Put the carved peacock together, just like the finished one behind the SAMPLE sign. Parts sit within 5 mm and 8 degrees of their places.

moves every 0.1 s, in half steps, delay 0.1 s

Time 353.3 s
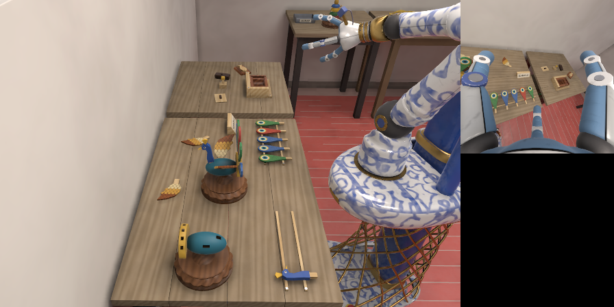C537 R574602539422536551557508582142t500418647i571541647m429541647e639559431

hold
R496510502495498496500t500506500i495497500m505497500
R491524505490494490500t500512500i490494500m510494500
R485538510485488481500t500511500i490494500m510494500
R482546512481484474500t500509499i491495499m509495499
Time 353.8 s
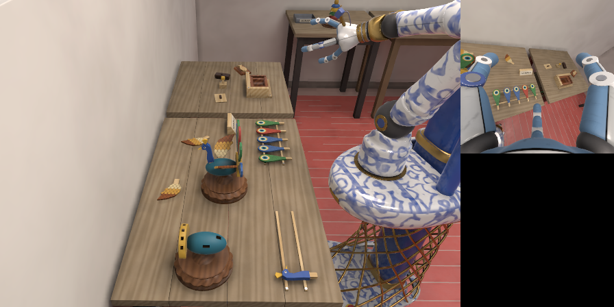C537 R573606540423545545554509584126t500429647i562535647m438535647e636556436

R480550513478482471500t500506500i491495500m509495500
R480550513479482473500t500505500i490495500m510495500
R479550511480480472500t500506500i490494500m510494500
R479552511482478471500t500507500i490494500m510494500
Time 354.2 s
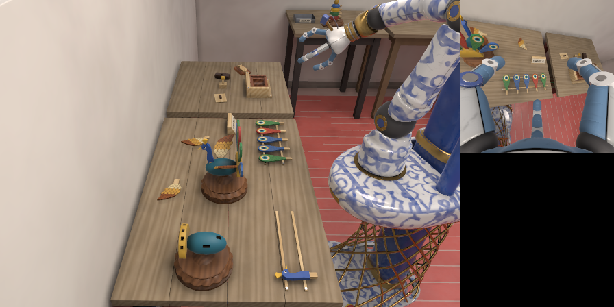C537 R570616542428563529546512588107t500435647i552530647m448530647e631552447

R479554511484478470500t500508500i490494500m510494500
R477556512485478472500t500508500i490494500m510494500
R477558512487476471500t500508500i490494500m510494500
R475560513487476471500t500508500i496497500m504498500
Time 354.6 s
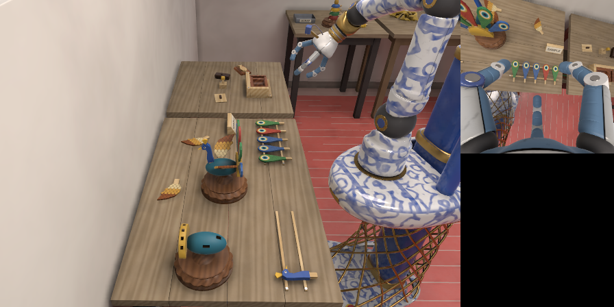C537 R566628544440580509534515593082t500445647i540523647m460523647e624549463

R473564513489476472500t500508500i496497500m504497500
R471570513491476471500t500511500i497498500m504498500
R469576514495476469500t500503500i494497499m506497499
R467582515497476470500t500513497i480489494m519489494
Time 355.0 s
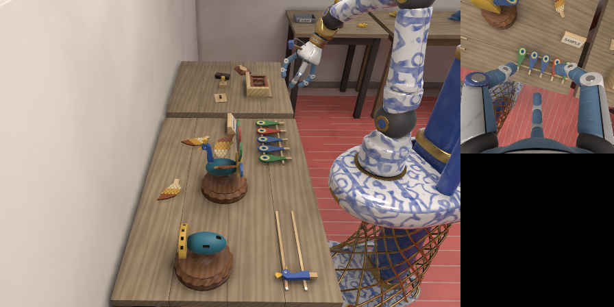C537 R560645547462592492518516597065t500457647i534519647m466519647e613551486

R465590515502476470500t500504500i499500500m501500500
R462598514504478470500t500508499i495497499m505497499e440536569
R458602516510484472500t500499501i509505502m491505502
R457604517514488475500
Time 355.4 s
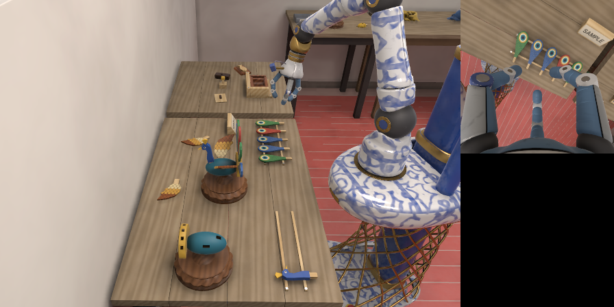C537 R554662550482598489507513599050t500464646i527515645m473516645e603556497

R455604518514492476500
R452602521515496481500
R456600524514500488500
R467596523509502495500
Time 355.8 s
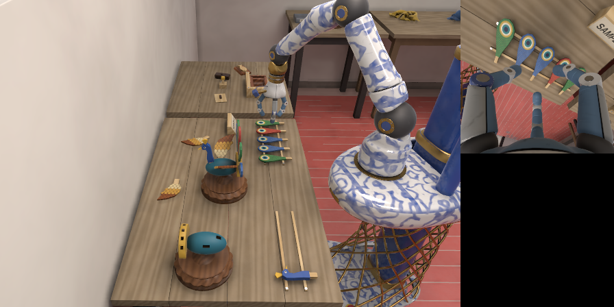C537 R544687556499600498503502600060t500462646i533519646m467519646e582571509

R479586516
R491576509503500501500
R499552503
R501522502
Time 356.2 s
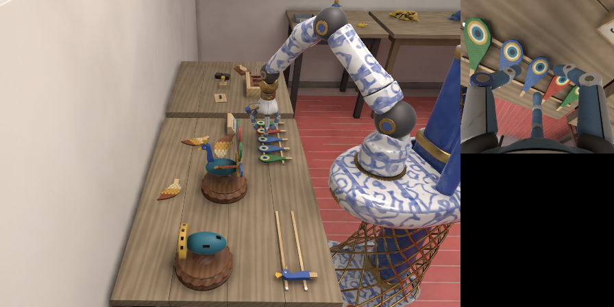C537 R541702558500600499503501600060t500462646i533519646m467519646e576579514

hold
hold
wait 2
R507506508
R512514514
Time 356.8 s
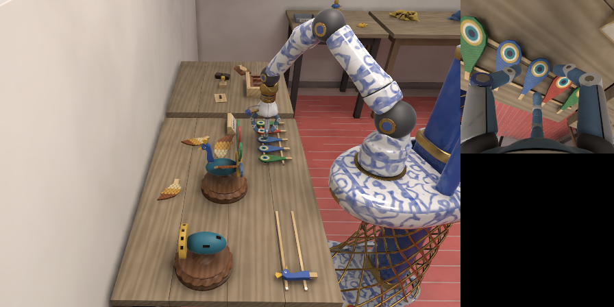C537 R541703558500600500503500600060t500462646i533519646m467519646e575581515

R514524513
R509530509
R505532504
R501530502
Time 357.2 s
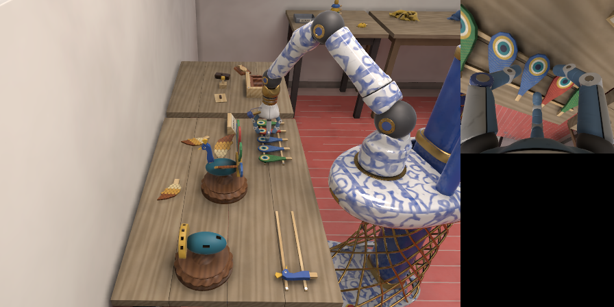C537 R543708560500600500503500600060t500462646i533519646m467519646e574585518

R500522500
R500514500
hold
hold
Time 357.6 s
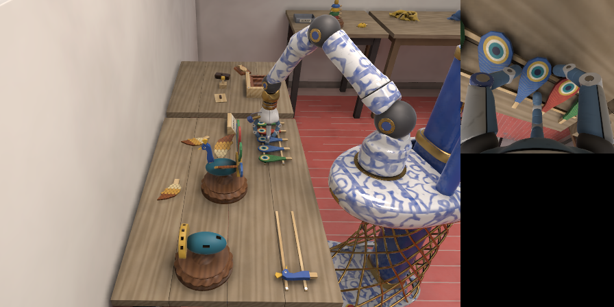C537 R543713561500600500503500600060t500462646i533519646m467519646e573587519

Rt500502500i498499500m502499500
Rt500508500i493496500m506496500
Rt500501500i499499500m501499500
Rt500504499i495497499m505497499
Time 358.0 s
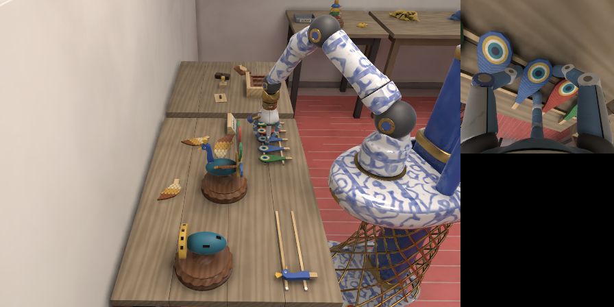C537 R543713561500600500503500600053t500466647i530518646m470517646e573587519

R500498500t500504498i494496498m505497498
R500492500t500506499i493495499m506497499
R500482500
R500470500t500506499i495495499
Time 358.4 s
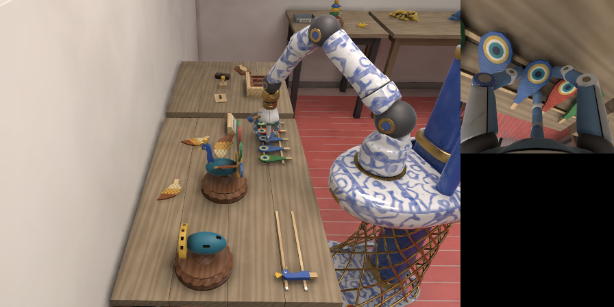C537 R543712561500600500503500600050t500466646i528518646m474516645e574586519

R500464500m502498499e513478491
R500474500i496494498e511484494
Re504494498
hold
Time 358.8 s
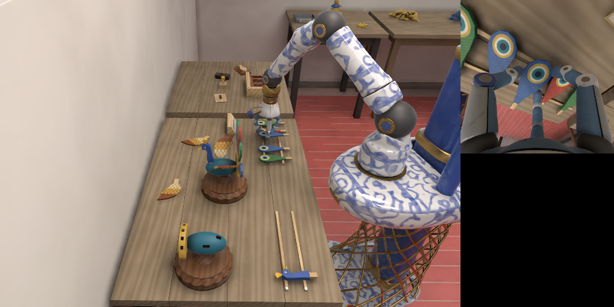C537 R544706561500600500503500600049t500466646i528517646m474516645e576583517

Ri496494498m501498500
R500494500500502500500
R496472497497506504500
R492446493493512508500
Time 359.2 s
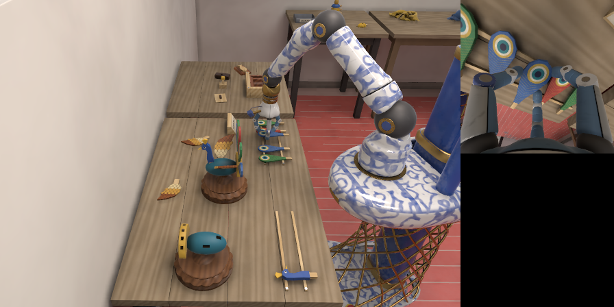C537 R543704560499600499505501600049t500466646i528517646m474516646e576581517

R483420486488518511500
R472406479485522515500i497493499m501497500
R461402471484524517500
R455406463484526517500
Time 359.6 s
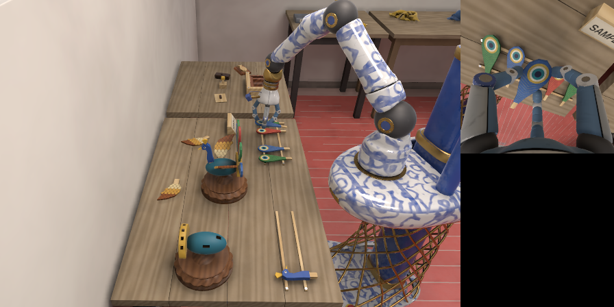C537 R539688557490599493517509598049t500466646i528517646m474515646e582574514

R450410459484524517500
R448414453486524517500
R447418449486524517500
R445420445488524516500
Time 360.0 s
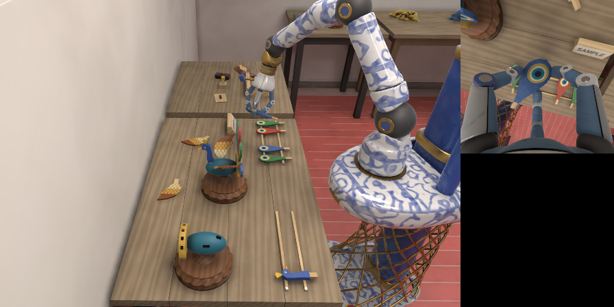C537 R526667546474595486534523591049t500466647i529517646m474515646e589564504

R442424443488522516500
R439428438489522517500
R440434435491524516500m500497499
R441438432491524516500
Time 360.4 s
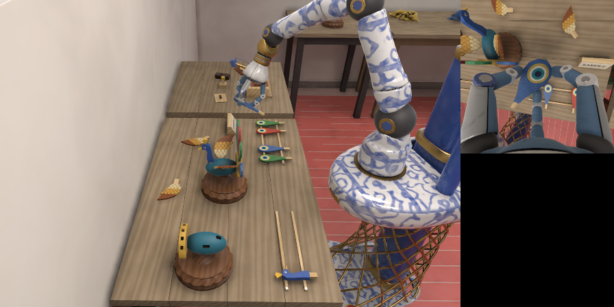C537 R515654535462591485544532584049t500466647i529517646m474515646e591560497

R439444426491522516500
R439446424492522518500
R440452419493524520500
R441458416493524520500
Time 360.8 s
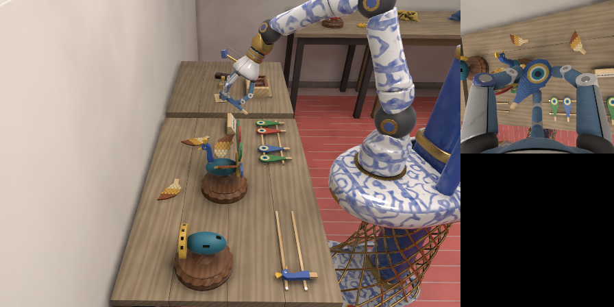C537 R501642520448585488553543573049t500465647i529517646m473515646e595556488

R442468413495522521500
R442476409495522521500
R446484404496522522500
R449494401497522524500
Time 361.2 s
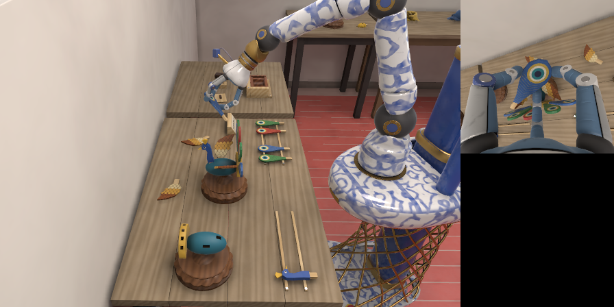C537 R487635499433574496557555561049t500465647i529517646m473515646e597553478

R452506399498520526500
R456518398499518528500m499497500
R463530402501518527500e464516526
R469536405502516529500e445524525
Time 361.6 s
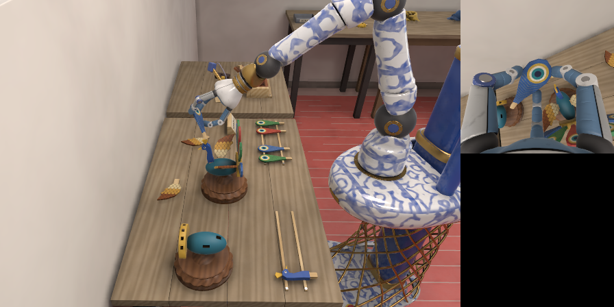C537 R477638479420560506554566553050t500465647i528517646m473515646e593554478

R474546401502512533500
R480558408503510535500
R486568415505506534500
R492572418507504535500
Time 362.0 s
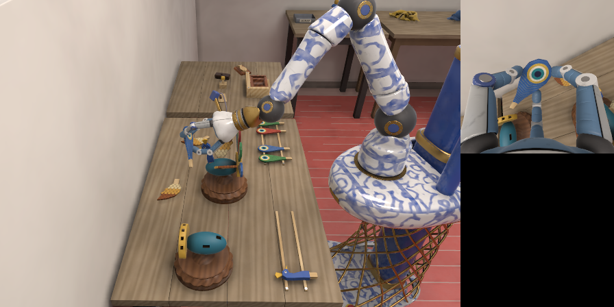C537 R472649459409540513540576551050t500465647i528516646m473514646e574564481

R498578428508500536500
R502578437509496538500
R505570450508492536500
R504560461509490534500
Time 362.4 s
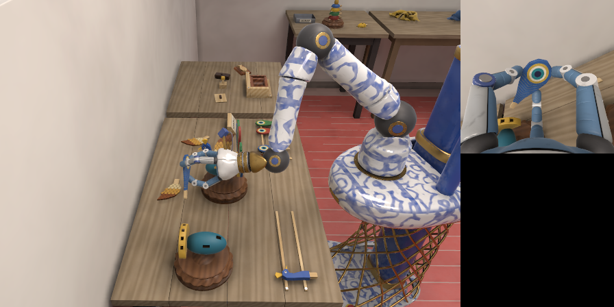C537 R471662446402518512521581555050t500465647i528516646m473514646e556580477

R503544476509490529500
R501528486508490523500
hold
R500502500502496504500
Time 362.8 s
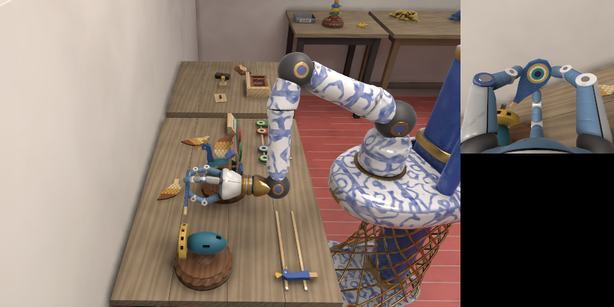C537 R472670440400499505502580560050t500465647i528516646m473514646e545597472

R501500502
hold
R499502498
R495510491502496499500
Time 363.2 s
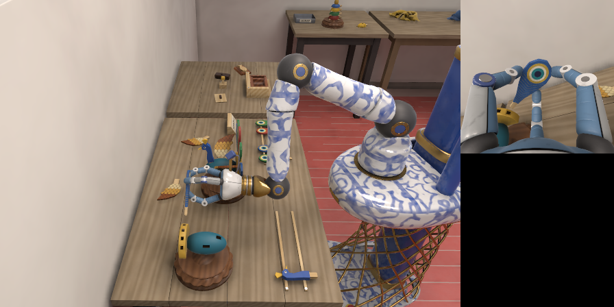C537 R472670440400498504501580560050t500465647i528516646m473514646e545598472

R491518484501494497500
R492514486501494497500
hold
R502500499
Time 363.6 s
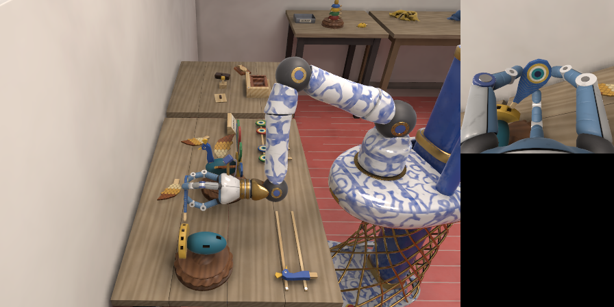C537 R470673438400500501500579561050t500465647i528516646m473514646e544600471

hold
hold
R501500497
R502502495499500498500
R501504493
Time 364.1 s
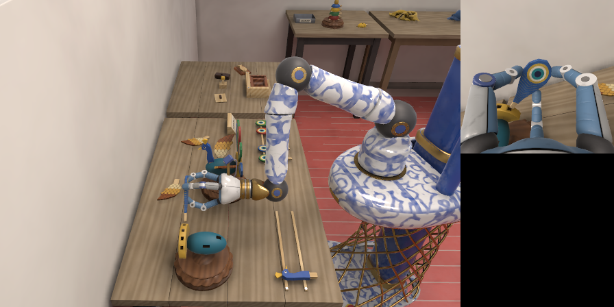C537 R471673438400500500500579561050t500465647i528516646m473514646e544600471

R500506491
R500506491
R501506490
R501508488
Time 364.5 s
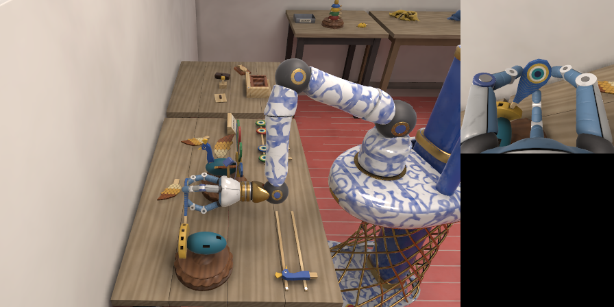C537 R471674436400500500500579561050t500465647i528516646m473514646e543601469

R500510484
R500510484
R501510486
hold
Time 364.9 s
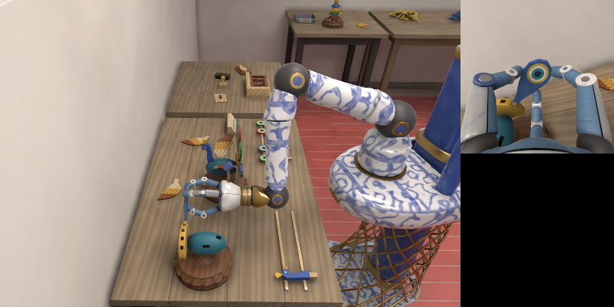C537 R471676432400500500500579561050t500465647i528516646m473514646e542604467

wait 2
Rt500503499i498497499m500499500
Rt500499500i499500500m500499500
Ri501500500m499500500
Rt500499500i502501500m498501500
Rt500499500
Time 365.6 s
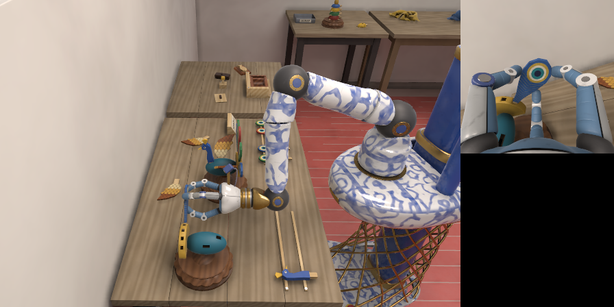C537 R471677432400500500500579561052t500463647i529517647m472514646e542604467

hold
R507498501
R521496500501500497500t500501500
R530490500503498489500
R529480503506498481500
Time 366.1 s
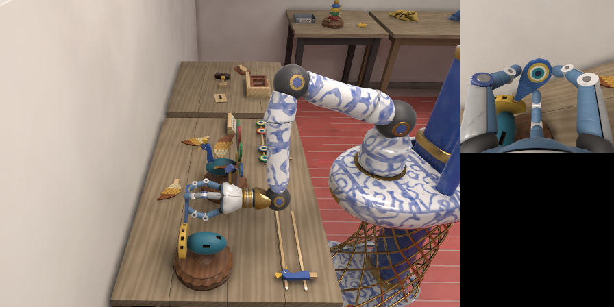C537 R473676432400501500501579561055t500463647i531518647m471515646e542603467

R526466506506496474500t500498500i502501500m497502500
R528454510508494468500i503501500m497503500
R534444513508492464500
R537438518510492463500m498502501
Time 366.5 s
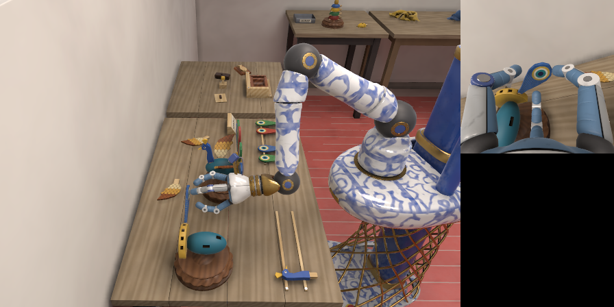C537 R479671433402518498513575565058t500462647i532519647m469517646e550588471

R540438524511490462500
R541438530512488464500
R542438536511488465500m500501500
R543440542511488465500
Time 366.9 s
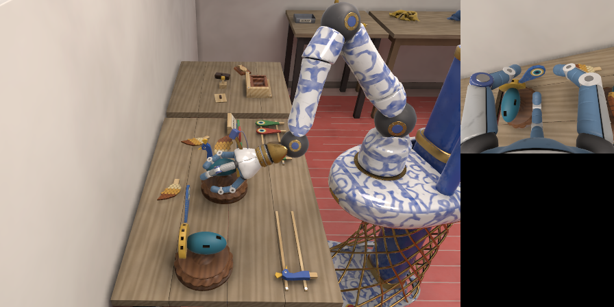C537 R487659438410543494527564572061t500461647i533519647m467519647e573564475

R544448544511488465500
R541456546511488469500
R535464547510490472500
R523476533506492481500e554488469
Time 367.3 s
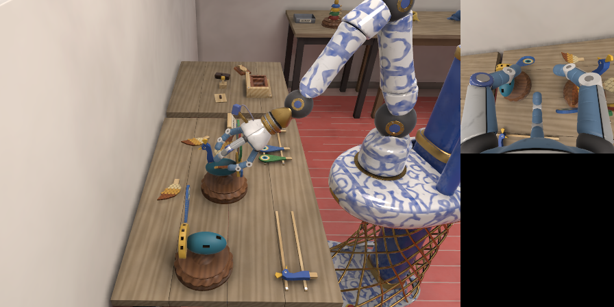C537 R497649447424564492534551579061t500461647i533519647m467519647e600551471

R512484518501494490500e528494476
R509494516502496492500e515498485
R507494517503498494500e511498492
R510496518503498494500e510498497
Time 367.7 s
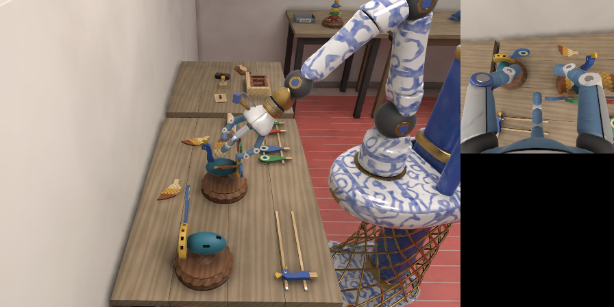C537 R501644452431572490535546582061t500461647i533519647m467519647e608550466

R508496519503498494500
R507496517503498494500
R507496517503498494500
R509494516502498495500
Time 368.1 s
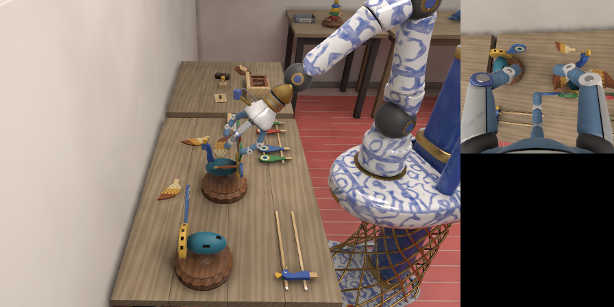C537 R504643455434575490536542583061t500461647i533519647m467519647e610549466

R509494516502498495500
R510494519503496494500
R526490543508492485500
R542488573509486475500
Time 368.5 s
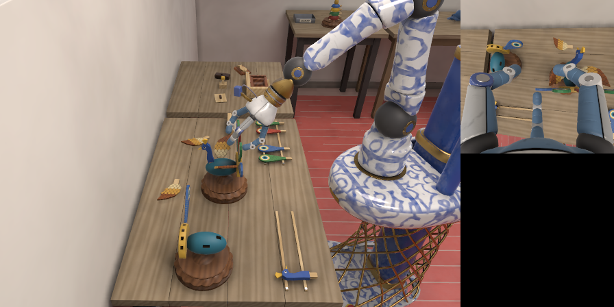C537 R506642459438578490536539585061t500461647i533519647m467519647e612549467

R548492592510484472500
R547500595510482472500
R545512596511484474500
R544522599509484475500
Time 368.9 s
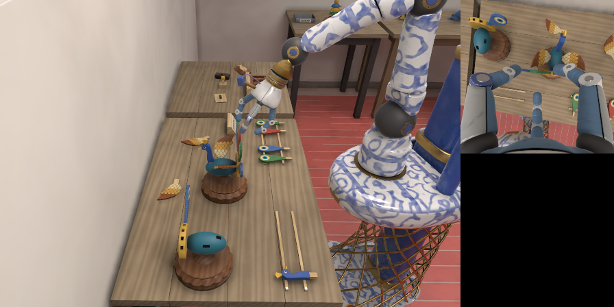C537 R517642478456589490532526591061t500461647i533519647m467519647e615549470

R543530600510486476500
R539538597508486477500
R536546596507486480500
R533550594508486482500
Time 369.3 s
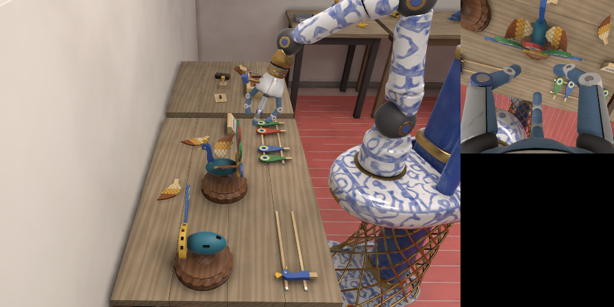C537 R526647496471595491526517595061t500461647i533519647m467519647e608550470

R532556589508488485500
R531562588508488485500
R528568585507490487500
R526572582507490487500
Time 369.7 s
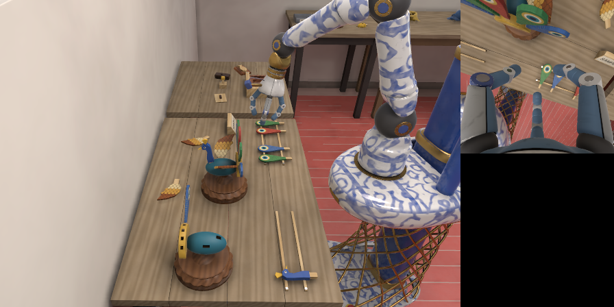C537 R533659515483598493518510598061t500461647i533519647m467519647e593553472

R526576577508490489500
R523582572506490490500
R520586566506490490500
R519590560507492492500
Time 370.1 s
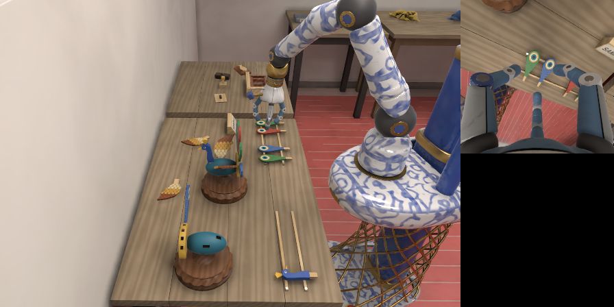C537 R540677533493600496510505599061t500461647i533519647m467519647e575564483

R516596551505492493500
R511596542503492494500
R507586526504494495500
R504568512
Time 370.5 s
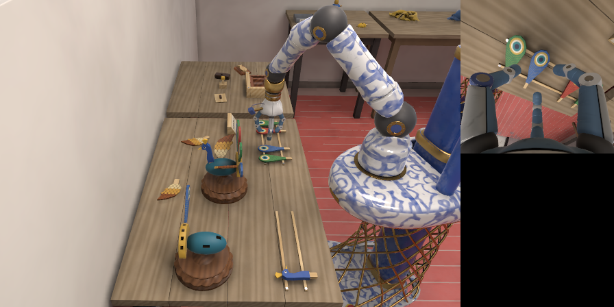C537 R543697543500600498504502600061t500461647i533519647m467519647e564577494

R502538504
hold
hold
hold
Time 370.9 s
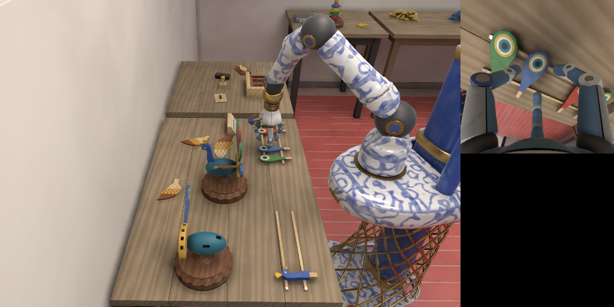C537 R543704544500600499504501600061t500461647i533519647m467519647e562579496

hold
hold
R499514498502498499500
R498530496
R496536497
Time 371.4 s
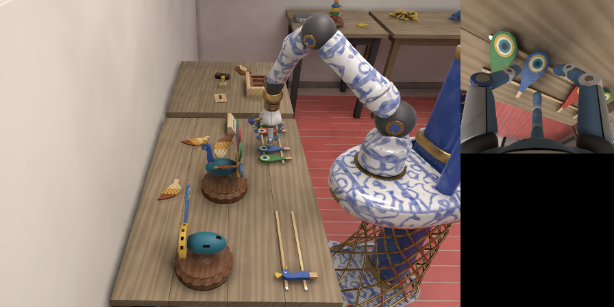C537 R543705544500600500503500600061t500461647i533519647m467519647e562580496

R500532500
R500522500
R500512500
R500504500
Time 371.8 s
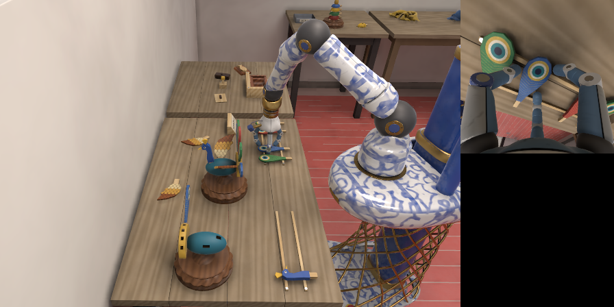C537 R543712544500600500503500600061t500461647i533519647m467519647e560584498

hold
R500500500499500498500
Rt500503500i497499500m503498500
Rt500509500i492496500m507496500
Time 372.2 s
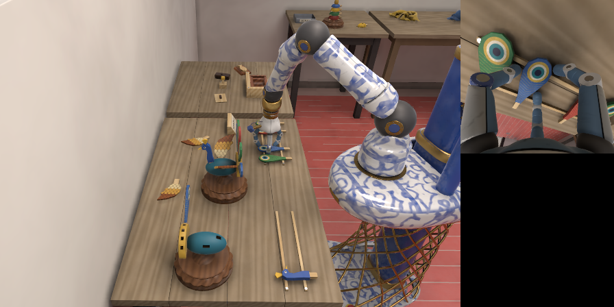C537 R543712544500600500503500600061t500461647i533519647m467519647e560584498

Rt500502499i497499499m502498499
Rt500505498i493496498m507496498
R500498500t500505498i494495498m506496498
R500492500t500506499
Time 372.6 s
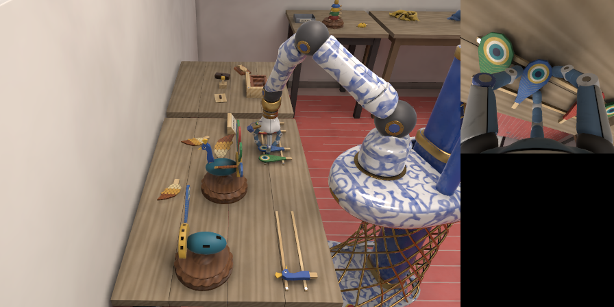C537 R543712544501600500503500600052t500465646i529518646m471516646e559585498

R500482500
R502470499t500506499i496495499
R500462500
R500474500
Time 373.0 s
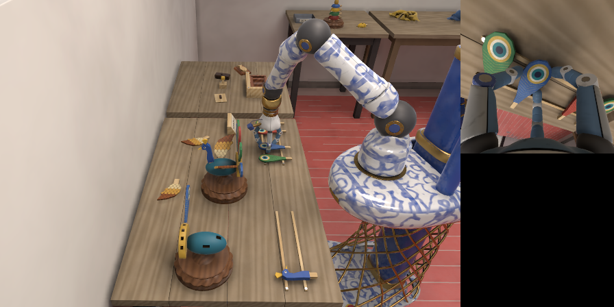C537 R543709544501600500503500600049t500466646i528517646m474516646e560582497

hold
R500500500
Ri497494498m502497499
R500494500
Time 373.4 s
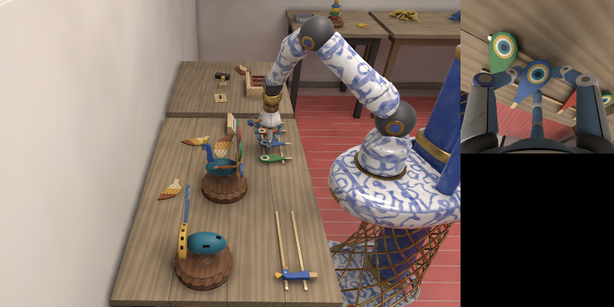C537 R543706544501600500503500600049t500466646i528517646m474516646e561580495

R501472497500496500500
R500446491500492500500
R498420476499484498500
R500406462498476496500
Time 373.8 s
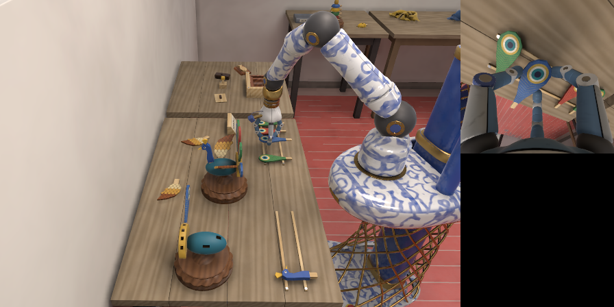C537 R543698543501600500499500600049t500465647i528517646m474515645e564577493

R499404448496470497500
R498410437496466497500
R495418428495464498500
R492424418493464499500i497494499m501497500
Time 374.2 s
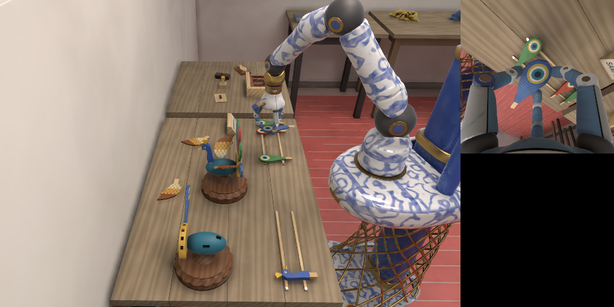C537 R542679531502600499477502597049t500465647i528517646m474515645e574565482

R489432413492466502500
R489438408493466504500
R484444404491468505500
R483450400490470507500
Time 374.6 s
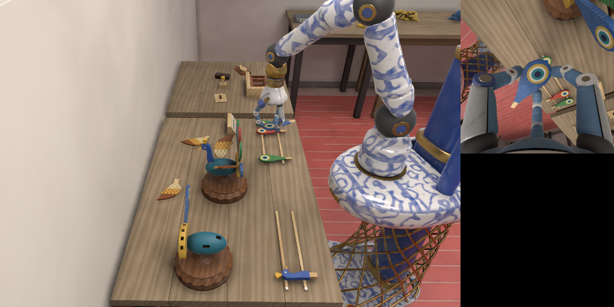C537 R540665513500600495454505588049t500465647i529516646m474515646e588556474

R480456400490472510500
R479460398489472513500
R477466394489474513500
R474472393490476515500i497495499m500496499
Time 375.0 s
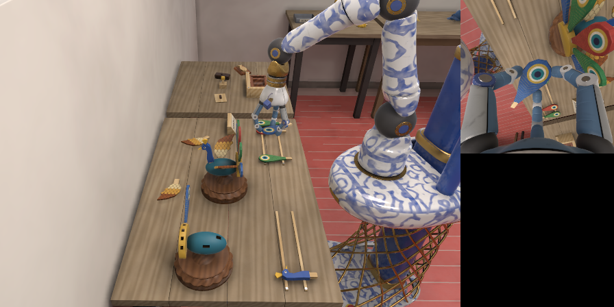C537 R534655489493599487435506575049t500465647i529516646m474515646e602551470

R472476394490480519500
R469478396489482522500
R468484395490484524500
R465488394491486525500
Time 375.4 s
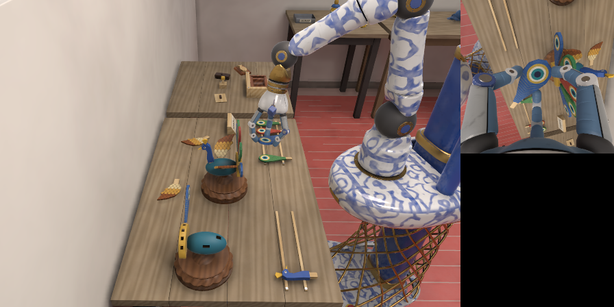C537 R528651470483597480425501566050t500465647i528516646m473515646e607550468

R464492395492488527500
R461496398493490529500
R459500399495492532500
R459502399497494533500
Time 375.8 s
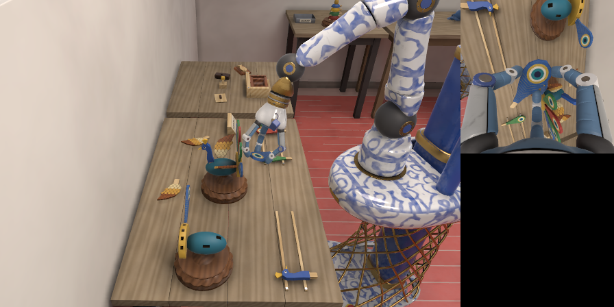C537 R520650448467591474421488560050t500465647i528516646m473515646e609549466

R457506400498494535500
R458508405498496535500
R465510428497500529500
R475506450498500522500
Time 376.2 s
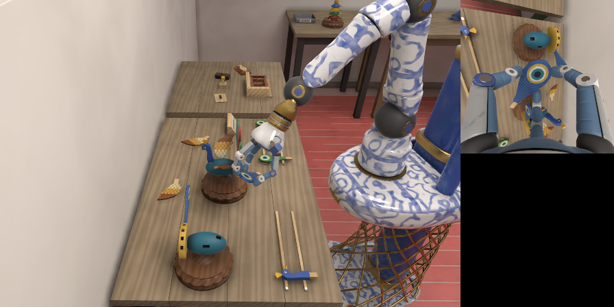C537 R510651427448581472423470557050t500465647i528516646m473514646e605550462

R480506463500500516500
R482506467500502513500e468508513
R480506463501502515500e457510530
R470506448502502524500e435520531
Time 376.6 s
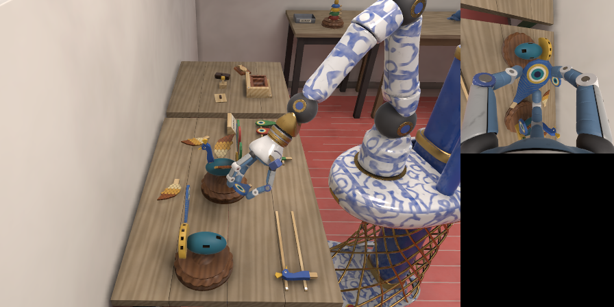C537 R505653419438573473428460557050t500465647i528516646m473514646e597552463

R459510424501502531500e410534514
R454516411502504538500e397548490
R454520411505506538500e393558467
R455524417505506538500e399568448
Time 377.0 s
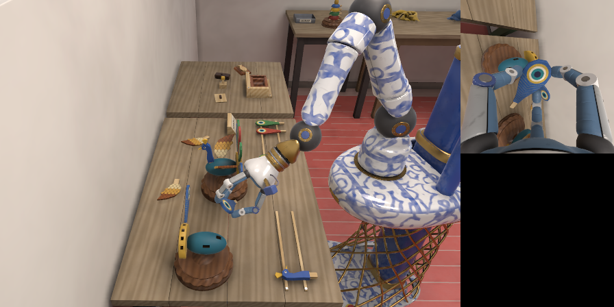C537 R495656403421557477442442558050t500465647i528516646m473514646e577561462

R455528422505508538500
R455530424508510539500
R454530427509510538500
R454532432509510538500
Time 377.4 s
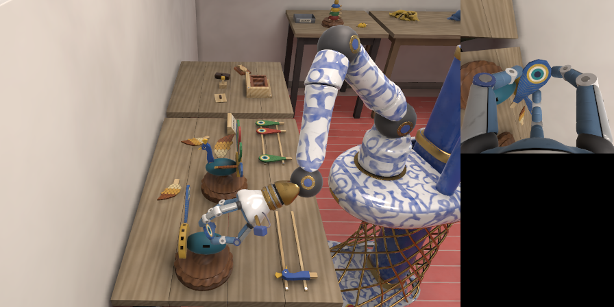C537 R486660390409538485461428557050t500465647i528516646m473514646e564573451

R454534436509510538500
R457534441510512535500
R461534448511512533500
R466530462509510529500
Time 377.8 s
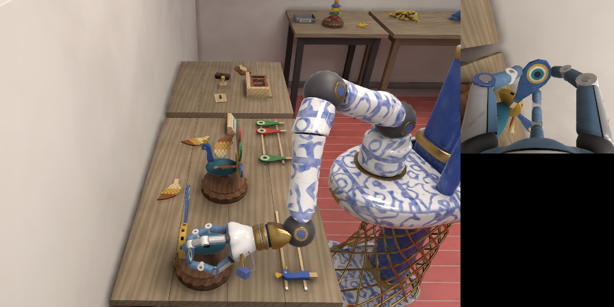C537 R476666378401515495485417554050t500465647i528516646m473514646e555593433

R472526474506508524500
R484514483504504516500
R495506491
hold
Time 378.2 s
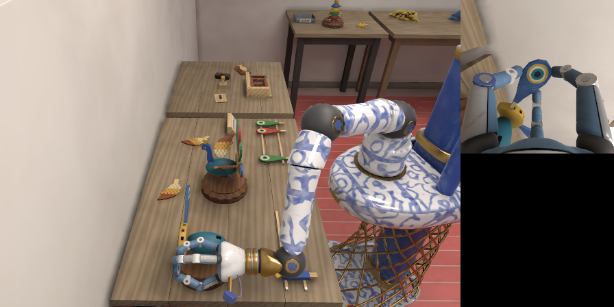C537 R470670374400500501500414551050t500465647i528516646m473514646e554609423

hold
hold
hold
R492494502502502499500
R487490505501504497500
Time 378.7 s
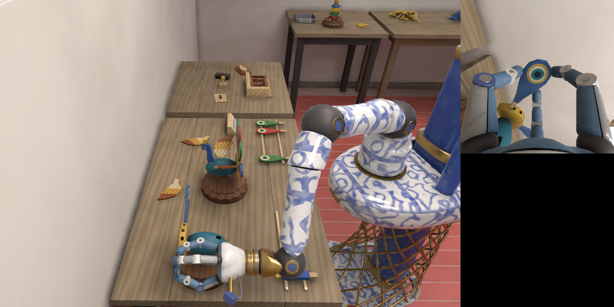C537 R470670373400500501500414551050t500465647i528516646m473514646e554609423

R489490506
hold
hold
hold
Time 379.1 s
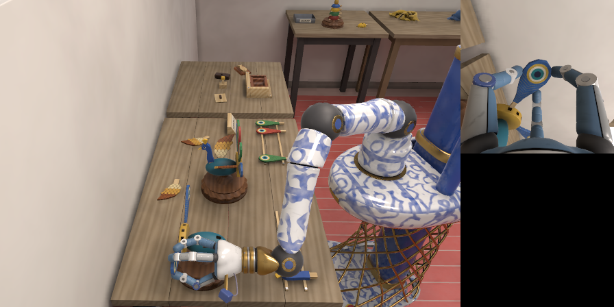C537 R469668374400501503500414551050t500465647i528516646m473514646e554608423

R497504506502502499500
R493510513502504499500
R494510515
R499506512
R501504511
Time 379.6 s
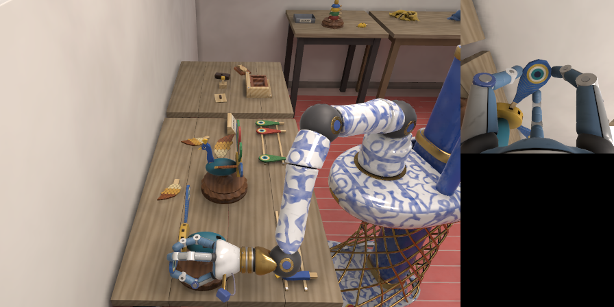C537 R468670376400502504501414550050t500465647i528516646m473514646e553609423

R500508513
R499510514e491506509
R500512516t500507498i492494498m501499500
R501512518
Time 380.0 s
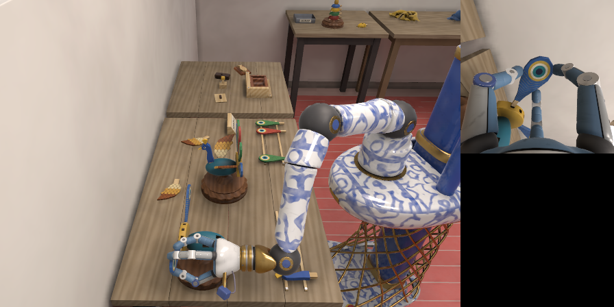C537 R468671378400502504501414550052t500466647i533516647m473514645e552609425

R501510518
R500508513
hold
Rt500506498i490496497
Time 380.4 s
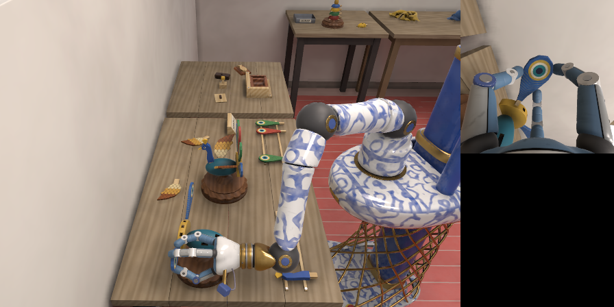C537 R468673381400502504501413550052t500466646i533516647m474515646e551610426

hold
hold
R501498497
R500494491500500500500
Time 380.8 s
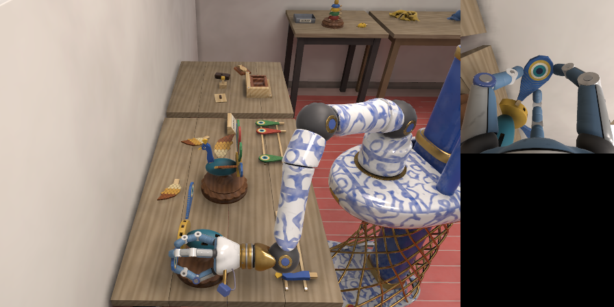C537 R468673381400502504501413550051t500466646i533517647m474515646e551610426

R500492487
R500490487
R500494491
Rt500505499i493492498m503499499
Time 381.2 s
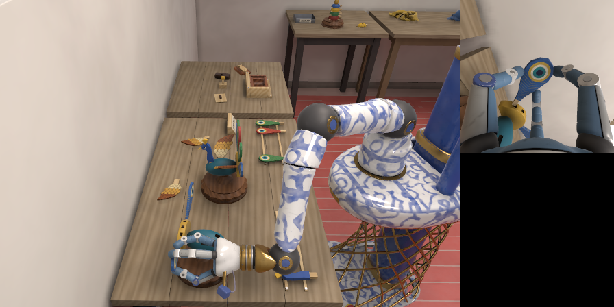C537 R468672379400502504501413550051t500466646i530519646m472514646e552610425

hold
hold
R496492497500508500500i495492498m501500500
R491488496500516500500
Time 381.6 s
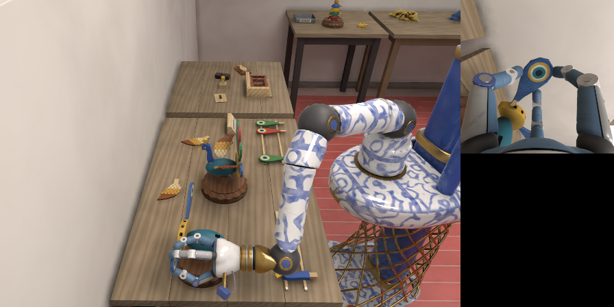C537 R468671378400502504501413550050t500466646i529518646m474514645e552610425

R489490497500518500500
R491494500500516500500
R495496503500510500500
hold
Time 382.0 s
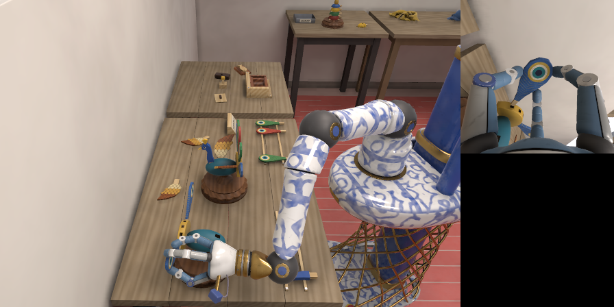C537 R466669378401501517507413550050t500466646i529518646m474515646e553613421

hold
R499500503
R498500505499500498500
R499502507
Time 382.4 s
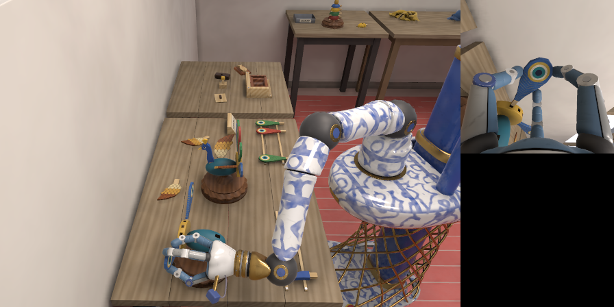C537 R465669379401501517507413550050t500466646i529518646m474515646e553613421

R499502507
R499504507
R500504509
R500506509
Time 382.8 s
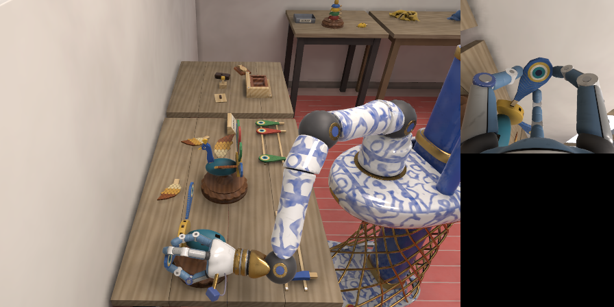C537 R465670380401502517507414550050t500466646i529518646m474515646e553613422

R501506511
R502508512
R503508514
R501510515i495493498m503498499
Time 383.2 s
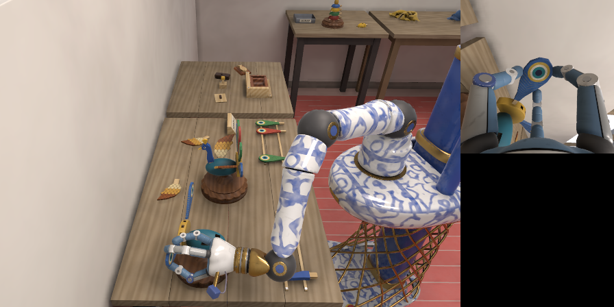C537 R466672382401502517507414550050t500466646i529518646m474515646e552613423

R501508515
R502506508m501500500
hold
hold
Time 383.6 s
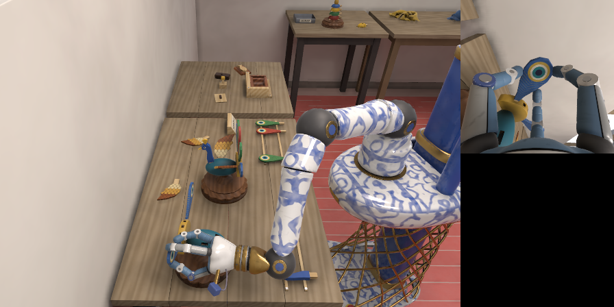C537 R466673385401502517507414550050t500466646i530518646m475515646e552613424

hold
Rt500503499i497496499
Rt500501500i499500500
Rt500499500i501500500m499500500
Rt500498500i501501500m498501500
Rt500498500i502501500m497502500
Rt500498500
Ri501500500
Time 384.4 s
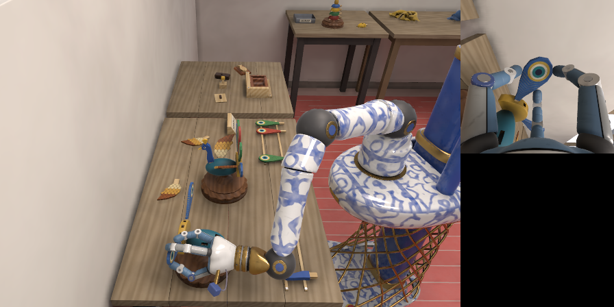C537 R466673385402502517507414550055t500463647i532519646m472516646e552613424

Ri500499500
R509498500
R527498499499498498500
R540494503498494492500
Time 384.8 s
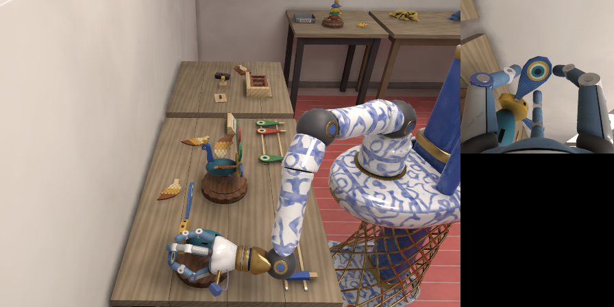C537 R468673384401503517506414550056t500462647i532519646m472517646e552611424

R544488515495488482500
R537482535496482475500t500497500i503502500m494503501
R529478553495480471500m493503501
R517474566499478469500
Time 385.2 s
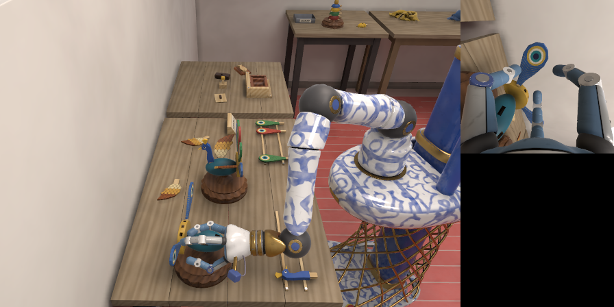C537 R476671389402516507490415552060t500461647i533519646m469518646e553600430

R510472574501476468500m497502500
R507470580503476469500e536410604
R504468584506476469500i501500500e547416600
R501468586509476470500e557422589
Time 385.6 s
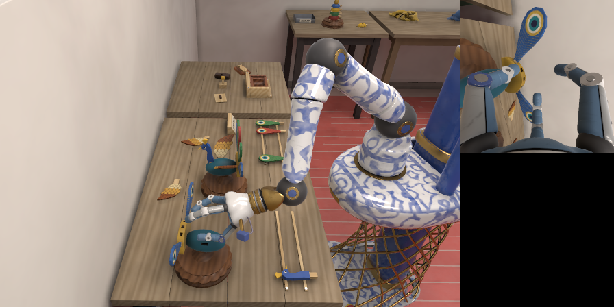C537 R479666406409540490460420545065t500459647i535520646m465520647e560576455

R499466587511476469500e566430576
R499466587511478469500
R502466588513478470500
R501468586515478469500
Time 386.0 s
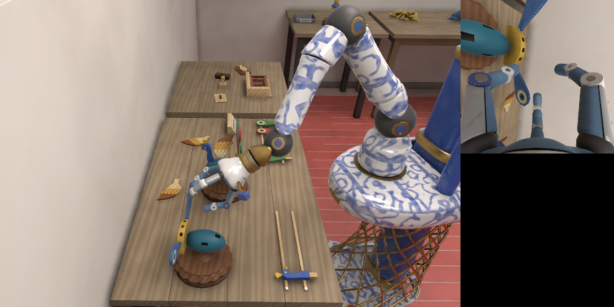C537 R480660422420557481440427533066t500459647i535520646m465521647e570566466

R500470584515478469500
R498470581515480469500
R499470578516480471500
R501470574516482471500
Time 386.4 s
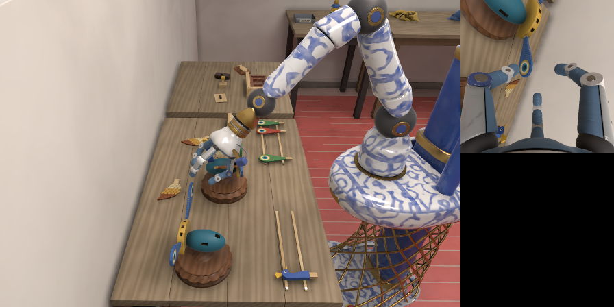C537 R480655440438575478422440515066t500459647i535520646m465521647e582559467

R504474575517484468500
R503476573519486467500
R503480569520488466500
R503482564520488466500
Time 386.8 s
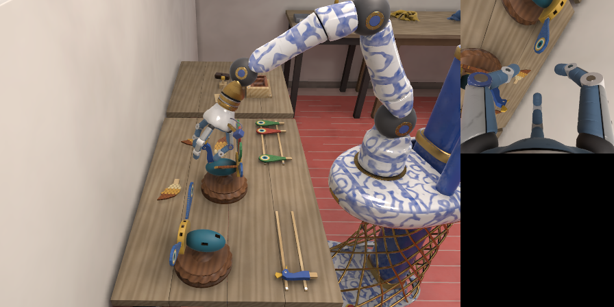C537 R482649455459589482409458499066t500459647i535520646m465521647e582558464

R505484559519490467500
R504488554518492465500
R505492552518494465500
R503496544516496466500
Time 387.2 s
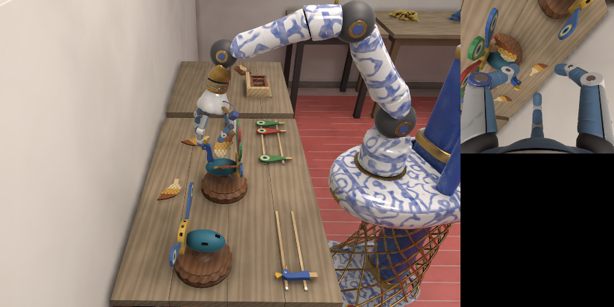C537 R485646470486599494402485489066t500459647i535520646m465521647e572565465

R503500535513498473500
R503502523508500482500
hold
hold
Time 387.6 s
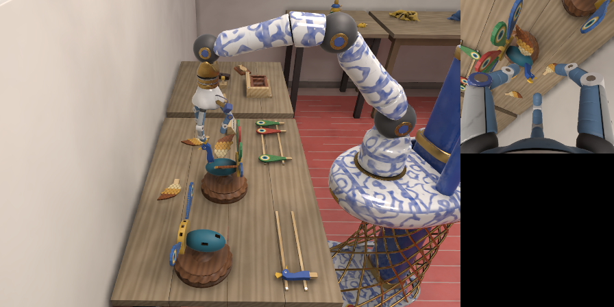C537 R486645475500600500401500488066t500459647i535520646m465521647e566570465

R499500498
hold
B501497497
B505487489
B510474478
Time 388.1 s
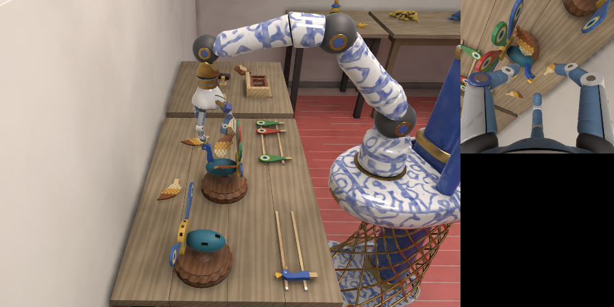C537 R486645475500600500401500488066t500459647i535520646m465521647e565570465

B515461467
B519451459
B521444454
R499500503 B521442452
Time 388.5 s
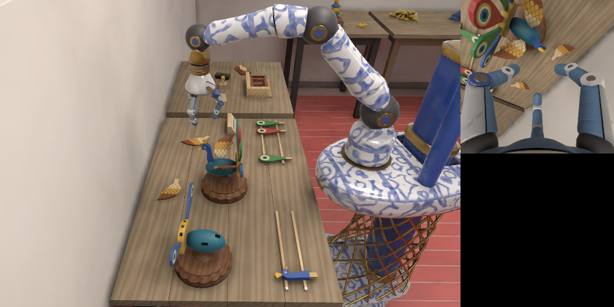C537 R476645507500600500400500498066t500459647i535520646m465521647e553570492

B520444453
B518450458
B515460466
B511472476
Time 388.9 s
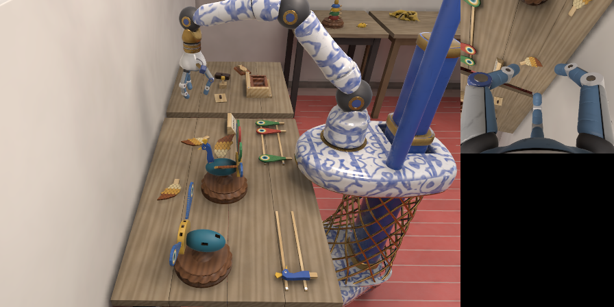C537 R470646548500600500401500511066t500459647i535520646m465521647e544570522

B506486487
hold
hold
hold
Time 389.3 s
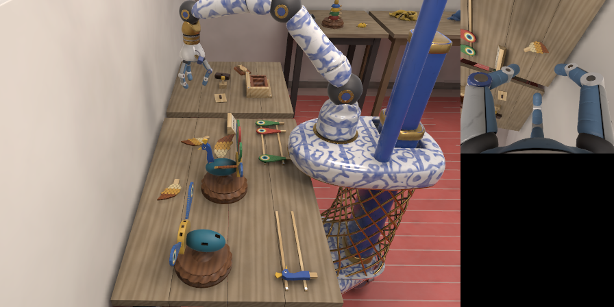C537 R469646558500600500401500515066t500459647i535520646m465521647e543570527

hold
hold
hold
R500524500
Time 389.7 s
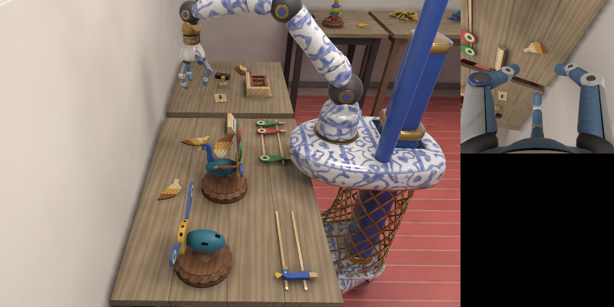C537 R469645558500600500401500515066t500459647i535520646m465521647e543570527

R500550500
R501576499
R504590499501500501500
R504600499503500500500
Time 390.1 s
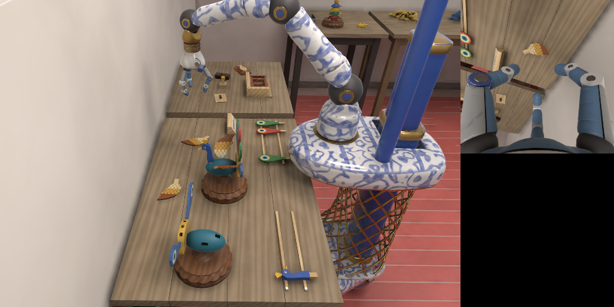C537 R469657558500600500401500514066t500459647i535520646m465521647e540572527

R503600497503500500500
R501602499
R501602499499500501500
R501602501497500500500
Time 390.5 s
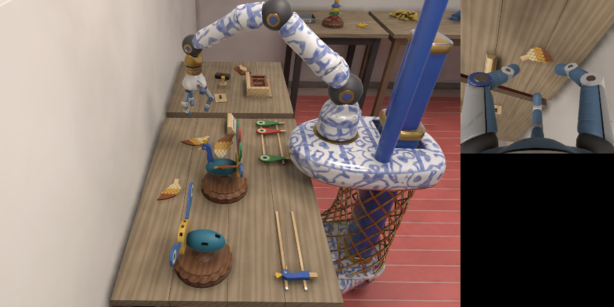C537 R469676557500600501401500514066t500459647i535520646m465521647e536577527

R500596500
R501582499
R503562500
R501534501
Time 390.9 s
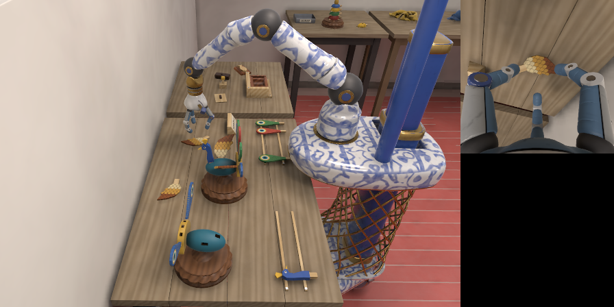C537 R469696557500600500401500514066t500459647i535520646m465521647e529586530

hold
R500500500
hold
R500500500
R499506501500502500500
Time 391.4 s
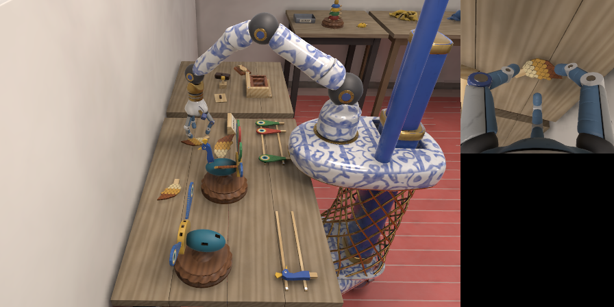C537 R470701557500600500401500514066t500459647i535520646m465521647e528588531

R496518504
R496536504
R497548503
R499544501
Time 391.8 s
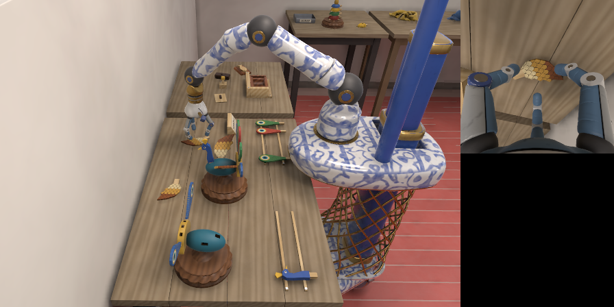C537 R469706558500600500401500515066t500459647i535520646m465521647e525593532

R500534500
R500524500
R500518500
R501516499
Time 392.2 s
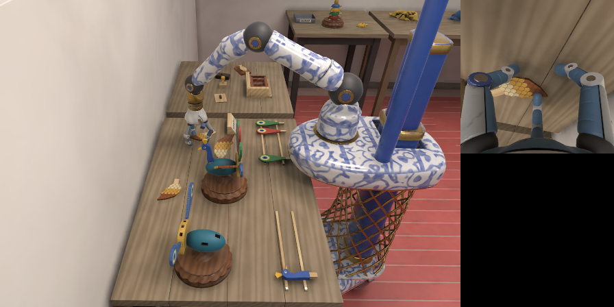C537 R469711558500600500401500515065t500459647i535520646m465520646e524596532

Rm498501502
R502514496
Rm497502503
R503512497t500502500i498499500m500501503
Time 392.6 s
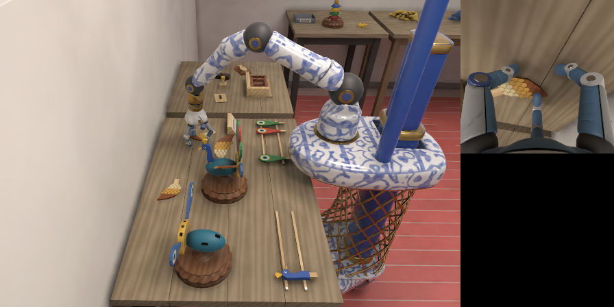C537 R468712558499600502401499514065t500459647i535520646m466519644e524596532

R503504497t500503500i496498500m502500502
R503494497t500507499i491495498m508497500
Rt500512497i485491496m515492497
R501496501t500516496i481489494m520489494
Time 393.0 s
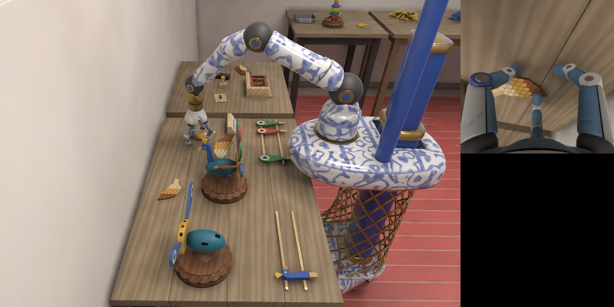C537 R469711558500600501401500514054t500464646i530517646m469518645e524595532

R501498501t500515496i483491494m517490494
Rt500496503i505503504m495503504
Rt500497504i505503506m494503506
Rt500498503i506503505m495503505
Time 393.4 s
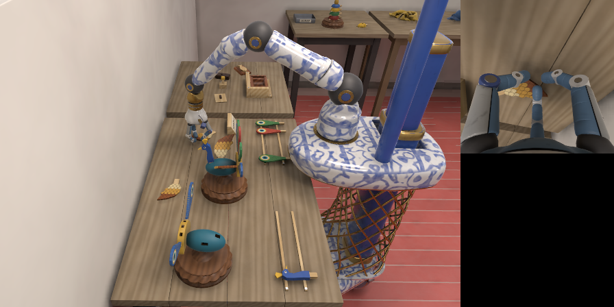C537 R469711558500600500401500515030t500474645i518511644m481511644e524595532

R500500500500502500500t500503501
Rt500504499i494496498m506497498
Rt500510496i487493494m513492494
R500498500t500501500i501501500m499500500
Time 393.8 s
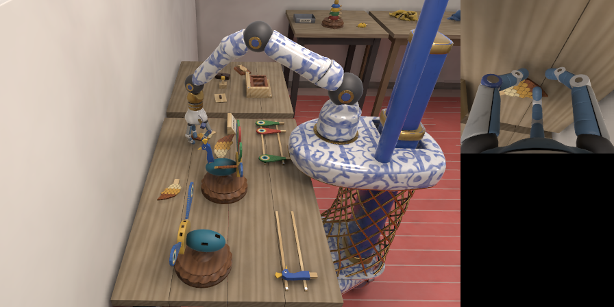C537 R469711558500600500401500515031t500475646i520511646m480512646e524595532

R500490500i505503502
R500482500m493504503
R500470500t500498501
R500464500
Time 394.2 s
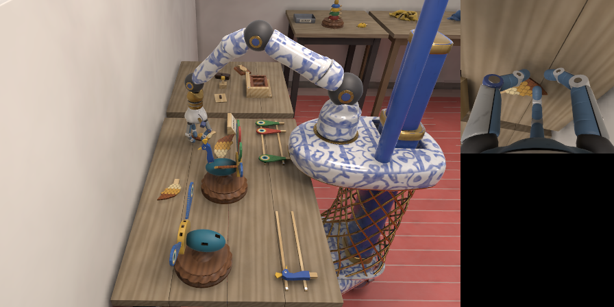C537 R469709558500600500401500515030t500477646i520511646m480511646e525594532

R500474500
hold
R500498500
hold
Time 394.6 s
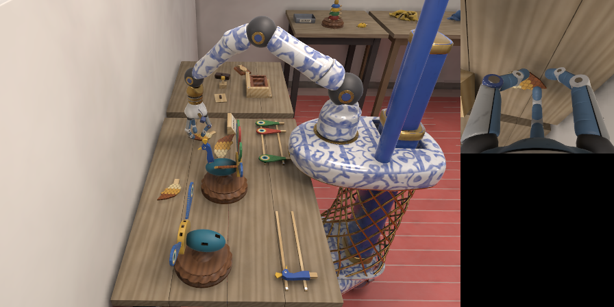C537 R469704558500600500401500515031t500476647i520512647m479512646e526591532

hold
hold
R500496500t500494500i505503500m495503500
R500492500t500489500i510506500m490506500
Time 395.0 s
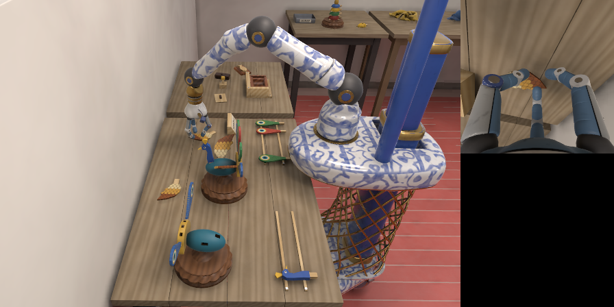C537 R469704558500600500401500515032t500476647i521512647m479512646e526591532

R500490500t500484500i514508500m486508500
R500490500
hold
hold
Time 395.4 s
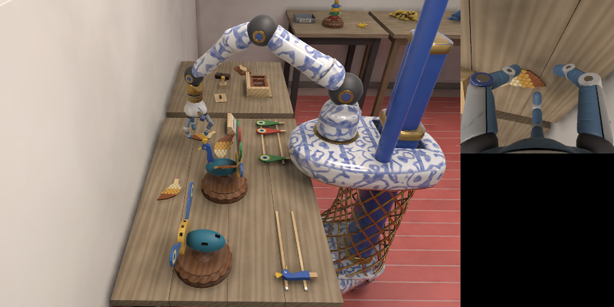C537 R469702558500600500401500515063t500460647i534520647m466519646e527590531

Rm499501500
R500498500
hold
hold
R507484510500498500500
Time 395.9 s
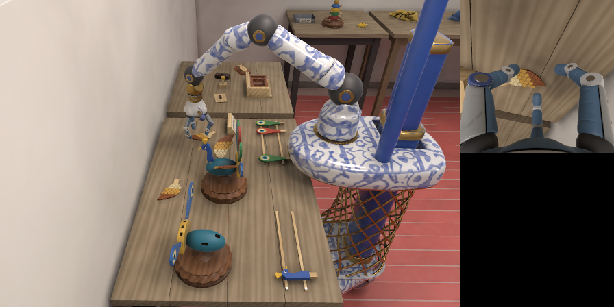C537 R469702558500600500401500515066t500459647i535520647m465520646e527590531

R515472522
R523476533
R529496539
R525516537
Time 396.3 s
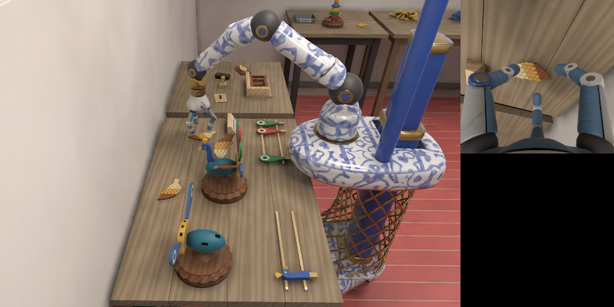C537 R472698563500600500401500515066t500459647i535520647m465520646e530587533

R518530527
R510524513
hold
hold
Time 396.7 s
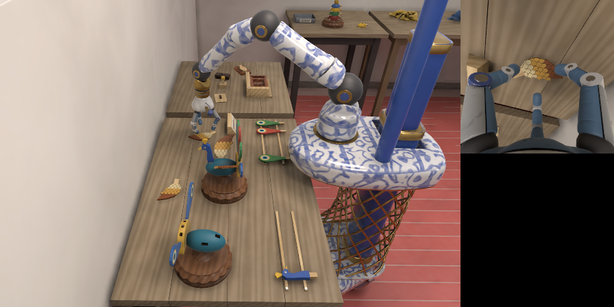C537 R476703568500600500401500515066t500459647i535520647m465520646e530588537

hold
R500522500500498500500
R501542499
R501546499
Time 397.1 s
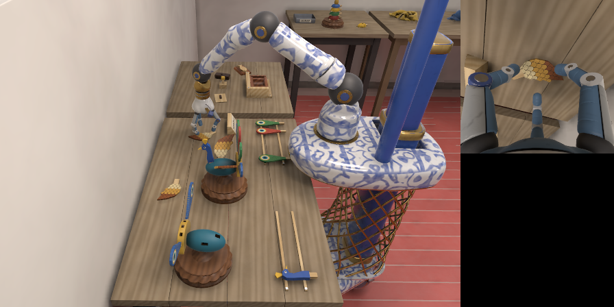C537 R476706568500600500401500514066t500459647i535520647m465520646e529589537

R500536500
R501524501
R501518501
hold
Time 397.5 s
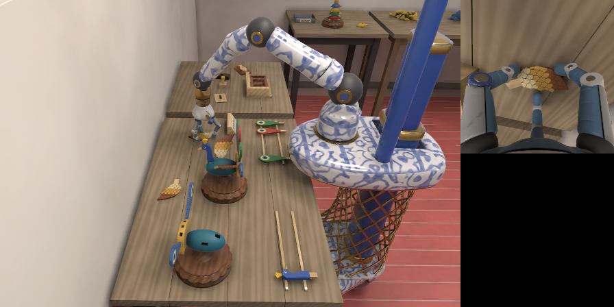C537 R476713568500600500401500514066t500459647i535520647m465520646e527594539

hold
hold
R501498499t500503499i497498499m503499500
R501494499t500509498i489494497m510494498
R500494500t500515496i482489494m518490495
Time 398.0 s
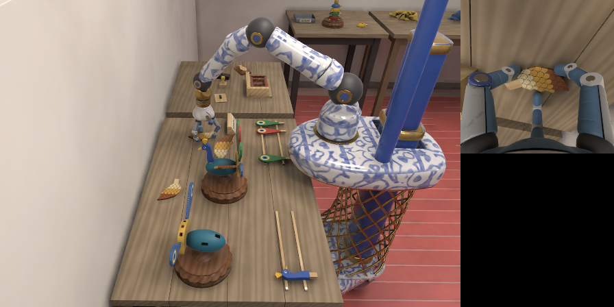C537 R476713568500600500401500514062t500461646i534520646m466520646e527594539

Rt500515496i482489494m518489494
Rt500508499i488494497m512494497
R500498500t500507498i487494496m512494496
R500492500t500508498i486494496m513493496
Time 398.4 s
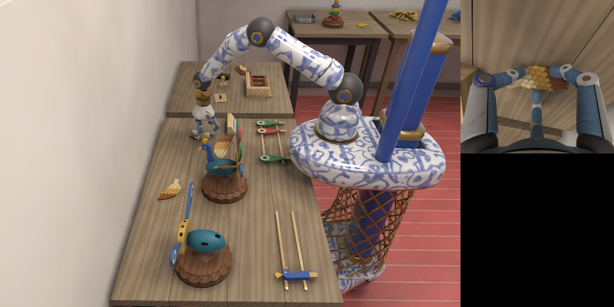C537 R476712568500600500401500514048t500469645i529515645m472515645e527594539

R500484500t500509497i485493495m515493495
R500470500
R500462500
R500472500i484493494
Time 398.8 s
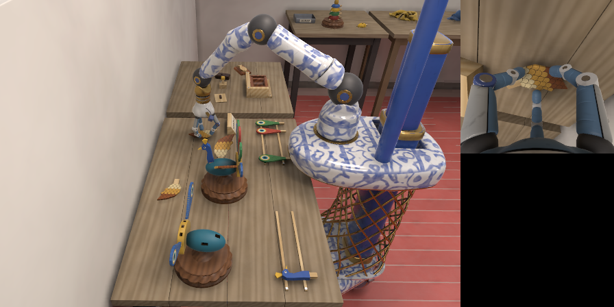C537 R476707568500600500401500514048t500469645i529514646m472515645e529590538

hold
hold
hold
R503476486500496500500
R508452470499492501500
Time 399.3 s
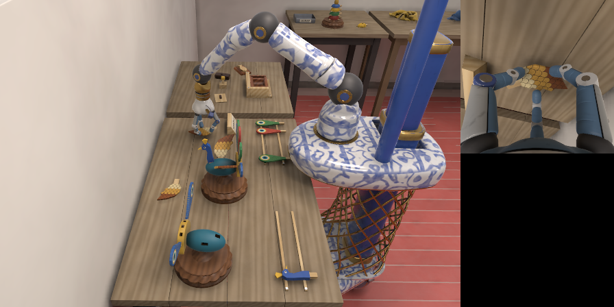C537 R476705568500600500401500514048t500469645i529514646m472515645e529589538

R512430449499488501500
R514420437499484501500
R514416425496484501500
R516418418494484500500
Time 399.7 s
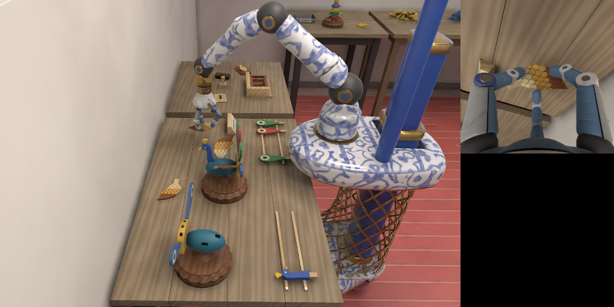C537 R478690556499600499400499504048t500469645i529514646m472515645e538575530

R516422415494484500500
R516426413494482500500
R515430411493482501500
R513434407492484500500
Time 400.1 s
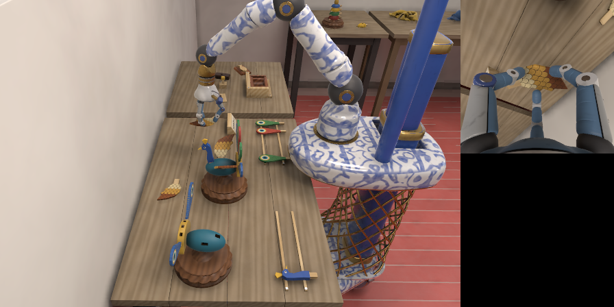C537 R481674538498600495400497492048t500469645i529514646m472515645e548565523

R512438405492484500500
R512442403492484500500
R512446400490484501500
R511448398489484503500
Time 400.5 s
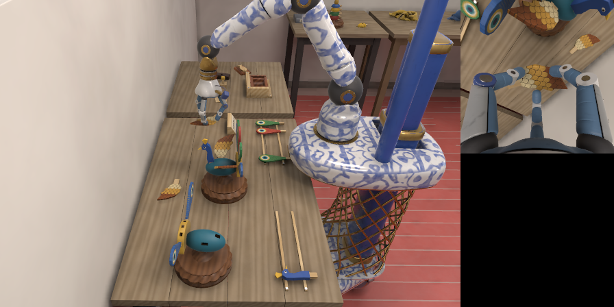C537 R484662518498599489402496481048t500469645i529514646m472515645e556560517

R509454397487486501500
R509458394487486501500
R506464391487486501500
R506470391487486501500
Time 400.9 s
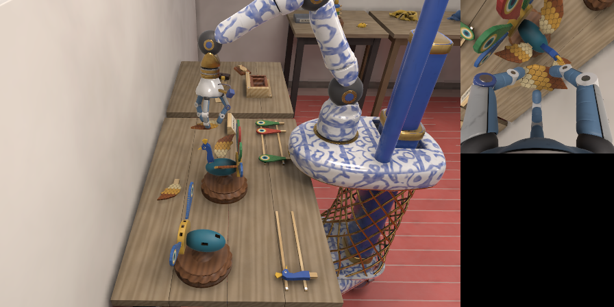C537 R485652496498598481405492471048t500469645i529514646m472515645e560557513

R506474391486488503500
R505478390484488504500
R504484388484488504500
R501492388484490504500
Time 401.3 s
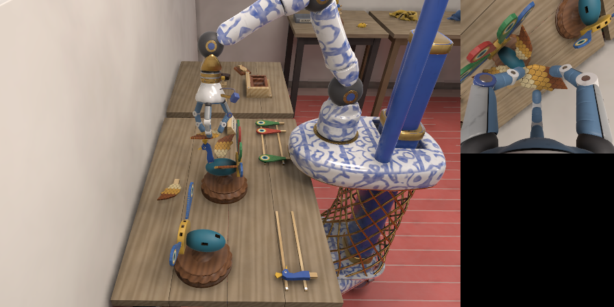C537 R486648476498596473407488464048t500469645i529514646m472515645e561557510

R501498388484492504500
R501500388483492505500e482512470
R499508390482492504500
R497514390480492505500
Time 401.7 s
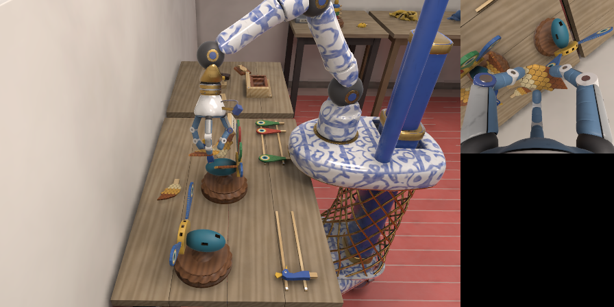C537 R486647452497593463410481460048t500469645i529514646m472515645e557560505

R495522391481494507500
R497526392481496507500
R494532392481496507500
R492538397481496507500
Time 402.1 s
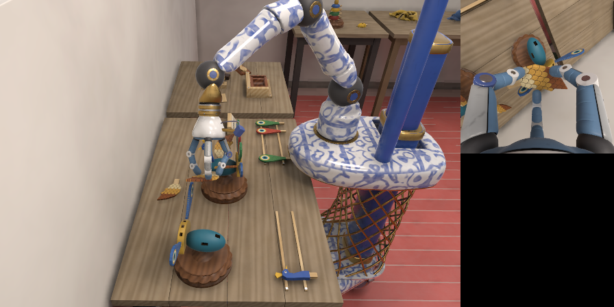C537 R485652425496587450414472458047t500469645i529514646m472515645e549567496

R491544398481498507500
R491548401480498508500
R488556406481500510500
R486560413483500508500
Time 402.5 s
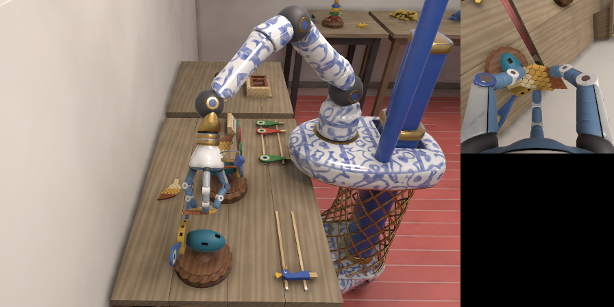C537 R483659406494580441416464459047t500469645i529514646m472515645e542574491

R489556433487500507500
R491548453490500504500
R493528479493502504500
hold
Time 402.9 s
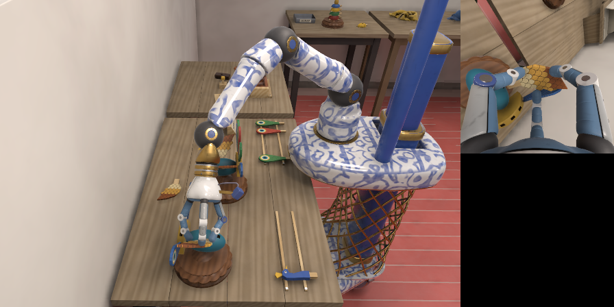C537 R481671390492574434418457462047t500469645i529514646m472515645e534585485

hold
hold
R498510507501498499500
R497518514
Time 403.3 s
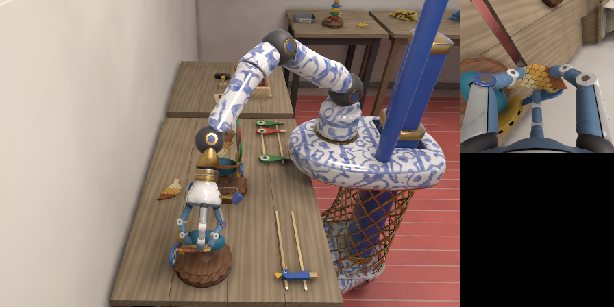C537 R480672390490573433418455464047t500469645i529514646m472515645e534587485

R495514513
R498504504500498500500
hold
R500500500
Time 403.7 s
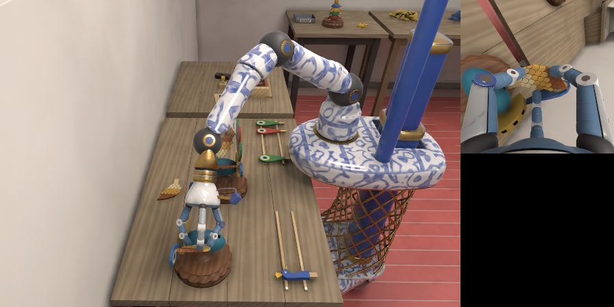C537 R480674391492574433418456462047t500469645i529514646m472515645e532588486

hold
R498502504
R500504508
R501506510500502500500
R501506507
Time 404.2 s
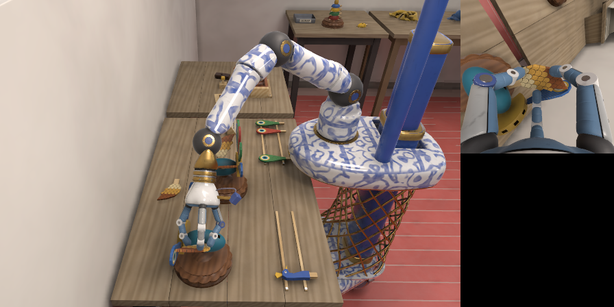C537 R480675392492574433418456462047t500469645i529514646m472515645e532588487

R501506507
R501508510
R501508513
R501510513
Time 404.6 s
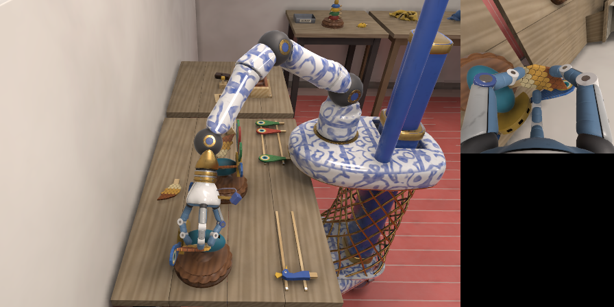C537 R480677394491574433418456463047t500469645i529514646m472515645e531588488

R501512516
R501514516
R500510511
hold
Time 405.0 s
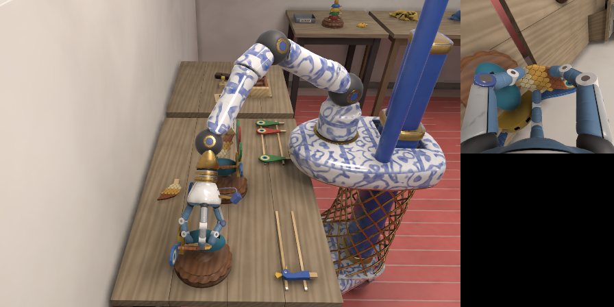C537 R481679397491574433418456463047t500469645i529514645m472515646e530588490

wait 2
Ri485494494m513493494
Rt500508498i485494495m513493495
Rt500507498i487495496m511494496
R500502503t500502499i492499498m505497498
R501502501t500497501i499503500m499501500
Rt500495501i502504501m496502501
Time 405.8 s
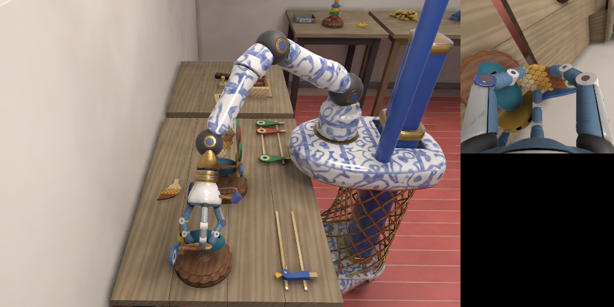C537 R481680397491574433418456462047t500469645i529514646m473516646e530588491

R504494507t500495502i502504501m495502501
R505482517500502500500i502503501m494502501
R512472521501510504500i501501500
R521472519500518511500
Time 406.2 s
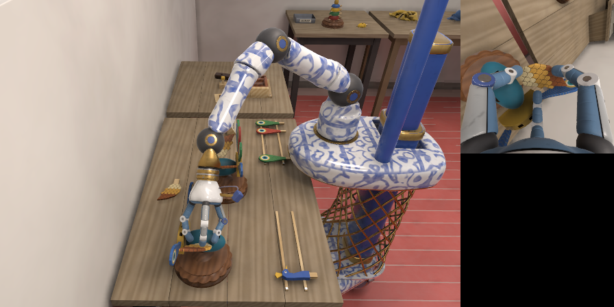C537 R481678399491574433418456463055t500464647i531518647m470518646e531587492

R529476513498526516500m501500500
R532480511500532517500
R532486508498534518500t500507500i495497500m505497500
R534490504497534520500t500512500i490494500m509495500
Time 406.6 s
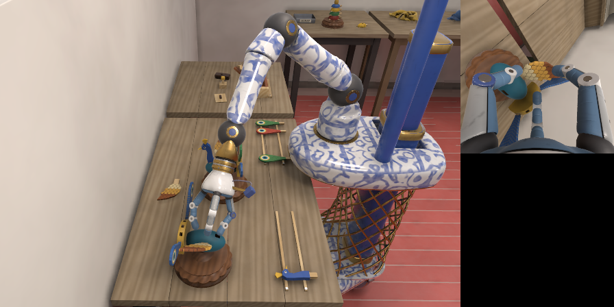C537 R487672402469571437418446480056t500464647i531518647m469518647e538576496

R528496503497536520500t500506499i493496500m507496500
R526498498495536521500t500505498i494497498m507496498
R524502493494534520500t500503500i499499500m501499500e502512465
R521504493491534520500t500500501m501500500
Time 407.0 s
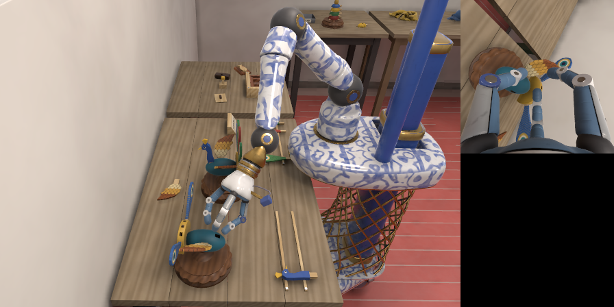C537 R492671402444562445425434502037t500474646i523513646m477513646e540575491

R519508493491536520500t500505499i493496498m507496498
R519510490491534522500t500501500i499500500m501499500
R516512488491534522500t500503499i498499499m502499499
R513514488490534521500t500507497i493496497m507496497
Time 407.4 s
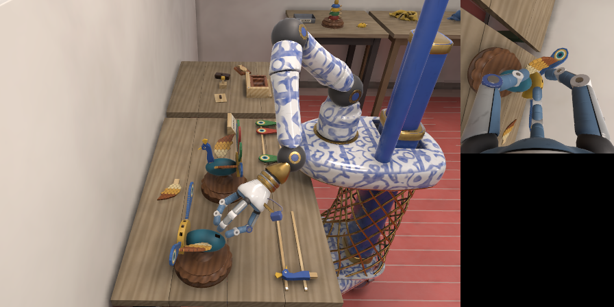C537 R496672400424548457438425524030t500477646i520512645m480512645e540582479

R510516487490534521500t500501500i500499500m500500501
R507518485488534522500t500503499i495497499m505497499
R505520485488532522500t500495502i504502502m496502502
R502520484487532524500i503502502m497502502
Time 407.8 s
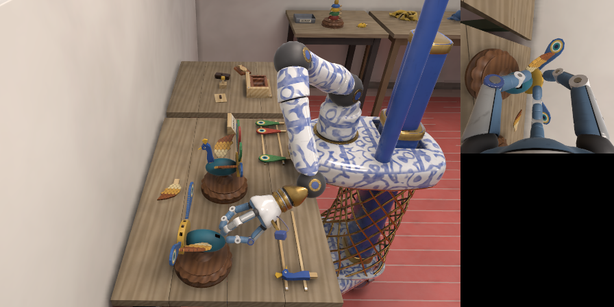C537 R497674398411535471455420541024t500480645i517510645m482510645e542591467

R497520486487532524500
R493520484487530524500m498501501
R489520486487530524500
R482520487485528525500
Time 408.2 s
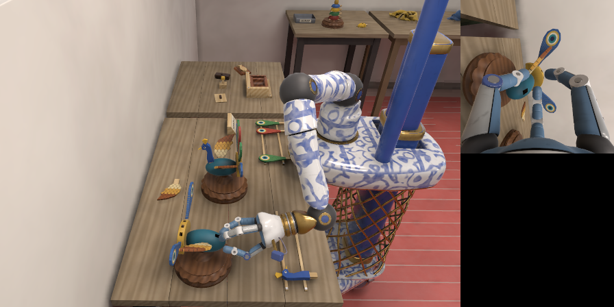C537 R496678395402517490480420556031t500476646i520511646m480512647e545606454

R476518490485526522500
R470512495490520518500
R473506498493514513500
hold
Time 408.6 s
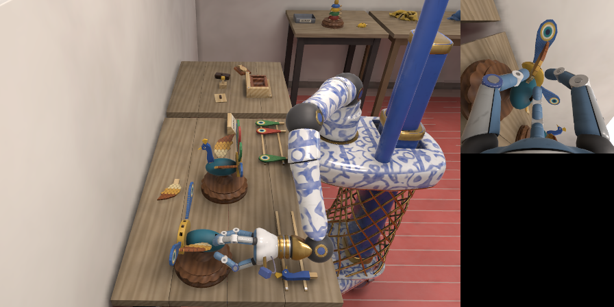C537 R491681393400502508504424565031t500476646i520511646m479512647e550622446

hold
hold
hold
R494496497503496503500
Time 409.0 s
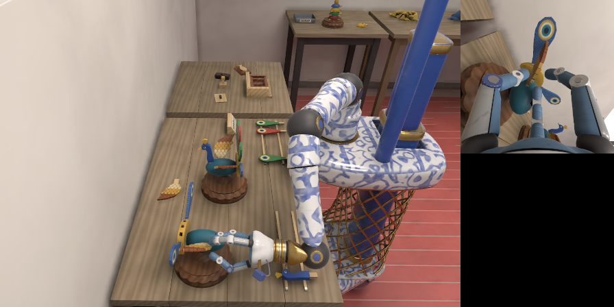C537 R489681393401499510507426567031t500476646i520511646m479512647e550625445

R492494494507494504500
R486494494506494503500
R479494495503496503500
R472496499
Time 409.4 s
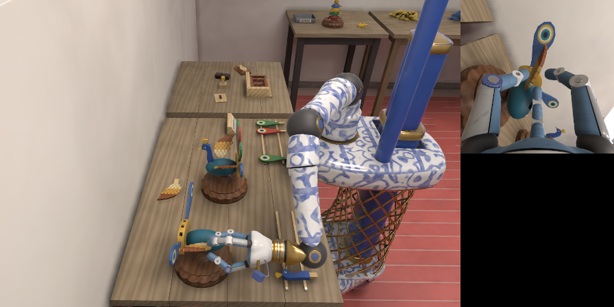C537 R488680392400497507507424564031t500476646i520511646m479512647e550625445

R473498501500498500500
R479498501
R486498503
R493500501
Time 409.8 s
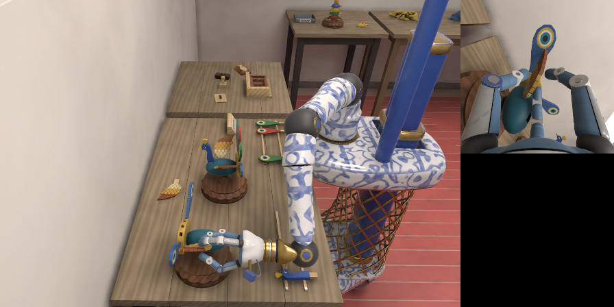C537 R483680392400496506507424564031t500476646i520511646m479512647e548625446

hold
hold
Rt500502500i498499500m503498500
Rt500504500i496498500m505497500
Rt500504500
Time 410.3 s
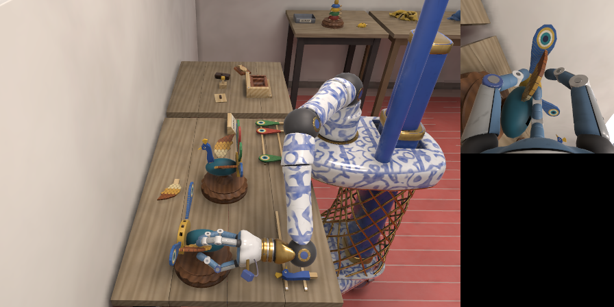C537 R482680392400496506507424564029t500477646i519511646m480511647e548625446

Rt500504500i496498500m505497500
Rt500504500i496498500m505497500
Rt500504500i496498500m505497500
Rt500504500i496497500m505497500
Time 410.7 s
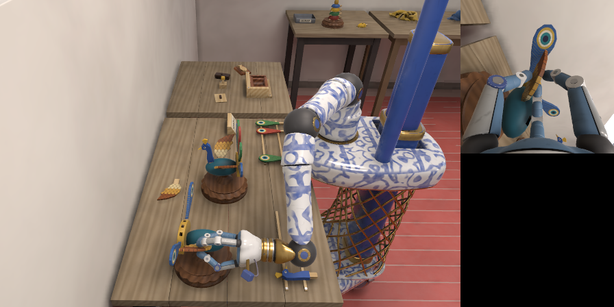C537 R482680392400496506507424564018t500482646i515509647m486508647e548625446

Rt500504500i496497500m505497500
Rt500504500i496497500m505497499
Rt500499500i495498500m501499499
Rt500499500i495497500
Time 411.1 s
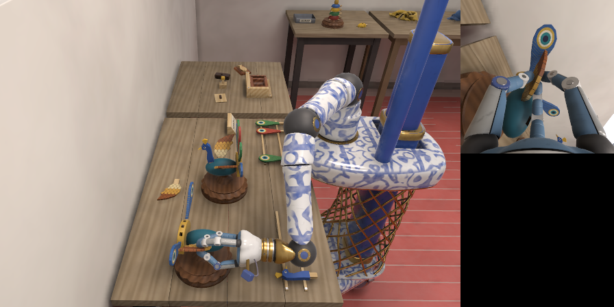C537 R482680392400496506507424564009t500485647i511506647m491506647e548625446

Ri497498499
Rt500505498i496497497m505496497
Rt500509496i493495494m510494495
Ri493495495
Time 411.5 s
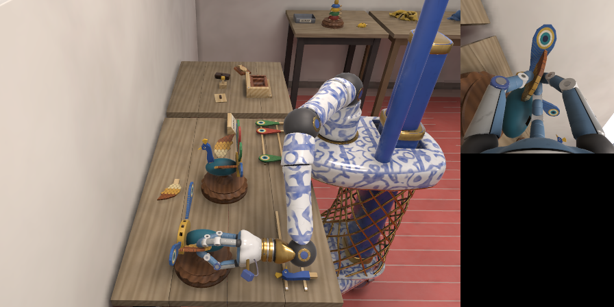C537 R482680392400496506507424564005t500486646i507505646m493505646e548625446

R500494494m507495496
R500488489i495495497m506495497
R498484483t500507497
R498482480
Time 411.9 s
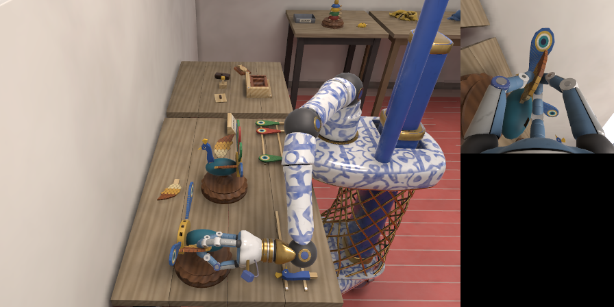C537 R482678391400496506507424564004t500486646i507505646m494505646e549625446

R498480477
R499478479
R499486487
hold
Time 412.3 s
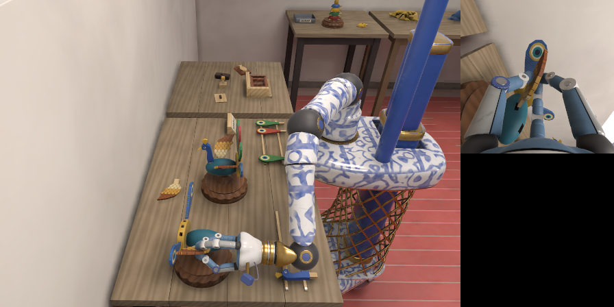C537 R481674386400496506507424564004t500486646i507505646m494505646e550625445

hold
R500500500
R501496501
R508476506493504498500
R517454514486508497500e491464511
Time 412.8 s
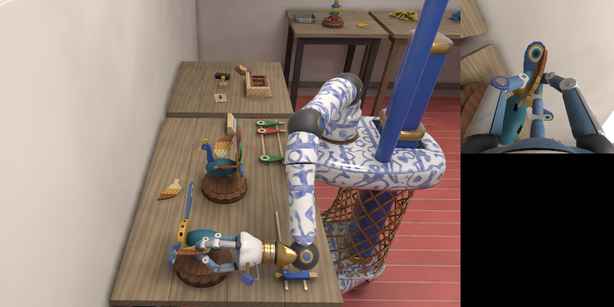C537 R481673386400496506507424564004t500486646i507505646m494505646e551625445

R525436526479514495500
R528430537472518494500i496495497m505494496
R527432546468520495500
R524440549466520496500e498438524
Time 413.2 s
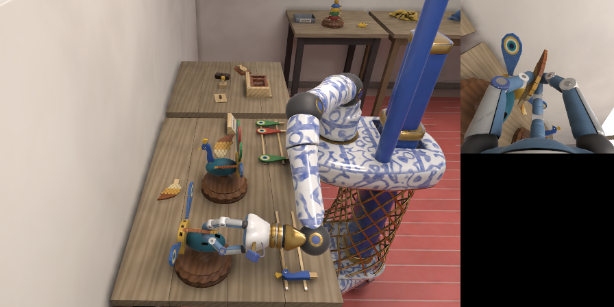C537 R486661392401502516511436576004t500486646i507504646m494504646e549614448

R520452550465520498500e510440516
R519460548463520499500e520440512
R516470548463520502500e524446510
R512478550463520502500e524452510
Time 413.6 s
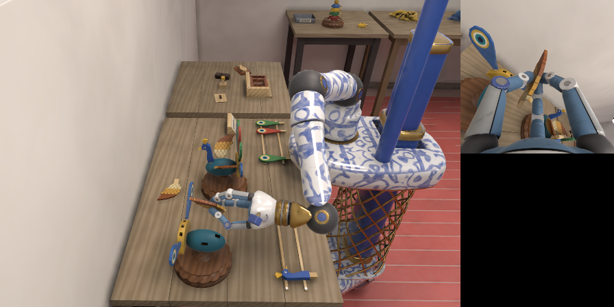C537 R491651404404509528522460589004t500486646i507504646m494504646e551598453

R507486548463518505500e520458512
R506492550463518508500
R503502550463516508500
R499508548463514511500
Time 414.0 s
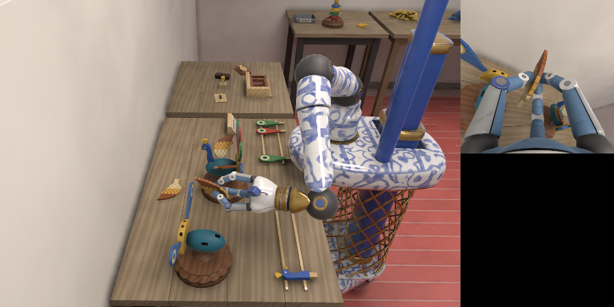C537 R492649414407513535532482593004t500486646i507504646m494504646e553592455

R496514545463510513500
R495518544463508513500
R494524539463506513500
R492530538463504516500t501508496m504494497
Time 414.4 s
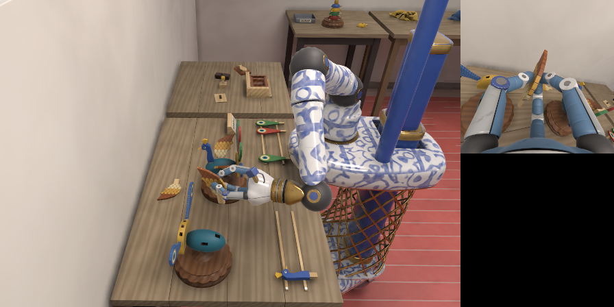C537 R491653424408515536538515591004t500486646i507504646m494504646e550589461

R491536534464502518500
R489538532464500518500
R488540525466496519500
R488542522466492519500
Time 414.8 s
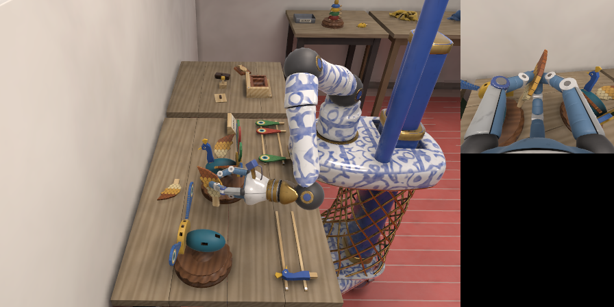C537 R489660430406512533535539585004t500486646i507504646m494504646e547590462

R488544517467490518500
R488544511467486518500
R490542504470484518500
R490540498471484516500
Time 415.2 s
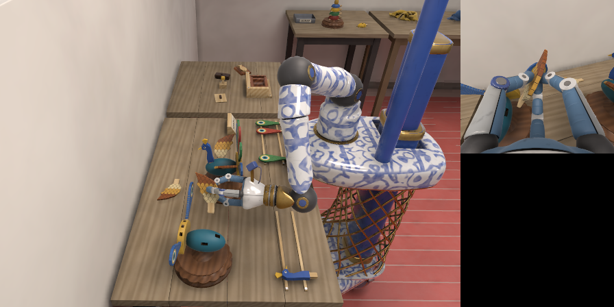C537 R487669433403506522521562575004t500486646i507504646m494504646e543596461

R492536491477486514500e502532479
R496530487483486511500e508528476
R499516490
R500504497496498501500
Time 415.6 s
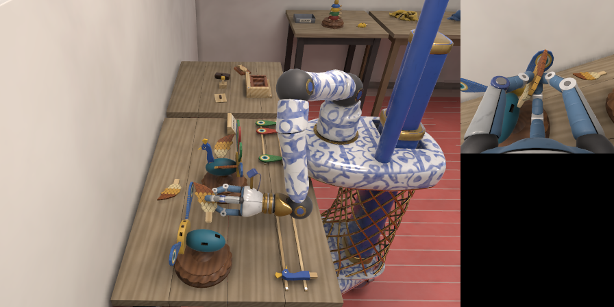C537 R486676430401499511507574566004t500486646i507504646m494504646e543603457

hold
hold
R495502489500498500500
R493504479500498503500
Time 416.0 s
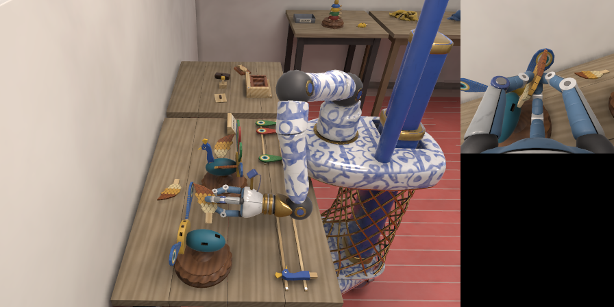C537 R485676430401499511507575566004t500486646i507504646m494504646e543603457

R496504484
R500500494
R500498500
hold
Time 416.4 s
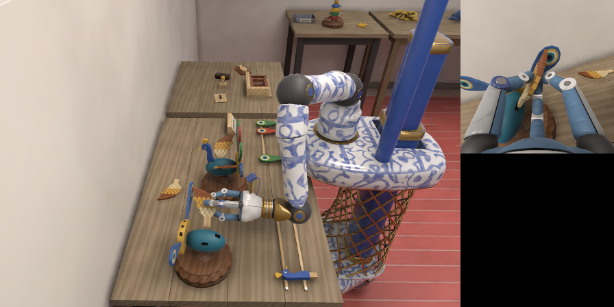C537 R485677427401498510505575566004t500486646i507504646m494504646e543605456

hold
R499502499
R500504494
R502506493
R502506493499500499500
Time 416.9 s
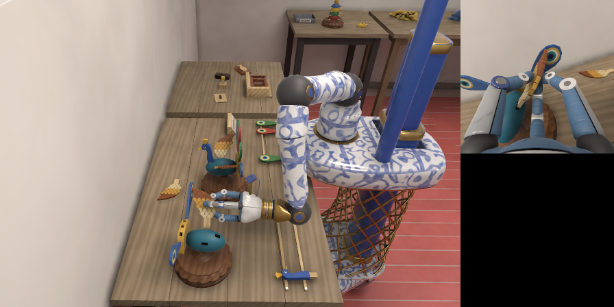C537 R485677426401498510505575566004t500486646i507504646m494504646e543606456

R499508493
R499508493
R499510490
R499510487t500507497i494496496m506496496
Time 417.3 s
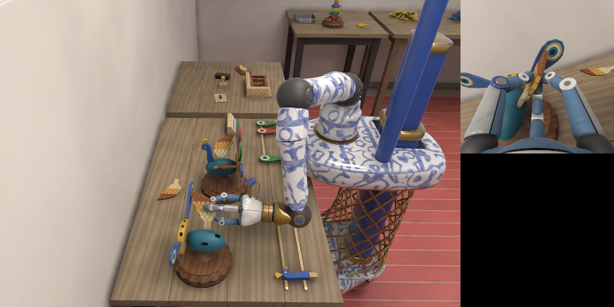C537 R484679425401499510506575565004t500486646i507504646m494504646e543608455

R499512484
R499514484
R499510490
hold
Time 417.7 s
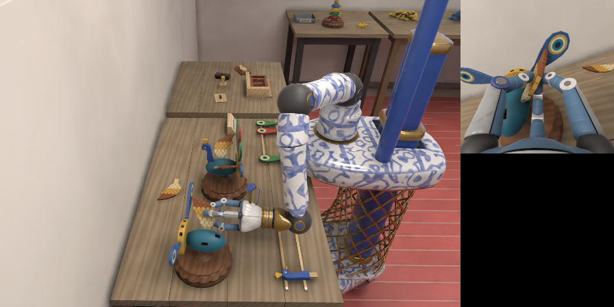C537 R484682421401498511506576565004t500486646i507505646m495505645e544611453

hold
Rt500504498i497498498m503497498
Rt500501500i499500500m500500501
Rt500499500i501500500m499500500
Rt500498500i501501500m498501500
Rt500498499i502501499m498501499
Rt500497500i502501500m497501500
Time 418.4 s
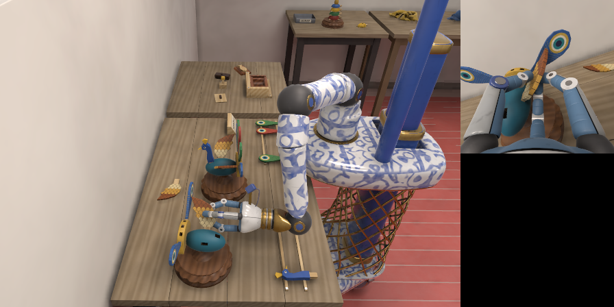C537 R484682421401499510506576565008t500484647i509506646m493506646e544611453

Rt500494500i508504500m491504500
Rt500496500m491504501
Rt500499500i506503501m493503501
hold
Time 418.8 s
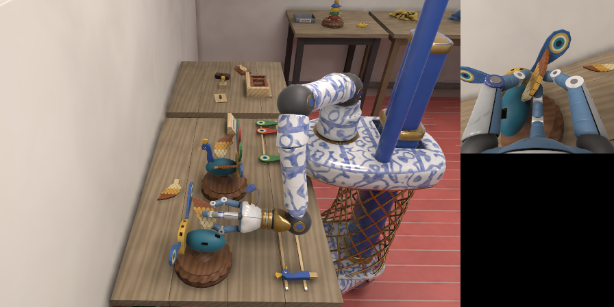C537 R484682421401499510506575565021t500479646i515509646m486509646e543611453

R511500500501500499500
R528498498m499500500
R542496498503500494500
R547492500506500489500
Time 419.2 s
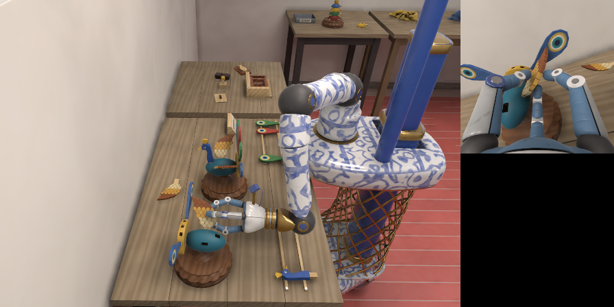C537 R488682421401500510506575566023t500480646i517510647m483510646e544611453

R541486505510498482500t500495500i506503500m494503500
R534480512513498476500t500489500i510506500m490506500
R521472522515498472500t500484500i514508500m486508500
R504464530518496469500t500484500i515508500m486508500
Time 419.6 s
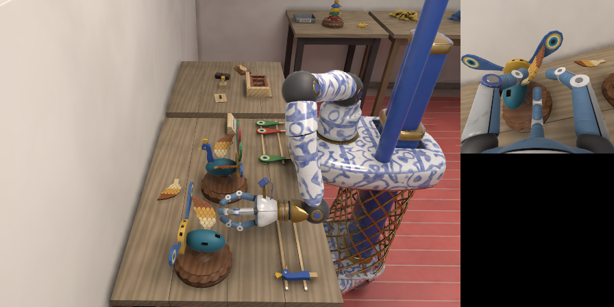C537 R496679423401513509516568572038t500472647i523514647m477513646e546603455

R486460538518494466500m490506500
R475458543518492466500i506503500
R464460546516490468500
R454460550515490466500
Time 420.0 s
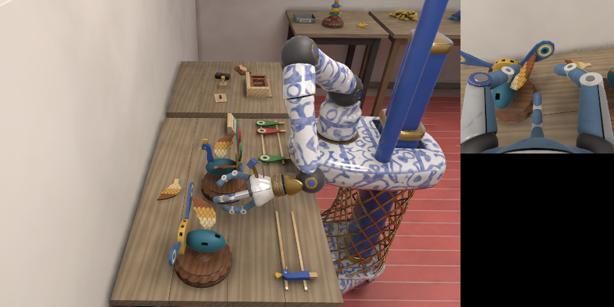C537 R493672431406534508526553581065t500459647i535520647m465520646e545585468

R448464553515488466500
R447466554515486466500
R444470554515486466500
R442474555513486468500
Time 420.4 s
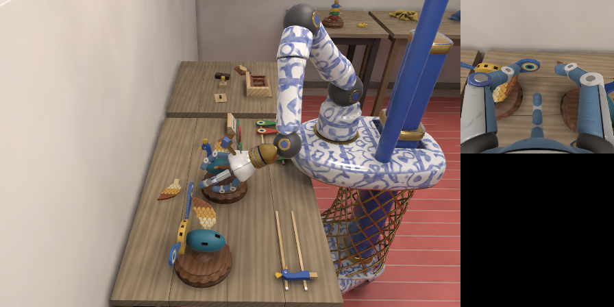C537 R483665442417555505530536588066t500459647i535520647m465521646e548570487

R441480554513484468500
R441486554512482466500
R441492554511482468500
R442496553511482468500
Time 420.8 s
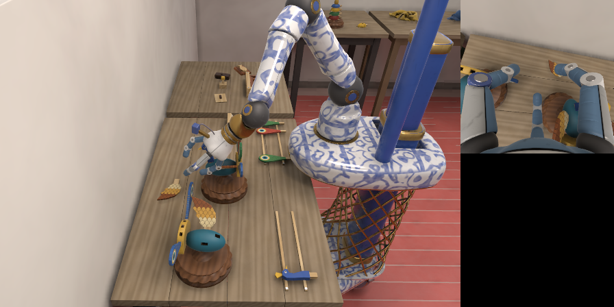C537 R471662454432573503526520594066t500459647i535520647m465521646e550564501

R447504551511480468500
R449512551508480468500
R452520549508480468500
R455528549508480468500
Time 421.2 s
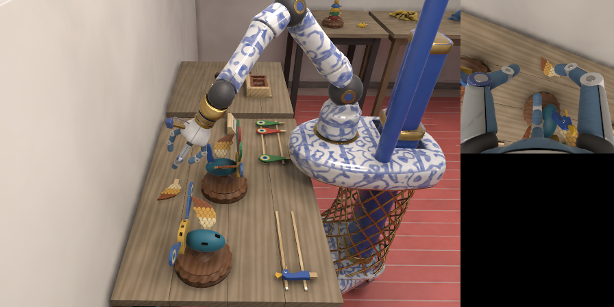C537 R460664465450587501518509598066t500459647i535520647m465521646e543568512

R459538544505480468500
R462546542505480468500
R467558540505478468500
R472570535503478469500
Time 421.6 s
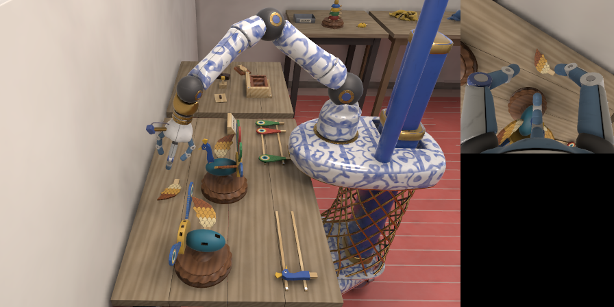C537 R453673474472596500505501600066t500459647i535520647m465521646e531582521

R477584531502480470500
R483596522502482470500
R490594515502486476500
R494580508502492484500
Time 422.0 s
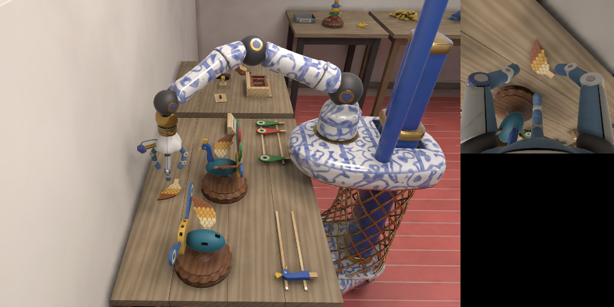C537 R449694481497600500490500600066t500459647i535520647m465521646e517607521

R498554504502496493500
R499524501
R500504500
R500498500
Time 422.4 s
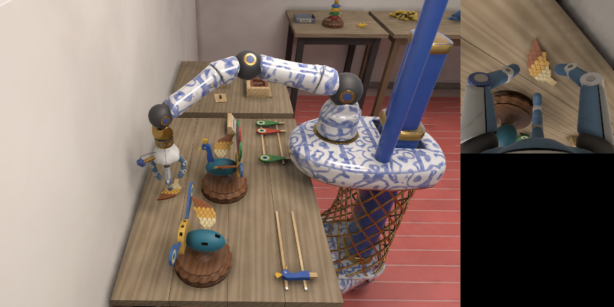C537 R449701481501600500488500599066t500459647i535520647m465521646e516614519

hold
R503504503
R508510509
R510524510500502500500
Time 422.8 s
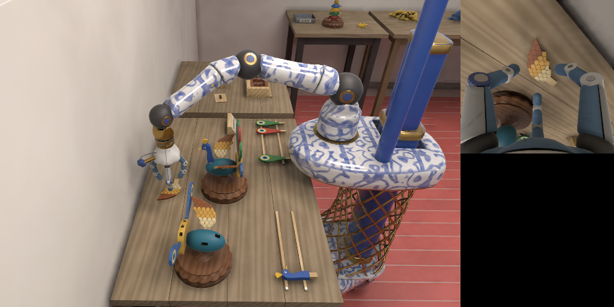C537 R449702482500600500488500599066t500459647i535520647m465521646e516613520

R508542509
R506550503499502501500
R503542503
R501530501
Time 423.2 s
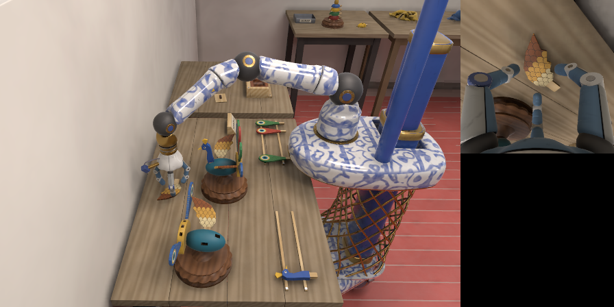C537 R450710483500600500490500599066t500459647i535520647m465521646e515616521

R500522500
R500514500
hold
hold
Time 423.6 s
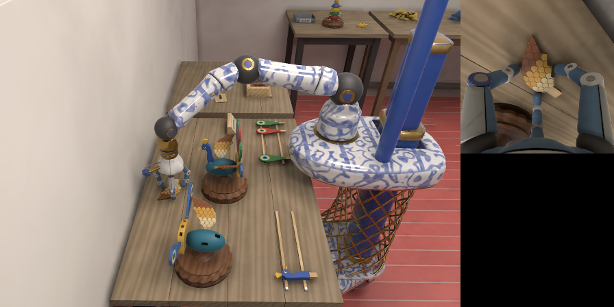C537 R450714483499600500490500599065t500459647i535520646m465520646e515619521

R501498499t500501500i498499500m501499500
R501494499t500506499i493496499m507496499
R500492500t500511498i486492497m513492497
Rt500516496i480489494m520489494
R500498500i486492496m514492496
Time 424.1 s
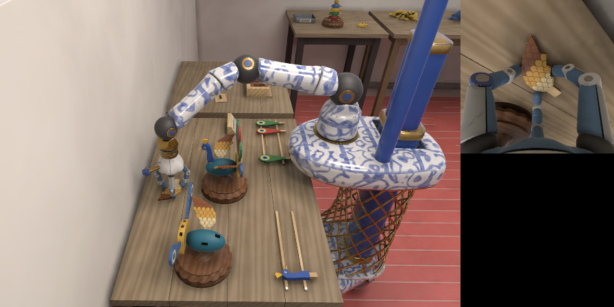C537 R450713483499600500490500599053t500465646i529517645m471517645e515618521

Rt500513497i486492495m514492496
R500492500i485491494m514492495
R500484500t500514496i484491494m515491494
R500470500
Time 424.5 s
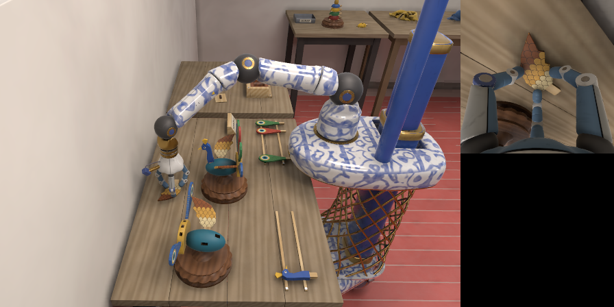C537 R450712483499600500490500599047t500467646i527516645m474515645e515618521

R500462500
R500472500
hold
hold
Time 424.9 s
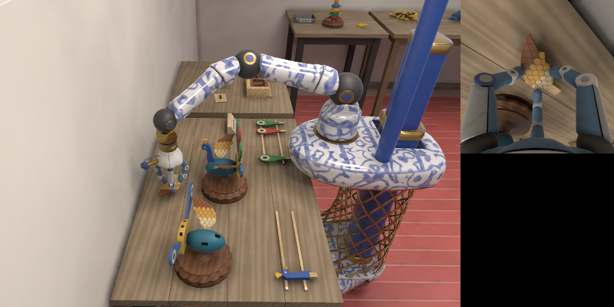C537 R450706483499600500490500599047t500467646i527516646m474515645e516614522

hold
R503472497500492497500
R504442493499482496500
R510416482497476494500
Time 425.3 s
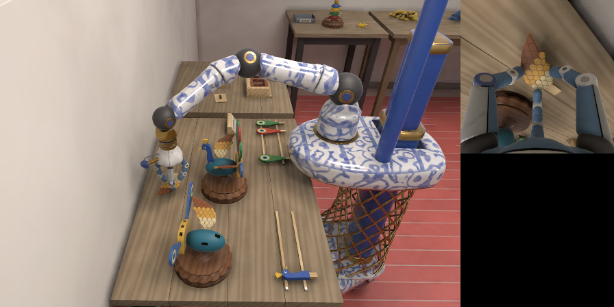C537 R451702483501600500486500599047t500467646i527516646m474515645e516613522

R519402471495472491500
R525398459492474491500e513456485
R529400450490478490500
R532406441489484491500
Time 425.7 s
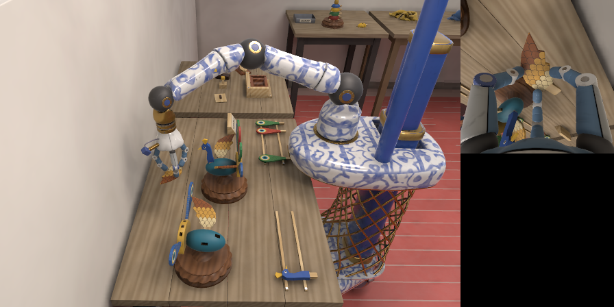C537 R455682476506600496468506595047t500467646i527516646m474515645e518605521

R534414434489486491500
R537420429486490491500
R538426422485496493500
R538434416485500493500
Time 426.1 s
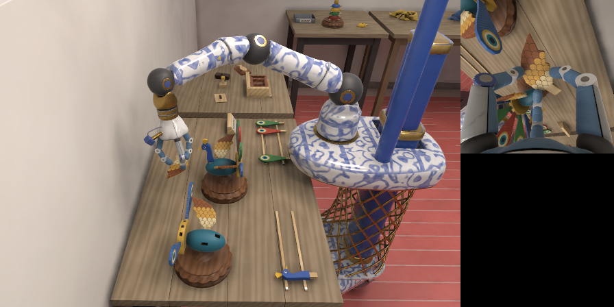C537 R462665461512598488461516591047t500467646i527516646m474515645e520599516

R539444410482502493500
R537456403480506494500
R537466400479510495500e499504484
R536478396477512497500e496510487
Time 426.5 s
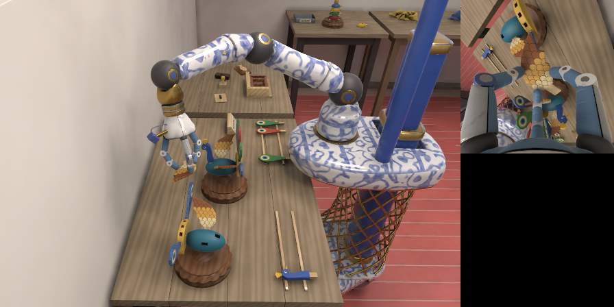C537 R470654441515596475464529589047t500467646i527516646m474515645e522596510

R533492396476514498500e493518493
R530506396475518499500e490520496
R528518396475520499500e492518494
R523534397473522501500e493518493
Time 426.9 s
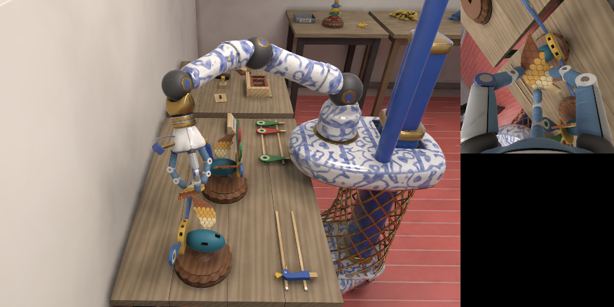C537 R477654416512589456476546586047t500467646i527516646m474516645e520600507

R518548400473524501500
R515560408474524502500
R510568418474524505500
R507566438477522505500
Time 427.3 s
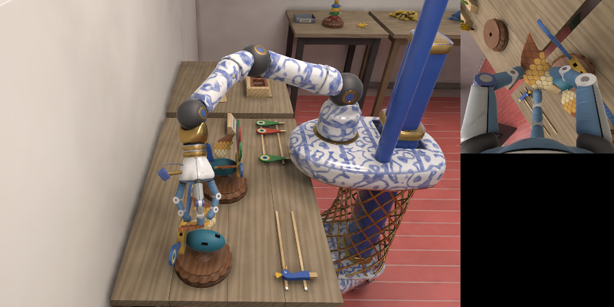C537 R480665395502580439488560579047t500467646i527516646m474516645e519605503

R502556459483518505500
R499534482
R499514496496504501500
hold
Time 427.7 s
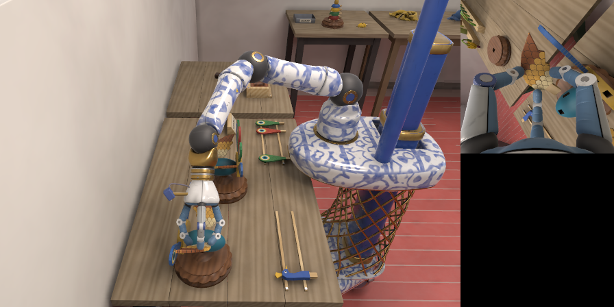C537 R481672389496575434492566575047t500467646i527516646m474516645e518608502

hold
R498514510500506503500
R497524517500510506500
R498518516500508503500
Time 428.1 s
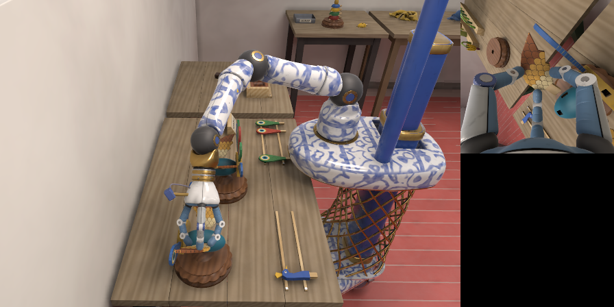C537 R480675391492574433494567574047t500467646i527516646m474516645e518606504

hold
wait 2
R499502501
R500504503
R500506506
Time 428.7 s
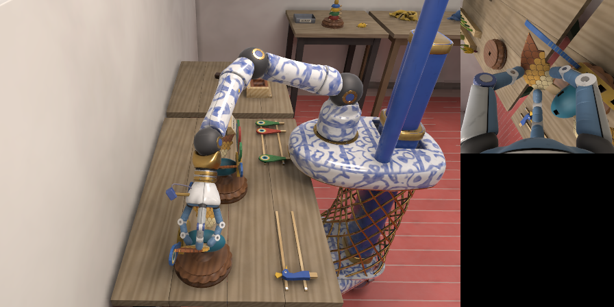C537 R480676392491574433495567574047t500467646i527516646m474516645e518606504

R501506507500500503500
R501506510
R501506510500500500500
R500508511
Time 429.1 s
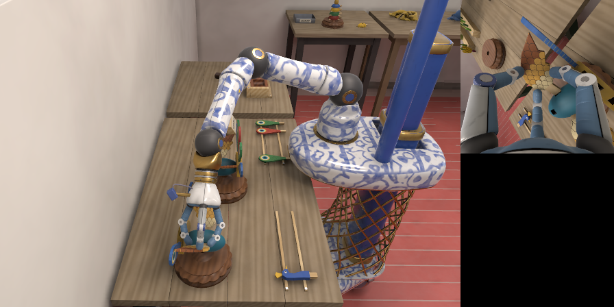C537 R480677393490574433495567574047t500467646i527516646m474516645e518606506

R501512513
R501514516
R501514516
R501510510
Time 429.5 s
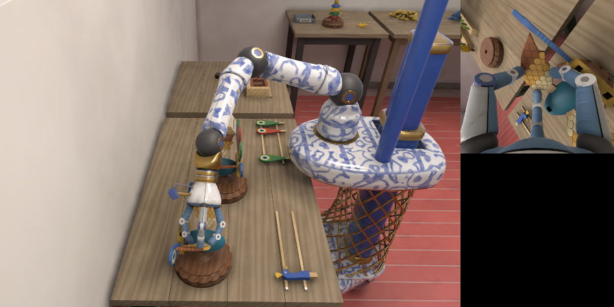C537 R481679396490574433495567574047t500467646i526516646m474515645e518606508

hold
hold
hold
R500506506
R500508508
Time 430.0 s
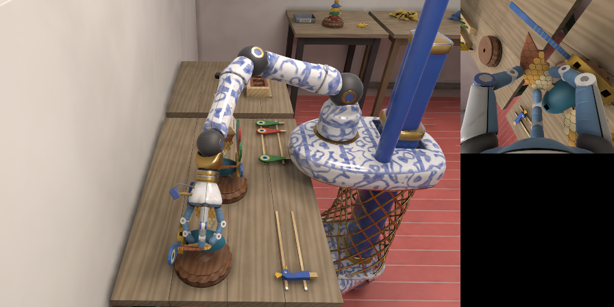C537 R481680397490574433494566575046t500466646i527515646m474515645e518606508

R498508507
hold
R497506503
hold
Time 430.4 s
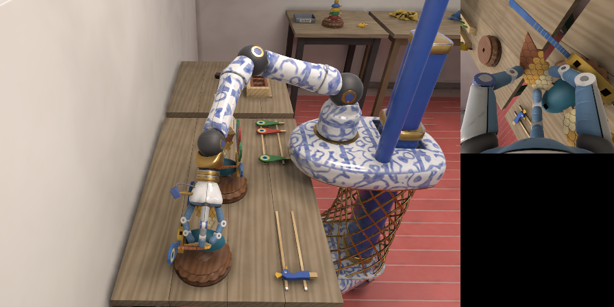C537 R481681398489574433494566575046t500466646i527514646m475514645e518606509

hold
hold
hold
hold
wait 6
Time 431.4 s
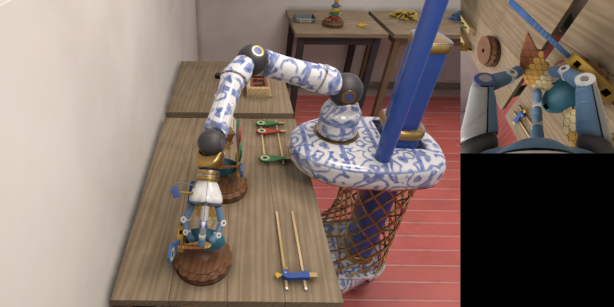C537 R481681399489574434495566575046t500466646i527514646m475515645e518605509

hold
R499506499t500512496i487494495m510494496
R500506497t500506498i495499498m503498499
R501506499t500501500i501503500m496502501
R503504500t500500501i503503500m495503501
R504490513i503504501m494503502
R505472531501498499500t500498500i505505501m496502501
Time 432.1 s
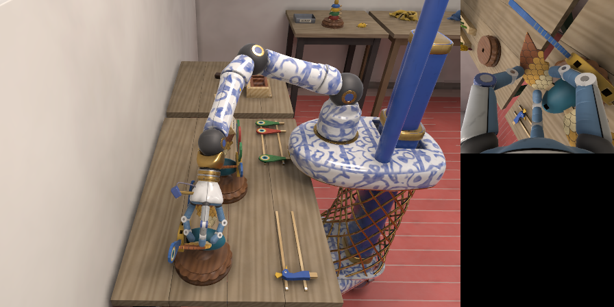C537 R482681399489574434495566575049t500466647i528514646m472516646e518605509

R503452558508496500500t500495500i507506501m496502500
R504442576513492502500e522452554
R504442591517492500500t500497500i502501500
R504446599520492500500m499501500
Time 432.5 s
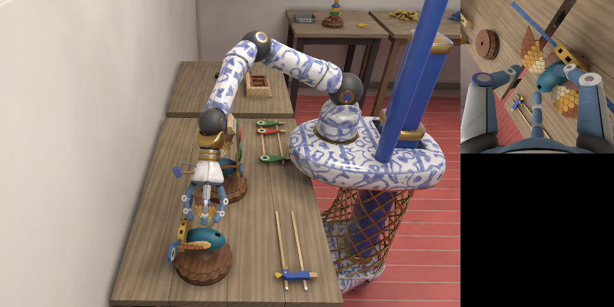C537 R482671412490578438492561579061t500462647i534520647m468519647e521598518

R504450602521492502500
R502454603521494502500
R504458605521494502500
R505462606521496502500
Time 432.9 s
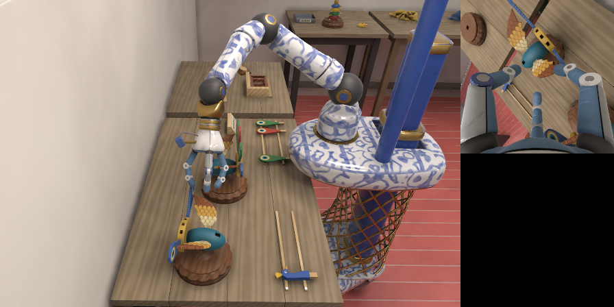C537 R483661434491586450488549586061t500461647i534520647m467519647e528588531

R508466606521496502500
R509470608523498500500e547460541
R510472609521498499500e550462538
R510474609521500499500
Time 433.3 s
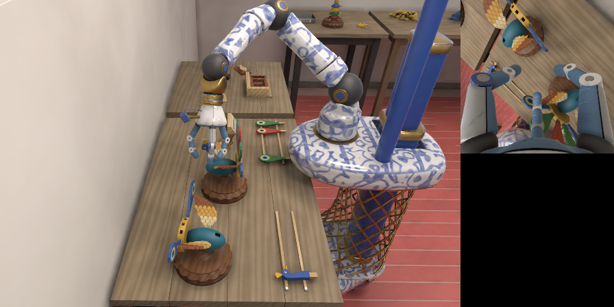C537 R485654456491592463486536592061t500461647i534520647m467519647e537580541

R513478609521502499500
R515482611520502498500
R519486612518502496500
R520488611518504496500
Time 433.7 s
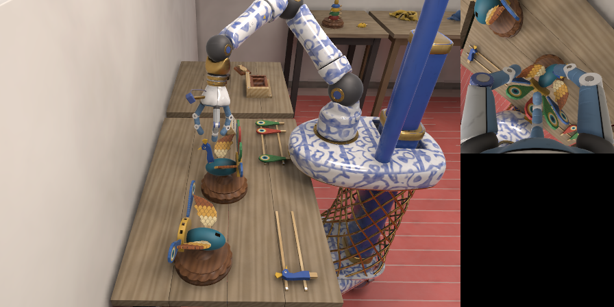C537 R488650483491597477488522597061t500461647i534520647m467519647e551573552

R523492611518506496500
R525496609517508495500
R526500611516508493500e553482521
R527504609516508493500
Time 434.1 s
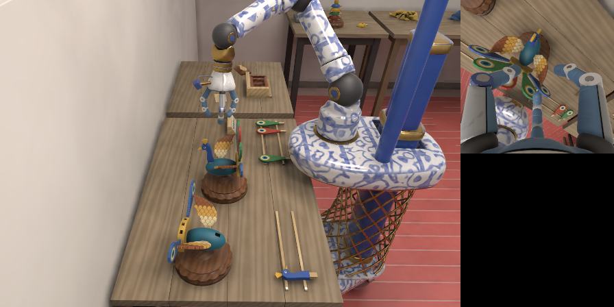C537 R493649503493599487492512599061t500461647i534520647m467519647e560570557

R529508608514510492500
R529512608511510492500
R527516609510510493500
R526518608510508493500
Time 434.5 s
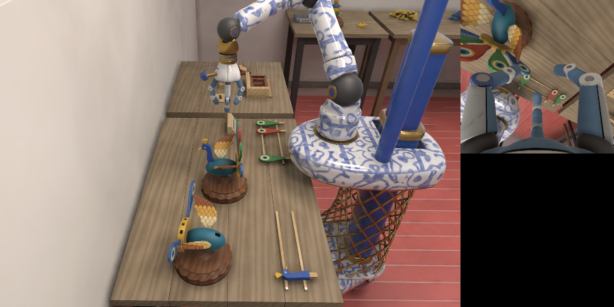C537 R500651529498600497500503600061t500461647i534520647m467519647e573569563

R522518592506506494500
R514516572504504496500
R508510543
hold
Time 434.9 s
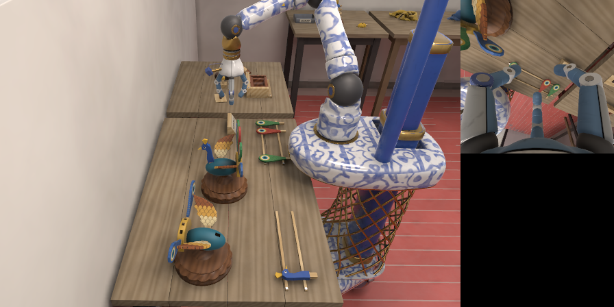C537 R504655544501600499504501600061t500461647i534520647m467519647e578571568

hold
hold
R500500500
B494502500
B483507500
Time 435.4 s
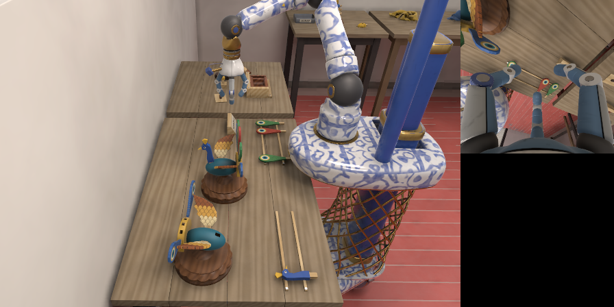C537 R504655544501600500504500600061t500461647i534520647m467519647e578570567

B470512500
B460516500
B453518501
B449520501
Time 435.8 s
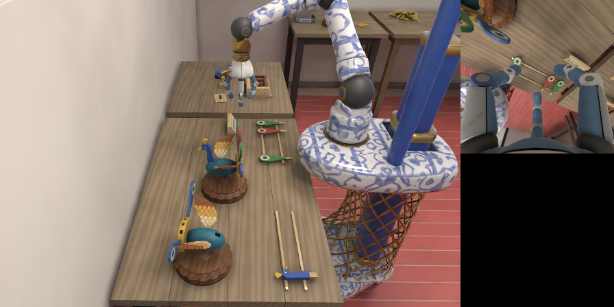C537 R514655540501600500504500600061t500461647i534520647m467519647e589570563

B449520501
B454518500
B463514500
B474510500
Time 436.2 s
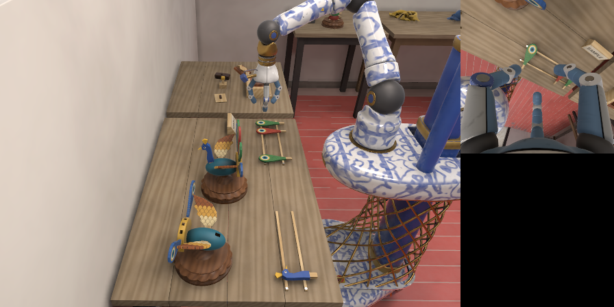C537 R535654531501600500503500600061t500461647i534520647m467519647e609570554

B487506500
hold
hold
hold
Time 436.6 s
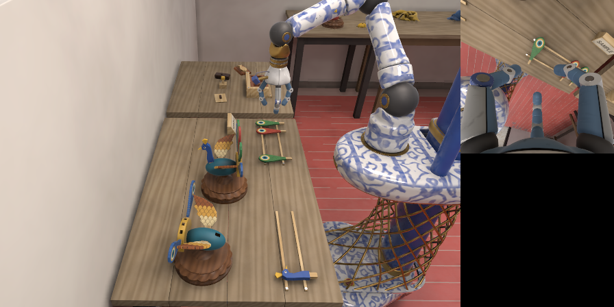C537 R542655528501600500503500600061t500461647i534520647m467519647e616570551

hold
hold
hold
R500526500
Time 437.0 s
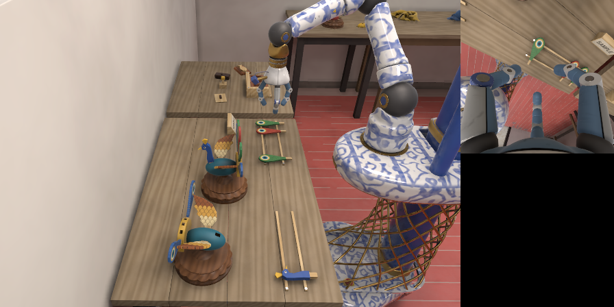C537 R542655528501600500503500600061t500461647i534520647m467519647e616570551

R500556500
R500586500
R500600500501498499500
R501608499
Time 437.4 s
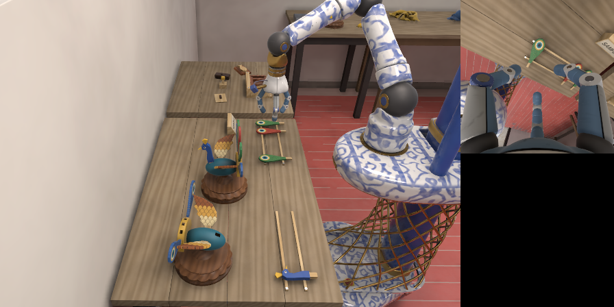C537 R542665528501600500503500600061t500461647i534520647m467519647e612574553

R501610499
R500610500500502503500
R501606501500502506500
R500592500
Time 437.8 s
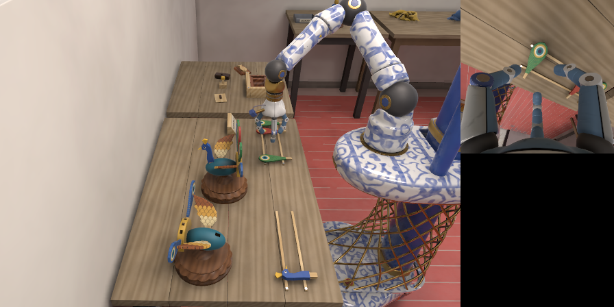C537 R542688528502600500503500600061t500461647i534520647m467519647e603583557

R501570499
R500538500
R501512501
hold
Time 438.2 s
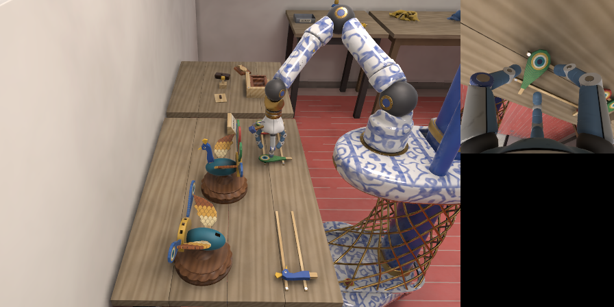C537 R542704528500600500503500600061t500461647i534520647m467519647e596590559

hold
hold
hold
R497506500
R493514501e491516505
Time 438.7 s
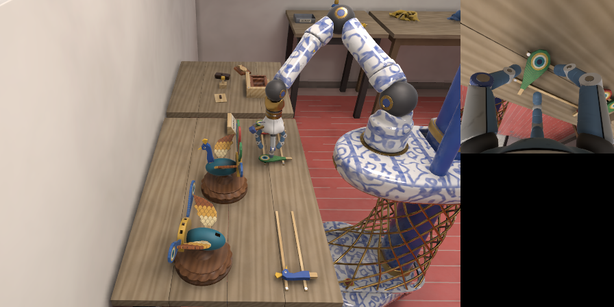C537 R542704528500600500503500600061t500461647i534520647m467519647e597589559

R493526501499502499500e486524508
R496534501e483526505
R499534501e483522502
R500530500e486520503
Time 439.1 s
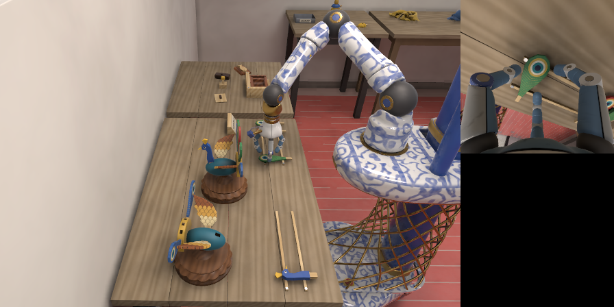C537 R541710528501600499504501600061t500461647i534520647m467519647e593595560

R500522500e490514501
R500514500501500501500e494508500
hold
hold
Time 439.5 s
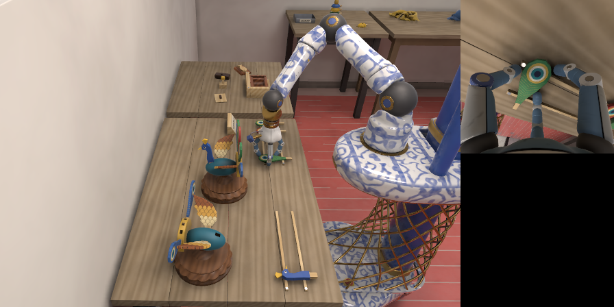C537 R541714528500600500504500600061t500461647i534520647m467519647e592597560

hold
Rt500506500i495497500m505497500
Rt500511500i490494500m509495500
Rt500504499i496497499m504497499
Rt500505498i493495498m507496498
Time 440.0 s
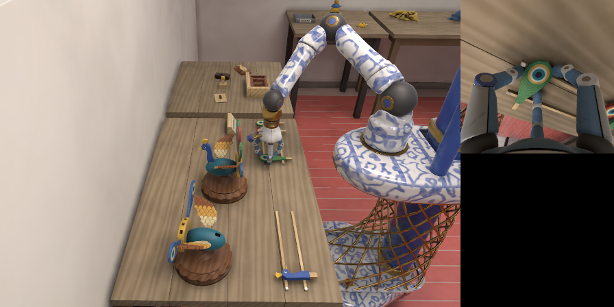C537 R541714528500600500503500600051t500467647i529518647m472517647e592597560

R500496500m505496498
R500488500t500508498i493495498m506496499
R500476500m504496499
R500464500i495494498
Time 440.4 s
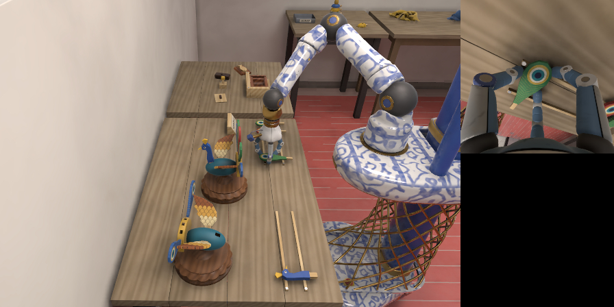C537 R541712528500600500504500600049t500466646i528518646m474516646e592596560

R499466499i495493498
hold
R500496500
hold
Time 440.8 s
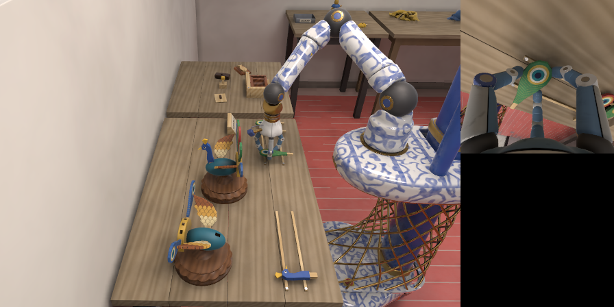C537 R541707528500600500504500600049t500466647i528517646m474516646e594592559

hold
R503476489503498497500
R505452476506496497500i496492498m503496499
R508436451513494499500
R510432429516492499500
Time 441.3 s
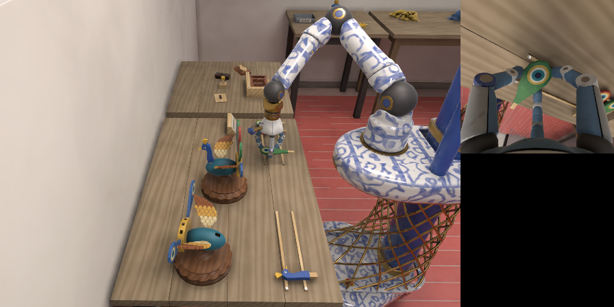C537 R541700525501600503502497600049t500466647i528517646m474516646e594586554

R506432414517490500500
R503438408517490503500
R501444405515488505500e476464432
R494448404513488507500e476472434
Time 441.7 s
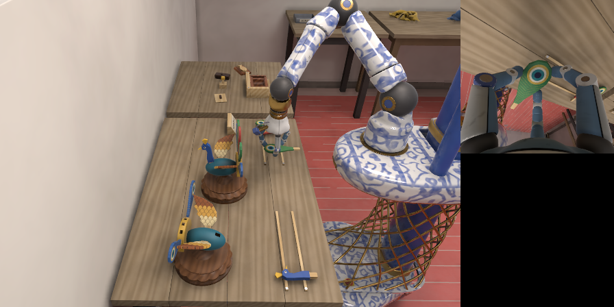C537 R542688510499599514496486599049t500466647i528516646m474516646e591577543

R488452404511486512500m502495499e477476433
R484454402511486514500e479478429
R480458401511486517500e479482429
R475460402508486520500e479488429
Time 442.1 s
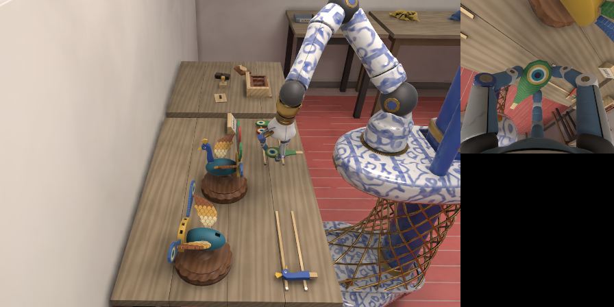C537 R539678489489597523488476596049t500466647i528516646m474515646e587571528

R471464403508484523500e480492430
R470466405507484524500e480496430
R464468404506486527500e480500430
R461470407505486528500e480504430
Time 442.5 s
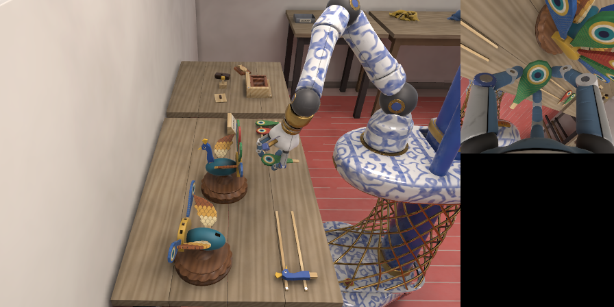C537 R533670469471592527482467593049t500466647i528516646m474515646e582569513

R457474408505486531500e480510433
R454476411505486531500
R452478413505486534500
R450480415505488534500
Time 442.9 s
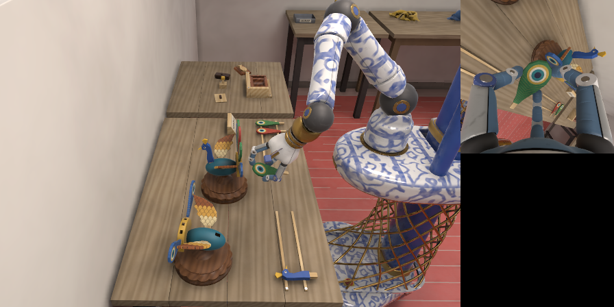C537 R523663449450583527481459589049t500466647i528516646m474515646e578572499

R447484418503488535500i495494498m501495499
R442486419503490535500e477536436
R441488421502490537500
R438490424502490537500
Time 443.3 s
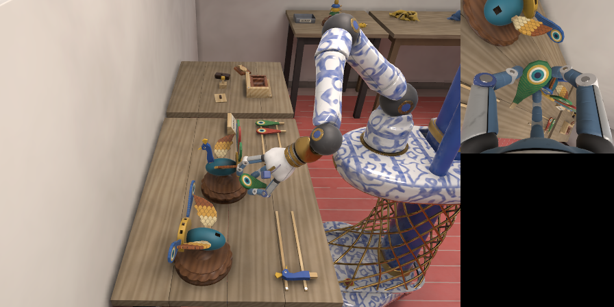C537 R511659431430567525485452587049t500466647i528517646m473515646e574577484

R437492428503490538500
R435494429503492538500
R431498431502494537500
R427500432502494537500
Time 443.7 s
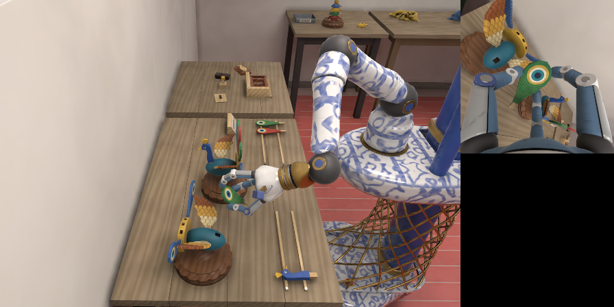C537 R498656415414546521493447585049t500466647i528517646m473515646e571587470

R422502436501494538500
R421506440501494538500
R416510444502496537500
R416516450502496534500
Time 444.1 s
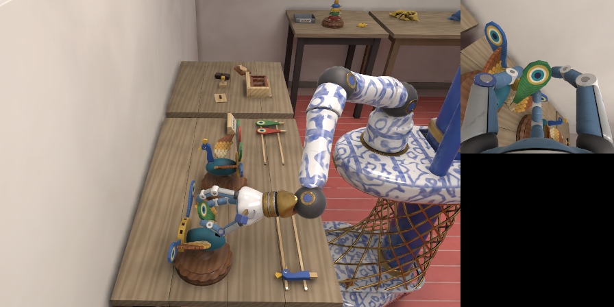C537 R480655399404519518505446584049t500466647i528517646m473515646e569609451

R429520466501496527500
R447522485501496518500
R469516499
hold
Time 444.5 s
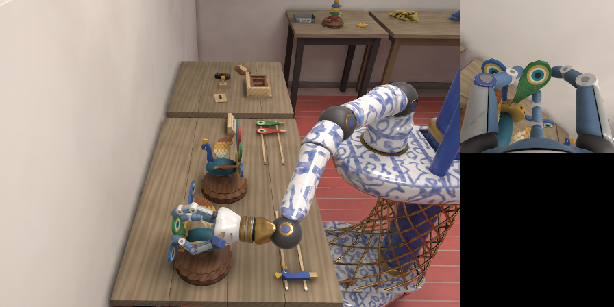C537 R467658392401503517513447584049t500466647i528517646m473515646e571626444

hold
hold
hold
hold
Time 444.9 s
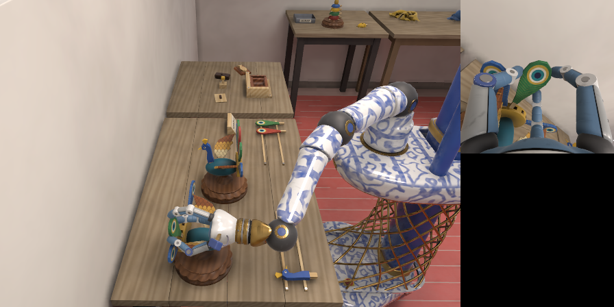C537 R466659392401502516513447584049t500466647i528517646m473515646e571626444

hold
R499500501
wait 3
R506486497
R506476494501498499500
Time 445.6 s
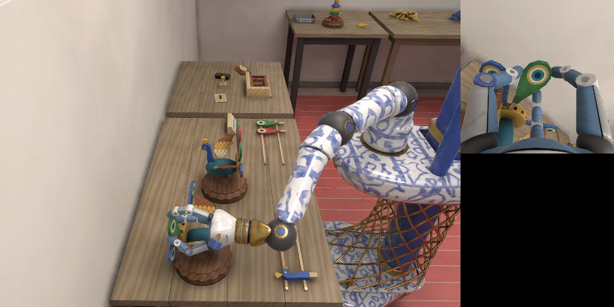C537 R466659392401502516512447584049t500466647i528517646m473515646e570626444

R500478503
R490490513501500501500
R491498511
hold
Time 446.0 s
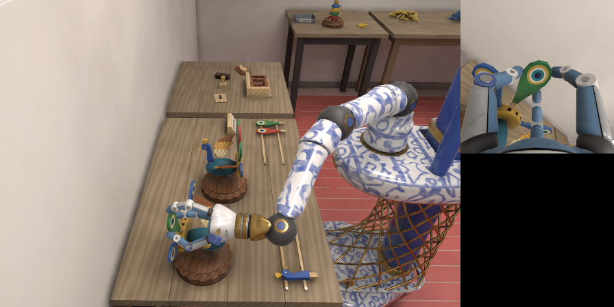C537 R466655393401502516512446583049t500466647i528517646m473515646e570623446

hold
hold
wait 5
R500508503
R500514508500500497500
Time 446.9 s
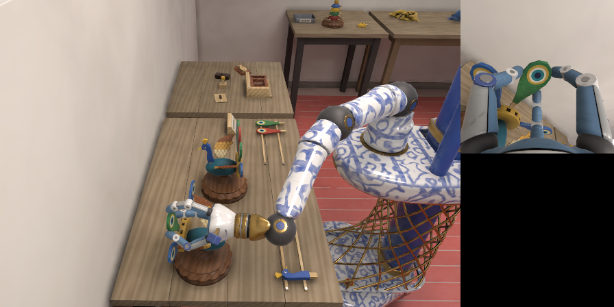C537 R466656394401502516512446583049t500466647i528517646m473515646e570623446

R500514508
R501510507
R501510504
R500510506
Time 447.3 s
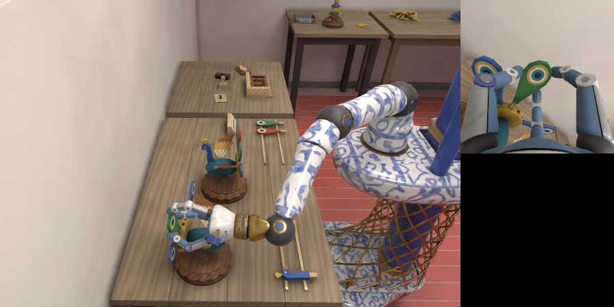C537 R466659395401503516512446583049t500466647i528517646m473515646e569623447

R501512507
R503514509
R503516509
R500514508
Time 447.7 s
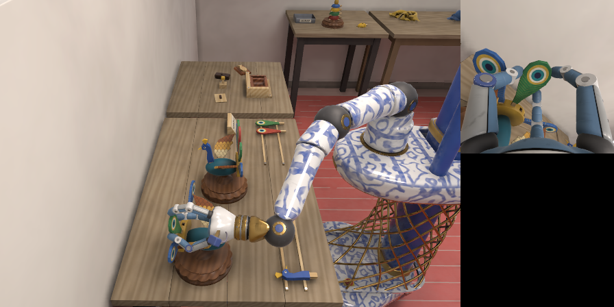C537 R466661397401503516512446583049t500466647i528517646m473515646e569623447

R500510506
hold
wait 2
Rt500504499i498497499m501498499
Rt500499500i499500500m500500501
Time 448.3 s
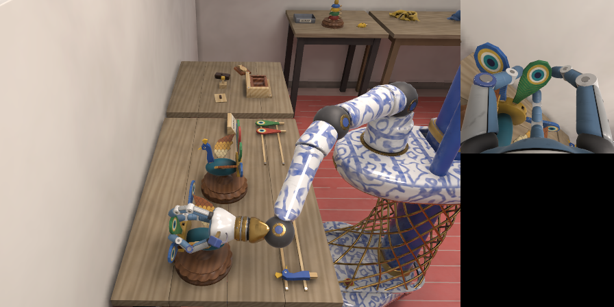C537 R466663397401503516511446583051t500464647i529518646m473515647e568624448

Ri501500500m499500500
Rt500499500i501501500m498501500
Rt500498500i502501500m497501500
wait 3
R511498497
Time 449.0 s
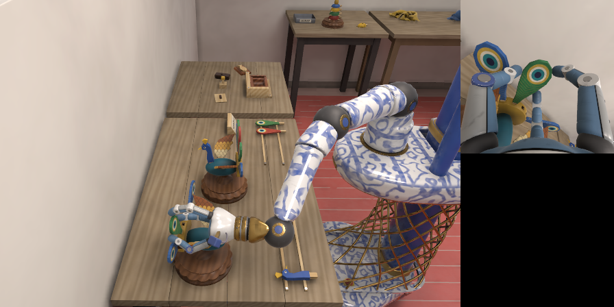C537 R466663398401503516511446583055t500463647i531519646m470516646e568624448

R530496496
R554492504499500496500t500497500i502501500m498501500e495456515
R575484520499502487500t500499500m497502500
R584476542496504479500m497503500
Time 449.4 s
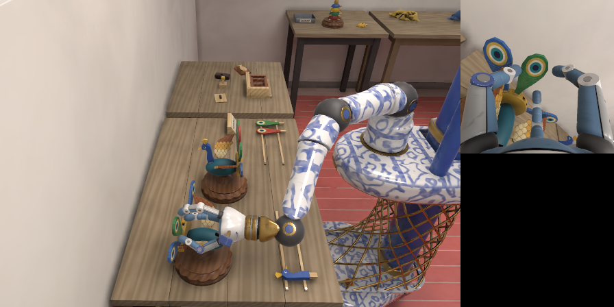C537 R474662398401506515510446584058t500461647i531519646m469517646e568619449

R586472561495506472500i501500500m498502500
R580472573494510467500i501500500
R573472582494512464500
R566474586492514463500
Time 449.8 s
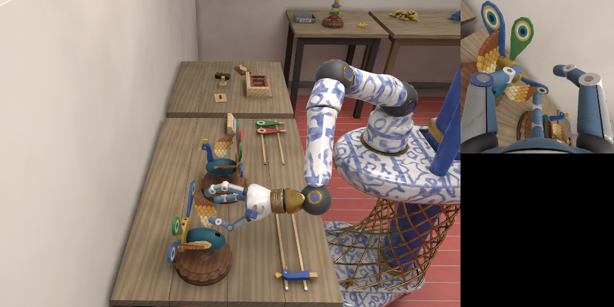C537 R493657413406529519502449586061t500461647i533519647m467519647e569593465

R560476589491516464500
R557478592489520466500
R554480595491522467500e525440576
R550482596489524469500
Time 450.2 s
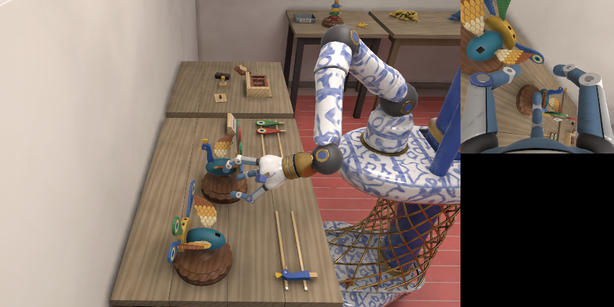C537 R506654433418551527501454589061t500461647i533519647m467519647e574578481

R546484597488526470500
R546488600489526471500
R544490601488528473500
R540492603488530476500e545464565
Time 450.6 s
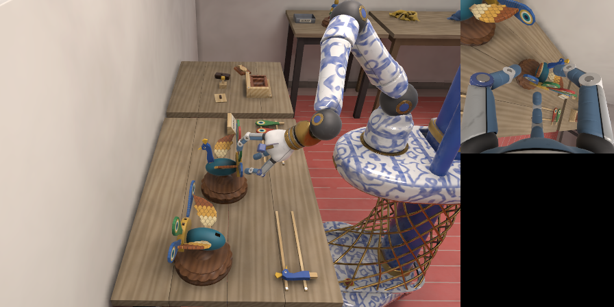C537 R516652453436568535509461592061t500461647i533519647m467519647e583567496

R536494604488530479500e547468563
R536496607486530480500e550470558
R536498607488530481500
R533502607486532483500
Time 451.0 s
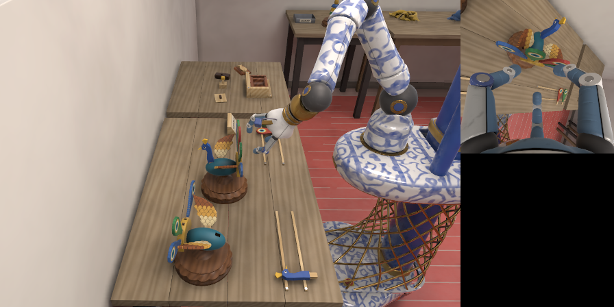C537 R524652476453579540523468592061t500461647i533519647m467519647e594560508

R529504608486532486500
R527506610486532486500
R527508610486532488500
R524512609487530490500
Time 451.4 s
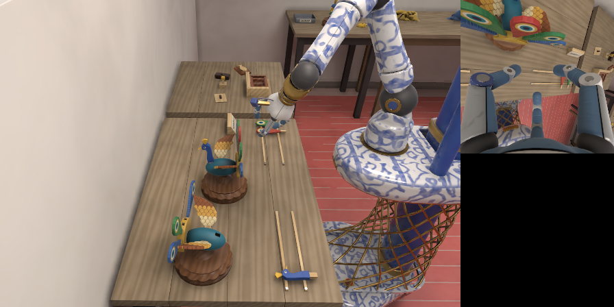C537 R531653499471587539541474588061t500461647i533519647m467519647e605556515

R523514611486530491500e534498539
R522516612485530493500e529504544
R522520612485530493500
R519524609486528494500
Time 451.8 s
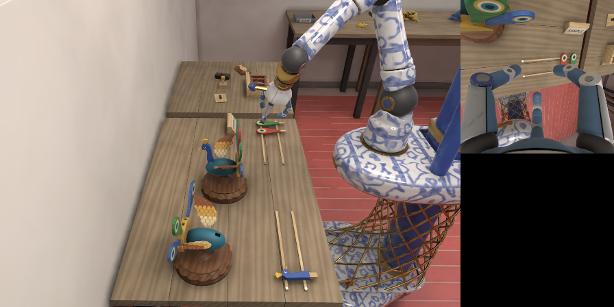C537 R536657519482592535556480581061t500461647i533519647m467519647e610556522

R517526611485528495500
R514530611483528497500
R513534612483526497500
R512538611483524497500
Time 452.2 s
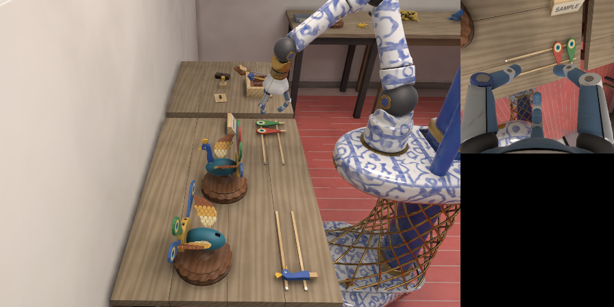C537 R540663542492596526570487570061t500461647i533519647m467519647e614559533

R510542609483522497500
R510548606483520497500
R508552603484520498500
R505558601484518498500
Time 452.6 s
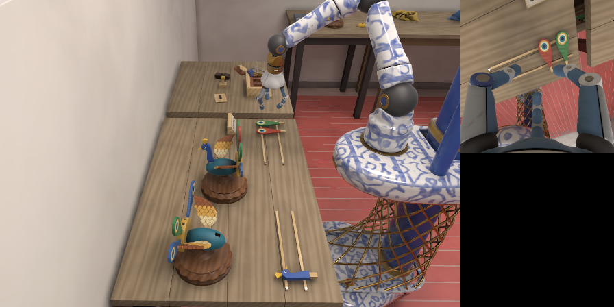C537 R543673564498599514580493559061t500461647i533519647m467519647e615569549

R503566596486516500500
R504576588487514501500
R501584576489512500500
R500584558493508498500
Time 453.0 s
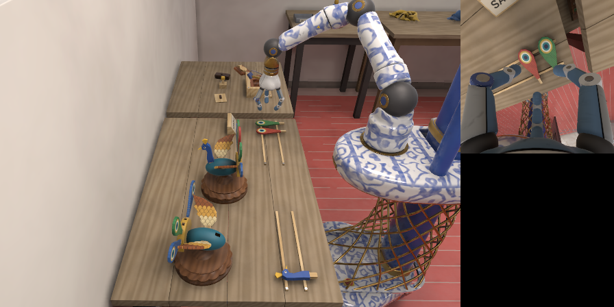C537 R545687583500600503587499550061t500461647i533519647m467519647e614584563

R498576535497504500500
R498554516
R498526504
hold
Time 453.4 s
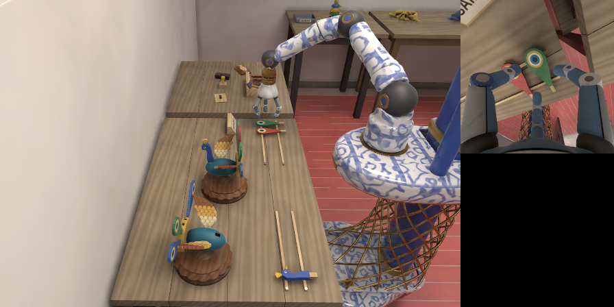C537 R544702590500600500588500547061t500461647i533519647m467519647e611597570

hold
hold
hold
R496508498
R494518500
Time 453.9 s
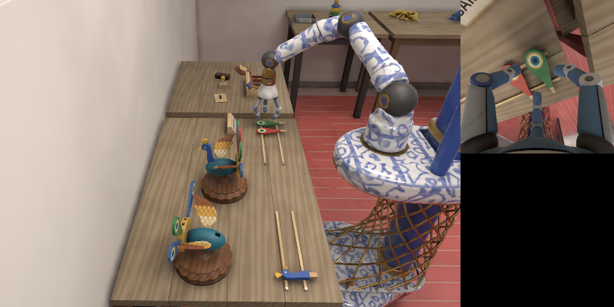C537 R544702590500600500588500548061t500461647i533519647m467519647e610597570

R494534500
R497544500
R499542499
R499532499
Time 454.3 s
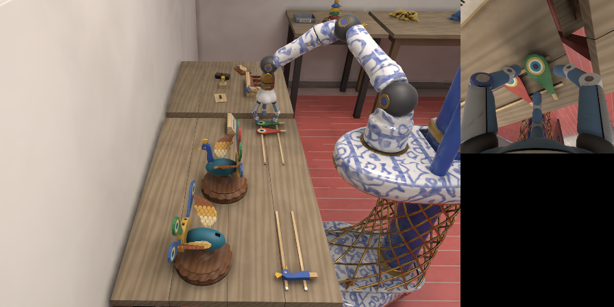C537 R543708590500600500588500548061t500461647i533519647m467519647e608601571

R499522499
R500512500
hold
R500502500
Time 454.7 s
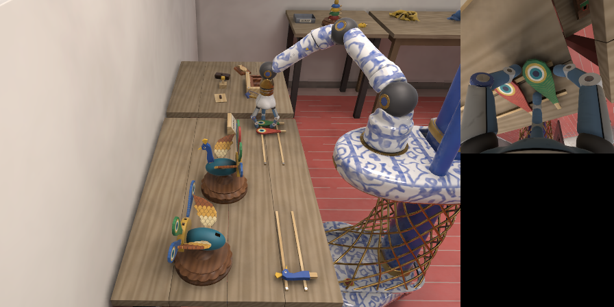C537 R543713590500600500588500548061t500461647i533519647m467519647e607604572

R500500500t500503500i498498500m502499500
Rt500509500i493496500m507496500
Rt500502500i498499500m502499500
Rt500505498i493496498m507496498
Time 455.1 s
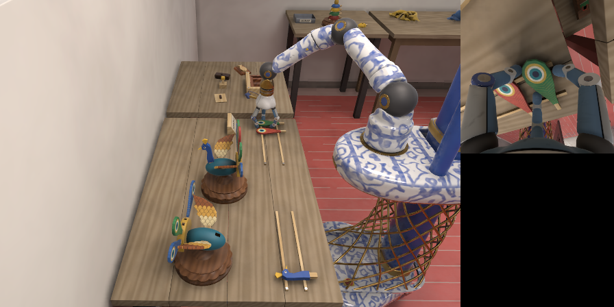C537 R543713590500600500588500548053t500466647i530518647m470517647e607604572

Rt500505498i493495498m507496498
R500492500t500506498i492495498
R500482500t500505499i492495498m505498499
R500470500i492494498m504499499
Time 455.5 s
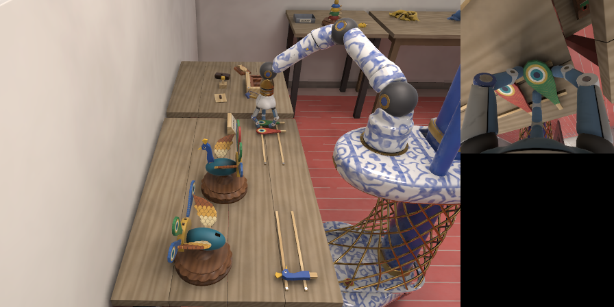C537 R543713590500600500588500548050t500467646i530517646m473515646e607604572

R500462500m504500499
R500474500i493494498
R500490500
hold
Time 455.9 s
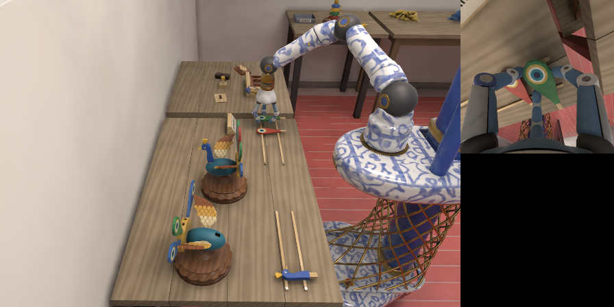C537 R543707590500600500588500548049t500468646i530517647m473515646e609600571

hold
R497474489500504503500
R495448474501508504500
R490428455501510507500
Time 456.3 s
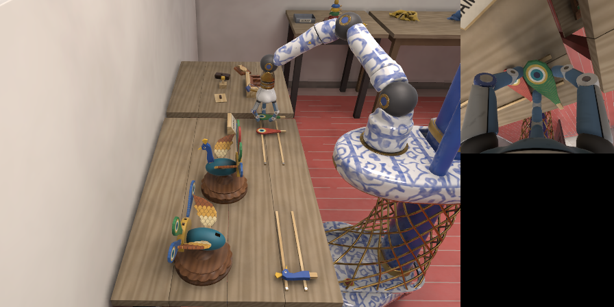C537 R543701588498600501589501545049t500467646i530517647m473515646e610596569

R484420437503512509500
R480418425504512510500
R481422419503510509500m505501499
R478426416501510510500
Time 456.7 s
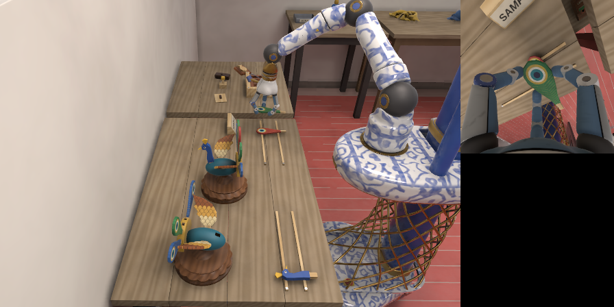C537 R539687575492600504592506539049t500467646i530517647m473515646e612584563

R476428415500510511500
R477432412501510513500
R477434409501510513500
R475438407501508513500i492494497m503499499
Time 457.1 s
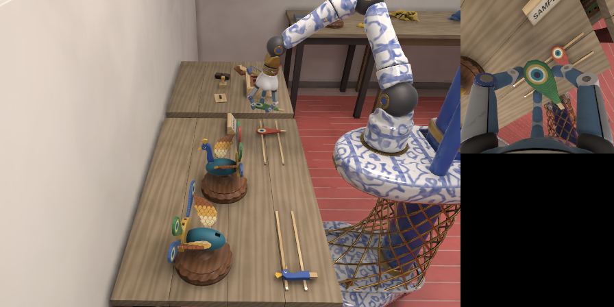C537 R534672557484598507594513532049t500468646i530517647m474516646e614571551

R475440407501508513500
R475442407500508514500
R474442406501508516500
R472446405501508516500
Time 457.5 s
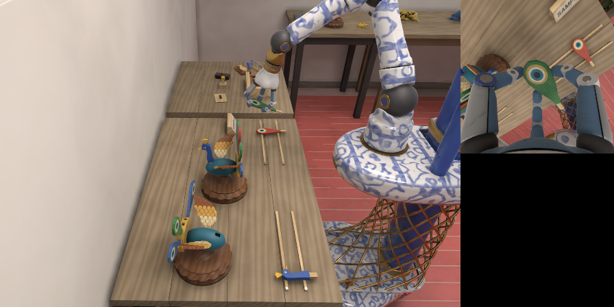C537 R528659538474596509594523526049t500468646i530517646m473515646e615561537

R471448403500508517500
R471450403498508518500
R471454403500508520500
R468458400501506521500m503501500
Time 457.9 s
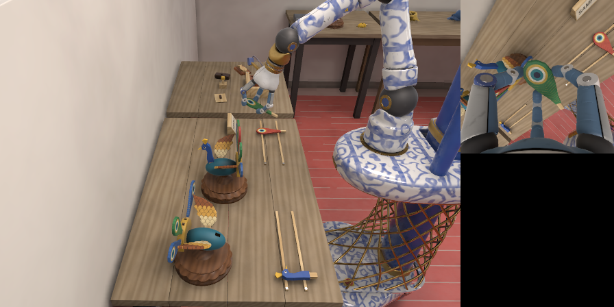C537 R521648518462592512591535521049t500468646i530517646m473515646e616555522

R468460400501506521500
R467462399499506523500
R465468400498508524500
R464472399498508527500
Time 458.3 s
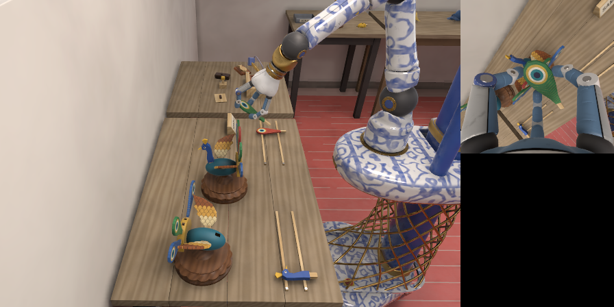C537 R514640497448584515585549517050t500468646i530517646m473516646e616552510

R463476397498506530500e471506478
R461482399496506531500
R458488401498506532500
R457494403496506534500
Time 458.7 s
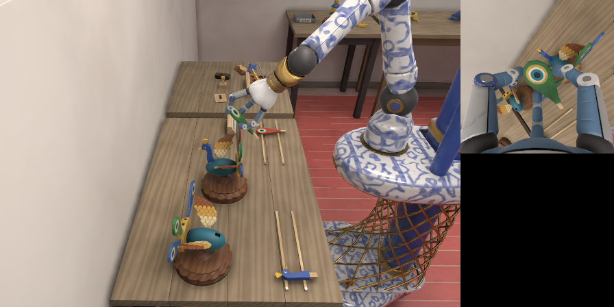C537 R504635473431570517572568512050t500468646i530517646m473516646e607554503

R455500404496506537500
R454510408495504538500e417540468
R451516411493504539500e410550464
R451526420493502539500e410560456
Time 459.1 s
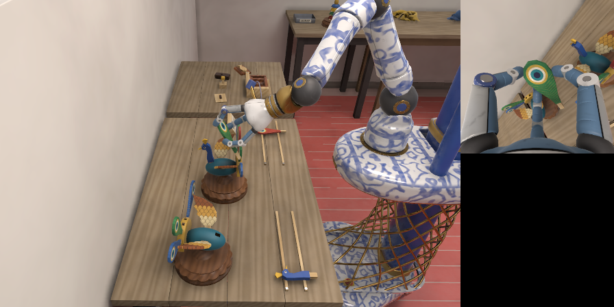C537 R495635455417553517555583508050t500468646i530517646m473516646e595559498

R451532425495502541500e415570449
R449542432495502541500
R446550438493500539500
R445560445493500539500
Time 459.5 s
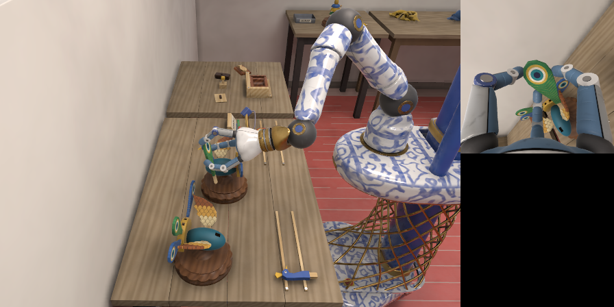C537 R484641439406529516530595504050t500468646i530517646m473516646e577573488

R444566453495500538500
R450566465496500531500
R459556478497498523500
R476532492498498513500
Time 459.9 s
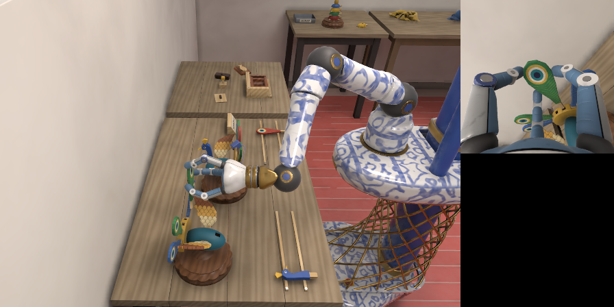C537 R473653428401506514506600501050t500468646i530517646m473516646e564594475

R491512503
hold
hold
hold
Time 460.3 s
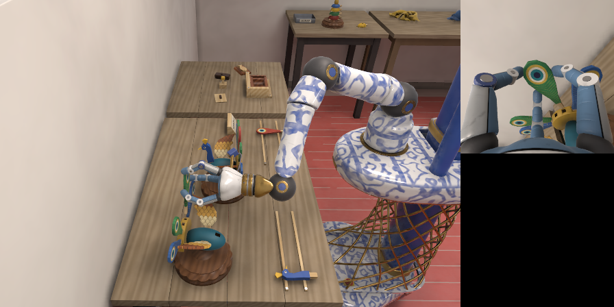C537 R471656428401502513502600500050t500468646i530517646m473516646e562600472

hold
hold
R497500503
hold
hold
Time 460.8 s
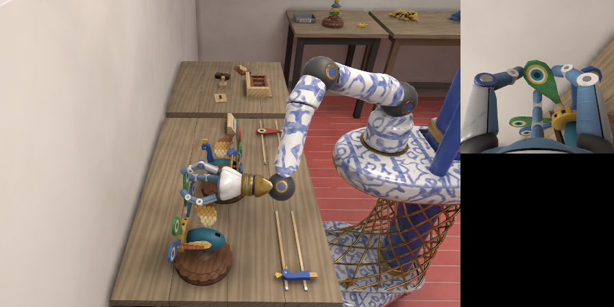C537 R471656428401502513503600500050t500468646i530517646m473516646e562600473

hold
R502500496497500500500
R502502493
R502508490499502501500
R500514492
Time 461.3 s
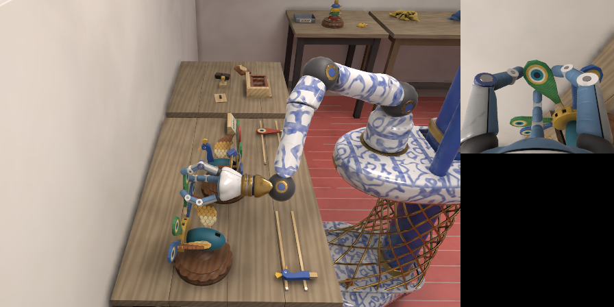C537 R471656427401503513503600499050t500468646i530517646m473516646e562601472

R499514493
R500512494
R500510494
R500510494
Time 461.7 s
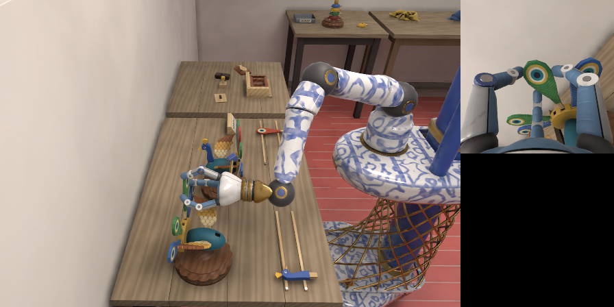C537 R471659426401502514502600499050t500468646i530517646m473516646e561604470

R499512493
R499514493
R499516493
R499514493
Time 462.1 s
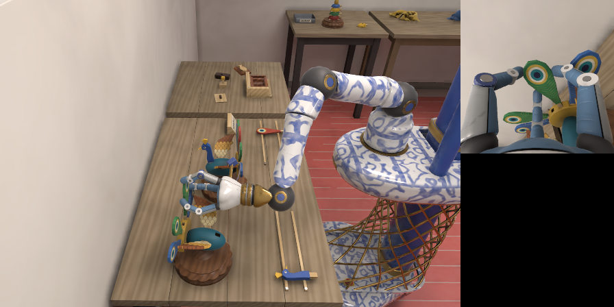C537 R470662424401502514502600499050t500468646i530517646m473516646e561607468

R499510496
hold
R500502500
hold
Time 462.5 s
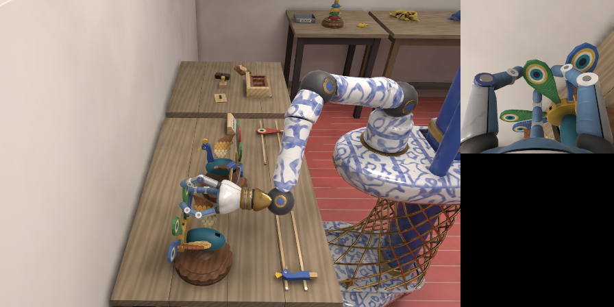C537 R470663423401502514502600499050t500467646i530516646m473516646e561608468

Rt500503499i494496498m503500499
Rt500501500i498499500m501500500
Rt500499500i501500500m499500500
Rt500499500i501501500m499501500
Rt500498500i502501500m498502500
Ri502502500m498502500
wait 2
R501500501i502503500
R517498500
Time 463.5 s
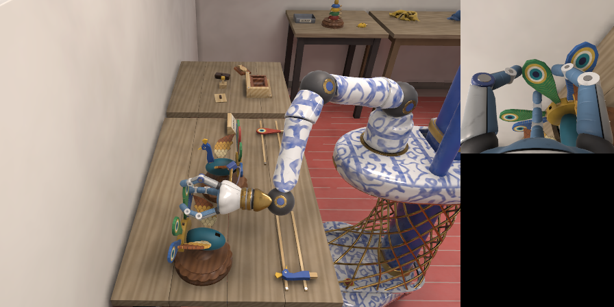C537 R470664423401502514502600499055t500464647i532516646m471517646e561608468

R534492501500500497500t500499500i504504500m499501500
R549474511502504490500i503502500m498502500
R556456527503508480500t500498500i500500501m497502500
R558444544506510472500m497501500
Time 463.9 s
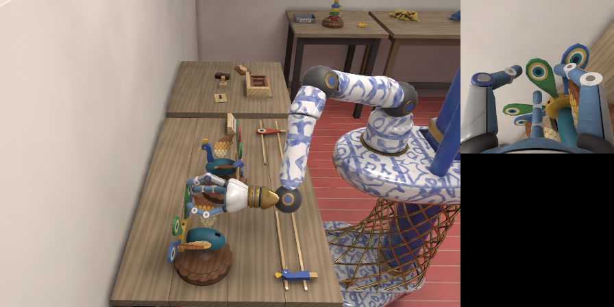C537 R477662424401505515505600499058t500463647i535519646m470518646e562603469

R557442556506512466500
R554444565506512463500i499500500
R552450572506512463500
R549456577506510463500
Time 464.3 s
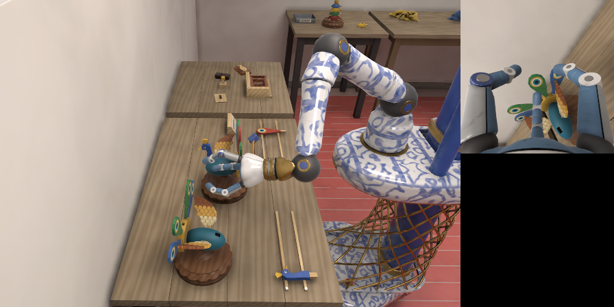C537 R490650437407528524530595502061t500462647i534519647m467519646e572580483

R548462582505510462500
R546466586502508462500
R547470590501506460500
R546476594499504462500
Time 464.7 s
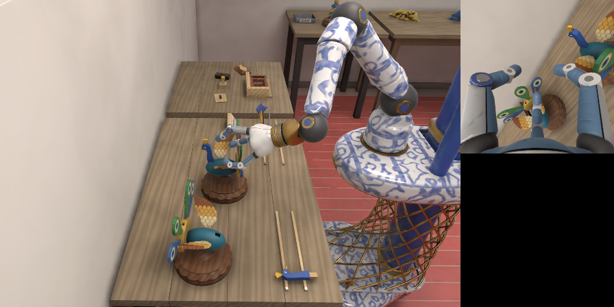C537 R499644453417548530551586503060t500462647i533519647m467519646e582568493

R543482597499502465500
R542490599499498465500e580458548
R542494601498496463500
R539498604495496466500
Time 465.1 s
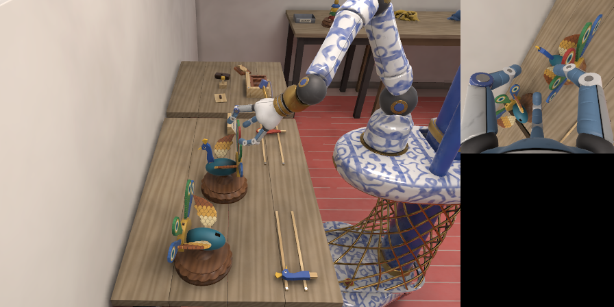C537 R510641476435569531573568503061t500462647i533519647m467519646e604555506

R536504604495494469500
R536510604496492470500
R533514604496490470500
R533520604495490472500
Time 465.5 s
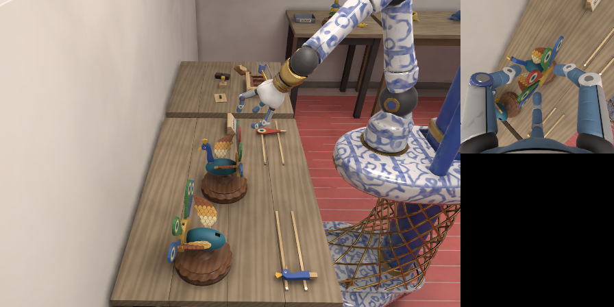C537 R519643497451583526586550505061t500462647i533519647m467519646e616552509

R533524604494488473500e517506556
R533528604495486474500e510514574
R532532605493484476500
R530538601495484477500
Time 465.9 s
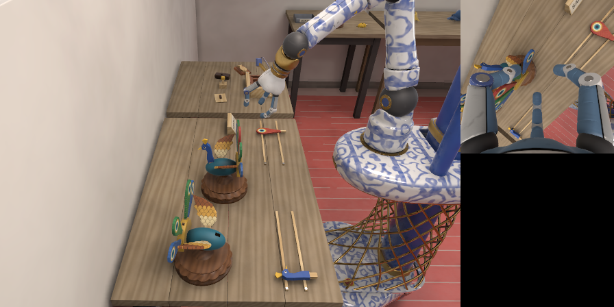C537 R526648516464591519593535510061t500462647i533519647m467519646e619553519

R529544600495484477500
R527548598495482480500
R526552597495482480500
R526558594495482483500
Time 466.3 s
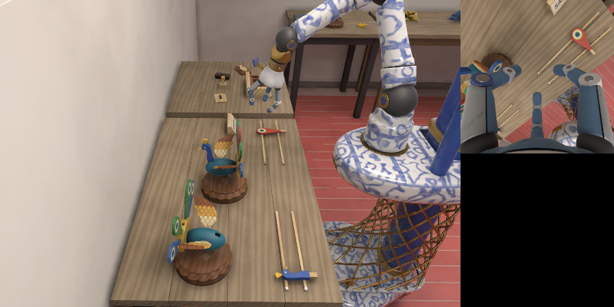C537 R533657537477597511596520520061t500462647i533519647m467519646e619561538

R522564590496482484500
R521568585496482484500
R519572581496482484500
R518580574496482487500
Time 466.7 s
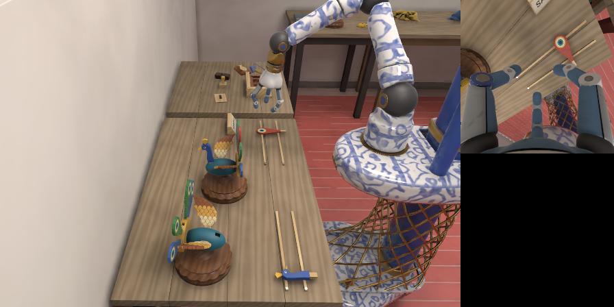C537 R538671555489599504594509533061t500462647i533519647m467519646e618573554

R515586568497484489500
R513594557499486490500
R510596545499488493500
R508586528500490497500
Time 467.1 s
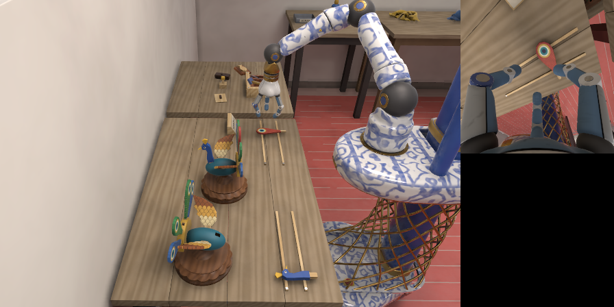C537 R542689570498600500590502543061t500462647i533519647m467519646e614587565

R503568514
R501538504
R499512501
hold
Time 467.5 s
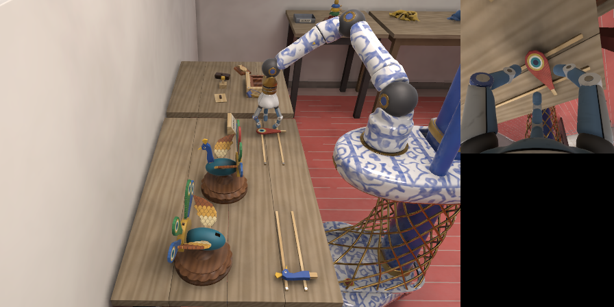C537 R543704574500600500588500548061t500462647i533519647m467519646e611596570

hold
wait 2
R501498499
hold
R500500497
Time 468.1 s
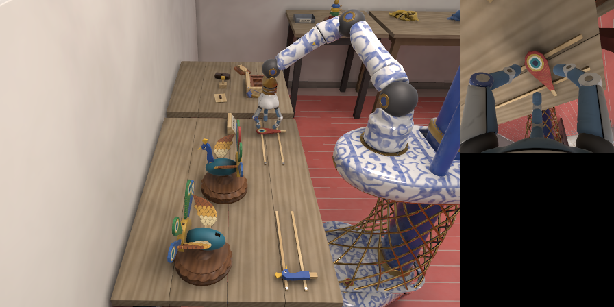C537 R543704574500600500588500548061t500462647i533519647m467519646e611596569

hold
hold
R499520501500500497500
R496542501
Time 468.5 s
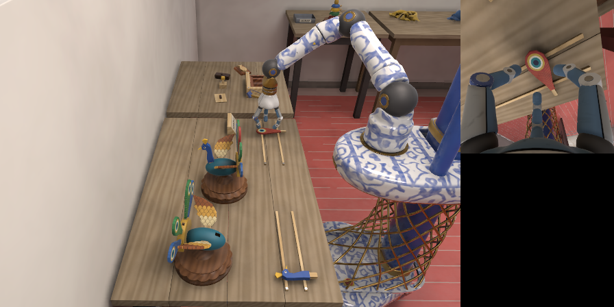C537 R543704573500600500588500548061t500462647i533519647m467519646e610597570

R494546500
R500534500
R500522500
R500514500
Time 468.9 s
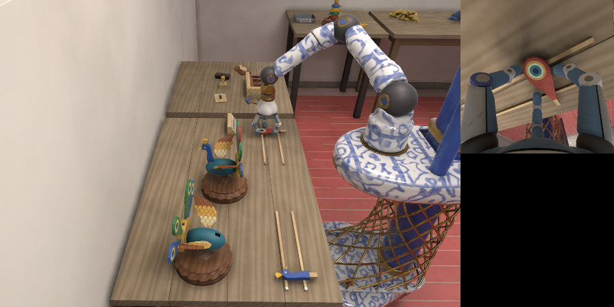C537 R543712574501600500588499548061t500462647i533519647m467519646e607601571

hold
hold
hold
Rt500505500i495497500m504498500
Rt500510500i491495500m509495500
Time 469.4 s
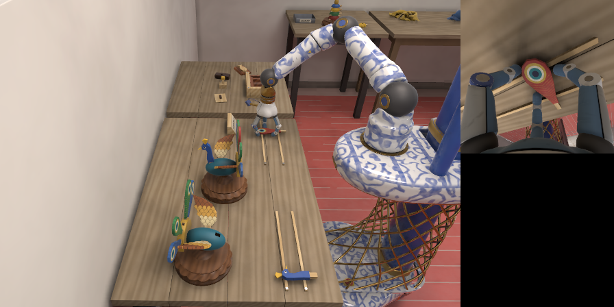C537 R543714574501600500588499548060t500462647i533519647m467519646e607602571

Rt500503500i495497499m504498500
Rt500504498i493496497m506497498
R500496500i493495497
R500488500t500507498i491494497m507497498
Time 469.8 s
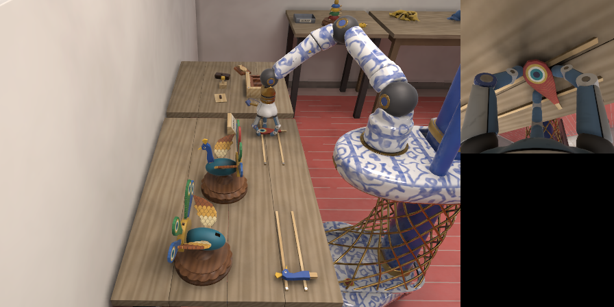C537 R543713574501600500588499548051t500466647i530517647m472516646e607602571

R500476500i491494498m506498499
R500464500i492494498
R500466500t500506499
hold
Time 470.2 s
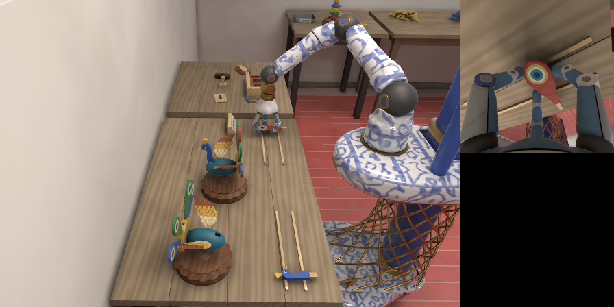C537 R543709574501600500588499547049t500468646i530518647m473515646e608599570

R500496500
hold
hold
R499474493
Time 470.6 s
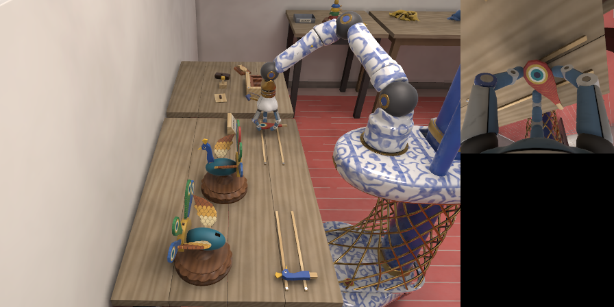C537 R543707574501600500588499548049t500468646i530518647m473515646e609598570

R496446482i492492497m505500499
R492422463500500503500
R490412449500502506500
R484410435501504507500e518440466
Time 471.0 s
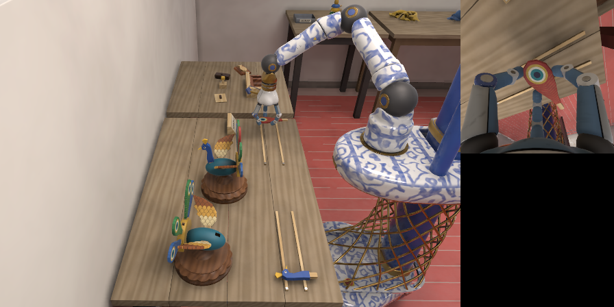C537 R541695568499600500588501547049t500468646i530517647m474515646e610591567

R482416426501506510500
R481422422501506510500
R481424419501506510500
R479428415501506513500
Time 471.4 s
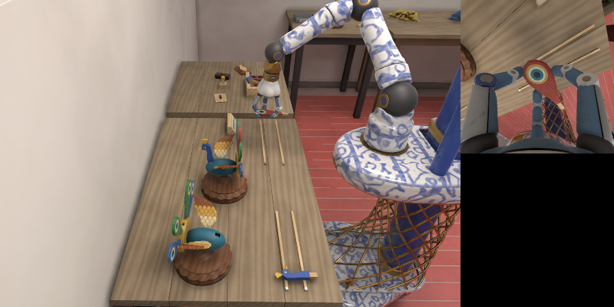C537 R537677553492600502590506544049t500468646i531517647m474515646e614578558

R477432412503506514500
R475436410501506516500m504500500
R474440409501506516500
R472444407502506517500
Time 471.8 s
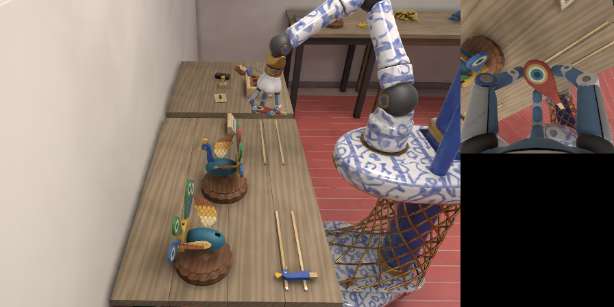C537 R531662532480598506591517539049t500468646i531517647m474516646e615565543

R471446406504506518500
R470450405504506518500
R470454402504506521500
R467456402504506521500
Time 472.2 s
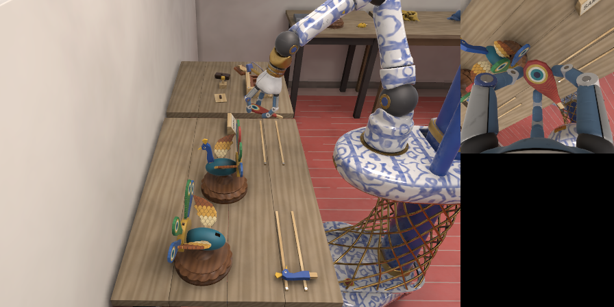C537 R525652515468594510589526536049t500468646i531517647m474516646e615559532

R467460402505504523500
R465464400505504523500
R464466399505504526500
R463470400505504526500
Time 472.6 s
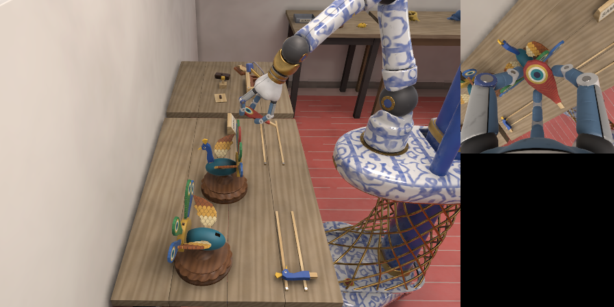C537 R516643492451586515584541534049t500468646i531517647m474516646e612553514

R463476400506504527500e463506461
R461480399505502528500e451514466
R458482399506502530500e443520466
R458486399505502531500e434526460
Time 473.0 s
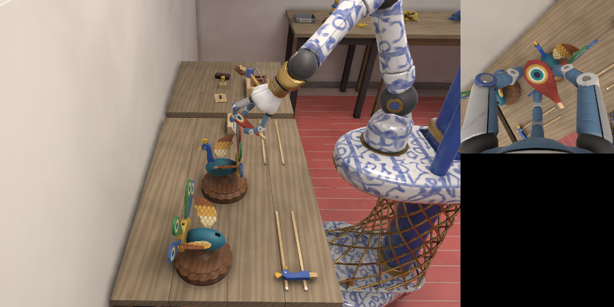C537 R508638473438576519577554535049t500468646i531517647m474516646e606555508

R457492397506500533500e429532455
R456496399506498533500e428540447
R454500400506498533500e426546440
R453506404505498534500e431554433
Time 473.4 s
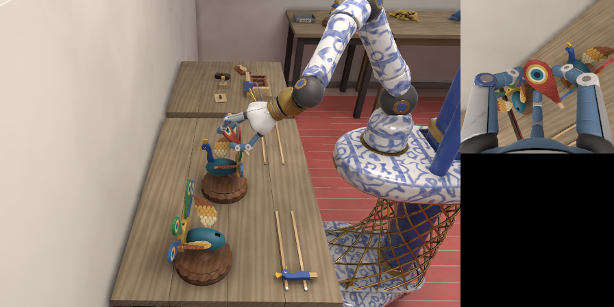C537 R498636452422559522563568538049t500468646i531517647m474516646e591561498

R451512406506496536500e435560429
R450518407505494537500
R447522410505494537500
R445530414505492537500
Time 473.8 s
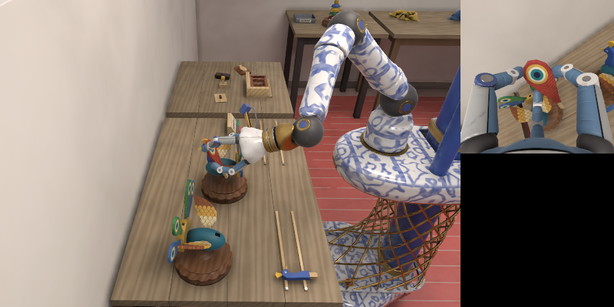C537 R487637431410537522543580542049t500468646i531517647m474516646e577574484

R442538417503492535500
R441548424503492535500
R439554434504492533500
R447558454501492524500
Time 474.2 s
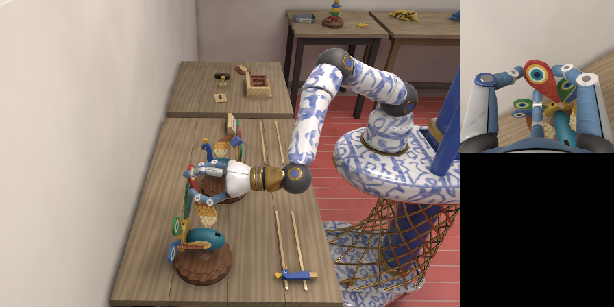C537 R475644413402513517520587546049t500468646i531517647m474516646e568592467

R458552476501494516500
R476532495m504501499
R490514501500498503500
R497502506
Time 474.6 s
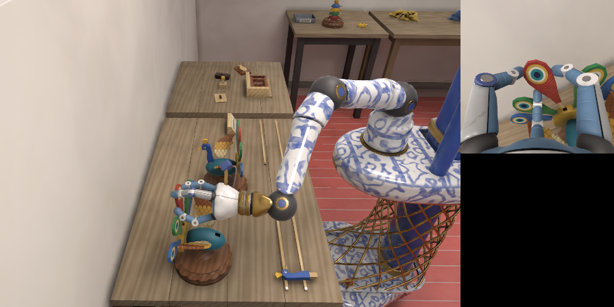C537 R468652408401503514509588547049t500468646i531517647m474516646e565608458

hold
hold
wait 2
R500502503
hold
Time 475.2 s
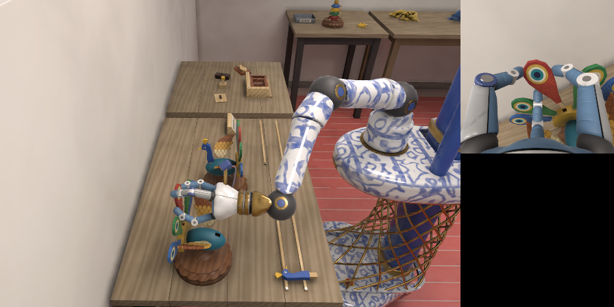C537 R468653408401503514509588547049t500468646i531517647m474516646e565608459

hold
hold
R500502500497500500500
R499504501493498498500
R499508501m504499498
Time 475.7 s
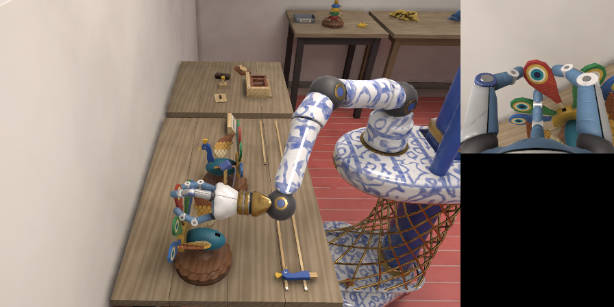C537 R467653409401504513509589545049t500468646i531517647m474516646e565608459

R499508501
R500510500
R500510500
R500510500
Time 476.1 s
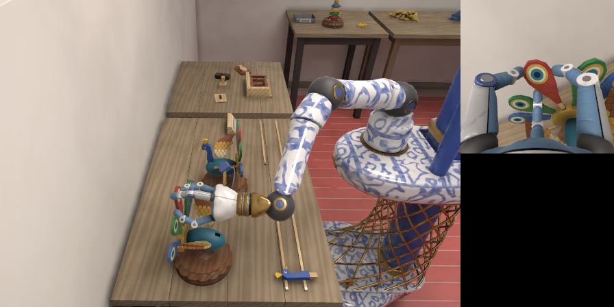C537 R467656409401504513509589544049t500468646i531517647m475516646e564609459

R500512500
R500514500
R500518500
R501520501
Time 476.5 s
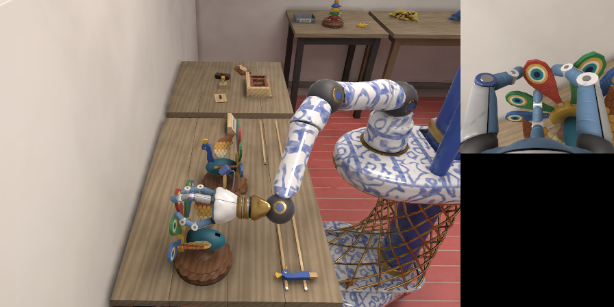C537 R467658408401504513509589544049t500468646i532516647m475515645e564611459

R500520503
hold
R497508500i490495498m502501500
hold
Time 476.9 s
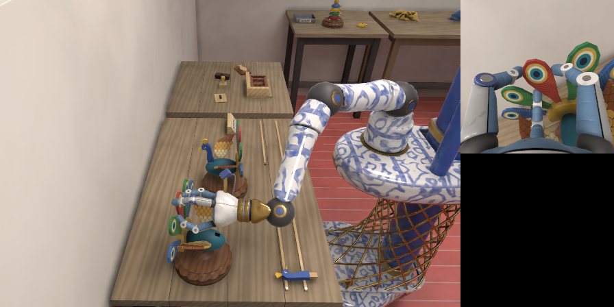C537 R468660409401504513509589544048t500467646i532515647m476515645e564613458

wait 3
Rt500504499i493497498m501501500
Rt500501500i498499500m501500500
Rt500499500i501500500m499500500
Rt500499500i501501500m498501500
Rt500498500i502502500m497502500
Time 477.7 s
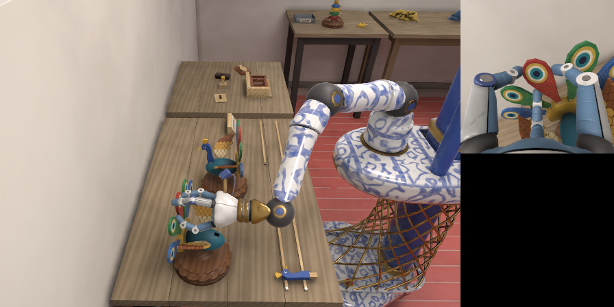C537 R468661409401504512509589544049t500466647i532516647m476514646e564613458

hold
Ri502502500
Rm496503501
R504500502i502503500
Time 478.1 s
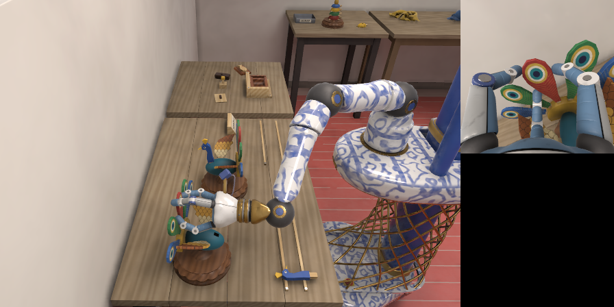C537 R468661409401504513509589544052t500464647i533516647m475514645e564613458

R521498499501500499500m496503501
R537496498504498493500i502503500m497503500
R547494500510494485500i500501500m497501500
R549494505517492478500t500504500i495499500m502498501
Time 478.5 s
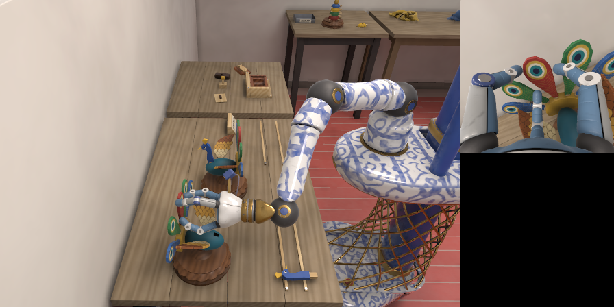C537 R473661408401507512512588547057t500464647i535519647m471518646e565607460

R546494511522490474500t500510500i490496500m508495501
R545494515523486472500t500512500i489494500m509494501
R541494519523484472500t500506500i490494500m504497500
R536494521523482472500t500504500i495497500m504498500
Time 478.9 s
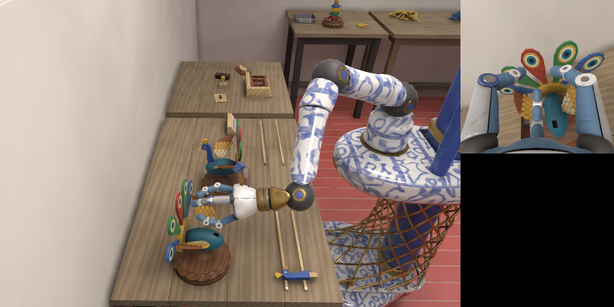C537 R481660410403521507521578559042t500473647i527516647m476514647e567597465

R533492521525482474500t500502499i497499499m503498499
R533492523525480474500t500506498i494497497m508496497
R532494525523478475500t500501500i498499500m501500500
R529494525522478476500t500499501
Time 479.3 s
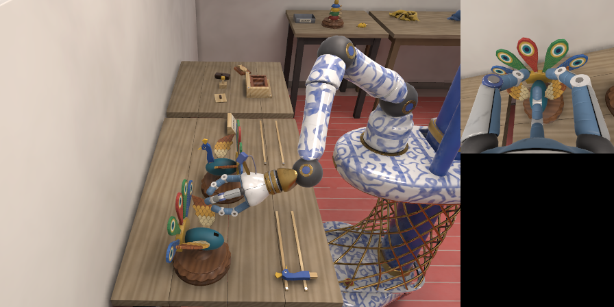C537 R489660415408539500526561575030t500477646i521512646m481511646e571585473

R526494525523478478500
R528494526523476478500
R528494526523474478500m499500500
R526492525522474479500
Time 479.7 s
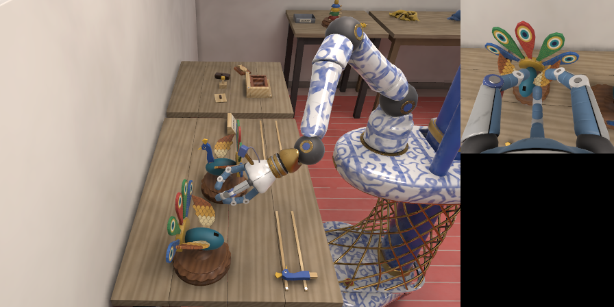C537 R495659420416554493521544588030t500477647i520512647m480512647e576575481

R525494526520474478500
R525494526519474479500
R525494526520472481500
R525494526520472481500
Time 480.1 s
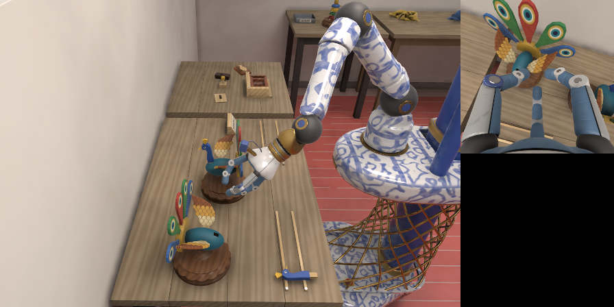C537 R502659426428569487507526596031t500477647i520512647m480512647e584567489

R525494526520472481500
R525494526520470481500
R523494525517468481500
R522494526517468481500
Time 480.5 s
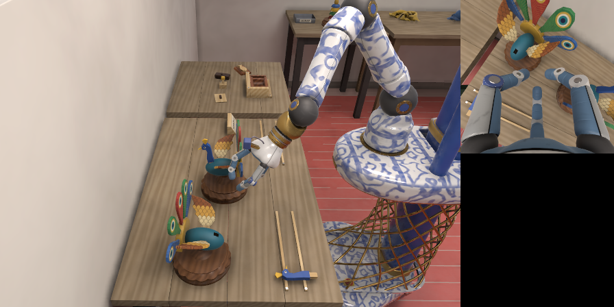C537 R507658431440578485492513599031t500477647i520512647m480512647e586565494

R523494527517468481500
R525494526516468479500
R525494526516468479500
R525496526515468481500
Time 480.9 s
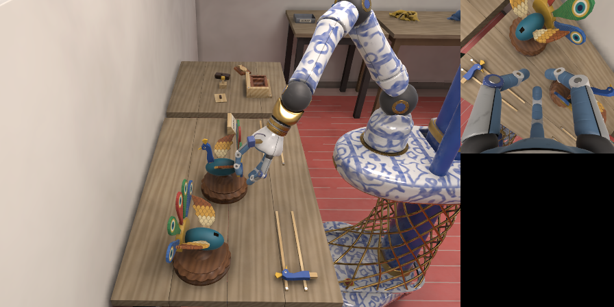C537 R513657437457589483468503595031t500477647i520512647m480512647e584567506

R525496526513468479500
R522496526513468479500
R522496526512468478500
R523498525510468479500
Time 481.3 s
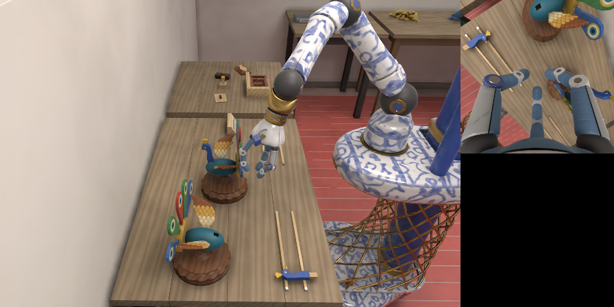C537 R519656442474595484448500585031t500477647i520512647m480512647e581571514

R525498526509468478500
R525496526509468478500
R523496525509468478500
R525498523506468478500
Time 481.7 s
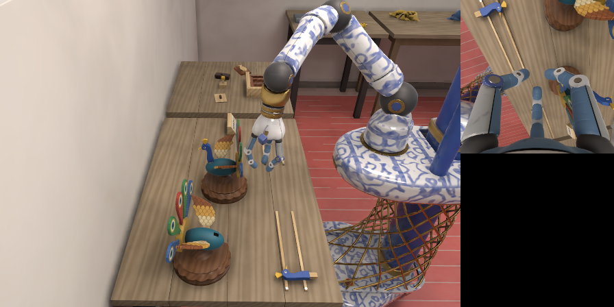C537 R524656447491599486432504573031t500477647i520512647m480512647e578575518

R525498523505468476500
R523498525503468475500
R525500523503470475500
R525502523502470473500
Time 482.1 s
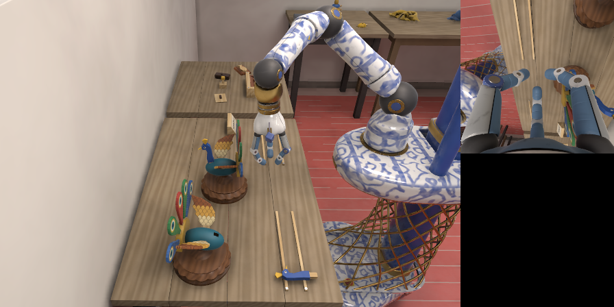C537 R530655452513599491417516554031t500477647i520512647m480512647e572582521

R526500525501472472500
R526500525499472473500
R528502523498472472500
R526504522496474470500
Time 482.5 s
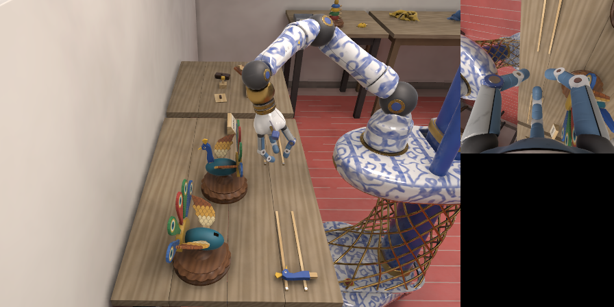C537 R536655457531595495413530538031t500477647i520512647m480512647e569587522

R525504523495476469500
R526504525492476469500
R529506525492478469500
R528508523491480467500
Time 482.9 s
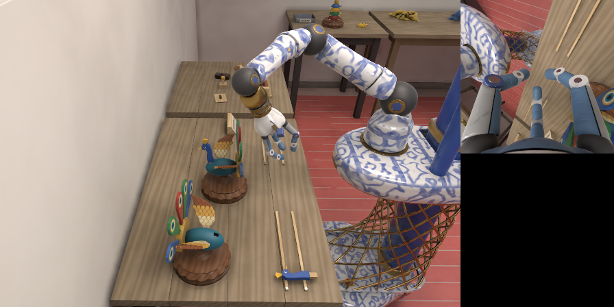C537 R542656462551586498416551521031t500477647i520512647m480512647e564595522

R529510525488482467500
R529512525488484467500
R526512522489488471500
R521510516492492480500
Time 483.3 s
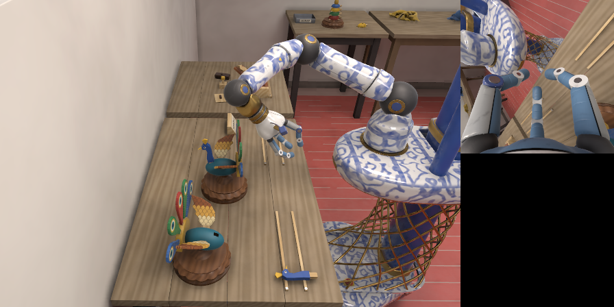C537 R549658467570571500429570505031t500477647i520512647m480512647e561604525

R511506509496496490500
hold
R500500500
hold
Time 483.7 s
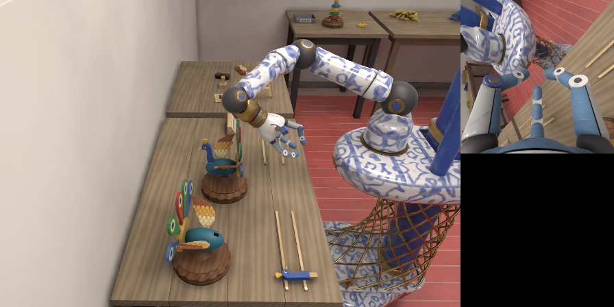C537 R552659469576564500436576500031t500477647i520512647m480512647e560608526

B500501500
B500505500
B500513500
B500521500
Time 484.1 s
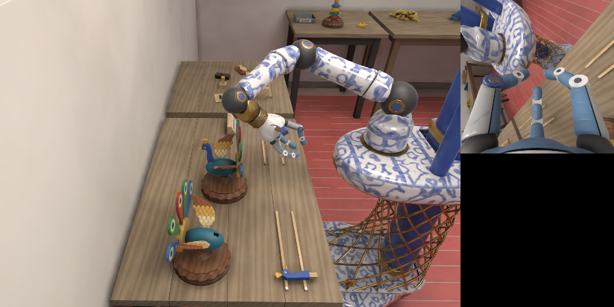C537 R552659468576564500436576500031t500477647i520512647m480512647e560608526

B500529500
B500536500
B501543500
B501548500
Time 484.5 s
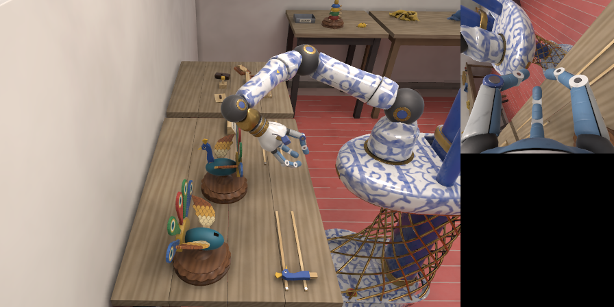C537 R551659453576565500435576500031t500477647i520512647m480512647e560608510

B500552499
B500555499
B500557500
B501558500
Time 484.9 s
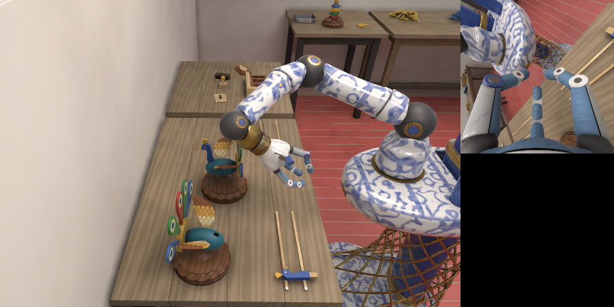C537 R551659433576565500435576500031t500477647i520512647m480512647e559608493

B501557500
B500555499
B500552500
B500547500
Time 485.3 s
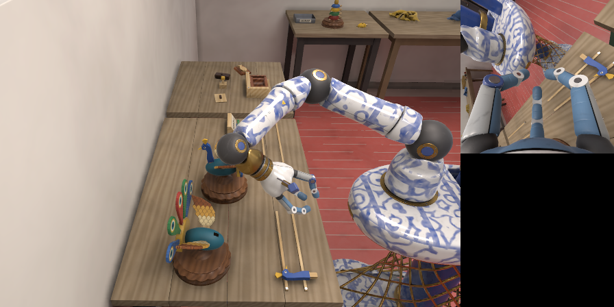C537 R549659409576564500436576500031t500477647i520512647m480512647e558608469

B501542500
B500535499
B500528500
B500521500
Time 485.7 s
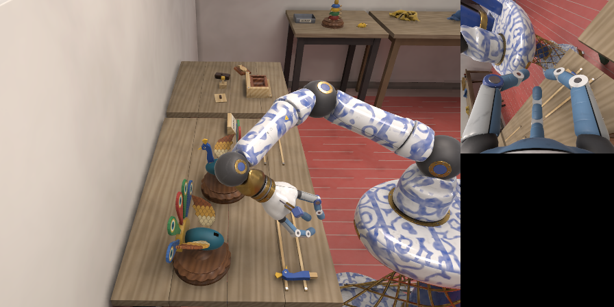C537 R549659393576564500436576501031t500477647i520512647m480512647e557608451

B500513500
hold
hold
hold
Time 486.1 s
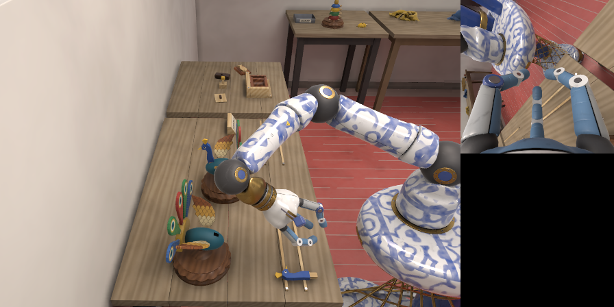C537 R549659388576564500436576500031t500477647i520512647m480512647e557608445

hold
hold
hold
R500522500500500506500
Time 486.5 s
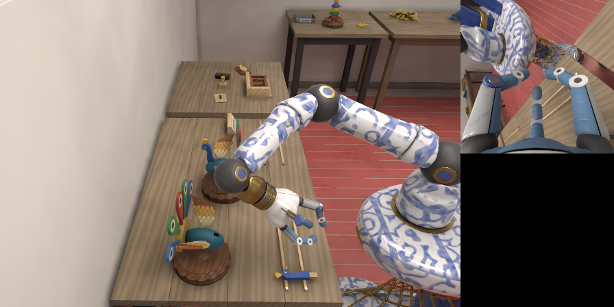C537 R549659388576564500436576500031t500477647i520512647m480512647e557608445

R503546500501500513500
R503570500501500518500
R503584500501502518500
R501594501500502511500
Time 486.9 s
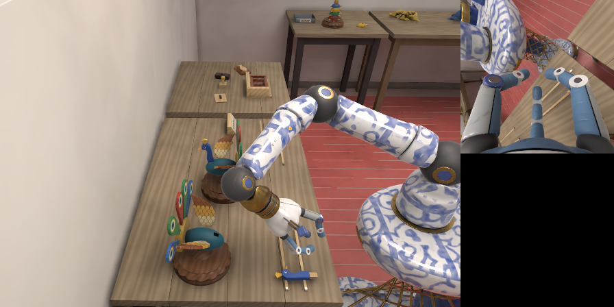C537 R549670388570571501429570501031t500477647i520512647m480512647e557609447

R500596500500500503500
R499592499499500490500
R499582501498500480500
R500570503498500483500
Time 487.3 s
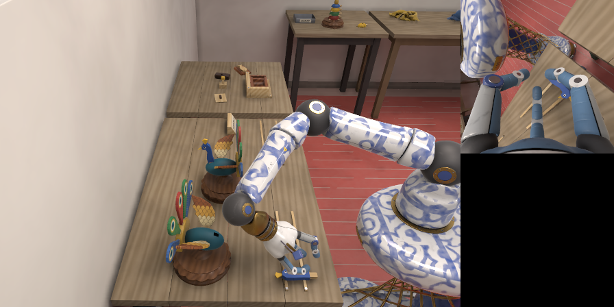C537 R549692389574567500433574500031t500477647i520512647m480512647e554623446

R500556500499500490500
R500530500
R500510500
hold
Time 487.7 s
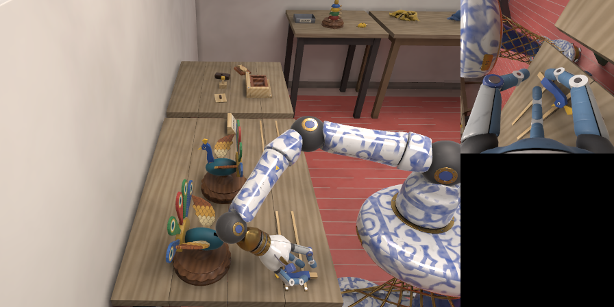C537 R549699389577564500436577500031t500477647i520512647m480512647e553630444

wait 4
R500498500
hold
hold
hold
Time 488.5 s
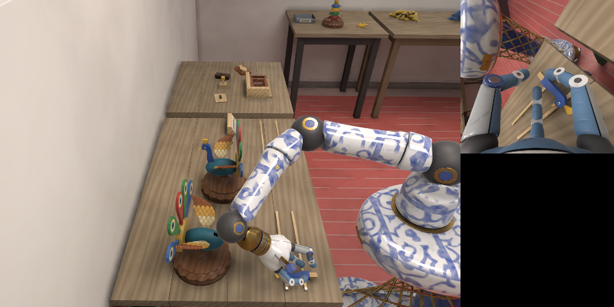C537 R549699389577564500436577500031t500477647i520512647m480512647e553630444

R500508511
R502520523
R502538523
R501548516
R500546508
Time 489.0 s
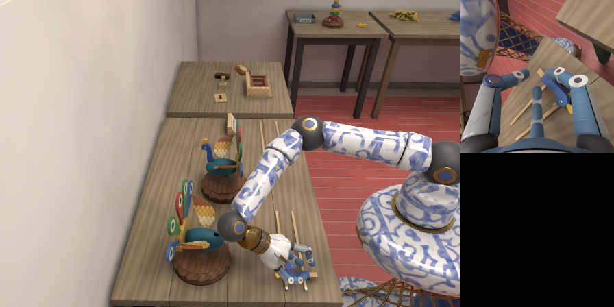C537 R550704392577564500436577500031t500477647i520512647m480512647e553633446

R501536501
R500522500501500501500
R500512500
R500506500
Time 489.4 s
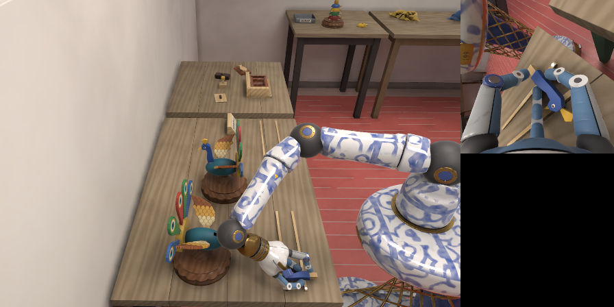C537 R550711393577564500436577500031t500477647i520512647m480512647e553636445

hold
hold
Rt500503500i497499500m502499500
Rt500509500i492496500m507496500
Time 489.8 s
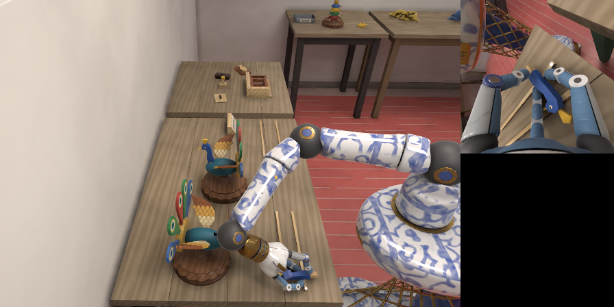C537 R550712393577564500436577500030t500477647i520511647m480512647e553637445

Rt500512500i490494500m510494500
Rt500503499i497498499m503498499
Rt500502497i493496495m507497495
Rt500505495i487493491m513494491
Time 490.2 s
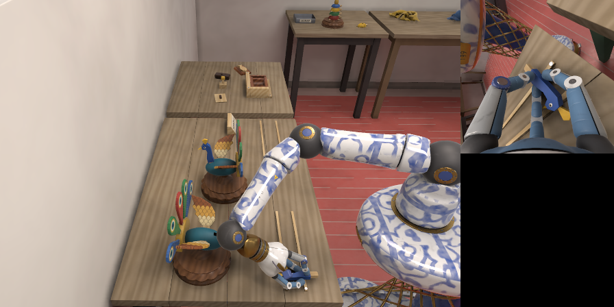C537 R549712393576564500436576500018t500486647i516508648m483508648e553636445

Rt500508495i484492491m516493491
Ri485494492
R500498500
R500492500t500505498i485495492
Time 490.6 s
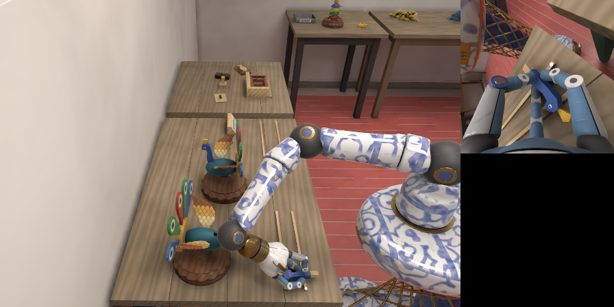C537 R550712393577564500436577500015t500488643i515506645m484507645e553637445

R500482500
R501470501
R501462501i484495492
R500472500t500504498m516495492
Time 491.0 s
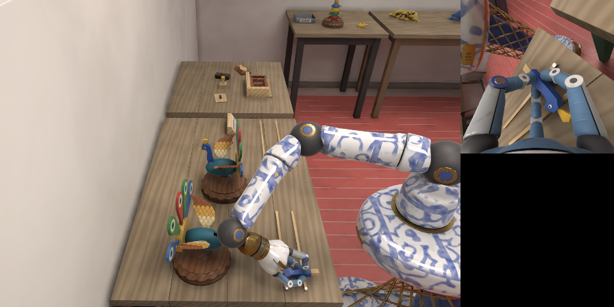C537 R550708393577564500436577500015t500488644i515506645m484507645e553634446

hold
hold
hold
R500496500507504504500i484496492
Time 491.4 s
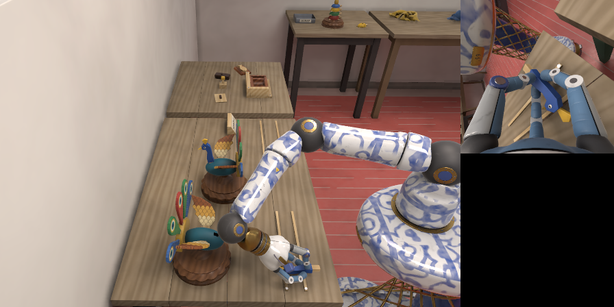C537 R550705393577564500436577500014t500488643i515506645m484507645e553632446

R499492501514510512500
R496484501521514519500
R493480501525516520500
R489474503526520522500
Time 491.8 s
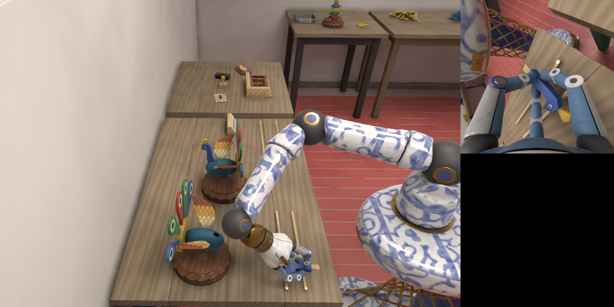C537 R549703393570571502429569513014t500488643i515506645m484507645e554627447

R486472503526522522500
R483468505525522523500m516496492
R482468504524522522500i483496491
R479466504525522520500m517496492
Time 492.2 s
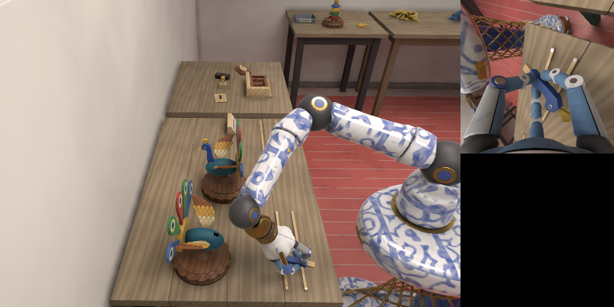C537 R545696394557582507423550539014t500488643i515506645m484507645e556612447

R476464504525524520500
R474464505524524522500
R473464507522524520500
R472464505522524520500t500503499
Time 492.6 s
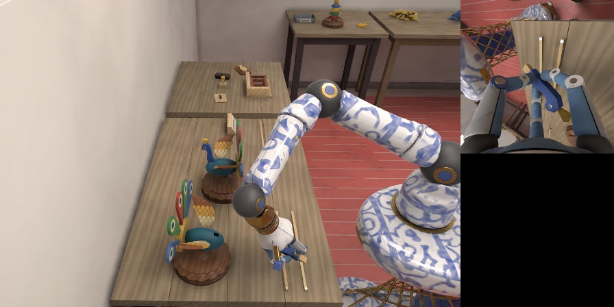C537 R539689396545588513425530560014t500488643i515506645m484507645e559602444

R469464505522526520500
R469464505522526520500i483497492
R467464506522526520500
R466466508522526520500i482497491
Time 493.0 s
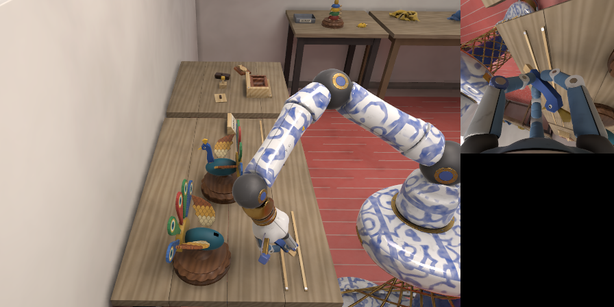C537 R532681397535592520436508576014t500488644i515507646m484507645e561593439

R465466506522526520500
R463468508522526520500
R462470506522526520500
R460472508522526523500m518496491
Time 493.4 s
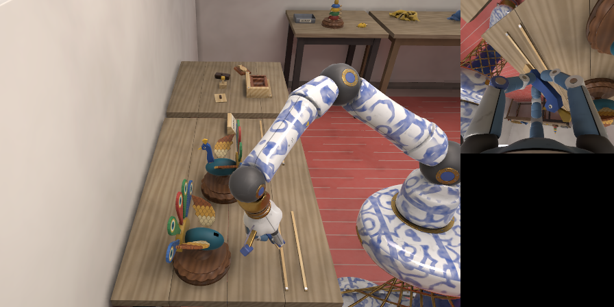C537 R524674399526592528452487587014t500488644i515507645m484507645e563588433

R459474506522526523500
R459476506521526522500
R459480506521524522500t500502499m517496491
R457484508522524523500
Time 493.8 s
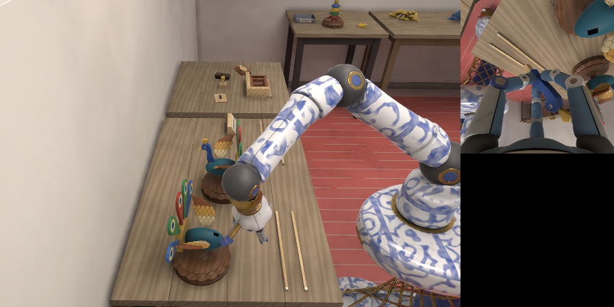C537 R515669401517591538473467590014t500488644i515507646m484507645e563587426

R456486506522524523500
R455490508521524524500m518496491
R455496508522524526500
R455502508522522526500
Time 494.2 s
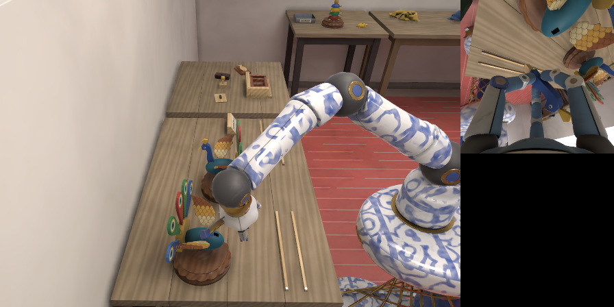C537 R506667402511587548493453588015t500488644i515507645m484507645e561588420

R455506508522522526500
R455514508522520526500
R456520506522520526500
R465526504519516523500
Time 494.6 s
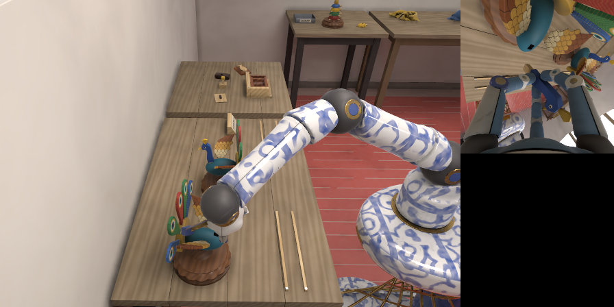C537 R496668404504580560516440578015t500488644i515507645m484507645e558594412

R476526504515512519500
R489516503508504511500
Rt500501499
R500500500i481497490
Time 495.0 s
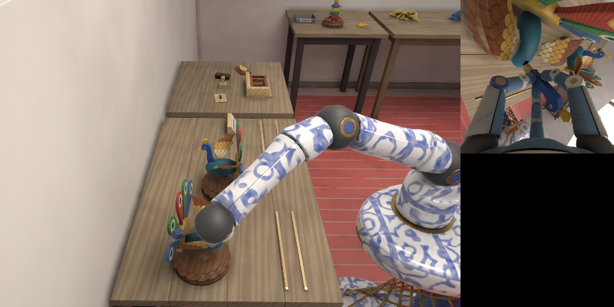C537 R492672405500574567529436571015t500488643i515507645m484507645e556600406

R500500500500500500500
Ri482498491
Rt500501500
R501502507501504501500
R500502511503506503500
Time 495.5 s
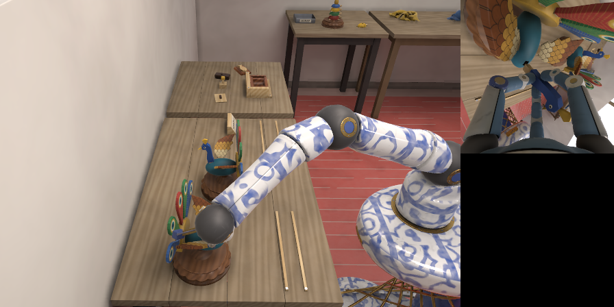C537 R492672405500574567529436571015t500488643i515507645m484507645e556600406

R501502510
R501500504500502500500
hold
hold
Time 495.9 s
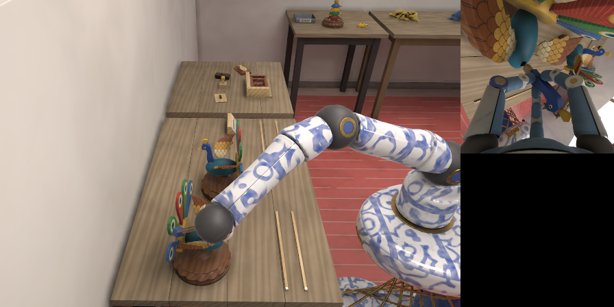C537 R492673407501574568531436570015t500488644i515507645m484507645e555600406

R499504499i481498491
R497508500500502500500
R497512500
R499510501
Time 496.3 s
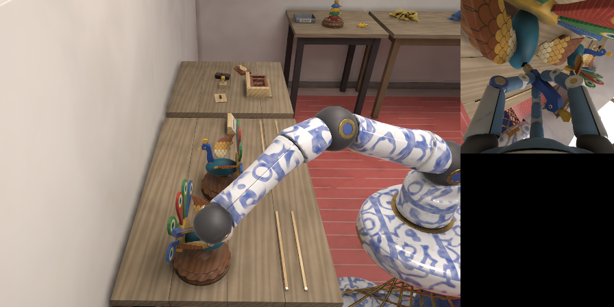C537 R491673407501574567532436570015t500488644i515507645m484507645e555601406

R499510501500498500500
R499512501
R496514501500494500500
R496516501501492501500
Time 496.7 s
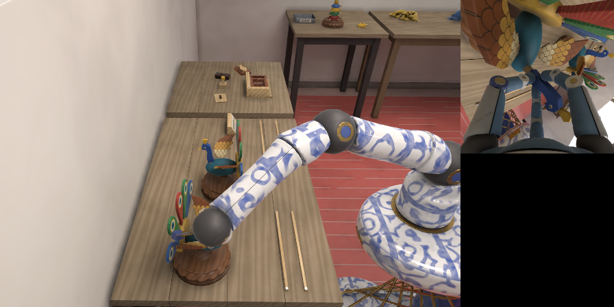C537 R491676407501574568531436570015t500488644i515507645m484507645e555603406

R497516500i481497490
R497516500
R497510500
hold
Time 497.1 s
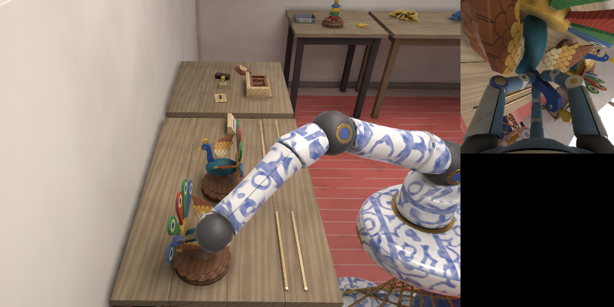C537 R490680407499573568529435570015t500488643i514507645m483508645e554604406

Rt500500501
hold
Ri487496493m514496493
Rt500500499i495499498m505499498
R499500499i500501500m499500500
R499490490t500499500i500501500
R500480480500498500500t500499500
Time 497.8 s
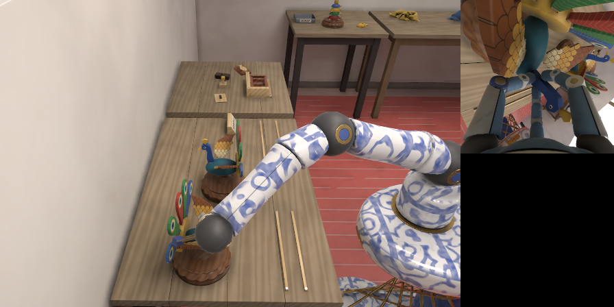C537 R490679407499573568529435570017t500488643i515508646m482508646e554604406

R506474469499494504500
R511470462497490508500t500497500i502501500m499501500
R515456458494486514500t500489501i508504500m493505500
R518436458490482518500t500482503i513508501m488509501
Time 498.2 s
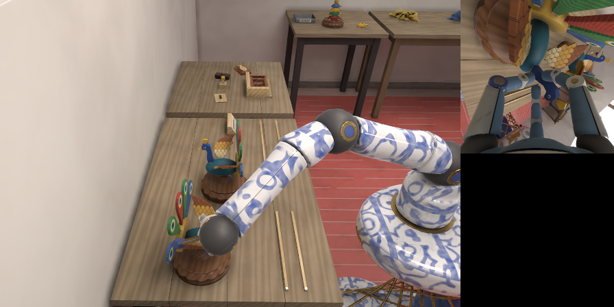C537 R491675401494574567528437572018t500486643i515508646m482508646e556600404

R521418464487480521500t500479503i516510501m485511501
R519408473485480520500t500484502i513508501
R517404483484482518500
R517406489483484519500t500496500
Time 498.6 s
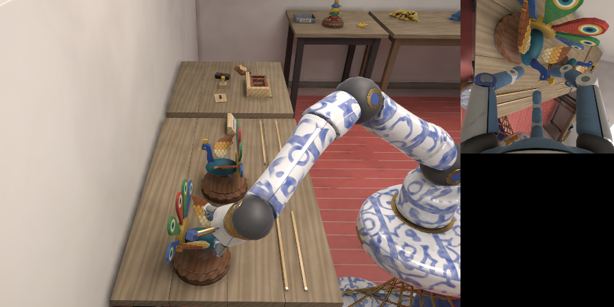C537 R494659393474577558526447581056t500465647i531518647m468518647e566582408

R514422492483486517500t500498500
R509444492487488512500
R503470494
hold
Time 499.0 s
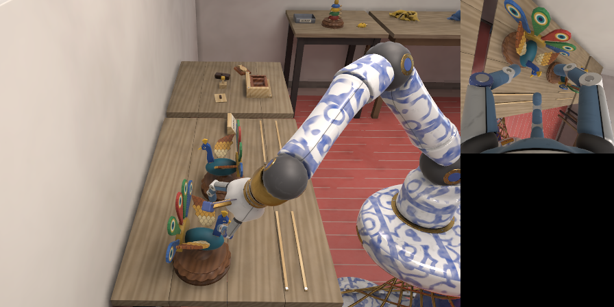C537 R497643390459579546522459589063t500460647i534519647m466520647e578569414

hold
hold
R501500501499500501500
hold
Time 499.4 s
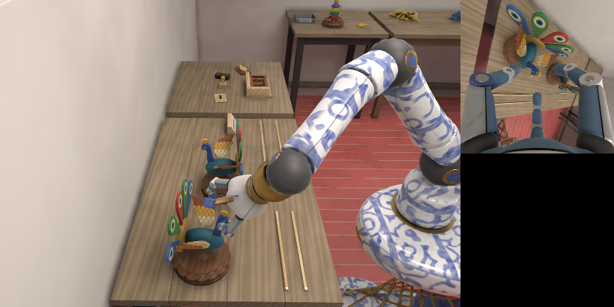C537 R497642390458579545521460589063t500460647i534519647m465520647e579568415

hold
hold
hold
hold
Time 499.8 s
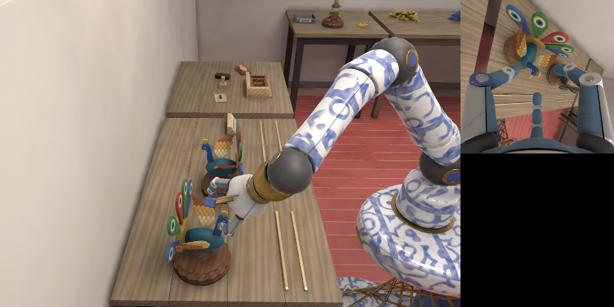C537 R497642390457579545522461589063t500460647i534519647m465520647e579568415

hold
hold
hold
hold
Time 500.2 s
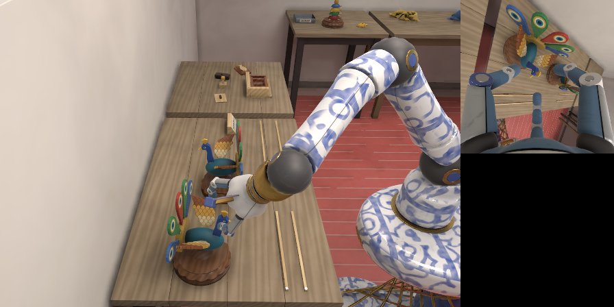C537 R497642390458579545522461589063t500460647i534519647m465520647e579568415

hold
hold
hold
hold
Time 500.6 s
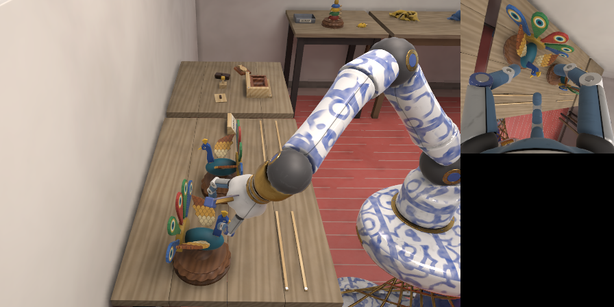C537 R497642390458579545522461589063t500460647i534519647m465520647e579568415

done
